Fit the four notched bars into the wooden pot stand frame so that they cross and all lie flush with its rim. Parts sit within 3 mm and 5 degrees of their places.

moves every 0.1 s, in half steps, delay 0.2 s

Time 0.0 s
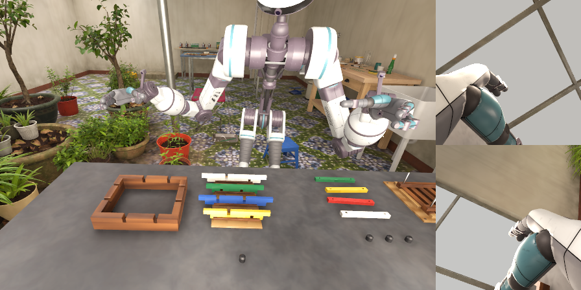C528 R407567461540489409409509459119t521486652i530630654m506630655e474625599 L597547386408495461461506592119t521513652i530370654m506370654e670635506

hold
B500497498
B502491492
B503482484
B504475477
B504470473
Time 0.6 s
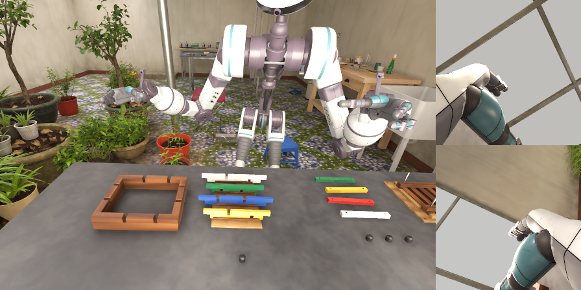C528 R404567463539489408409509460119t521486652i530630654m506630655e473625600 L593547386408495462462506592119t521513652i530370654m506370654e668635505

B505469472
B504472475
B503478480
B502487488
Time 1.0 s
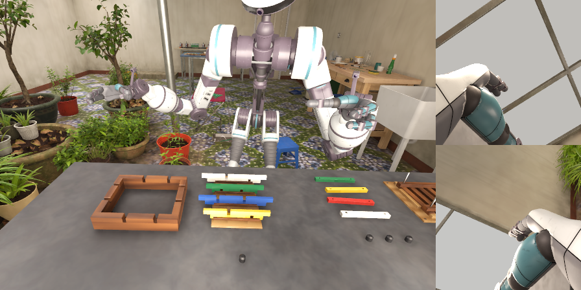C528 R384567476532489406406509467119t521486652i530630654m506630655e465625607 L567547384405495469469506595119t521513652i530370654m506370654e653635498

hold
hold
hold
hold
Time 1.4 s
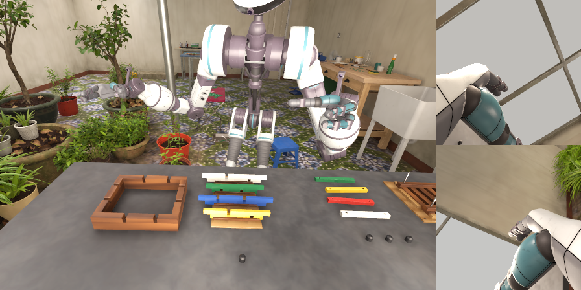C528 R377567481529489405405509470119t521486652i530630654m506630655e461625611 L557547385404495472472506596119t521513652i530370654m506370654e644635495

hold
hold
hold
hold
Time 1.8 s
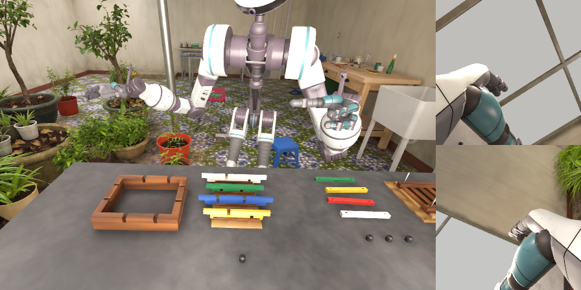C528 R378567481529489405405509470119t521486652i530630654m506630655e461625611 L558547384404495472472506596119t521513652i530370654m506370654e645635495

hold
hold
R503502493499494503500t500501500i500499500m500499500
R509500485500488507500t500504501i500496501m500495500
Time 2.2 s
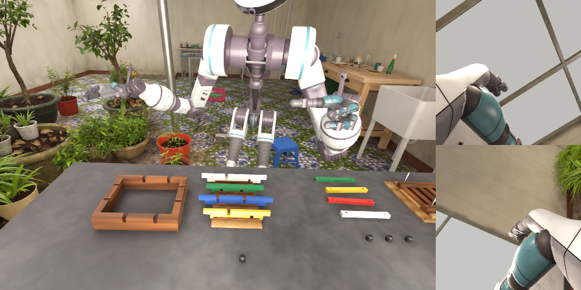C528 R378567481529489405405509470119t521486652i530630654m506630655e461625611 L558547384404495472472506596119t521513652i530370654m506370654e644635495

R515500476499482510500t500507501i500493501m500492500
R519500471497478514500t500509501i500491501m500490500
R525498465496472517500t500510500i500490500m500490500
R530498461497468521500t500510500i500490500m500490500
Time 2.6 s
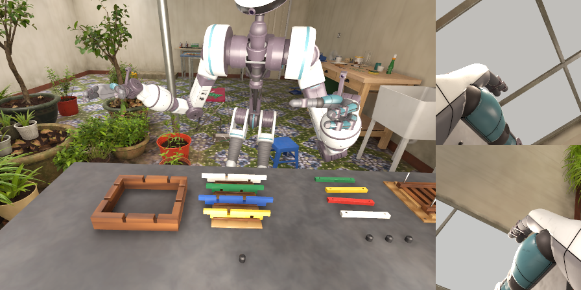C528 R381567478538490408408504461110t522492653i530623655m506624654e458625610 L558547384404495472472506596119t521513652i530370654m506370654e644635495

R533498459496466524500t500510500i500490500m500490500
R532500458494466523500t500511500i500490500m500489500
R532500458494468523500t500511500i500490500m500489500
R533498459492468524500t500511500i500490500m500489500
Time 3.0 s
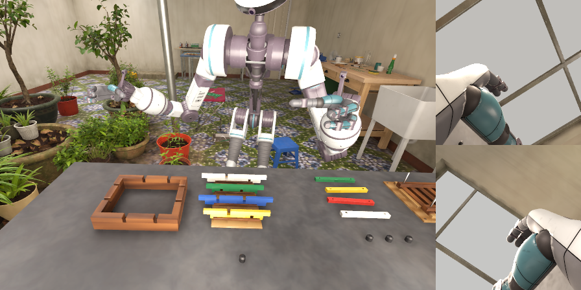C528 R388567470559495419419489442084t522505653i530609655m506610654e451627601 L558547384404495472472506596119t521513652i530370654m506370654e644635495

R534500461490468525500t500510500i500490500m500490500
R535500463490470525500t500509500i500489500m500490500
R535500463489472527500t500509500i500489500m500489500
R538502463487472528500t500509500i500489500m500489500
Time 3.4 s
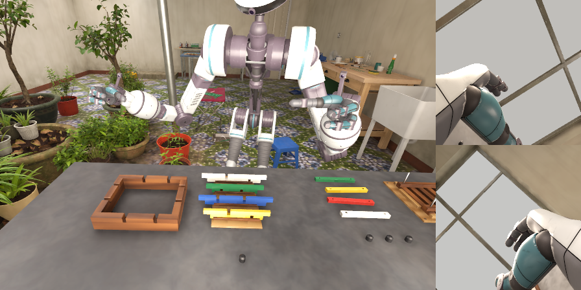C528 R396567462576502435438472427057t522519653i530596655m506596655e443630588 L558547384404495472472506596119t521513652i530370654m506370654e644635495

R541504464486472526500t500509500i500493500m500489500
R541502464484474527500t500510500i500493500m500495500
R544502464484474527500t500501499i500496499
R545504466481474526500t501510497i500490497m500495498
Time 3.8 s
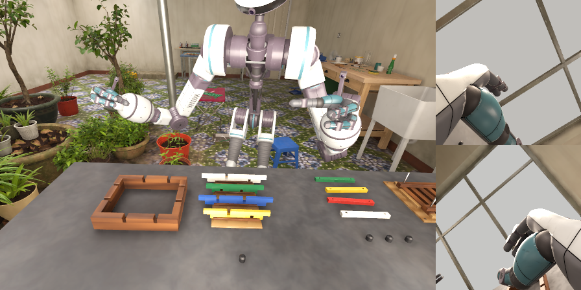C528 R405568455586512450460455420033t522530653i530584655m506582655e436630575 L558547384404495472472506596119t521513652i530370654m506370654e644635495

R545506466481476526500t500501500i500499500m500498500
R546506465481476526500t500501501
R548504467480476528500t500500501i500501500m500500501
R550504467479478526500t501512497i500492497m500496498
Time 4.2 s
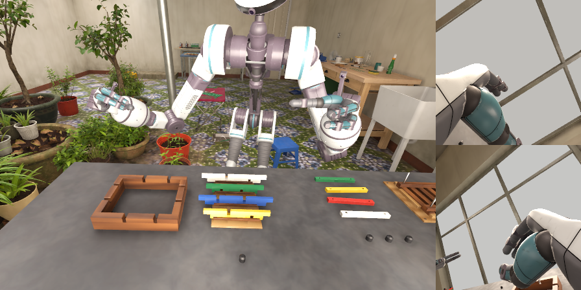C528 R414570449590523464485439423022t522536652i530578654m506579654e432630563 L558547384404495472472506596119t521513652i530370654m506370654e644635495

R551506469479478526500t499500500i500501500m500501500
R551508469479478526500t499497501
R551508469479478526500
R553508468476478525500
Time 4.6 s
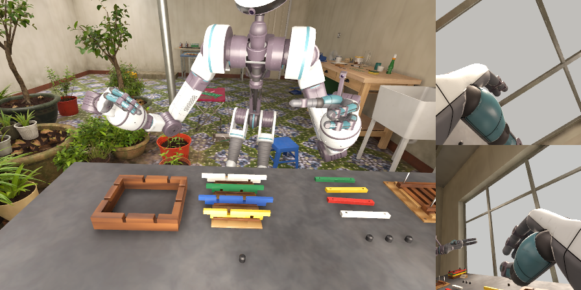C528 R425571443590535474509427433018t522539652i530577653m506579654e429630551 L558547384404495472472506596119t521513652i530370654m506370654e644635495

R556508468476478525500
R557508470476478525500
R557508470476480525500
R557508470476480525500
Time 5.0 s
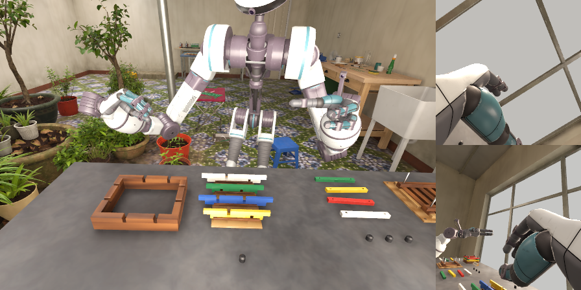C528 R436574436586548481533420449023t521536653i530580654m506580654e428629539 L558547384404495472472506596119t521513652i530370654m506370654e644635495

R557510470475478524500
R557510470475478524500
R557510470476478522500
R558508472476476522500
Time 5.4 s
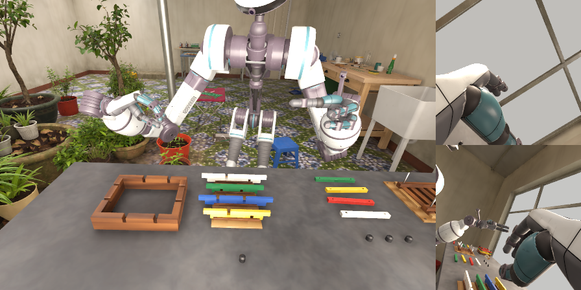C528 R448576430579559484553420471024t521536653i530580654m506580654e428627527 L558547384404495472472506596119t521513652i530370654m506370654e644635495

R558510472476476522500e483476459
R558512472475476524500e475472466
R556510473476476522500e476470463
R558510472475476521500e473466463
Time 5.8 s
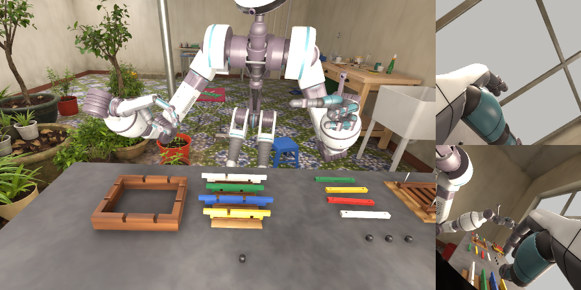C528 R458578425572567486567426491024t521536653i530580654m506581654e428624517 L558547384404495472472506596119t521513652i530370654m506370654e644635495

R557510470475474521500e470460462
R557512470477474520500e468456459
R554510470479474519500e474456453
R552510471479472519500e476452451
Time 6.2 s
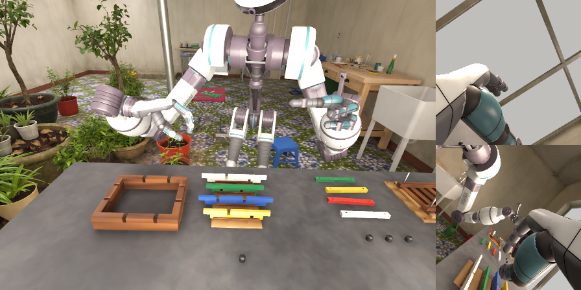C528 R470581419564576485577438516024t521536653i530580654m506581654e422617509 L558547384404495472472506596119t521513652i530370654m506370654e644635495

R551508469479470519500e481450445
R550510470479470519500e480444444
R550510470480470518500e477438443
R547508469482468516500e488440438
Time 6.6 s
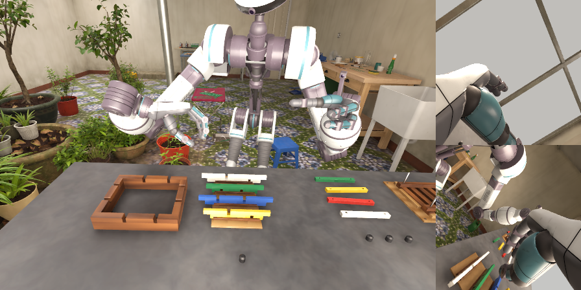C528 R481584413556581485578453541024t521536653i530580654m506581654e417607499 L558547384404495472472506596119t521513652i530370654m506370654e644635495

R544506469484466515500e496440436
R543508467484466515500e498434435
R540506467484466513500e495424434
R539506468486464511500e501422435
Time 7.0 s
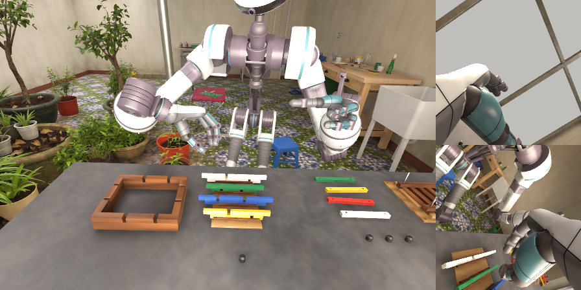C528 R491586406549586487569471566024t521536653i530580654m506581654e415595486 L558547384404495472472506596119t521513652i530370654m506370654e644635495

R533504467489464512500e507420434
R532502465489464512500e514418434
R530504466490462511500e520418435
R529502464489462509500e527418435
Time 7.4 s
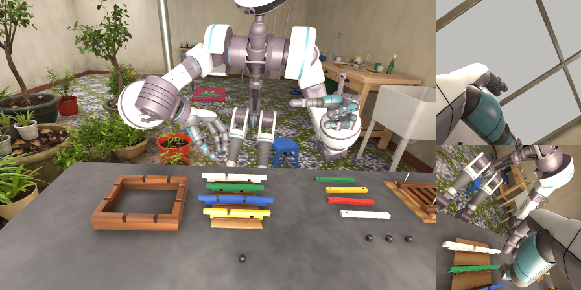C528 R498588400545589490554482582024t521536653i530580654m506581654e415579472 L558547384404495472472506596119t521513652i530370654m506370654e644635495

R526502464491462508500e532418436
R525502462493460507500e539418439
R523514461494460506500e546424442
R522530464496462505500e547434451
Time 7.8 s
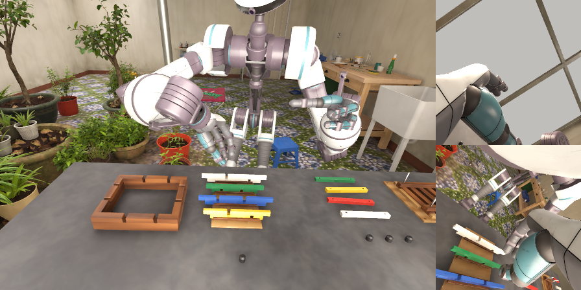C528 R504589392541591497526491596024t521536653i530580654m506581654e421562459 L558547384404495472472506596119t521513652i530370654m506370654e644635495

R518554472496472505500e538450463
R510570482495482503500e526464474
R502566492497492502500e510478489
R499550498e502494496
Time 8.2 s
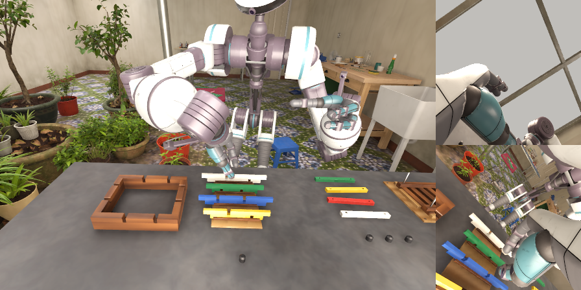C528 R508597386538592504503494600024t521536653i530580654m506581654e430549448 L558547384404495472472506596119t521513652i530370654m506370654e644635495

R500526500e500502500
hold
hold
R500500500500500500500
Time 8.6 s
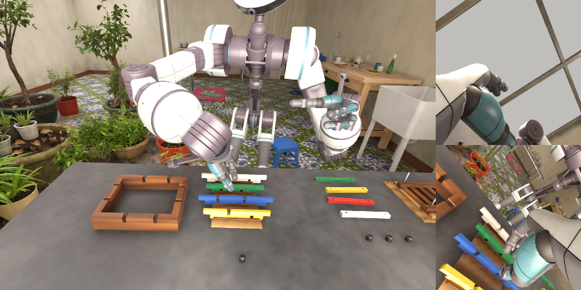C528 R508606385538593504501495600024t521536653i530580654m506581654e432547446 L558547384404495472472506596119t521513652i530370654m506370654e644636495

R498502501t500501500m500498500
R501516504t500503500m500499500
R500530507t501507498i500497499m500498499
R502548511t500501500i500501500m500499500
R500556512500498500500t500498500i500500501e499524506
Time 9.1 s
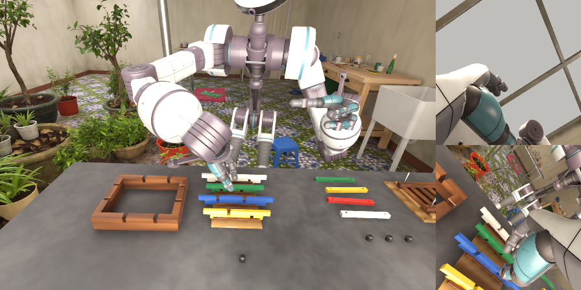C528 R508607385538593504501495600022t521537653i530580654m506579654e431547447 L558547384404495472472506596119t521513652i530370654m506370654e644635495

R501560509e504520502
R499552503i500499500
R500540500
R500530500
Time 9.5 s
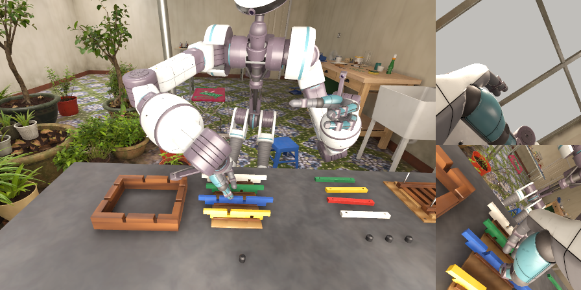C528 R508618388538593505500495600021t521538653i530579655m506578654e431552448 L558547384404495472472506596119t521513652i530370654m506370654e644635495

R500516500
hold
hold
Ri500499500m500498500
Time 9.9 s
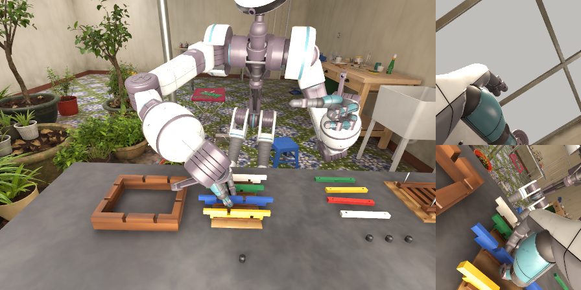C528 R509624388538593505500495600021t521537653i530579654m506578654e433556448 L558547384404495472472506596119t521513652i530370654m506370654e644635495

Rt500503500i500496500m500495500
Ri500496500m500495500
Rt500503500i500496500m500495500
Rt500503500i500495500m500495500
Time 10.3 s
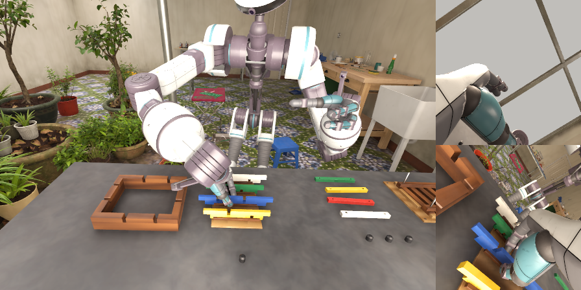C528 R508624388538593505500495600016t522539653i530576654m506575655e433556448 L558547384404495472472506596119t521513652i530370654m506370654e644635495

Rt500503500m500495500
Rt500503501i500495500m500495500
Rt500501501i500495500m500499500
Rt500498500i500495500
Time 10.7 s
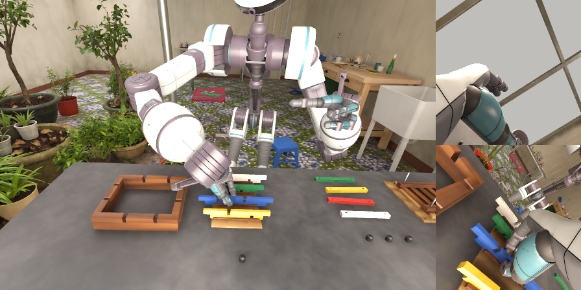C528 R508624388538593504500495600008t522542653i530571655m506569655e433556448 L558547384404495472472506596119t521513652i530370654m506370654e644635495

Rt500505498i500498499m500497499
Rt501513496i500494497m500495498
Rt502519494i500491495m500493497
R500498500t502519494i500489496
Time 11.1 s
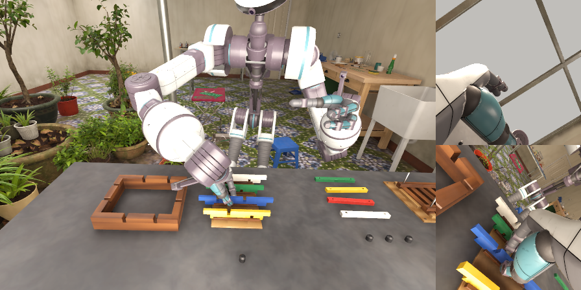C528 R508624388538593504500495600006t522542653i530568655m506568655e432556448 L558547384404495472472506596119t521513652i530370654m506370654e644635495

R500484500
R500468500i499489496m501493497
R500448500
R497436502500504500500e483470504
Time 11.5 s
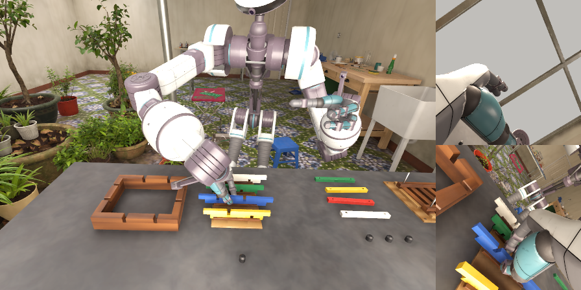C528 R509622388538593504500495600004t522544653i531568654m505568655e432555448 L558547384404495472472506596119t521513652i530370654m506370654e644635495

R491438504497514502500e468466514
R483452506495526503500e454472525
R478474510493534504500e446486535
R476488506493538504500e446490538
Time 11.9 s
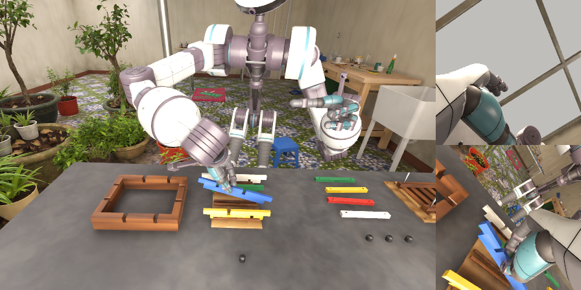C528 R508611388537593502504496600003t522544653i530568654m506568655e429550449 L558547384404495472472506596119t521513652i530370654m506370654e644635495

R476496506493538504500
R476496506493538504500
R477498508493538504500
R477496508493538504500
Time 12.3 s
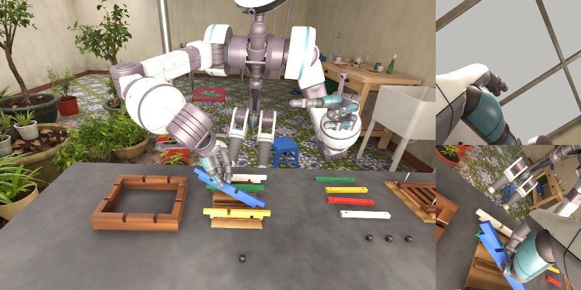C528 R502608389531594487533503595003t522544653i530568654m506567655e418547456 L558547384404495472472506596119t521513652i530370654m506370654e644635495

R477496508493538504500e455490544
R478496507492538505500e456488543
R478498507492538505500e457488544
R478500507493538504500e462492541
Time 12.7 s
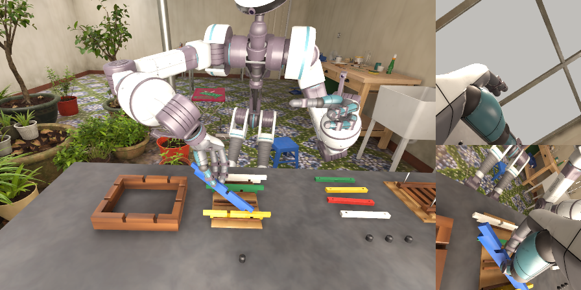C528 R497607390521594475557509582003t522544653i530567654m506568655e408546465 L558547384404495472472506596119t521513652i530370654m506370654e645635495

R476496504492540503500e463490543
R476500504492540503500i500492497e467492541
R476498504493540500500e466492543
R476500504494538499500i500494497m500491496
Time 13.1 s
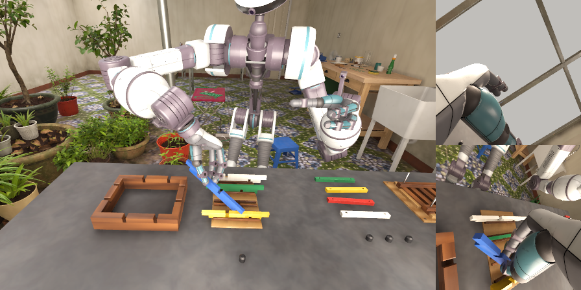C528 R492607391509593466577515563005t521542654i530565653m506569655e400544474 L558547384404495472472506596119t521513652i530370654m506370654e645635495

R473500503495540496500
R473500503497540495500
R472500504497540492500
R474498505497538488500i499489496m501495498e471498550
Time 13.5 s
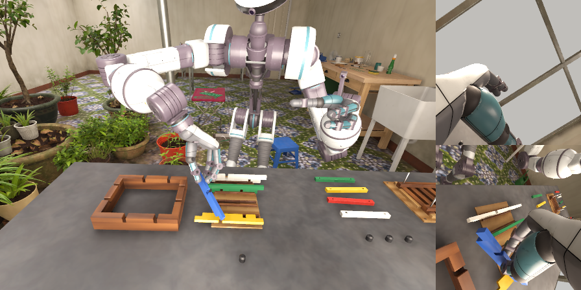C528 R487607391500592461591516539002t521545653i531568654m506566654e394543482 L558547384404495472472506596119t521513652i530370654m506370654e644635495

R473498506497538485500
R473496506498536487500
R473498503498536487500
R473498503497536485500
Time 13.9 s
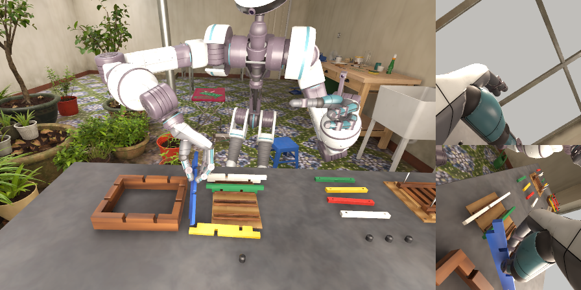C528 R481606392497592461599508512001t521545653i531568654m506566654e388543492 L558547384404495472472506596119t521513652i530370654m506370654e644635495

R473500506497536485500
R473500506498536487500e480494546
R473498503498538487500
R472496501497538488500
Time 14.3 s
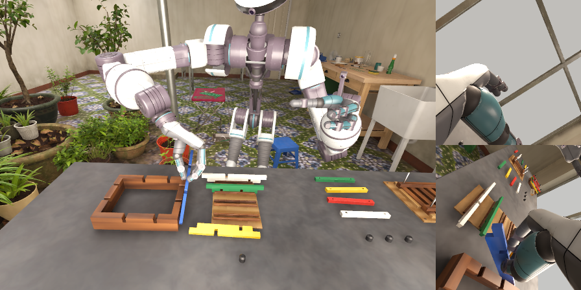C528 R475606393496592461599499486002t521545653i530567654m506567655e384544502 L558547384404495472472506596119t521513652i530370654m506370654e645635495

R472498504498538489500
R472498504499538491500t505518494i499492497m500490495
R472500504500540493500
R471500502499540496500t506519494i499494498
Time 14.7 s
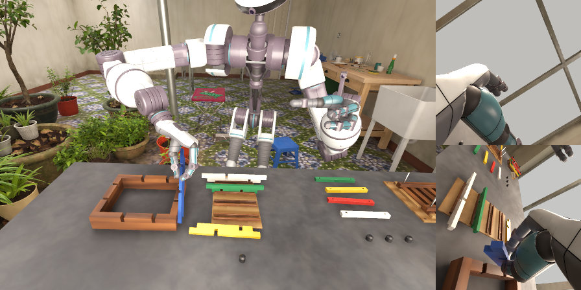C528 R470606393494592461591490461004t519543653i530566653m506571656e381543510 L558547384404495472472506596119t521513652i530370654m506370654e645635495

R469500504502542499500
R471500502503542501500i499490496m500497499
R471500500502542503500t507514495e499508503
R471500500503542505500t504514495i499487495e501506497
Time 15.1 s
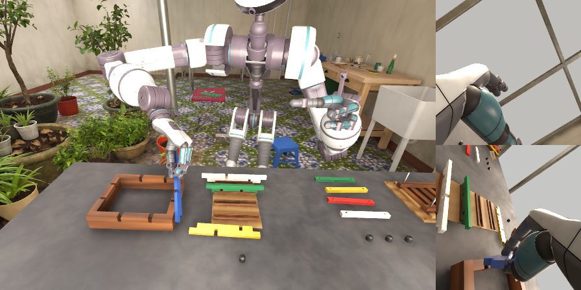C528 R465605395487593465577487437000t519547652i530571655m506561651e379544516 L558547384404495472472506596119t521513652i530370654m506370654e644635495

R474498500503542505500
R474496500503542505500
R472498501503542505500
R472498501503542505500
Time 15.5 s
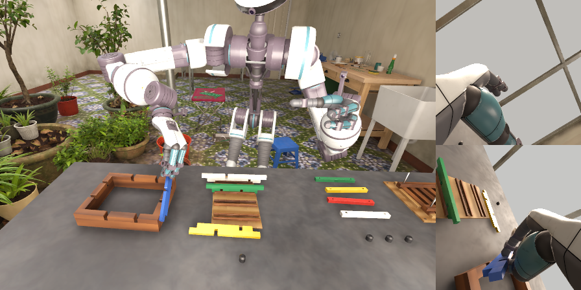C528 R459605395477593472556489418000t517548651i531570655m506562652e379546516 L558547384404495472472506596119t521513652i530370654m506370654e644635495

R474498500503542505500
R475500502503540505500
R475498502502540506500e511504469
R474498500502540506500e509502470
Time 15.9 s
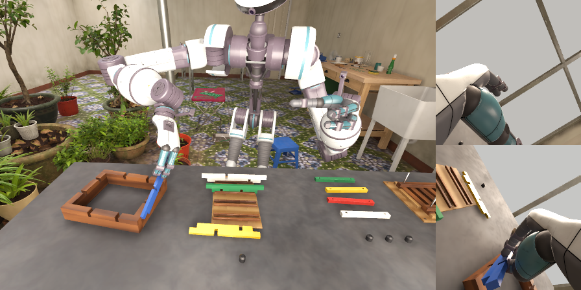C528 R453605396469593482531492405000t515549651i531570655m506563652e381549513 L558547384404495472472506596119t521513652i530370654m506370654e644635495

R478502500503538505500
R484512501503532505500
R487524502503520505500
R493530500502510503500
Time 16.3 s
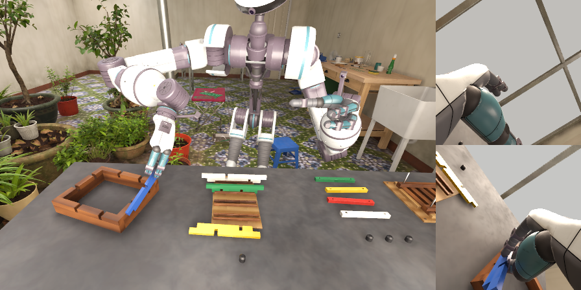C528 R449605396465593491509494401000t514549651i531569654m506563653e383550508 L558547384404495472472506596119t521513652i530370654m506370654e644635495

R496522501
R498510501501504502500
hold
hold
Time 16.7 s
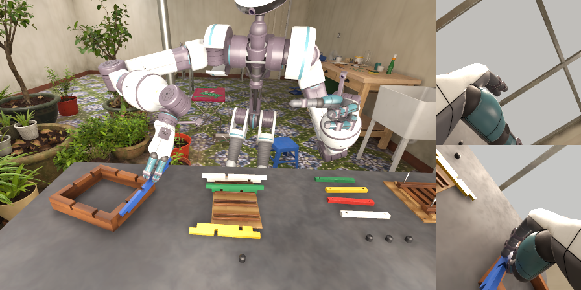C528 R447609396463593495501495400000t514549651i531569654m506563653e384553505 L558547384404495472472506596119t521513652i530370654m506370654e644635495

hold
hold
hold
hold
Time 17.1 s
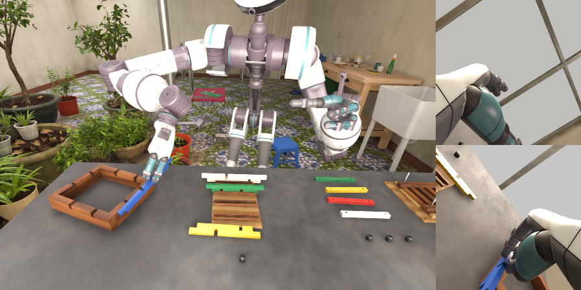C528 R447610396462593496500495400000t514549651i531569654m506563653e384553505 L558547384404495472472506596119t521513652i530370654m506370654e644635495

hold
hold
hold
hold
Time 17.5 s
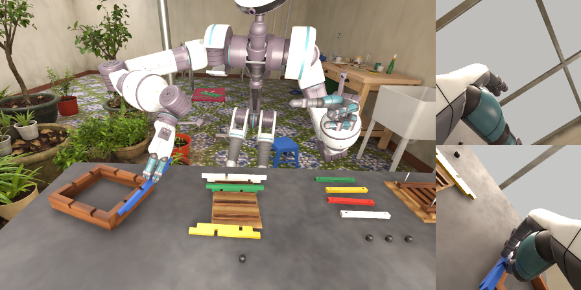C528 R447610396462592496500495400000t514549651i531569654m506563653e384553505 L558547384404495472472506596119t521513652i530370654m506370654e644635495

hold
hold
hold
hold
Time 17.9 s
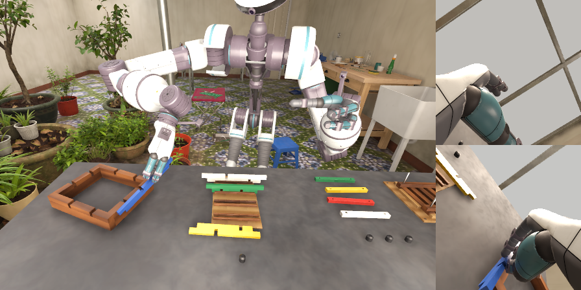C528 R447610396462592496500495400000t514549651i531569654m506563653e384553505 L558547384404495472472506596119t521513652i530370654m506370654e644635495

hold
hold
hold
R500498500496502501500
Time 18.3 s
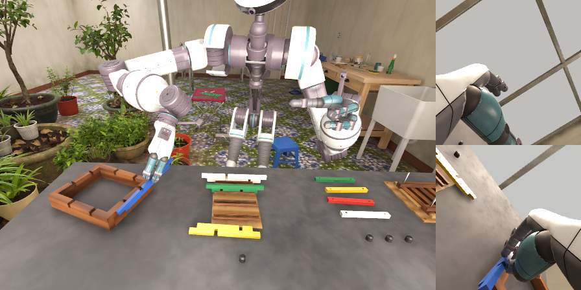C528 R447610396462592496500495400000t514549651i531569654m506563652e384553505 L558547384404495472472506596119t521513652i530370654m506370654e644635495

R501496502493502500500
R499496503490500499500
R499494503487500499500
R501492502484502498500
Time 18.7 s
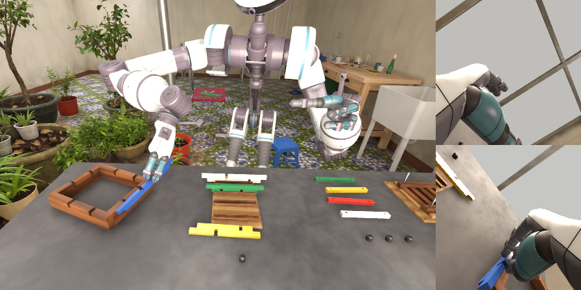C528 R448609396462592493500492400000t515549651i531569654m506563652e384553506 L558547384404495472472506596119t521513652i530370654m506370654e644635495

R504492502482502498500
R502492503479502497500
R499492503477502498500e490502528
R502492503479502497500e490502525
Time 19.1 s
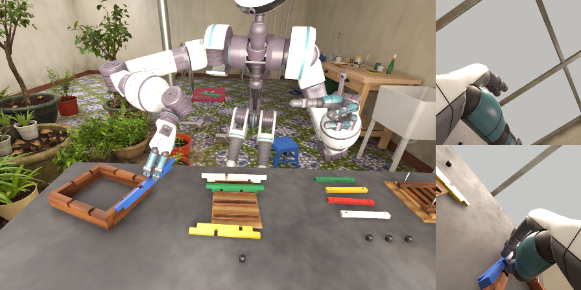C528 R448608396464592483499481402000t515549651i531569654m506563652e383554510 L558547384404495472472506596119t521513652i530370654m506370654e644635495

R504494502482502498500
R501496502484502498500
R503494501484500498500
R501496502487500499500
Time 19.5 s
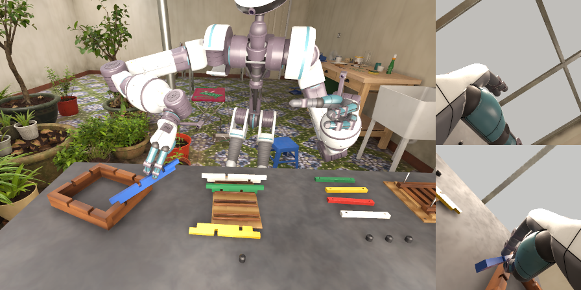C528 R448607396466589471497469405000t517549651i530570655m506562652e381555515 L558547384404495472472506596119t521513652i530370654m506370654e644635495

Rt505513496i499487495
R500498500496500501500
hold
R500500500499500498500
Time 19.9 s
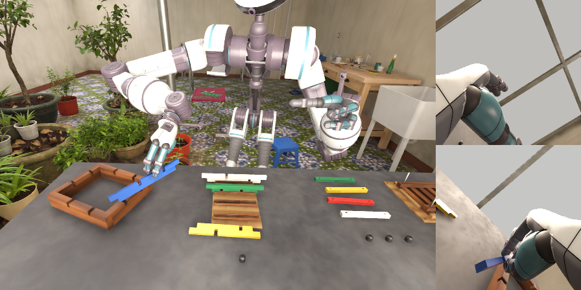C528 R449606396466587464497461408000t517549651i531569655m506562652e381557517 L558547384404495472472506596119t521513652i530370654m506370654e644635495

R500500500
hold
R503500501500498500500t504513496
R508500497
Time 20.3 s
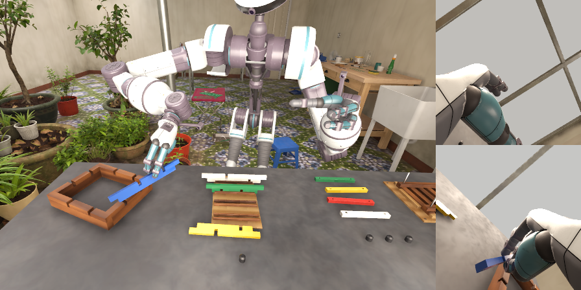C528 R449606396467587463497460409000t517549651i531569655m506562652e381557518 L558547384404495472472506596119t521513652i530370654m506370654e644635495

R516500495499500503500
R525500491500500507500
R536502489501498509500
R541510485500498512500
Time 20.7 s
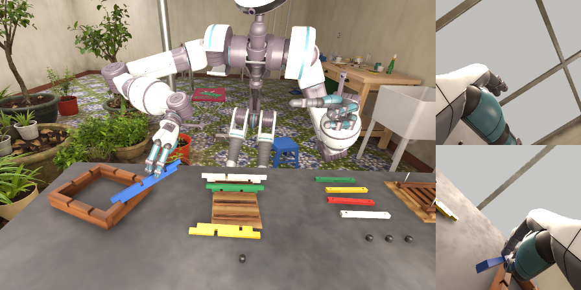C528 R451606395466586463498460409000t517549651i531569655m506562652e381558517 L558547384404495472472506596119t521513652i530370654m506370654e644635495

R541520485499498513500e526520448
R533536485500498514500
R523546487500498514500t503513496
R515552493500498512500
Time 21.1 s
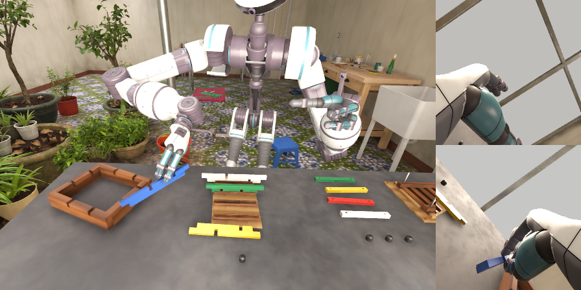C528 R458608392460583462502460409000t517549651i531569655m506562652e386562507 L558547384404495472472506596119t521513652i530370654m506370654e644635495

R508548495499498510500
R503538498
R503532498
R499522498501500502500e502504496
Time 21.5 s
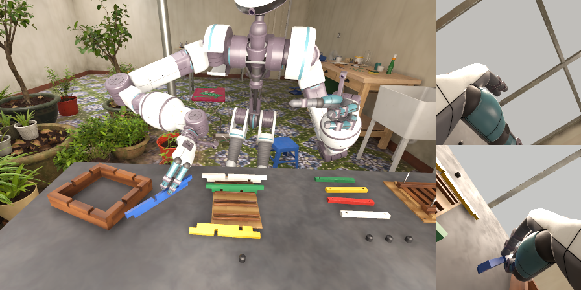C528 R461617391454580462506460408000t516549651i531569655m506562652e390568502 L558547384404495472472506596119t521513652i530370654m506370654e644635495

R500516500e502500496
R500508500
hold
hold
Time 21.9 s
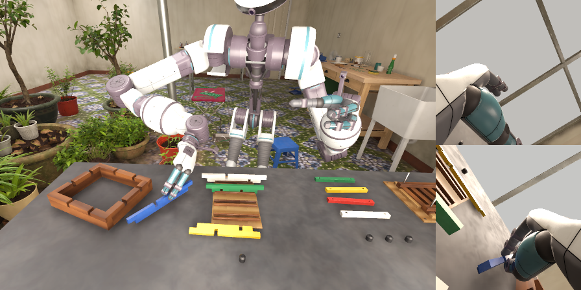C528 R461623391453580462507461408000t516549651i531569655m506562652e391570502 L558547384404495472472506596119t521513652i530370654m506370654e644635495

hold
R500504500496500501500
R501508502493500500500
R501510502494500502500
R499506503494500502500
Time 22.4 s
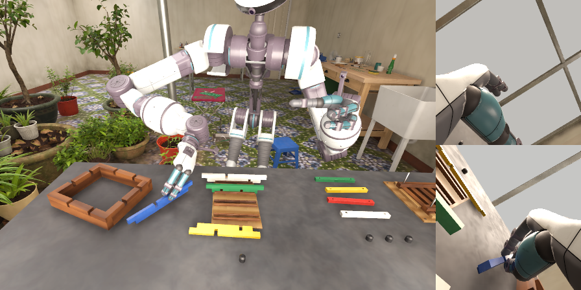C528 R461623390453579461507460409000t516549651i531569655m506562652e391570502 L558547384404495472472506596119t521513652i530370654m506370654e644635495

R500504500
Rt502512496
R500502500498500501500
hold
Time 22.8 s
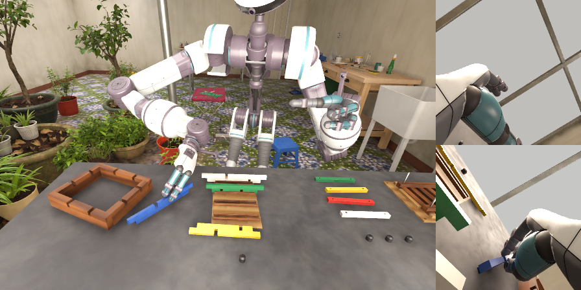C528 R461625391452577458508456410000t516549651i531569655m506562652e391572503 L558547384404495472472506596119t521513652i530370654m506370654e644635495

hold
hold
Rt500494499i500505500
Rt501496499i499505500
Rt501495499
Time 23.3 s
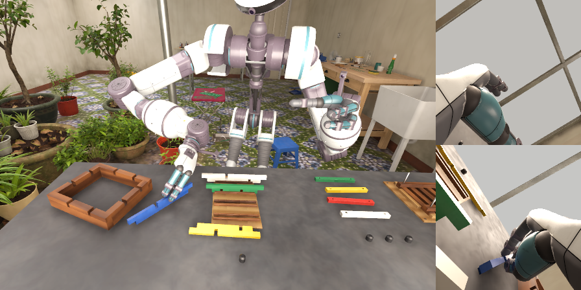C528 R461625391452577458508456411000t516550651i531569654m506563652e391572503 L558547384404495472472506596119t521513652i530370654m506370654e644635495

Rt498490501i499505500m500499500
Ri500505500
hold
Ri501504500
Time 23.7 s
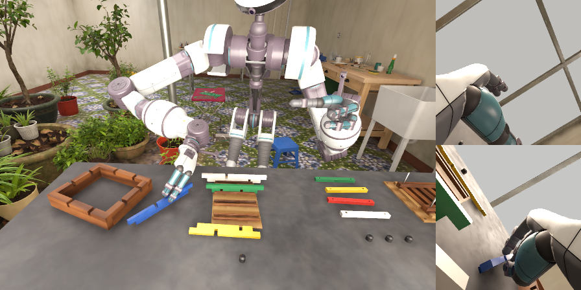C528 R461625391452577458508456411005t516542651i530575654m506561652e391572503 L558547384404495472472506596119t521513652i530370654m506370654e644635495

Rt500498500
Rt500498501i500501500
Rt501498501
hold
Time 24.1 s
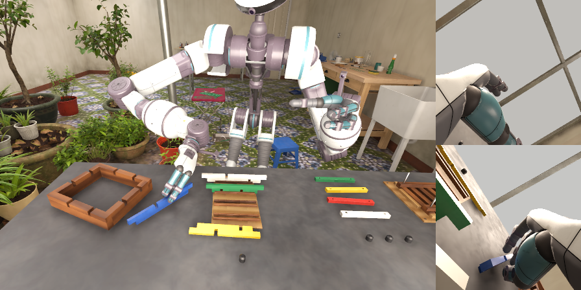C528 R461625391452577458508456411015t515536652i531581654m506561652e391572503 L558547384404495472472506596119t521513652i530370654m506370654e644635495

Rt501499500
hold
R498496501
R498490501
R497482502
R498476501
R498474501
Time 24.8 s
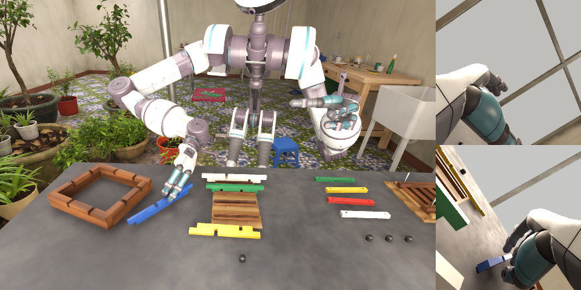C528 R461623391452577458508456411017t515533652i530581654m506561652e391572503 L558547384404495472472506596119t521513652i530370654m506370654e644635495

R501476502e495484496
R500484500
hold
hold
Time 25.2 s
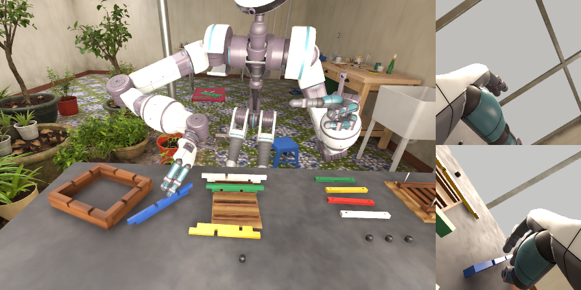C528 R461618391452577457508455411017t515533652i530581654m506561652e390570504 L558547384404495472472506596119t521513652i530370654m506370654e644635495

R500498500504494499500t506503501i500499500m500518502
R499496498507488500500t506502501m500519502
R498494497510480501500m500515502
R496496498516474502500
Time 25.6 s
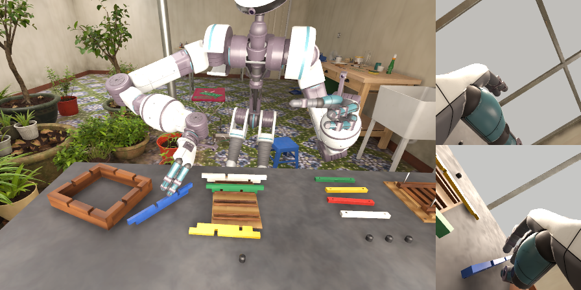C528 R461618391453578458510457410020t519535653i530580654m506571653e389568504 L558547384404495472472506596119t521513652i530370654m506370654e644635495

R496494498518468502500
R497490495520466501500i500501500
R497492495520464501500e479444519
R494494494520464501500
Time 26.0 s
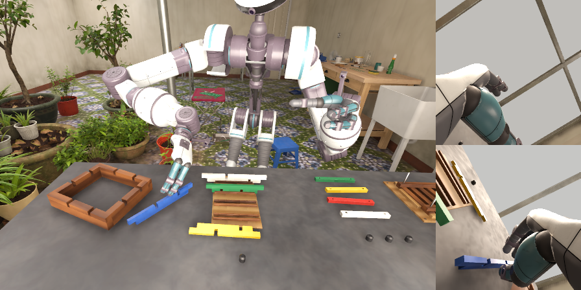C528 R460617390458581458525466410024t521535653i530580654m506580655e386562507 L558547384404495472472506596119t521513652i530370654m506370654e644635495

R497496495522464500500
R497498495522464500500
R496498493522464500500
R496500493520466501500
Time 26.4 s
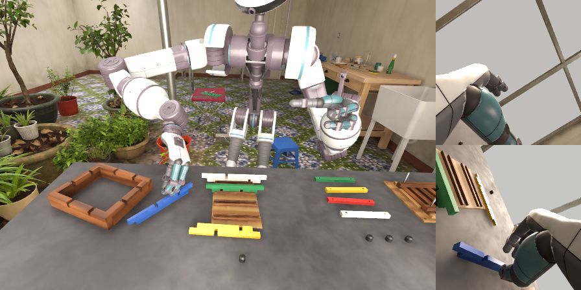C528 R460616389468587461551481416025t521535653i530581654m506580655e382551510 L558547384404495472472506596119t521513652i530370654m506370654e644635495

R497500495519470500500
R499500496516474499500e499452484
R498498497512480500500
R498498497507486500500
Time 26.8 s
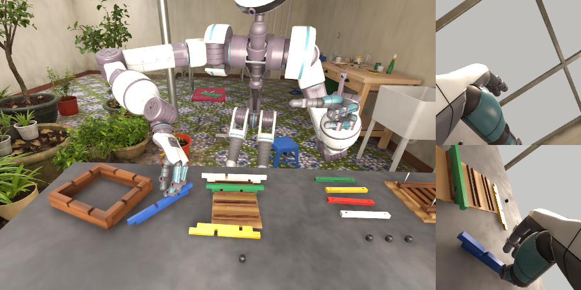C528 R460616389476591466569492428025t521535653i530581654m506580655e381542509 L558547384404495472472506596119t521513652i530370654m506370654e644635495

R499500498
R502500499503498501500
hold
hold
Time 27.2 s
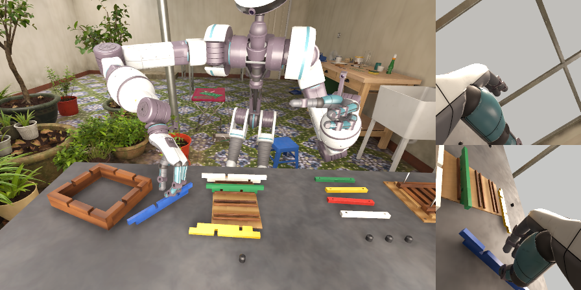C528 R460616388479592468575494434025t521535653i530581654m506580655e381536507 L558547384404495472472506596119t521513652i530370654m506370654e644635495

R498514501t500502500i500499500m500499500
R499526503t500503500
R501536502t501507498i500496499m500497499
R502536499t500501500i499500500m500499500
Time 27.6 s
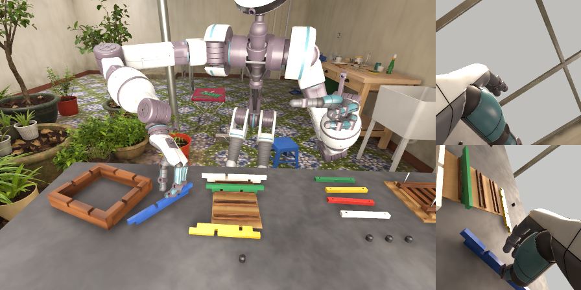C528 R460618388478593469575495434023t521536653i530580654m506580655e381536506 L558547384404495472472506596119t521513652i530370654m506370654e644635495

R500532500t500498500i500500501
R500522500
R501510502i500499500
R501504502
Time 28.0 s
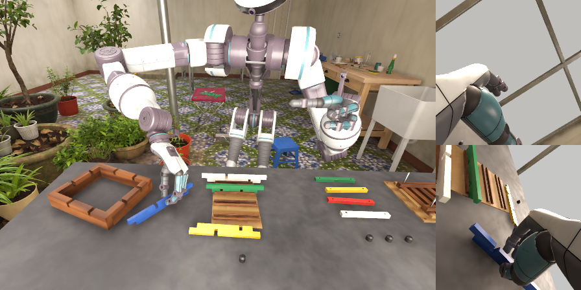C528 R460625388478593469575495434020t522538653i530579655m506579654e382540505 L558547384404495472472506596119t521513652i530370654m506370654e644635495

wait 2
Ri500498500m500498500
Rt500504500i500495500m500495500
Ri500495500m500495500
Ri500495500m500495500
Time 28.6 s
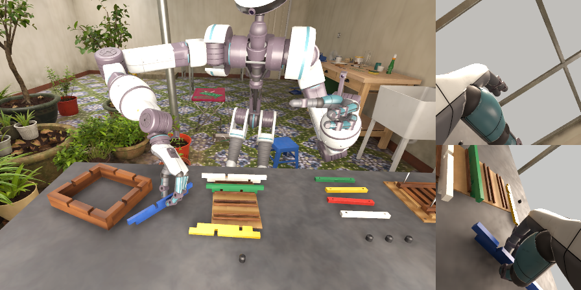C528 R460626388478593469575495434020t521537653i530578655m506578655e382541505 L558547384404495472472506596119t521513652i530370654m506370654e644635495

Rt500503501i500495500m500495500
Rt500503501i500494500m500495500
Rt500504500i500494500m500495500
Rt500502500i500498500m500499500
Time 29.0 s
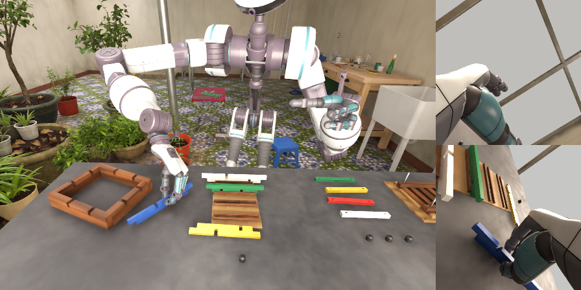C528 R460626388478593469575495434011t522541653i530572655m506572655e382541505 L558547384404495472472506596119t521513652i530370654m506370654e644635495

Rt500509498i500496498m500498499
Rt501516495i500492496m500496497
R500498500t502520493i500488495m500494497
R500490500
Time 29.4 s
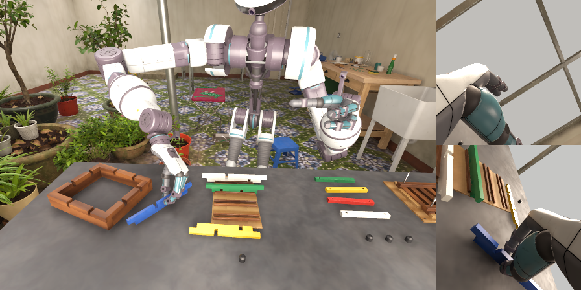C528 R460625388478593469575495434006t522542654i530568655m506569655e382541505 L558547384404495472472506596119t521513652i530370654m506370654e644635495

R500478500i499487495m501493497
R500464500e498480501
R500452500e494470506
R500446500
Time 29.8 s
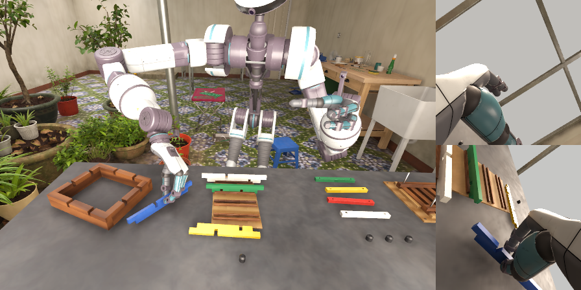C528 R460624388478593469575495434004t522545653i530568655m505569655e382540506 L558547384404495472472506596119t521513652i530370654m506370654e644635495

R500448500
R500456500
R500466500
R500480500
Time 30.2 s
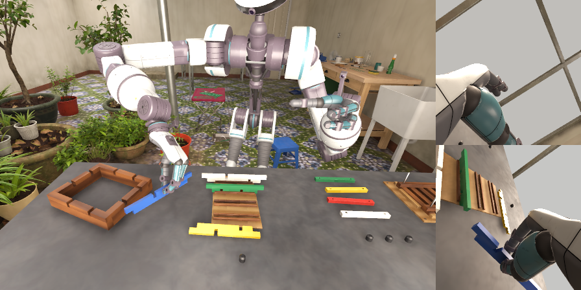C528 R460613388478592469575495434004t522544653i530568655m506569655e381535507 L558547384404495472472506596119t521513652i530370654m506370654e644635495

hold
hold
R500500500
R500500500500502500500
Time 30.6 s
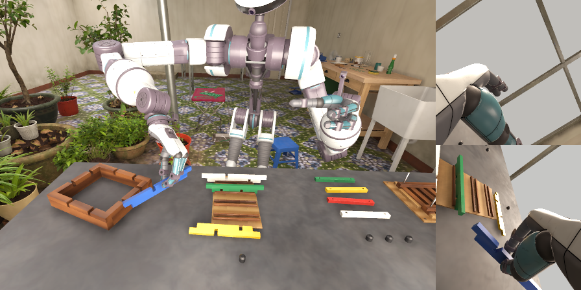C528 R460609388479593469575495434004t522544653i530568655m506569655e381533507 L558547384404495472472506596119t521513652i530370654m506370654e644635495

R494498502500506500500
R486496504502510499500
R476492506502516496500
R469492508502524496500
R459490510503530498500e493498522
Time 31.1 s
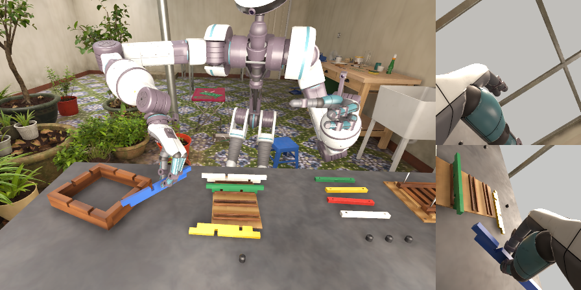C528 R459608389478593470572495431004t522544653i530568655m506569655e380533508 L558547384404495472472506596119t521513652i530370654m506370654e644635495

R454490511503534498500e493496522
R450490511503538498500e493496522
R449494514503540498500
R448494512502540499500
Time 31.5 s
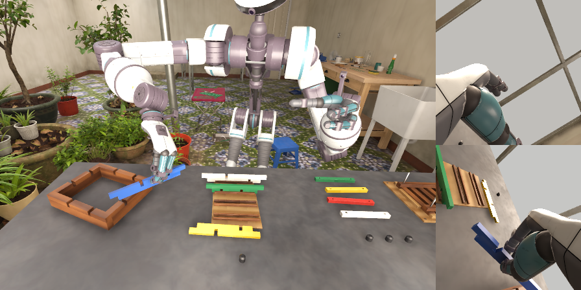C528 R452607391475594476560495420004t522544653i530568655m506569655e379533512 L558547384404495472472506596119t521513652i530370654m506370654e644635495

R448496512503540501500
R448498512501540502500
R449500514501540502500
R449502514502538503500
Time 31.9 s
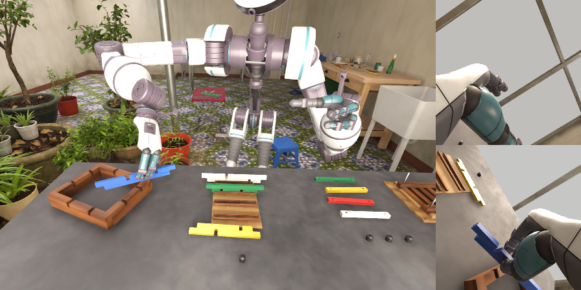C528 R440606394471595487531496405004t522544653i530568655m506569655e378534516 L558547384404495472472506596119t521513652i530370654m506370654e644635495

R450500511502538506500e499494498
R450500511502540506500
R450498511500540507500
R451500513500538507500
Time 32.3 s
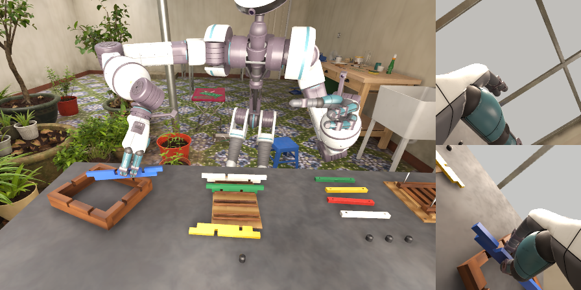C528 R430606397468595495507498400004t522544653i530568655m506569655e378535517 L558547384404495472472506596119t521513652i530370654m506370654e644635495

R451500513501536509500
R457504511501532509500
R465512508500526507500
R479524504501516504500
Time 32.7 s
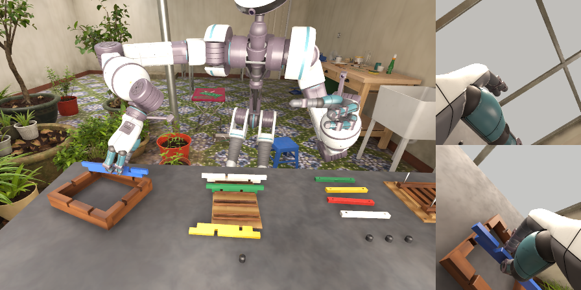C528 R418606400463593506477497403004t522544653i530568655m506569655e378535516 L558547384404495472472506596119t521513652i530370654m506370654e644635495

R489530502501508502500e506506487
R497522499501504502500
R500506500
hold
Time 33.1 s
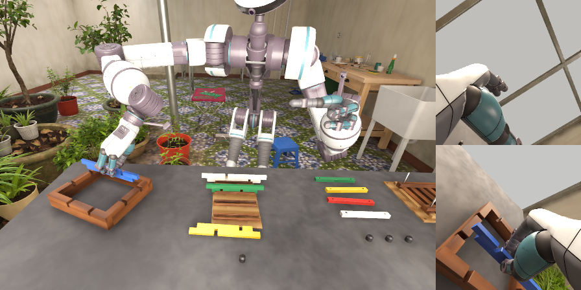C528 R413610402462592511464497407004t522544653i530568655m506569655e379537514 L558547384404495472472506596119t521513652i530370654m506370654e644635495

hold
R503500501
R506502501
R508502502
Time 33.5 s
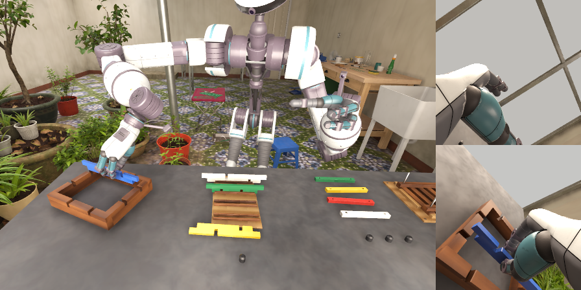C528 R413611402462592512463496407004t522544653i530568655m506569655e379537514 L558547384404495472472506596119t521513652i530370654m506370654e644635495

R506504501
R503510501
R500520500
R500522500
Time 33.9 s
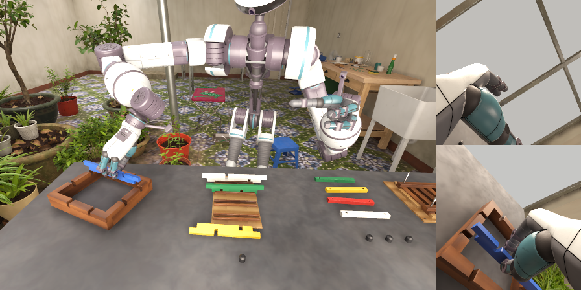C528 R414611402461592512463496407004t522544653i530568655m506569655e379537513 L558547384404495472472506596119t521513652i530370654m506370654e644635495

R500522500
R501520502
R501520502
R500516500
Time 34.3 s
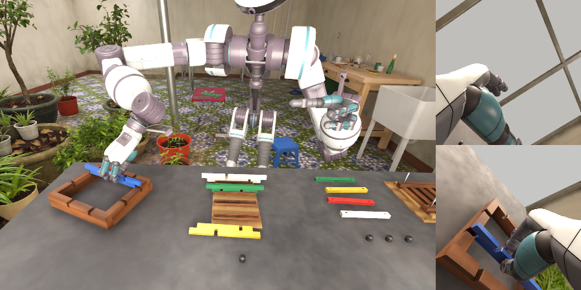C528 R414615402462592512463496407004t522544653i530568655m506569655e379539513 L558547384404495472472506596119t521513652i530370654m506370654e644635495

R500516500
R500516500
R500516500
R500512500
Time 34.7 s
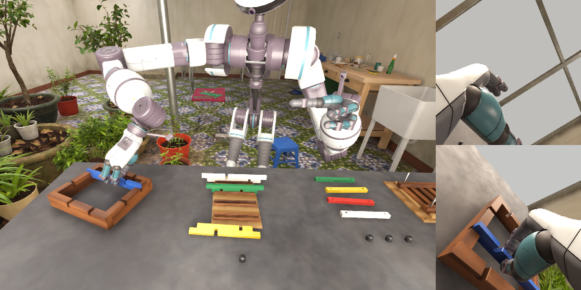C528 R414619402461592512463496407004t522544653i530568655m506569655e379540513 L558547384404495472472506596119t521513652i530370654m506370654e644635495

R500508500e501494494
Re501492494
hold
hold
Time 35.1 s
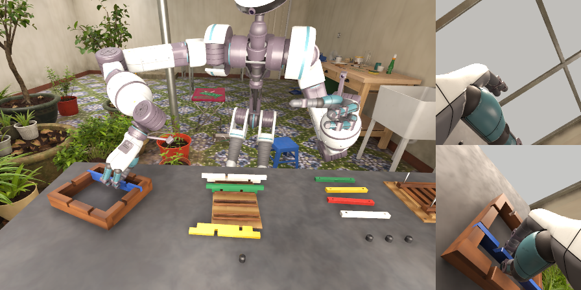C528 R414622402461591512463496407003t522544653i530568655m506568654e380541512 L558547384404495472472506596119t521513652i530370654m506370654e644635495

hold
Rt501510498i500494498m500496499
Rt500501500i500499500m500499500
R500500500t500499500i500501500m500501500
R500498500
R500490500t500500499i500501499m500501499
R500476500t500499500m500501500
R501456497499500498500t500496500i500505500m500505500
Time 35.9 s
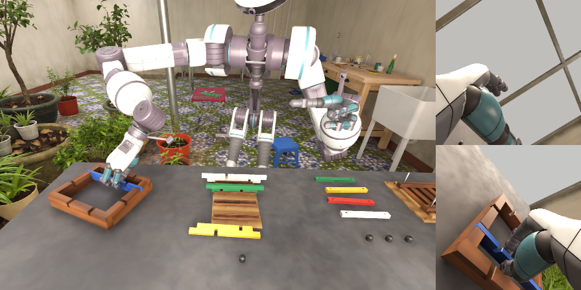C528 R414621402461592512463496407007t521542654i530570655m506570655e380540512 L558547384404495472472506596119t521513652i530370654m506370654e644635495

R501446494496500493500t500495500i500507500m500506500
R502456484489500486500t500497500
R504478476481500479500t500501500
R505494471478500474500m500501500
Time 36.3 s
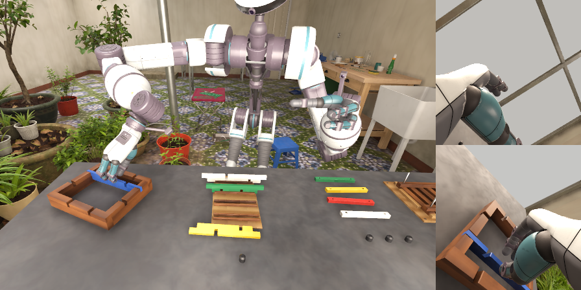C528 R414614402463592510463496407015t521539653i530574654m506574654e379538514 L558547384404495472472506596119t521513652i530370654m506370654e644635495

R504498469477498472500t500501500
R505498468475498473500
R505502468474500471500e494506528
R505506468474500471500e495506525
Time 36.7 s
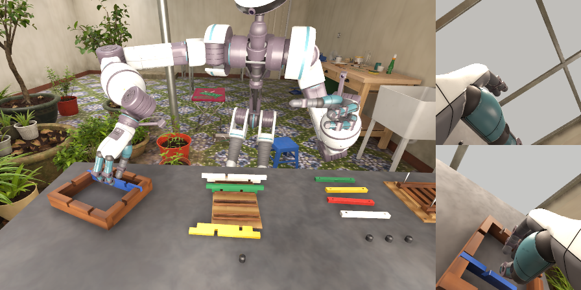C528 R416611394481598495462488408017t521539653i530577654m506577654e377539519 L558547384404495472472506596119t521513652i530370654m506370654e644635495

R505512468476498470500
R505518468476498470500
R505524471478500474500
R504540481484500482500
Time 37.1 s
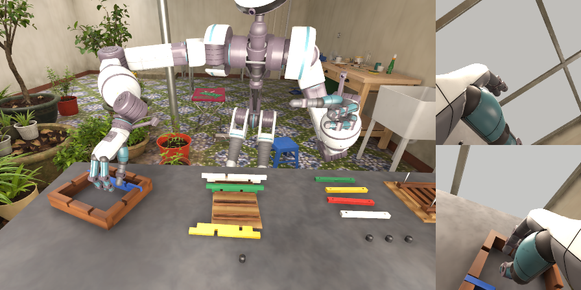C528 R418612387501598479459481411017t521539653i530577654m506577654e377541524 L558547384404495472472506596119t521513652i530370654m506370654e644635495

R504552488489500490500
R506548494
R508532495
R512514497499498498500
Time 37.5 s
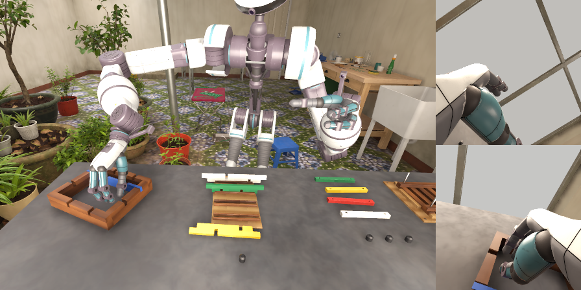C528 R420621383512594469457477413017t521539653i530577654m506577654e377546525 L558547384404495472472506596119t521513652i530370654m506370654e644635495

R518506498499494498500
R523500499500492500500e500492493
R532500498500488500500i500499500
R546500497500484500500
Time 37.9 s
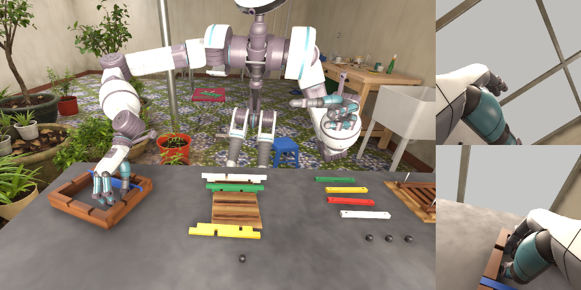C528 R422624382513594469459477412018t521539653i530578654m506577654e378548524 L558547384404495472472506596119t521513652i530370654m506370654e644635495

R553500497500482500500
R562500496500480500500
R567500497500480500500
R572500496500480500500
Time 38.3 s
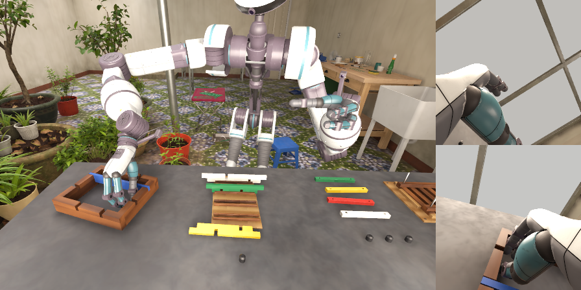C528 R431623382516594470468476408017t521539653i529577654m506577654e378548522 L558547384404495472472506596119t521513652i530370654m506370654e644635495

R574500497500478500500i501499501e508498471
R574500497500480500500e508496468
R572500496502482499500
R567502497502484499500
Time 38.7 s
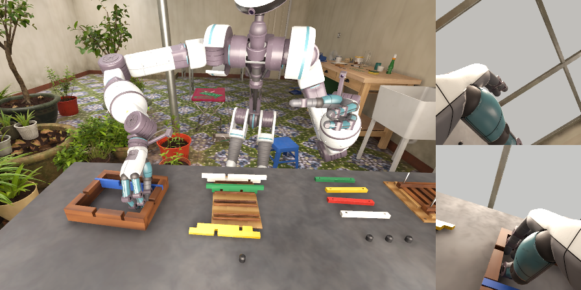C528 R442623381519594472479476405017t521539653i530576655m506577654e379548517 L558547384404495472472506596119t521513652i530370654m506370654e644635495

R558500498500486500500i500501500
R549500499500488500500
R540500500500490500500
R532500498i501502500
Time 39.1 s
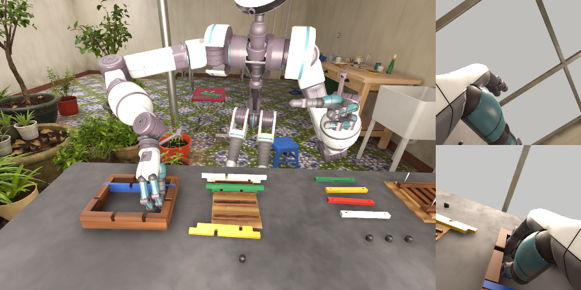C528 R456624381522594475490476403016t521539653i530575655m506577654e381549512 L558547384404495472472506596119t521513652i530370654m506370654e644635495

R525498498501496497500
R512488500
R500476500500498500500i500502500e496478501
R497454502i500502500
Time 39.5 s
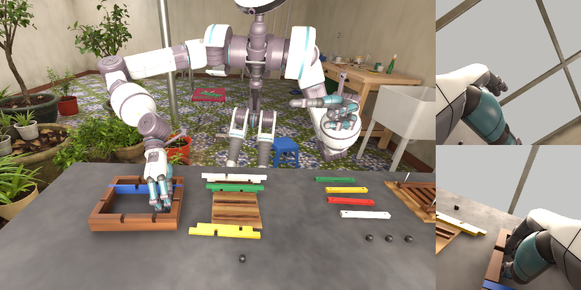C528 R461623381524594476493477403017t521539653i530576654m506577654e382550509 L558547384404495472472506596119t521513652i530370654m506370654e644635495

R498438501
R504428499i500499500
R510428501
R512442500e496468498
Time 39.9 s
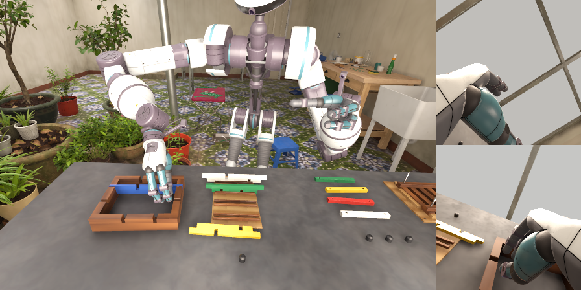C528 R461613381523594476494476403018t521539653i530578655m506577654e381545510 L558547384404495472472506596119t521513652i530370654m506370654e644635495

R510458501
R507478500
hold
hold
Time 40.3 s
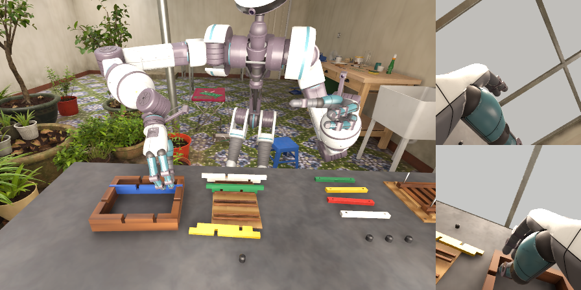C528 R463602381523594476494476403017t521539653i530577655m506577654e380539509 L558547384404495472472506596119t521513652i530370654m506370654e644635495

hold
Lm500501500
Li497500500m500518500
Li494500500m500549485
Li493500499m502565457
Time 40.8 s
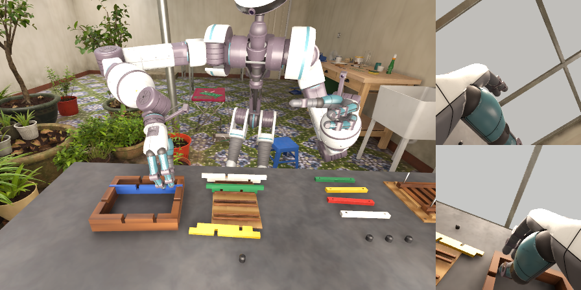C528 R463602381523594476494476403017t521539653i530577655m506577654e380539509 L558547384404495472472506596119t521514652i530370654m506371655e644635495

Lm503550444
Lm503523458
Li499500500
Lm500501494
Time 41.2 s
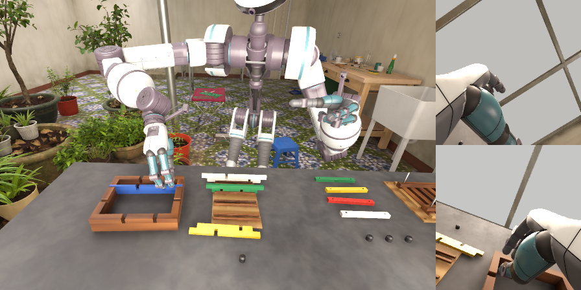C528 R463602381523594476494476403017t521539653i530577655m506577654e380539509 L558547384404495472472506596087t521514652i522371653m508443604e644635495

hold
hold
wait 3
L501502497498504497500t500498501i500509502
L501504494496508493500t500494502i500512502
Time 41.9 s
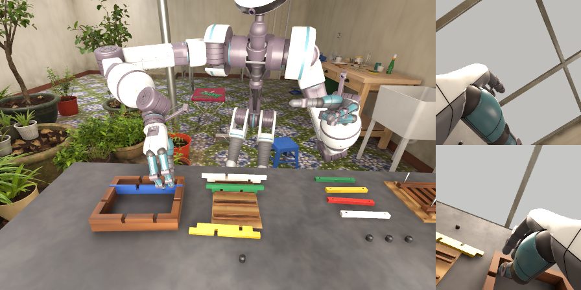C528 R463602381523594476494476403017t521539653i530577655m506577654e380539509 L558547384404495472472506596085t521514652i522371653m508445593e644635495

L501506490492514488500t500491501i500513501
L500508488492518484500t500490501i500511500
L500508486489522479500t500490500i500510500
L501508483489524476500t500490499i500510498
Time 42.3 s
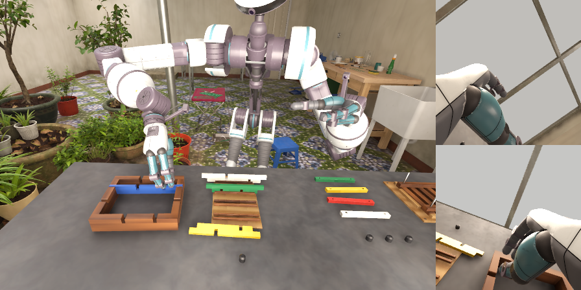C528 R463602381524594476494476403017t521539653i530577655m506577654e380539509 L558549383402500479479511597070t522506654i522385655m508445593e652631493

L498508482491524472500t500490500i500510493
L495506482494522468500t500490499i501510487
L489506483497520466500t500491495i502509484
L487504484501518466500t501490488i502508488
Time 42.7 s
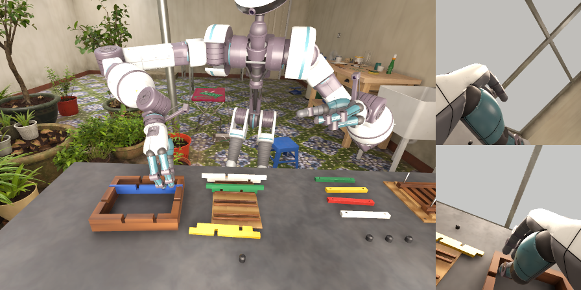C528 R463602381523594476494476403017t521539653i530577655m506577654e380539509 L558551381401514492495519598052t522494653i522398652m508445593e675611484

L484504487507514462500t502489483i501503495
L481504486509510463500t502491486i501502499
L479504485512508464500t501496492
L479506485514506462500t500497497
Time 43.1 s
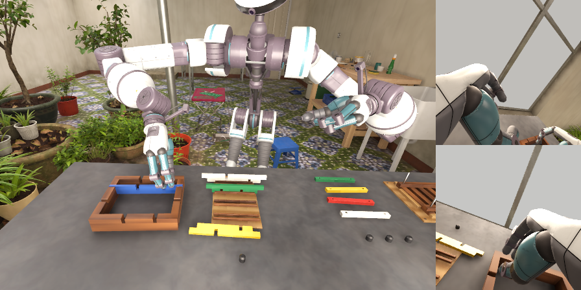C528 R463602381523594476494476403017t521539653i530577655m506577654e380539509 L555553378408538505513518598032t523480641i525409635m508445593e685592471

L477506486514506462500t500501502i500502499
L472508487516506463500t500497501i500506498m500500498
L470510486518504465500t500499499i499500500m500501500
L469514485518502465500i500501500
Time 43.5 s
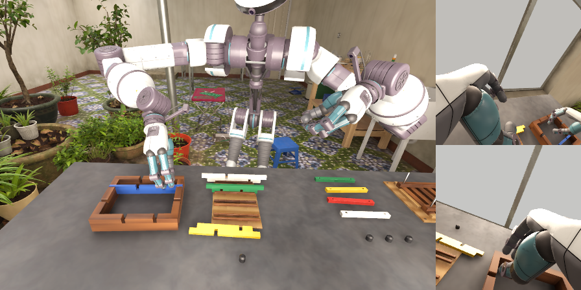C528 R463602381523594476494476403017t521539653i530577655m506577654e380539509 L551556376423561515521502598027t524476635i525411635m508445593e682581455

L465520482516502463500t500500499i500497501m500500501
L462524482515504464500i500498500
L458532480514504462500
L457542478511504462500
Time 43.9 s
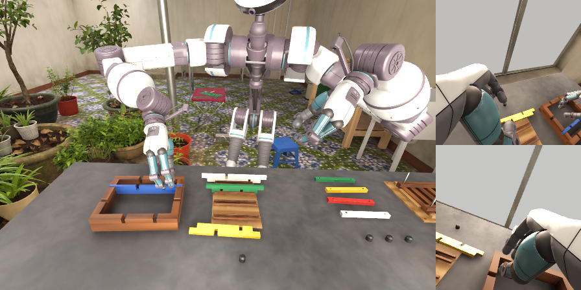C528 R463602381523594476494477403017t521539653i530577655m506577654e380539509 L545560373440576526522484596025t524474633i525411635m508446593e671575439

L453552476505504461500
L450564475501502461500
L446576473494502461500
L445586471488500463500
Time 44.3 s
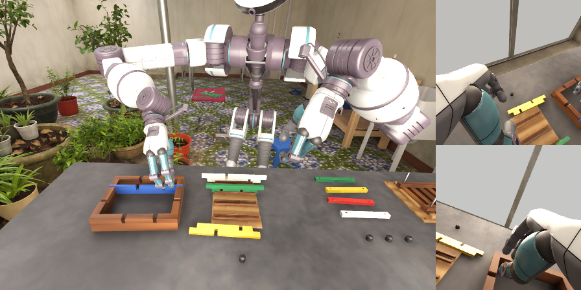C528 R463602381523594476494477403017t521539653i530577655m506577654e380539509 L537569369463587533518472594025t524474634i525410635m508446593e655571425

L448594472480498465500
L453596471476496470500
L458600475474496474500
L465600480474496479500e463526498
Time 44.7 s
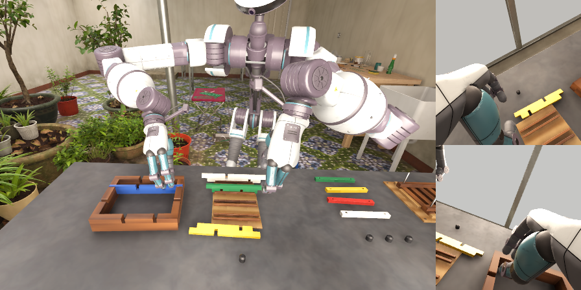C528 R463602381523594476494477403017t521539653i530576655m506577654e380539509 L527588362487596525511477597025t524474634i525410635m508446593e639571417

L475596488481498486500e477528505
L485584491488498493500e489528509
L495568496493498497500
L499548498
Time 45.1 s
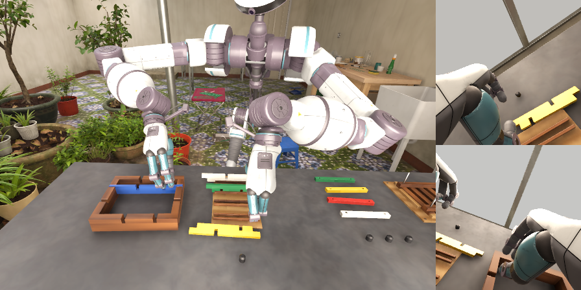C528 R463602381523594476494476403017t521539653i530577655m506577654e380539509 L522605358499599512507488599025t524474634i525410635m508446593e631576416

L500526500
hold
hold
hold
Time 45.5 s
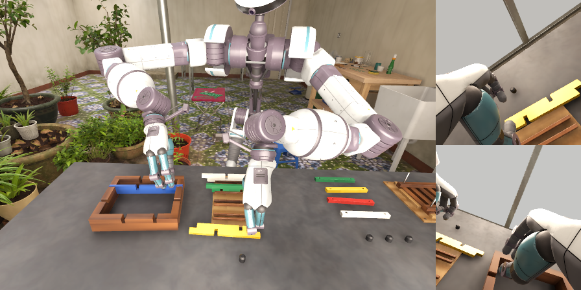C528 R463602381523594476494476403017t521539653i530576655m506577654e380539509 L521616357501600509506491599025t524474634i525410635m508446593e630580418

L501514502
L504528502499500498500
L505544504501500497500
L505548504
L503550505
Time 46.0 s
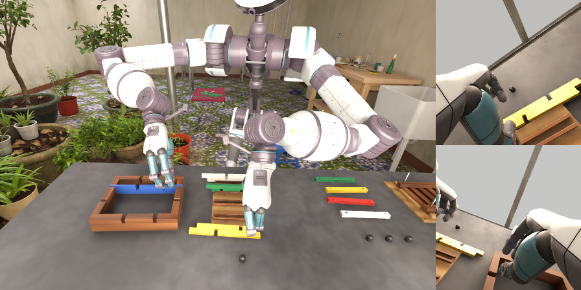C528 R463602381524594476494476403017t521539653i530576655m506577654e380539509 L521618357501600509506491599025t524474634i525410635m508446593e631581418

L502542503e505512508
L502532503
L501520502
hold
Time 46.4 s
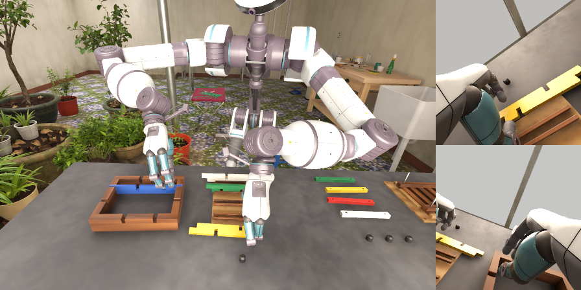C528 R463602381523594476494476403017t521539653i530577655m506577654e380539509 L522628358502600509506491599025t524474634i525410635m508446593e631585420

L498506501
hold
R499500498
Lt501498500i500501500
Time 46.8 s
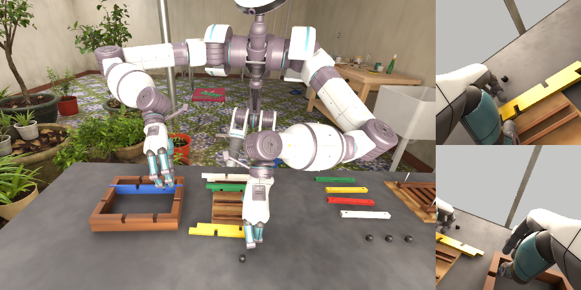C528 R463602381523594476494476403017t521539653i530576655m506577654e380539509 L522630358502600509506491599025t524473633i525410635m508446593e632586421

Lt500495500i500505500
hold
Li500505500
Li501505500
Lt501498500i501505500
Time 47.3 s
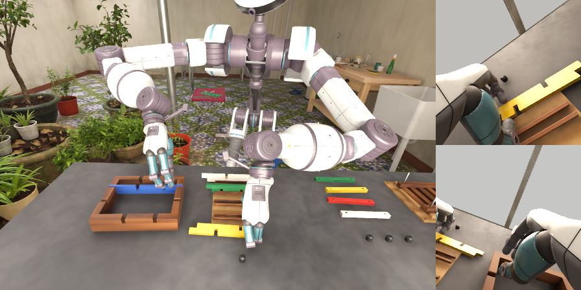C528 R463602381523594476494476403017t521539653i530576655m506577654e380539509 L522630358502600509506491599019t524470633i525415635m508446593e631586421

Lt501497500i501505500
Lt500497500i500505500
Lt500499500i500501500
Lt500498499i500502499m500500498
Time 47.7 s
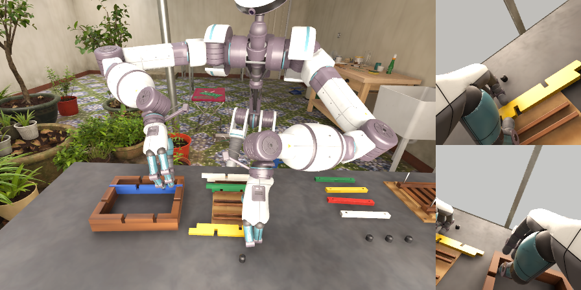C528 R463602381523594476494476403017t521539653i530576655m506577654e380539509 L522630358502600509506491599014t524468633i526420635m508446593e631586421

Lm500500496
Lt501496499i501504499
Lm500500497
hold
hold
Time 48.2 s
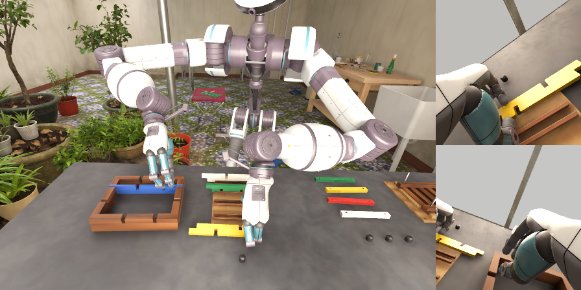C528 R463602381523594476494476403017t521539653i530576655m506577654e380539509 L522630358502600509506491599014t524467633i526420635m509446590e632586421

L500498500i500505498m500500498
L500492500
L500484500t500495498i501507498m500500497
L500478500
L500472500t500493497i501508497m500500498
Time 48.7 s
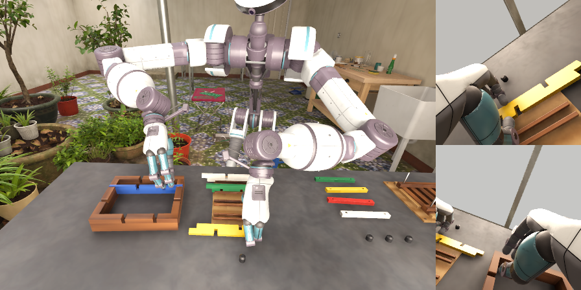C528 R463602381523594476494476403017t521539653i530576655m506577654e380539509 L522630358502600509506491599013t524466633i526420635m509446587e632586421

L500468500
L500464500t500492497i501509496m500500498
L500462500
L500458500t500491496i502510495m500499498e500476488
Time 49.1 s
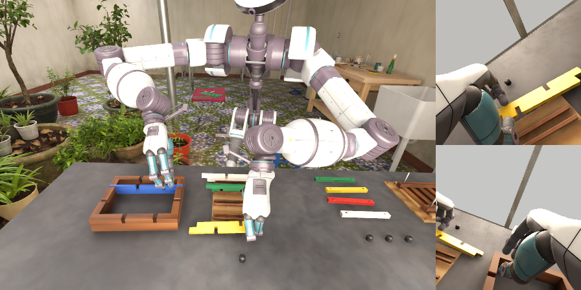C528 R463602381523594476494476403017t521539653i530576655m506577654e380539509 L522624358502600509506491599013t524466634i526420636m509445584e631584420

L500452500
L500446500t501490496i502511495m500499498
L500446500
L499442498
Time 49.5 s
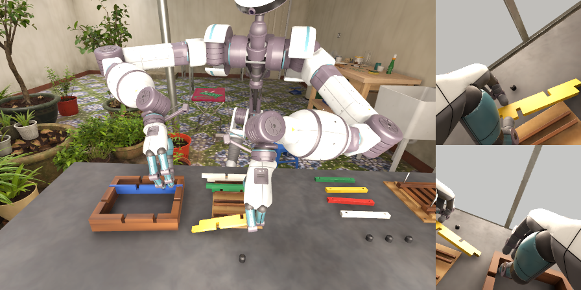C528 R463602381524594476494476403017t521539653i530576655m506577654e380539509 L522617358502600509506491599013t524466634i526420636m509445582e631580418

L499444498t501489495m500500498
L500446500
L500448500e496472486
L500456500
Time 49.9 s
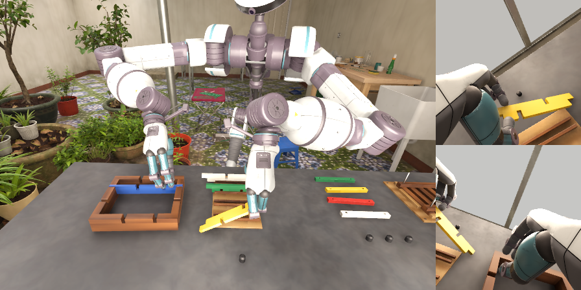C528 R463602381524594476494476403017t521539653i530576655m506577654e380539509 L522604358502600509505491599013t524466634i526421636m509444580e630576416

L500460500
L500466500
L502468499
L500472500
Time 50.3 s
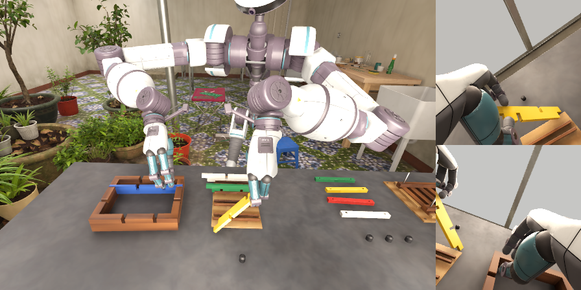C528 R463602381523594476494476403017t521539653i530576655m506577654e380539509 L522595358502600509506491599013t524466634i526421636m509444579e629571413

L500476500
L500486500
hold
hold
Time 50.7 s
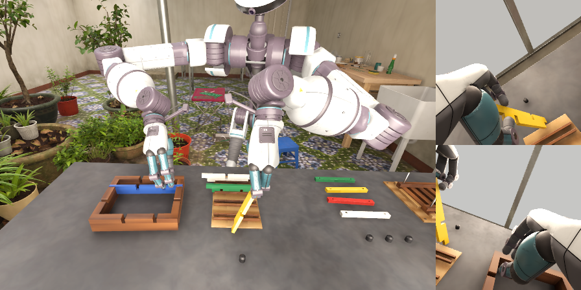C528 R463602381523594476494476403017t521539653i530576655m506577654e380539509 L522589358502600509506491599013t524466634i526421636m509444579e628569412

R502496496502496496500t500499500i500502500m500502500 L498494501497502499500
R503488491507494493500t500495500i500505500m500505500 L495484503496506501500
R505480482510492489500t500493500i500507500m500507500 L493474507495508503500
R507476478513488487500 L492470510495510503500
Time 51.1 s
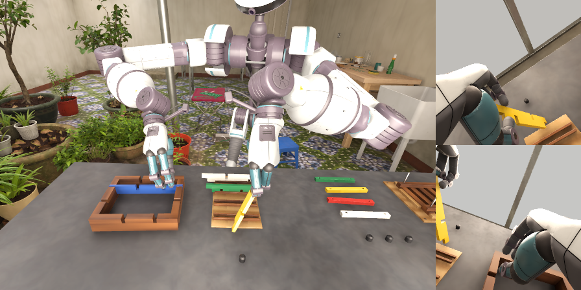C528 R463602381525594477495477403018t521539653i530577655m506577654e380538509 L522588358502600508506492599013t524466634i526421636m509444579e628568412

R510472475516486485500 L490466511492512503500
R511466469517484482500 L489464512491514504500e511484498
R510466467519484481500 L487464516490518507500e514486500
R511462466519482478500 L485466517488520508500e517492504
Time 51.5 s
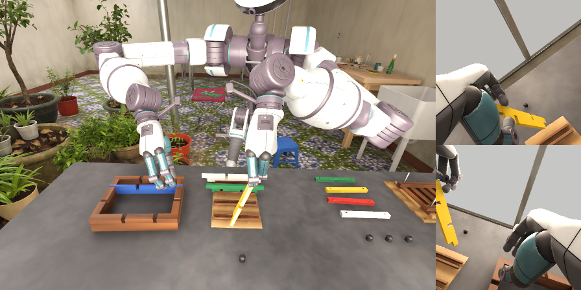C528 R465597377534593487501486401031t521532653i530584655m506584654e382533504 L520582360501600504513496599013t524466634i526421636m509444579e629567412

R513462465521482477500 L483472518485522507500e518498505
R513464465521482477500 L481478519485522507500
R514466467519482478500 L483486521487522509500
R513462465519482478500 L481488519487522509500
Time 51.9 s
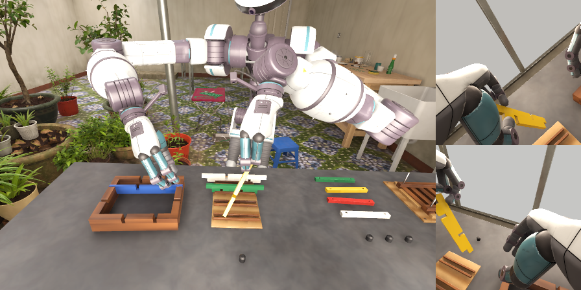C528 R468589371548587504512498401031t521532653i530584655m506584654e386530496 L517575363497600495526506596013t524466634i526420636m509444579e632565412

R514464467520482480500 L483490521485524507500
R516464466520482480500 L483488521485524507500
R515466464519482478500e547510433 L484490520487522509500
R513466465519482478500 L481490519487522509500
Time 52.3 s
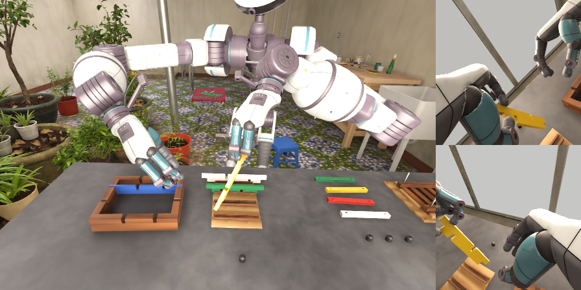C528 R471581364559577523525509404031t521532653i530584655m506584654e392535484 L513572367490599486541517589013t524466634i526420636m509444579e636566414

R513466465519482478500 L483492518488522508500
R517468467520482480500 L485492517488520508500
R520470468520482480500 L490492514490516507500
R525474476520484480500 L490494511490514507500
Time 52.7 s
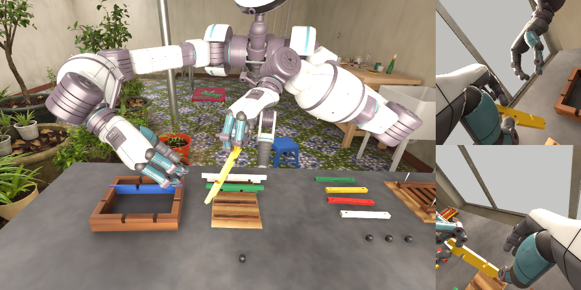C528 R474573358566563541540517410031t521532653i530584655m506584654e403537470 L509570370483596479554527580013t524466634i526420636m509444579e640568416

R538490497517486482500 L490494511492512505500
R550506518513488487500 L492496510495510503500
R548516533507492493500e499536506 L493496507497508502500
R537518535 L496496505497506502500e508496502
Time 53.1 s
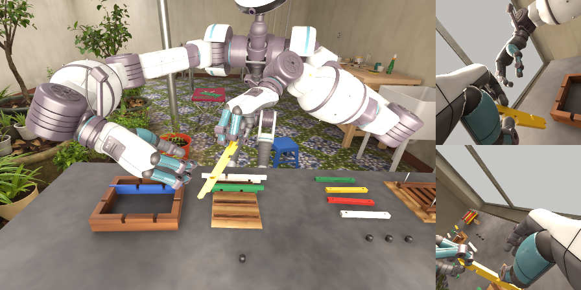C528 R480568354568547556553522418031t521532653i530584655m506584654e416540457 L506569373477594474561535571013t524466634i526420636m509444579e643570418

R526518529
R519510519
R512508511 L500502500
hold
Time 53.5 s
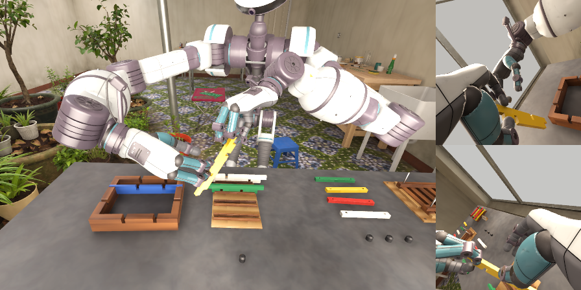C528 R488571361568543560556523420031t521532653i530584655m506584654e414545459 L505568374475593473563537568013t524466634i526420636m509444579e644569418

Lt500489495
hold
R501502502
R504510507
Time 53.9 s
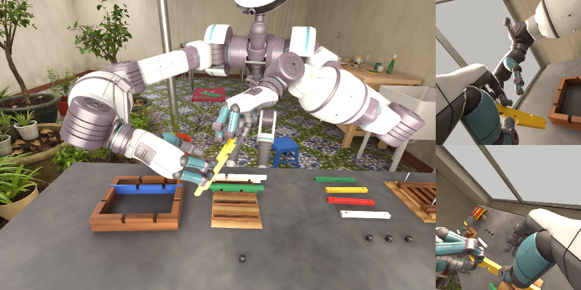C528 R490572362568543560556523420031t521532653i530584655m506584654e413546460 L505568374474593473563537568013t524466634i526420636m509444579e644569418

R509520513
R514530522501502497500
R520534527
R524532530
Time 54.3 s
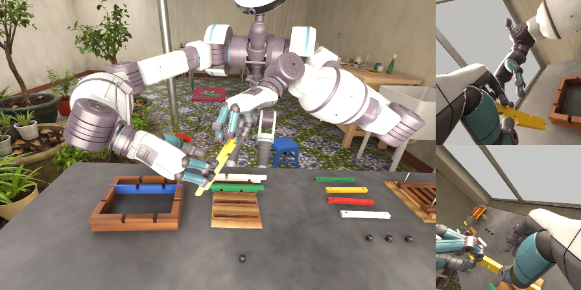C528 R491574364568543560556523420031t521532653i530584655m506584654e412547461 L505568374474593473563537568013t523466634i526420636m509444579e644569418

R525520527
R521514522
R517508515
hold
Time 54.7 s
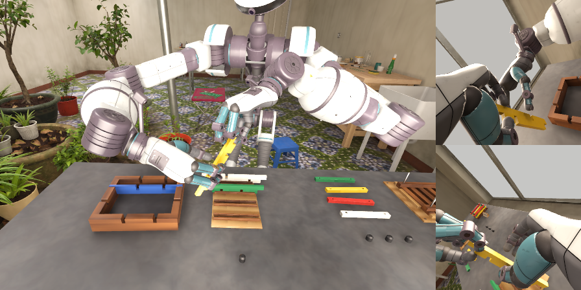C528 R495580369569542560556522420031t521532653i530584655m506584654e409552466 L505568374474593473563537568013t523466634i526420636m509444579e644569418

hold
R499502498
R500502500
hold
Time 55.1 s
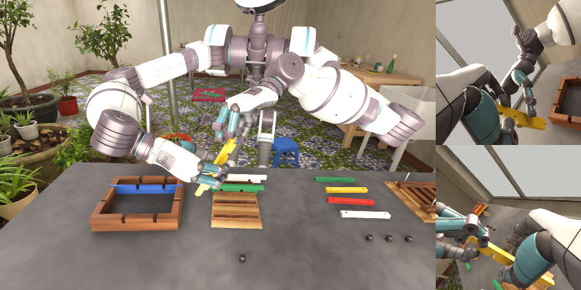C528 R498581371569542560556522420031t521532653i530584655m506584654e408553467 L505568374474593473563537568013t523466634i526420636m509444579e644569418

hold
Rt500506500i500497500m500497500
Rt500507500i500495500m500495500
Rt500507500i500495500m500495500
Rt500506500i500495500m500495500
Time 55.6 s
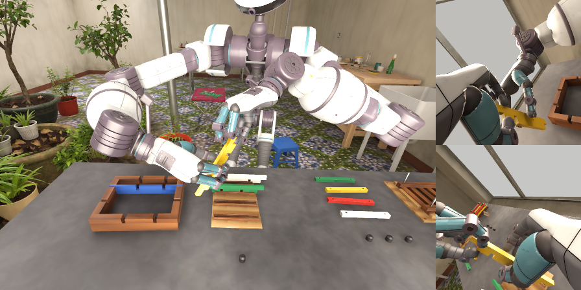C528 R498581371569542560556522420030t521533654i530583655m506583654e408553467 L505568374474593473563537568013t523466634i526420636m509444579e644569418

Rt500505500i500495500m500495500
Rt500505500i500495500m500495500
Rt500505500i500495500m500495500
Rt500505500i500495500m500495500
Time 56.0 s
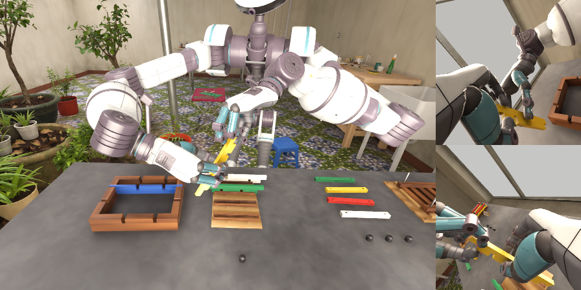C528 R498581371569542560556522420014t521542654i530576655m506577654e408553467 L505568374474593473563537568013t523466634i526420636m509444579e644569418

Rt500503500i500495500m500495500
Rt500504498i500498499m500499499
Rt501511496i499494497m500498498
Rt502518493i499491496m500496497
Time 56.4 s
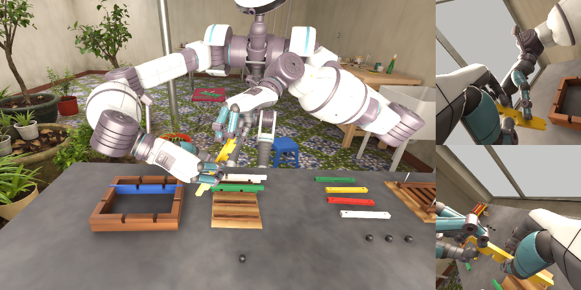C528 R497581371569542559556522420006t521545654i530571655m506572655e408553467 L505568374474593473563537568013t523466634i526420636m509444579e644569418

Rt502519493i499489496m500494497
Rt502518494i500489496
hold
hold
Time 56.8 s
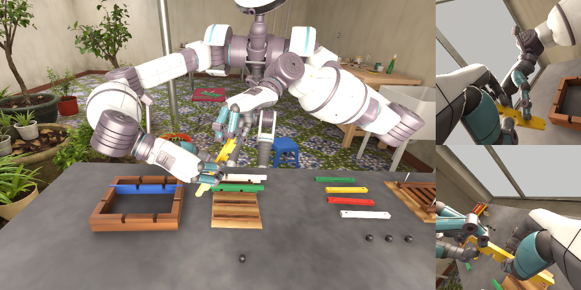C528 R498581371569542559556522420004t521547653i530571654m505572654e408553467 L505568374474593473563537568013t523466634i526420636m509444579e644569418

Lt500495498i501506498
Lt500500499i500501500
Lt500501500i500499500
hold
Lt500502501i500498500
Lt500502500i500498500
Lt500505500i499494500m500501506
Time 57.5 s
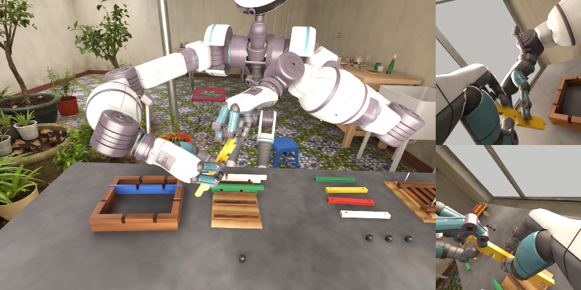C528 R498581371569542559556522420004t521547653i530571654m505572654e408553467 L505568374474593473563537568015t523467634i526419636m509444579e644569418

Lt501507500i499492499m500502509
Lt501508501i499491499m500502509
Lt501504499m500502506
Lm500500506
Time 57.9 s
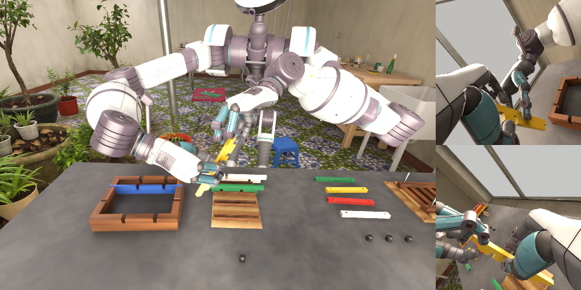C528 R497581371569542559556522420004t521547653i530571654m505572654e408553467 L505568374474593473563537568022t523472634i525414636m509446584e644569418

Lm500499505
L501492502m500498505
L505476508m500498505
L518458512499500498500m500498503
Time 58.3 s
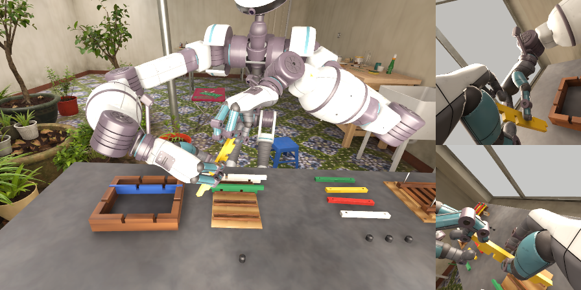C528 R497581371569541559556523420004t521547653i530571654m505572654e408553467 L505568374474593473563537568028t524476633i525408635m509447592e644569418

L534444516m500500499
L555448512499496498500m500501497
L577468505498492497500e562466522
R498500501498498501500 L592488498498490494500
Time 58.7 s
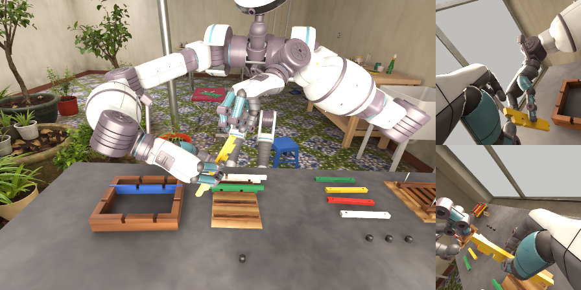C528 R497581371569541560556522420004t521547653i530571654m505572654e408553467 L510559376475593472563538568029t524476633i525408635m509445595e646565418

R494500502495496503500 L597494494498490494500
R489502505491492504500e499490498 L595494496498488494500
R481504508484486505500 L593494497498488494500
R476504511480482506500 L595492496498490494500
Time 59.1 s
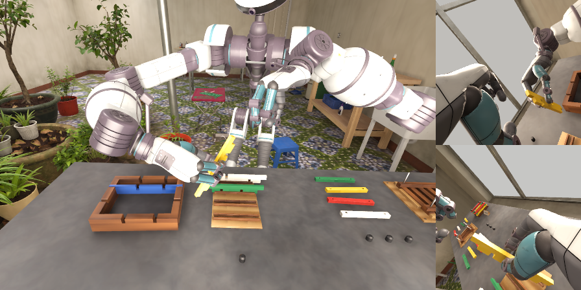C528 R497581371568543560556522420004t521547653i530571654m505572654e408553467 L527556376479593469560537571029t524476633i525408635m509446593e660560424

R472506511476480506500 L595494495498490494500
R468506514472476509500 L597492494498488494500e573464557
R467506515470474510500 L595494496498488494500
R466506517469474508500 L595492495497490495500
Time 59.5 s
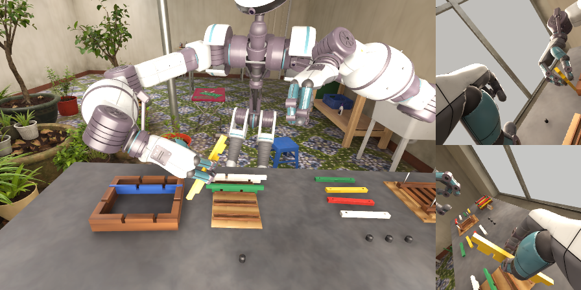C528 R491583374557556560566512426004t521547653i530571654m505572654e408552467 L549554375486593466555536576029t524476633i525408635m509446593e676555435

R466508517471476507500e489490509 L595494496497490495500
R466508517472476509500 L589494494498490494500
R466506517470474510500 L580494495498490494500
R466510517470474510500 L567496497499492496500
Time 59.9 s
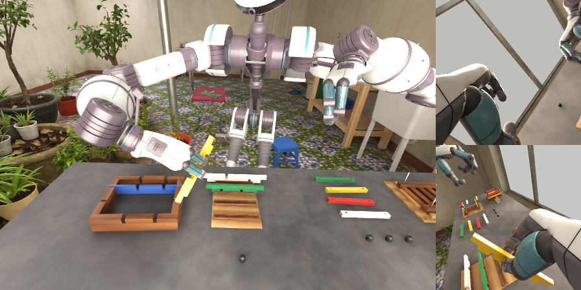C528 R483586377544571555578501437004t521547653i530571654m505572654e406551469 L569553373492593463550536579029t524476633i525408635m509446593e690547449

R465510516472476509500 L551498498499494496500
R466508517472476509500 L531496496499496498500
R464508518470474510500 L513498498
R464508518470474510500e479490523
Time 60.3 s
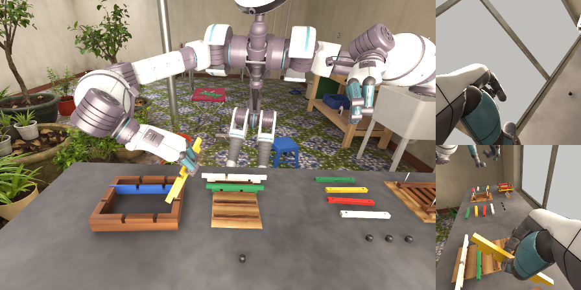C528 R476588380530584545588495452004t521547653i530571654m505572654e403549471 L582552373496593462547535581029t524476633i525408635m509446593e699541460

R466510517470476510500e479490523
R464510518472476509500e478494529
R465510520472476509500
R465510520472474509500
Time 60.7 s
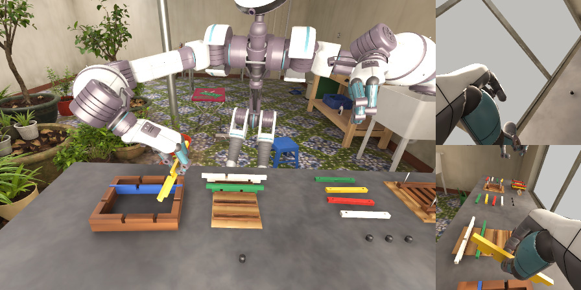C528 R468590383517594530595492470004t521547653i530571654m505572654e399548476 L583552373496592462547535581029t524476633i525408635m509446593e700540461

R465510520470474510500
R464518518470476510500
R465534520472478509500
R470554517477480505500e481512536
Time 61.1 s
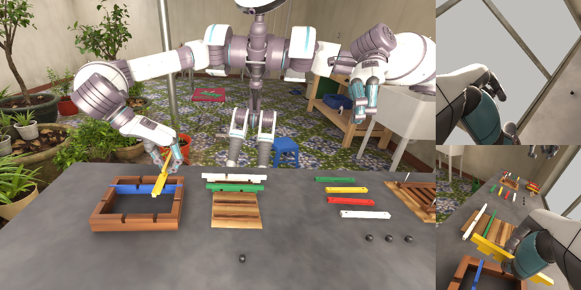C528 R461593386508599514599494487004t521547653i530571654m505572654e395548483 L583552373496592462547535581029t524476633i525408635m509446593e700540461

R480568510486486504500
R492564503494494502500
R500552500
R500530500
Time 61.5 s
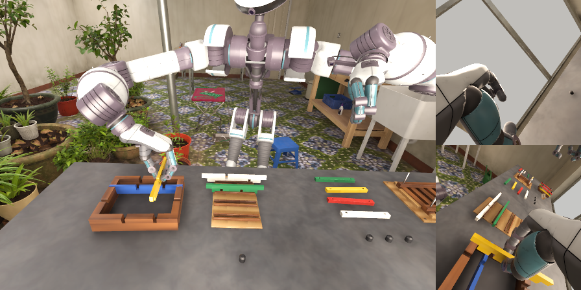C528 R455604389503600498600497502004t521547653i530571654m505572654e391551490 L583552373497592462547535581029t524476633i525408635m509446593e700540461

R500512500
hold
hold
hold
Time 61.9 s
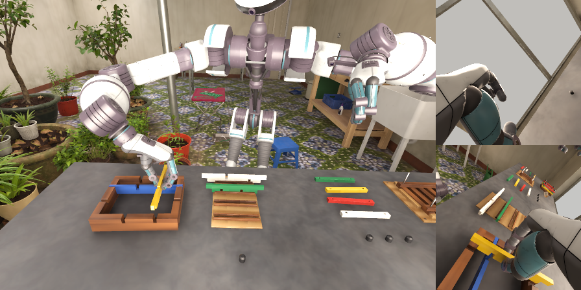C528 R455610389503600497600497502004t521547653i530571654m505572654e391554490 L583552373497592462547535581029t524476633i525408635m509446593e700540461

R500504500500498500500
R500510500500496500500
R500518500
R502522499
R500522500
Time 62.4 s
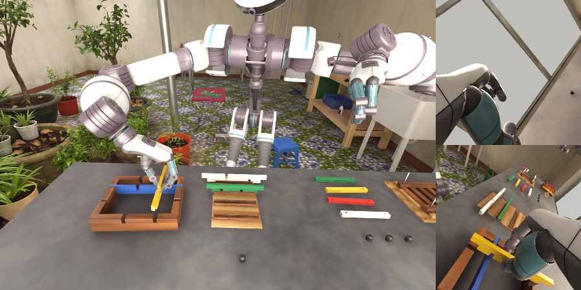C528 R455611389503600497600497503004t521547653i530571654m505572654e392555490 L583552373497592462547535581029t524476633i525408635m509446593e700540461

R500520500
R500514500
R500510500
hold
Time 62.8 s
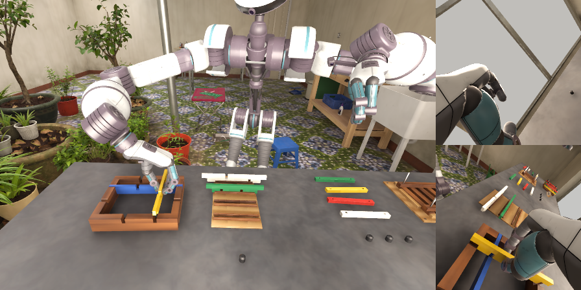C528 R455615389503600498600497503004t521547653i530571654m505572654e392557490 L583552373497592462547535581029t524476633i525408635m509446593e700540461

hold
hold
R500500500499500498500
R499502498
R497506499
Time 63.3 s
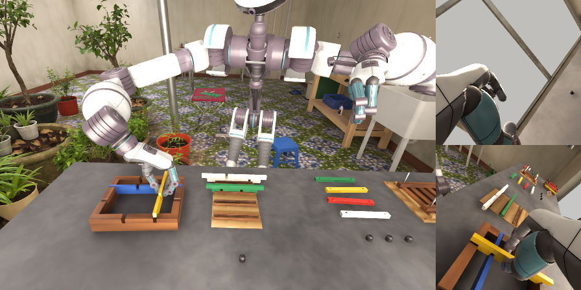C528 R455617389503600498600497504004t521547653i530571654m505572654e393557490 L583552373497592462547535581029t524476633i525408635m509446593e700540461

R500510500
R500512500
R500514500
R500514500e500498500
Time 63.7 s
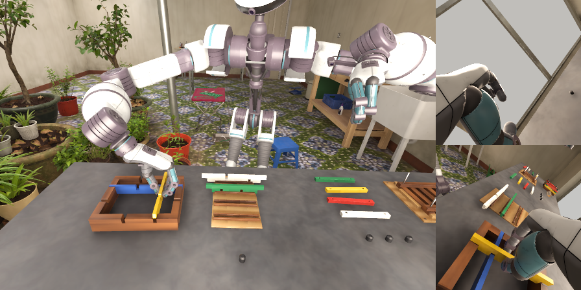C528 R455618389504600497600497504004t521547653i530571654m505572654e393558490 L583552373497592462547535581029t524476633i525408635m509446593e700540461

R500516500
R500512500t501517494i499488496
R501510502
hold
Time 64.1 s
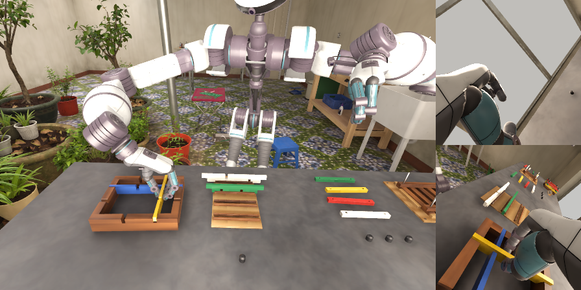C528 R455621388504600497600497503004t521547653i530571654m505572654e393558490 L583552373497592462547535581029t524476633i525408635m509446593e700540461

hold
R500502500t501509497i500494498m501497499
R500500500t501500500i501500500m501500500
R497500499t500499500i500501500m500501500
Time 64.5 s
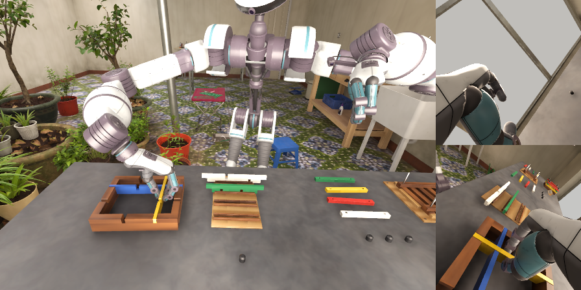C528 R455622389504600497600496503004t521547653i529571654m505571654e393559490 L583552373497592462547535581029t524476633i525408635m509446593e700540461

R497498499
R498486501t500499500i499501500m499501500
R498472501m500501500
R500450500500502500500t500498500i500502500m500503500
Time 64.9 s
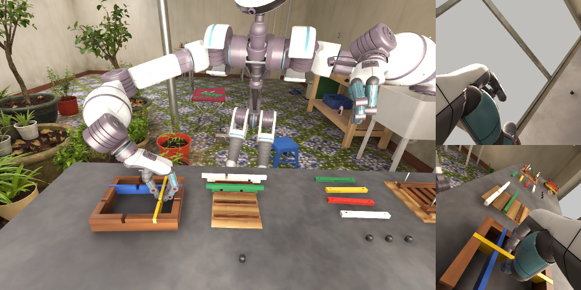C528 R454622389504600497600496503007t521545653i529573655m506573654e393559490 L583552373497592462547535581029t524476633i525408635m509446593e700540461

R505440504498506501500i500502499m500503499 L500500500
R521448510494516502500t500497500m500501500e479472526
R539468520488526500500i501500500m500499500
R550486525486532500500
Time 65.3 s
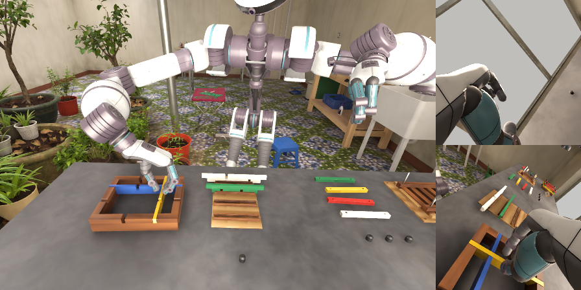C528 R455613389503600497600497502011t521544653i529575654m505576654e392556491 L583552373497592462547535581029t524476633i525408635m509446593e700540461

R552494526484536501500
R555500526486538500500
R555502526486538500500
R555504526487536499500
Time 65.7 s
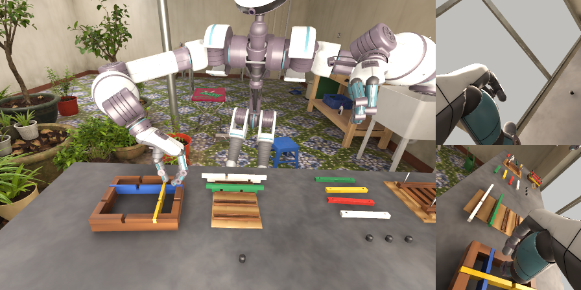C528 R463608393500599487598498481013t521541653i530575654m505575654e386553500 L583552373496592462547535581029t524476633i525408635m509446593e700540461

R556502528486536497500
R558502527488538496500
R558500527490538495500
R560500526493538493500
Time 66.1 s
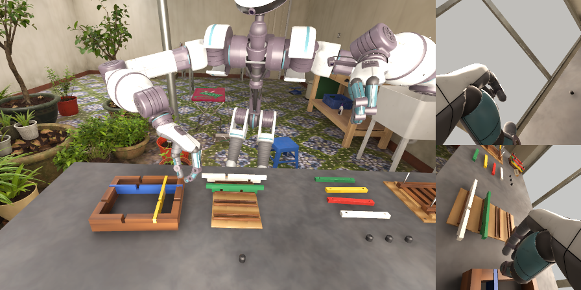C528 R473609397495598480591496459013t521541653i530575654m505575654e383553507 L583552373496592462547535581029t524476633i525408635m509446593e700540461

R560502526495538492500e509526492
R559502524496538493500e515534483
R557502525497538495500
R557500522498540497500
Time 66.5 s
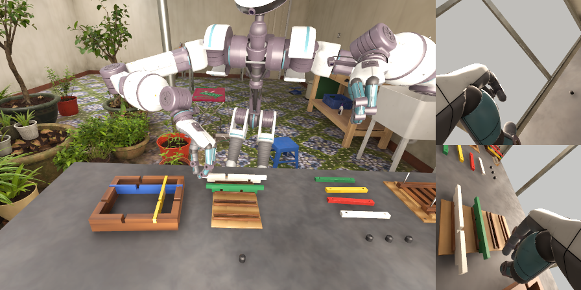C528 R486609403492597476574489433013t521541653i530575654m505575654e384557507 L583552373497592462547535581029t524476633i525408635m509446593e700540461

R557502522498540501500
R557502522499540506500
R557504522500540507500
R557506522502538511500e573542410
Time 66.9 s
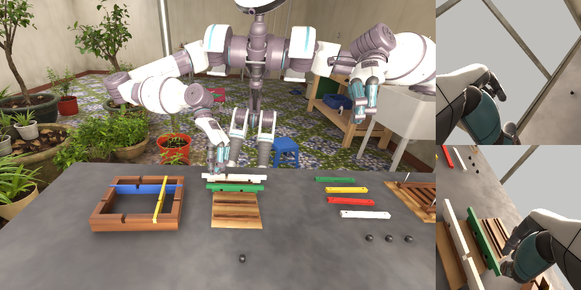C528 R498609408488597477552487416013t521541653i530575654m505575654e390567500 L583552373497592462547535581029t524476633i525408635m509446593e699540461

R556506521503538512500e584536402
R555506519504536514500
R552508518505536516500
R547508517505532516500
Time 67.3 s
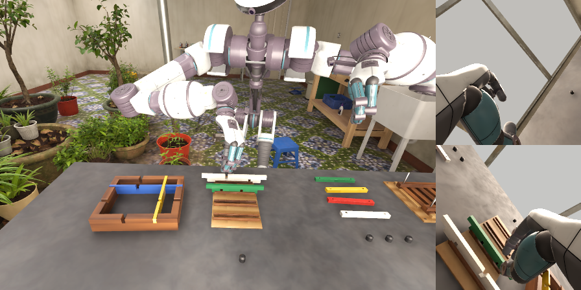C528 R507610412479596482531489406013t521541653i530575654m505575654e404576483 L583552373497592462547535581029t524476633i525408635m509446593e699540461

R540508514506528513500
R528516510504520509500
R519522507503512508500e540512474
R508520505
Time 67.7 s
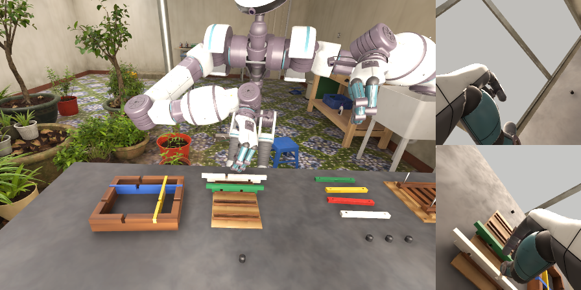C528 R518611416466594492506494400013t521541653i530575654m505575654e423583468 L583552373497592462546535581029t524476633i525408635m509446593e699540461

R503506501501502502500
hold
R500500500
R500504500t500498500i500502500m500502500
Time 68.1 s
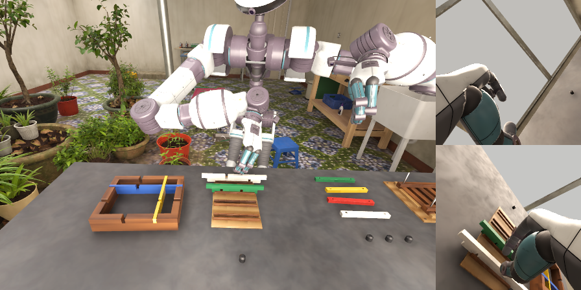C528 R520614417463593495500495400013t521541653i530575654m505575654e428585464 L583552373497592462547535581029t524476633i525408635m509446593e699540461

R501514502t500496500i500504500m500504500
R502526503
R502538503
R501540502
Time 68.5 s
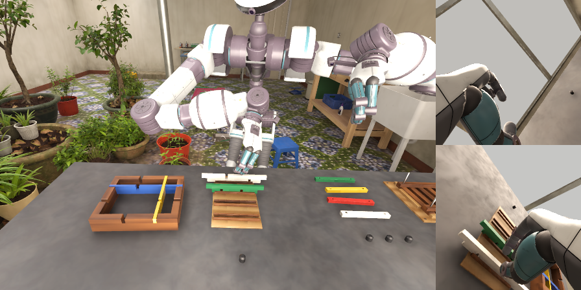C528 R520615417463593495500495400017t521540653i530577654m505577654e428586465 L583552373497592462547535581029t524476633i525408635m509446593e700540461

R502534499e498508508
R501524502
R500512500
hold
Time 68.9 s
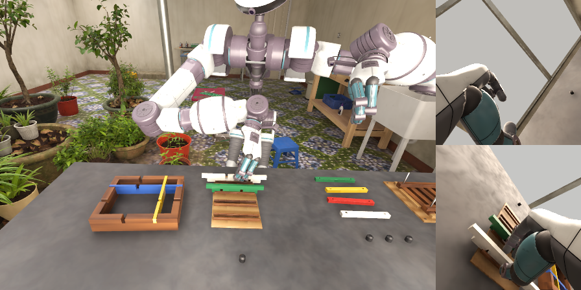C528 R521622418463593495500495400021t521537653i530579654m505579654e428589467 L583552373497592462547535581029t524476633i525408635m509446593e700540461

hold
hold
Rt501505500i500497500m500497500
Rt501506500i500495500m500496500
Rt500506500m500496500
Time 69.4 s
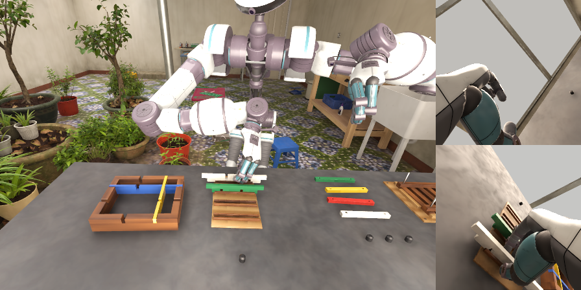C528 R520624418463593495500495400021t521537653i530579654m505579654e428589467 L583552373497592462547535581029t524476633i525408635m509446593e700540461

Rt500505500i500495500m500495500
Rt500504500i500495500m500496500
Rt500504500i500495500m500495500
Rt500503499i500498499m500499500
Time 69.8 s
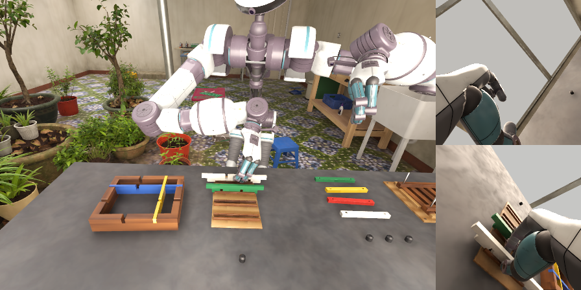C528 R521624418463593495500495400009t521544653i530573655m505574654e428589467 L583552373497592462547535581029t524476633i525408635m509446593e700540461

Rt501510497i500495498m501498499
Rt502517494i499491496m501496498
Rt502518493i499489495m501495497
R500492500t502518494i499488496m500494497
R500478500
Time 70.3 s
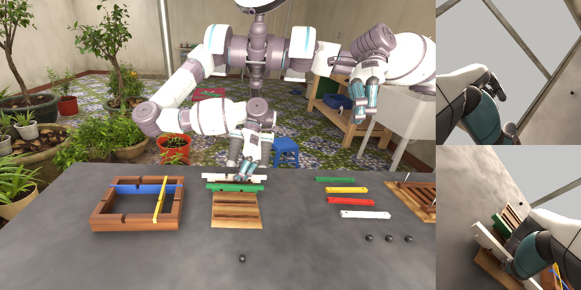C528 R521624418463593495500495400005t522546653i530571655m506572655e428589467 L583552373497592462547535581029t524476633i525408635m509446593e700540461

R500458500
R501442502e504474476
R501438502e499450465
R502444499e494430461
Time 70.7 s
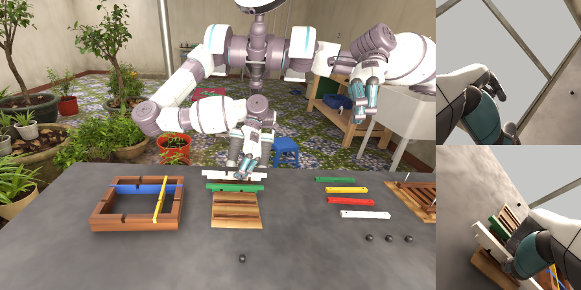C528 R520620418463593495500495400004t522547653i529571655m506571654e428588466 L583552373497592462547535581029t524476633i525408635m509446593e700540461

R499462498e495438470
R500482500e497468485
hold
hold
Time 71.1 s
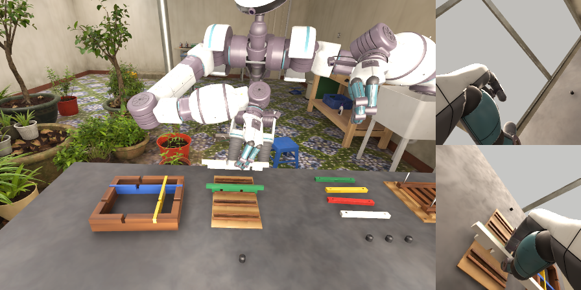C528 R521609418463593495500494400004t521547653i529571655m506571654e427576460 L583552373497592462546535581029t524476633i525408635m509446593e700540461

hold
R488498493
R474496486
R454496477
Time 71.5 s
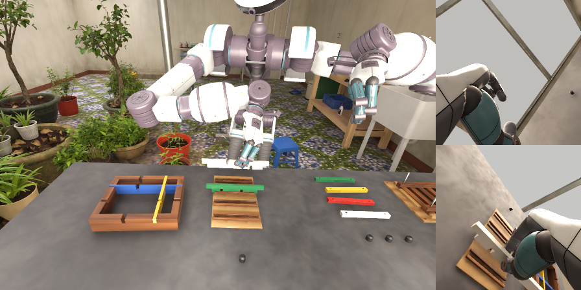C528 R521608418463593495500495400004t521547653i529571655m506571654e427575459 L583552373497592462547535581029t524476633i525408635m509446593e700540461

R443498471500498500500
R426496463e436472541
R415494457500498500500e430466550
R407494453500498500500e429466556
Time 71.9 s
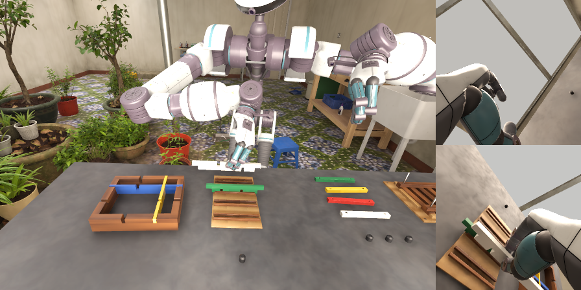C528 R511608413463593495501495400004t521547653i529571655m506571654e420573464 L583552373496592462547535581029t524476633i525408635m509446593e700540461

R405496450500498500500e433466558
R403496451500498500500
R402492449500498500500
R403494451500496500500
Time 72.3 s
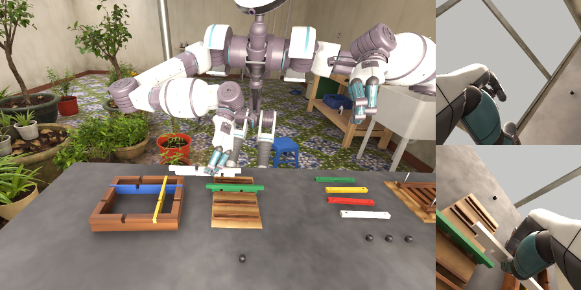C528 R492607403463593495502496400004t521547653i529571655m506571654e406566474 L583552373496592462547535581029t524476633i525408635m509446593e700540461

R402496449
R402496449500498500500e461474547
R403496451500498500500e465472542
R406494451e470476539
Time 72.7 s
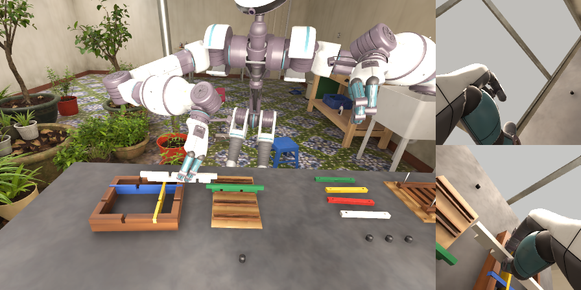C528 R472606392463593495504496400004t521547653i529571655m506571654e396561486 L583552373496592462547535581029t524476633i525408635m509446593e700540461

R410496454499498498500e477482534
R423502459
R439512468500498500500
R464522481
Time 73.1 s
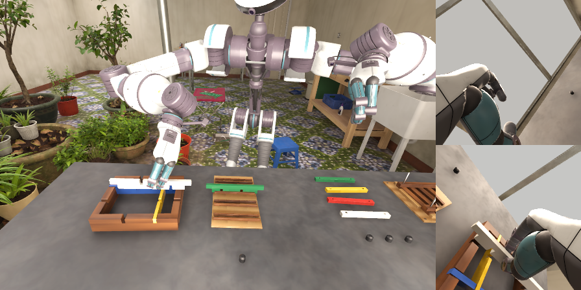C528 R453605382463593495505497400004t521547653i529571655m506571654e390556493 L583552373496592462547535581029t524476633i525408635m509446593e700540461

R483526492
R496518498
hold
hold
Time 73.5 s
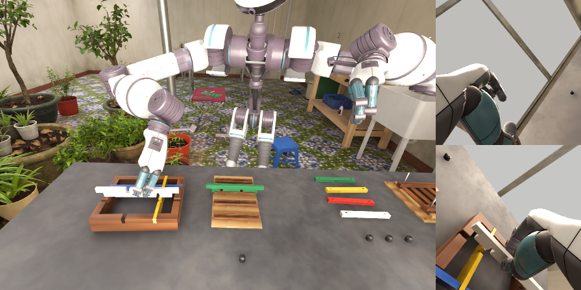C528 R446610379463593495506497400004t521547653i529571655m506571654e389557496 L583552373497592462547535581029t524476633i525408635m509446593e700540461

hold
R502504503
R502506503
R504506502499498498500
R504504502t501517494
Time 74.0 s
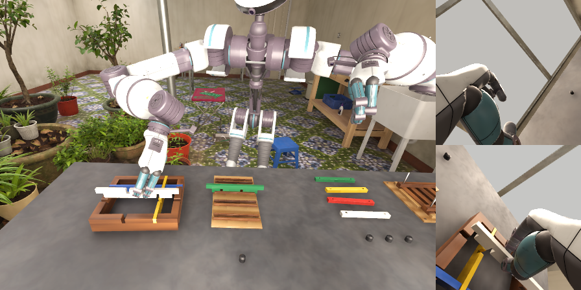C528 R446610379463593495506497400004t521547653i529571655m506571654e389557496 L583552373497592462547535581029t524476633i525408635m509446593e700540461

R501512502
R500520500
R500526500
R500522500
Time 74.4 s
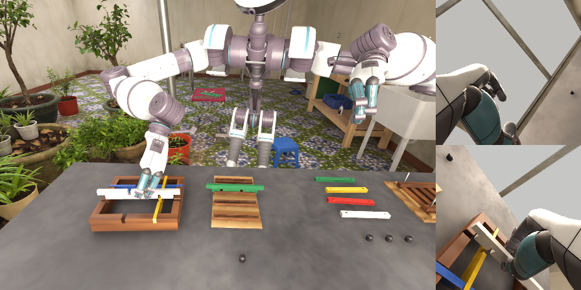C528 R446611379464593494507496400004t521547653i529571655m506572654e389558497 L583552373497592462547535581029t524476633i525408635m509446593e700540461

R500520500
R500518500
R500518500e502500499
R500516500
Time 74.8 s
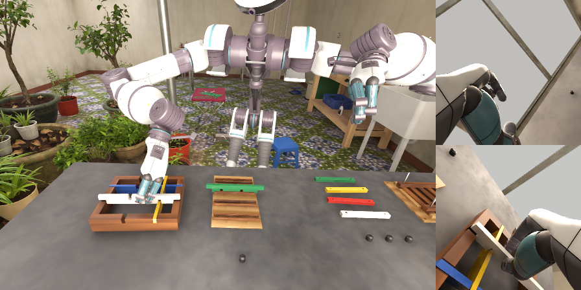C528 R446617379464593494507496400004t521547653i529571655m506572654e390560497 L583552373497592462547535581029t524476633i525408635m509446593e700540461

R500514500
R500516500
R499512498
R500508500
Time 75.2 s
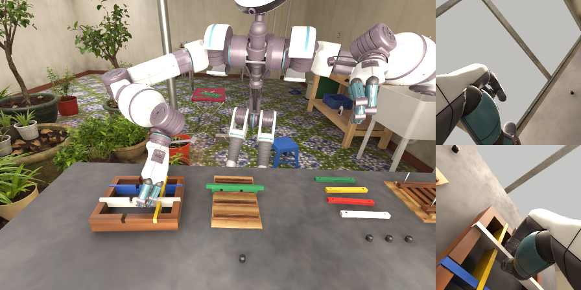C528 R446620379464593494507496400004t521547653i529571655m506571654e390561497 L583552373497592462547535581029t524476633i525408635m509446593e700540461

hold
R502506499
hold
hold
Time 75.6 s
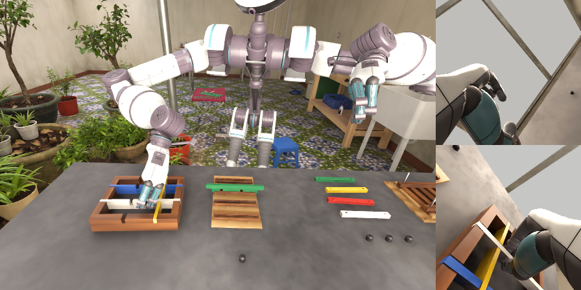C528 R446622379464593494507496400004t521547653i529571655m506571654e390562497 L583552373497592462547535581029t524476633i525408635m509446593e700540461

R500504500t501513496i500491497m500496499
Rt500504499i500497499m500499500
Rt500499500i500501500m500500499
R500500500m500501500
R500488500i500501500m500501500
R501472502t500500499i500501500m500501500
R504450502499500498500t500498500i500503500m500503500
R510438505498500497500t500494500i500504500m500505500
R533448514490500488500m500503500e488486515
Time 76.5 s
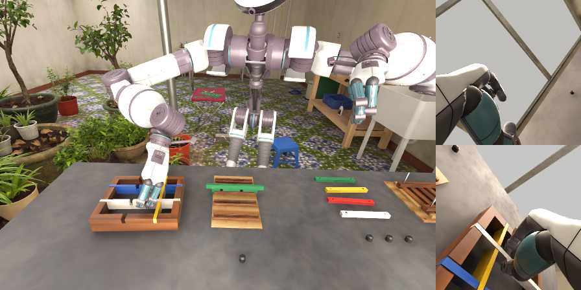C528 R446619379464593494507496400008t521545653i529573655m505573654e390561497 L583552373497592462547535581029t524476633i525408635m509446593e700540461

R557470525482498476500t501497500e486504530
R572490534478498469500e487520539
R582498538478498469500e493532538
R592502538480498470500e500536526
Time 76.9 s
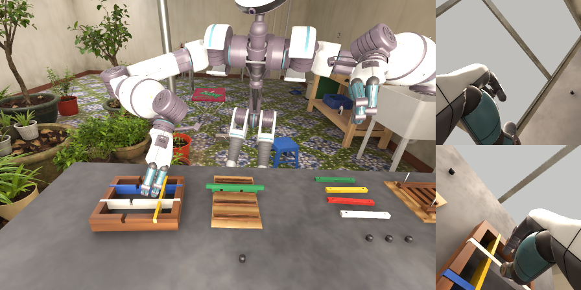C528 R451610381470595489507491401017t521539653i529577655m505577654e388559500 L583552373496592462546535581029t524476633i525408635m509446593e700540461

R602502539485498469500e507540515
R606504538493500474500e516538492
R605502537499500477500
R601504534509500473500
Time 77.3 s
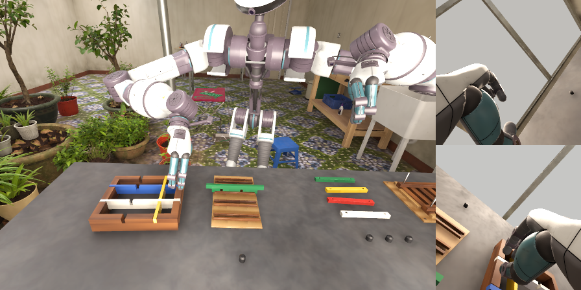C528 R472609389493596474503474404017t521539653i529577655m505577654e388566505 L583552373497592462547535581029t524476633i525408635m509446593e700540461

R596502533515500469500
R585502528519498466500
R572504522521498467500e516514480
R560504518519498471500e512510485
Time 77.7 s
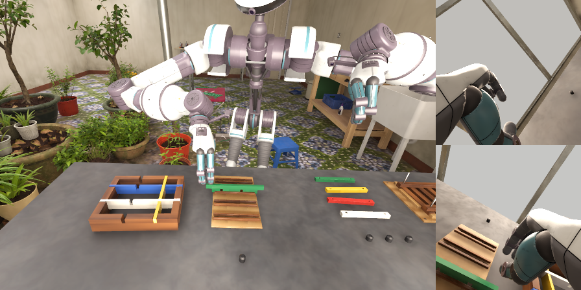C528 R492609395509597476499476403017t521539653i529577655m505577654e393573500 L583552373497592462546535581029t524476633i525408635m509446593e700540461

R549506516517498475500e511510491
R535516513511498481500
R522522507508498487500
R511516502
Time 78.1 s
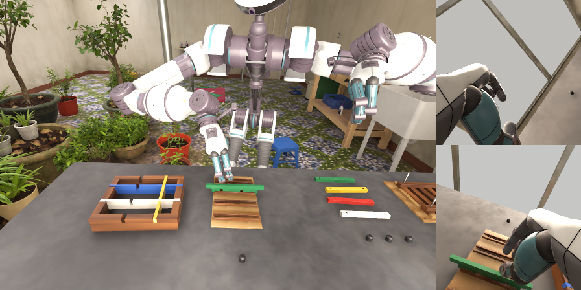C528 R508610401532594490496491400017t521539653i529577655m505577654e396576497 L583552373497592462547535581029t524476633i525408635m509446593e700540461

R503506501
hold
hold
R501514502t500498500i501501500m500502500
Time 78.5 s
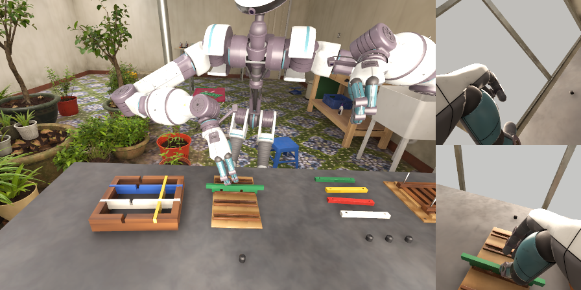C528 R512613402537593494496495400017t521539653i529577655m505577654e397579497 L583552373497592462547535581029t524476633i525408635m509446593e700540461

R499528503i501502500
R499540503
R498540501499502498500i500501500
R501536502
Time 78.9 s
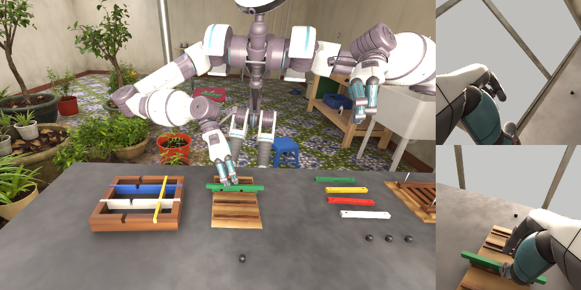C528 R512616403537593494496495400019t521538653i530578655m505578654e397580498 L583552373497592462547535581029t524476633i525408635m509446593e700540461

R501526502
R500512500
hold
R499500498
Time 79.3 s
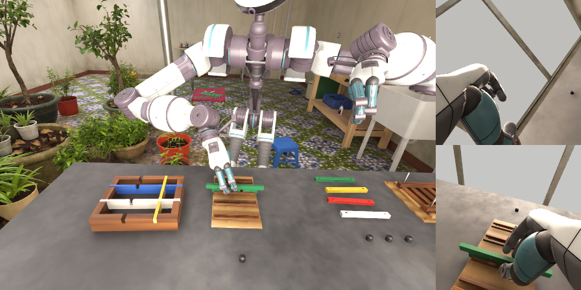C528 R512622403538592494496495400020t521538653i530579655m505579654e398584501 L583552373497592462547535581029t524476633i525408635m509446593e700540461

hold
Rt500501500i500497500m500499500
Rt500505500i500494500m500496500
Ri500494499
Rt500504500i500494499m500495500
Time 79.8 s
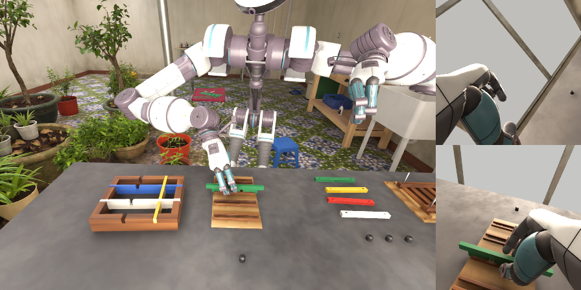C528 R512623403538592494496495400019t521538653i530577655m505578654e398584501 L583552373497592462547535581029t524476633i525408635m509446593e700540461

Rt500504500i500495500m500495500
Rt500504500m500495500
Rt500500499i499500500m500499500
Rt501506498i499496498m501498498
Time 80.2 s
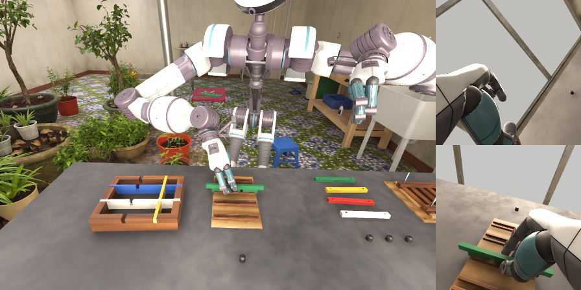C528 R512623403538592494496495400008t521543653i530570655m505573655e398584501 L583552373497592462547535581029t524476633i525408635m509446593e700540461

Rt501513496i500492496m501496497
Rt502517495i500489496m501494497
R501496502m500493497
R501484502t501514495i499488496e496486491
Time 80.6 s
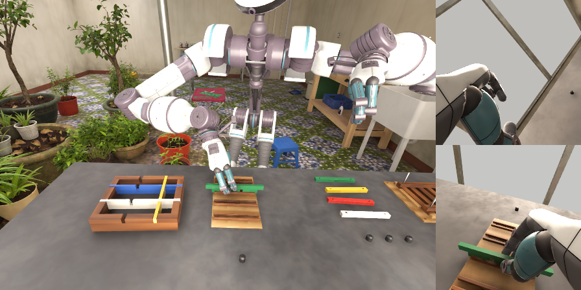C528 R512623403538592494496495400006t522545653i530570654m506573654e398584501 L583552373497592462547535581029t524476633i525408635m509446593e700540461

R501468502
R501448502t501514495i500487495
R501436502t502515495
R500440500
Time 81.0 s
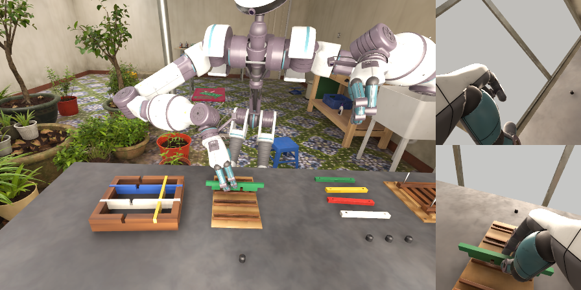C528 R512619403538592494495495400004t521546652i529570654m506571654e397582500 L583552373497592462547535581029t524476633i525408635m509446593e700540461

R499454498
R500474500
hold
hold
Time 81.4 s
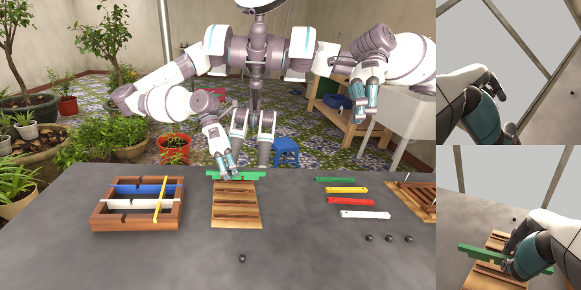C528 R512608403538592493495495400004t522546653i530569654m506571654e397578497 L583552373497592462547535581029t524476633i525408635m509446593e700540461

hold
R492496498499504503500
R484494498499510503500
R473492496498516504500e495492503
R466494496497522507500
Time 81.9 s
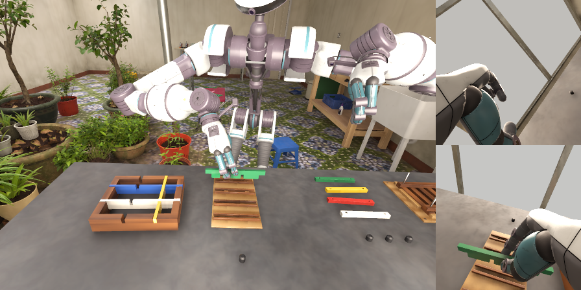C528 R511608403537593493495495400004t522546653i530569654m506571654e396577497 L583552373497592462547535581029t524476633i525408635m509446593e700540461

R457492492497528509500
R452492493495532510500
R446490490495534510500
R441490490496536512500e502498496
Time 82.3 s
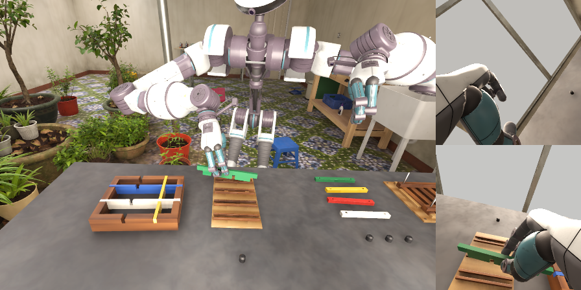C528 R503606401530594485477492403004t522546653i530569654m506571654e396577498 L583552373497592462547535581029t524476633i525408635m509446593e700540461

R439490490495538510500e503496493
R440492489497538509500e505500492
R439498490497538507500e505504492
R437496488496538505500e506504494
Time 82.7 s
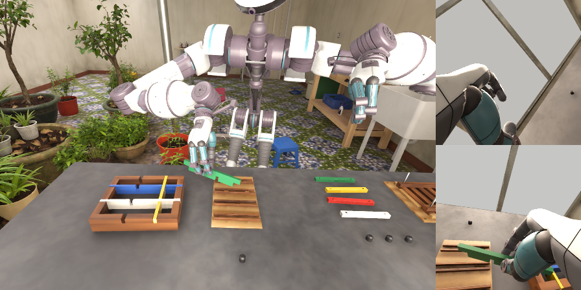C528 R490604399519595475454486412004t522546653i530569654m506571654e396577498 L583552373497592462547535581029t524476633i525408635m509446593e700540461

R435500488498540504500e504506495
R434500486498540501500e505504497
R434504486499540498500e503506498
R432504487499538496500
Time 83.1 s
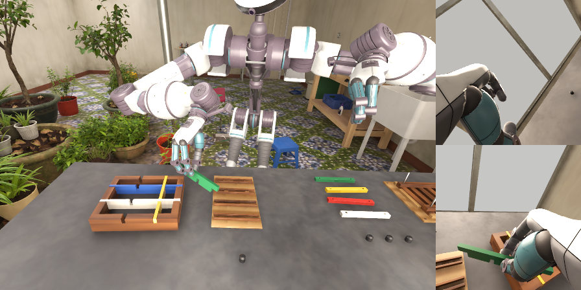C528 R477604396509595470433484428004t522546653i530569654m506571654e396577497 L583552373497592462547535581029t524476633i525408635m509446593e700540461

R432504487498538494500
R432502487498540494500
R432502487498540494500e503504498
R431500485497538492500e502502499
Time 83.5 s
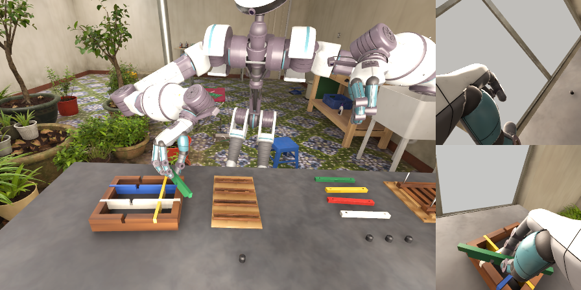C528 R462604393504594467415486449004t522546653i530569654m506571654e396579498 L583552373497592462547535581029t524476633i525408635m509446593e700540461

R432500487497538492500e501502502
R432500487496536491500e503506501
R435498488496536491500e503504501
R436502489496534491500m500496499e503506501
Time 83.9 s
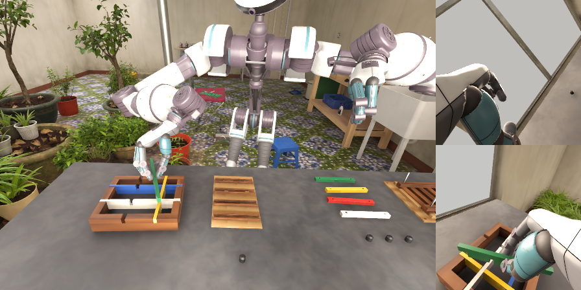C528 R448604390501594465404491474004t522546653i530569654m506571654e397580498 L583552373497592462547535581029t524476633i525408635m509446593e700540461

R445502488496530493500e503506501
R454514492497526495500e504510499
R472520494498516497500
R489528498500508500500
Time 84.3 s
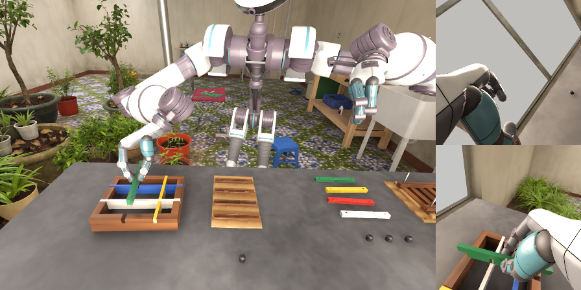C528 R436605388499593462400497496004t522546653i530569654m505572654e397581499 L583552373497592462547535581029t524476633i525408635m509446593e700540461

R497520499500502500500
hold
hold
hold
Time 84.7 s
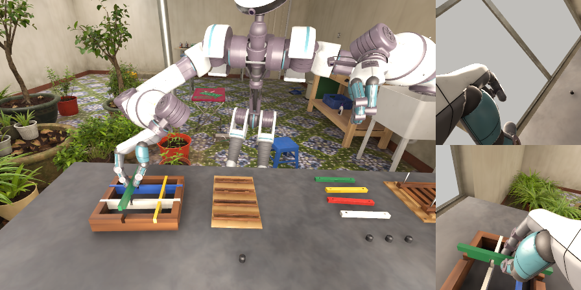C528 R433609387498593462400498502004t522546653i530569654m505572654e398583499 L583552373497592462547535581029t524476633i525408635m509446593e700540461

R503502501501502502500
R504504499504502502500
R504506499
R502506499
R500512500
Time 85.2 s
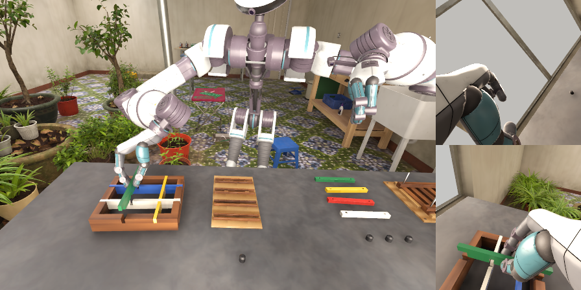C528 R433610388497593463400498503004t522546653i530569654m505572654e399583499 L583552373497592462547535581029t524476633i525408635m509446593e700540461

R500520500
R500524500
R500520500
R500514500
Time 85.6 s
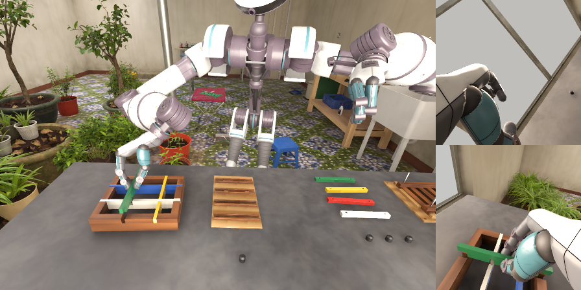C528 R434612387497593464400497503004t522546653i530569654m505572654e399584499 L583552373497592462547535581029t524476633i525408635m509446593e700540461

R500510500
hold
hold
hold
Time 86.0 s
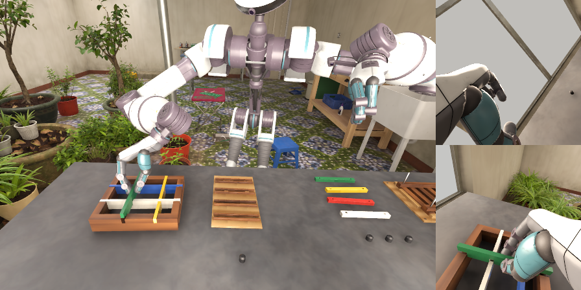C528 R434616387497593464400497503004t522546653i530569654m505572654e400586499 L583552373497592462547535581029t524476633i525408635m509446593e700540461

R500500500503502501500
R500500500504504499500e502494489
R502504499
R499510498
R500516500
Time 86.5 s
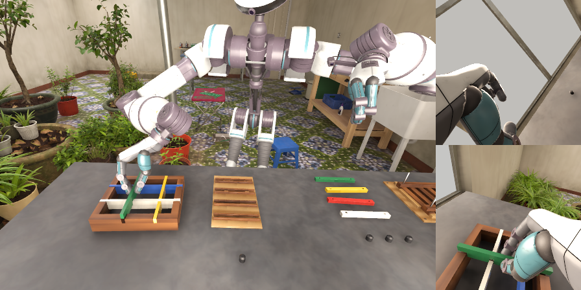C528 R434616387496594465400497504004t522546653i530569654m505572654e400586498 L583552373497592462547535581029t524476633i525408635m509446593e700540461

R500514500
R500514500
R500514500
R500512500
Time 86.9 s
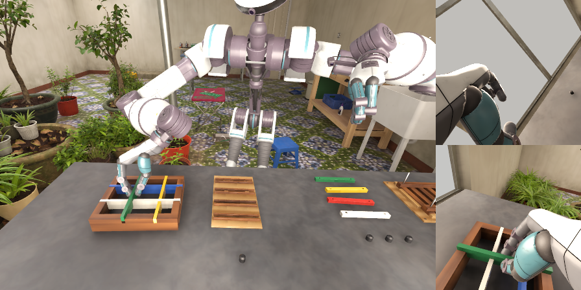C528 R434619387496594466400498504004t521546653i531569654m505572654e401586498 L583552373497592462547535581029t524476633i525408635m509446593e700540461

R500508500
R500506500
hold
hold
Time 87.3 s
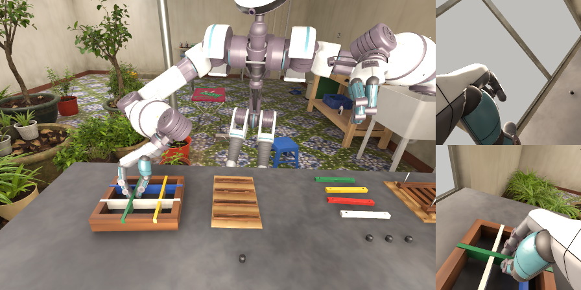C528 R434621387496594466400497504004t521546653i531569654m505572654e401587499 L583552373497592462547535581029t524476633i525408635m509446593e700540461

R500504500t501508498i499494498m500497499
R500502500t500499500i500499500m500499500
Ri500501500m500501500
R500500500
R500488500t500500499i500501500m500502500
R501470502t500499500i500501500m500502500
R502448503500498500500t500497500i500504500m500504500e492478491
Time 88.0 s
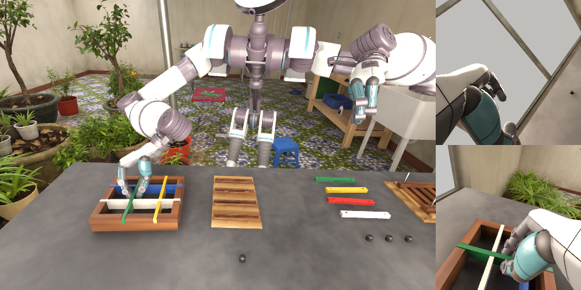C528 R434621387496594466400497504008t521544653i530571654m506573654e401587499 L583552373497592462547535581029t524476633i525408635m509446593e700540461

R504434509501496502500e488470489
R509420525501490509500i500503500e478460500
R518414546502482513500t500499500i500502500e462436508
R525416560502474518500t500499500e448410519
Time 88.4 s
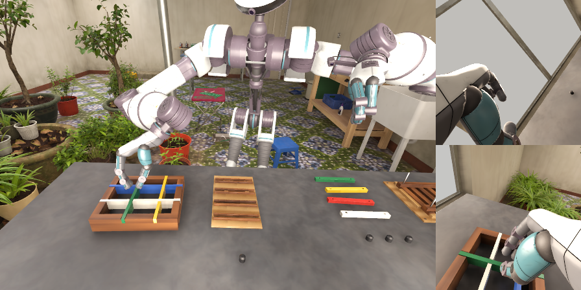C528 R434610389496594466400496502014t521541653i530574654m506577655e399584498 L583552373497592462547535581029t524476633i525408635m509446593e700540461

R527426571503472519500e445404526
R525436565502474518500e455416527
R520450553503478515500t500499501i499501500e468436523
R515464538502482511500e479454519
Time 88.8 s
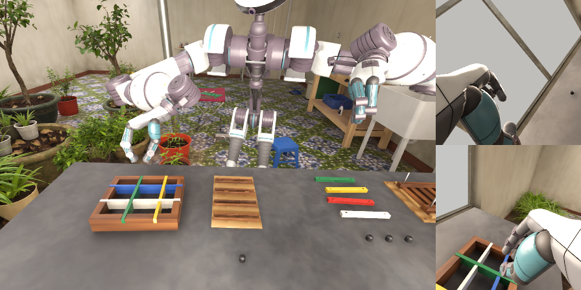C528 R439593401489593465403483485016t521540653i530576654m506577655e390568501 L583552373496592462547535581029t524476633i525408635m509446593e700540461

R509476525502488506500e487470513
R506488513e493484504
Re497496502
hold
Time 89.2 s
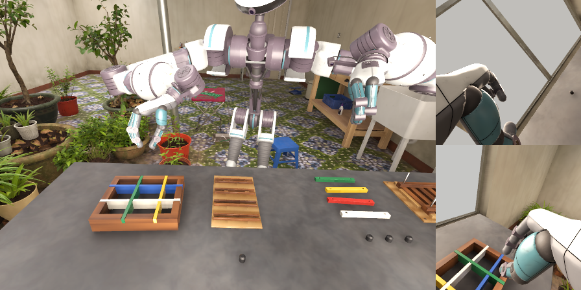C528 R441586408487592464406477475017t521539654i530577654m506577655e385558505 L583552373497592462547535581029t524476633i525408635m509446593e700540461

hold
hold
hold
hold
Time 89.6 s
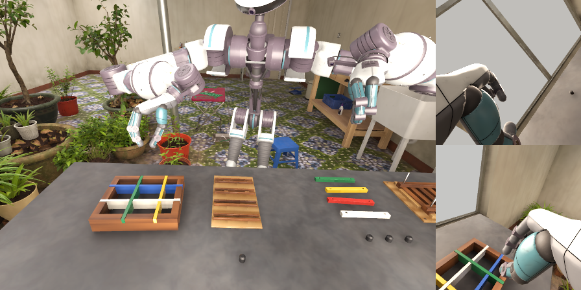C528 R442586408487592464406477474017t521539654i529577654m506577655e385557505 L583552373497592462547535581029t524476633i525408635m509446593e700540461

hold
hold
hold
hold
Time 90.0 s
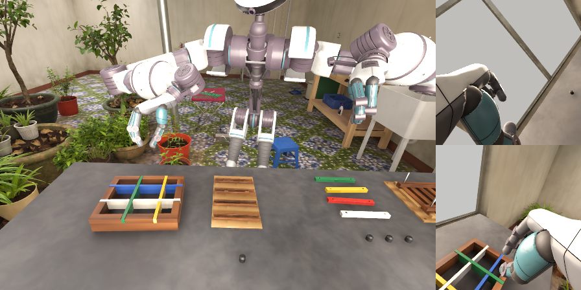C528 R442586408487592464406477474017t521539654i529577654m506577655e385557505 L583552373497592462547535581029t524476633i525408635m509446593e700540461

hold
hold
hold
hold
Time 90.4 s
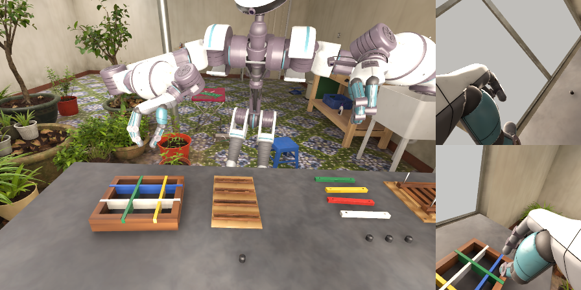C528 R442586408487592464406477474017t521539654i529577654m506577655e385557505 L583552373497592462547535581029t524476633i525408635m509446593e700540461

done
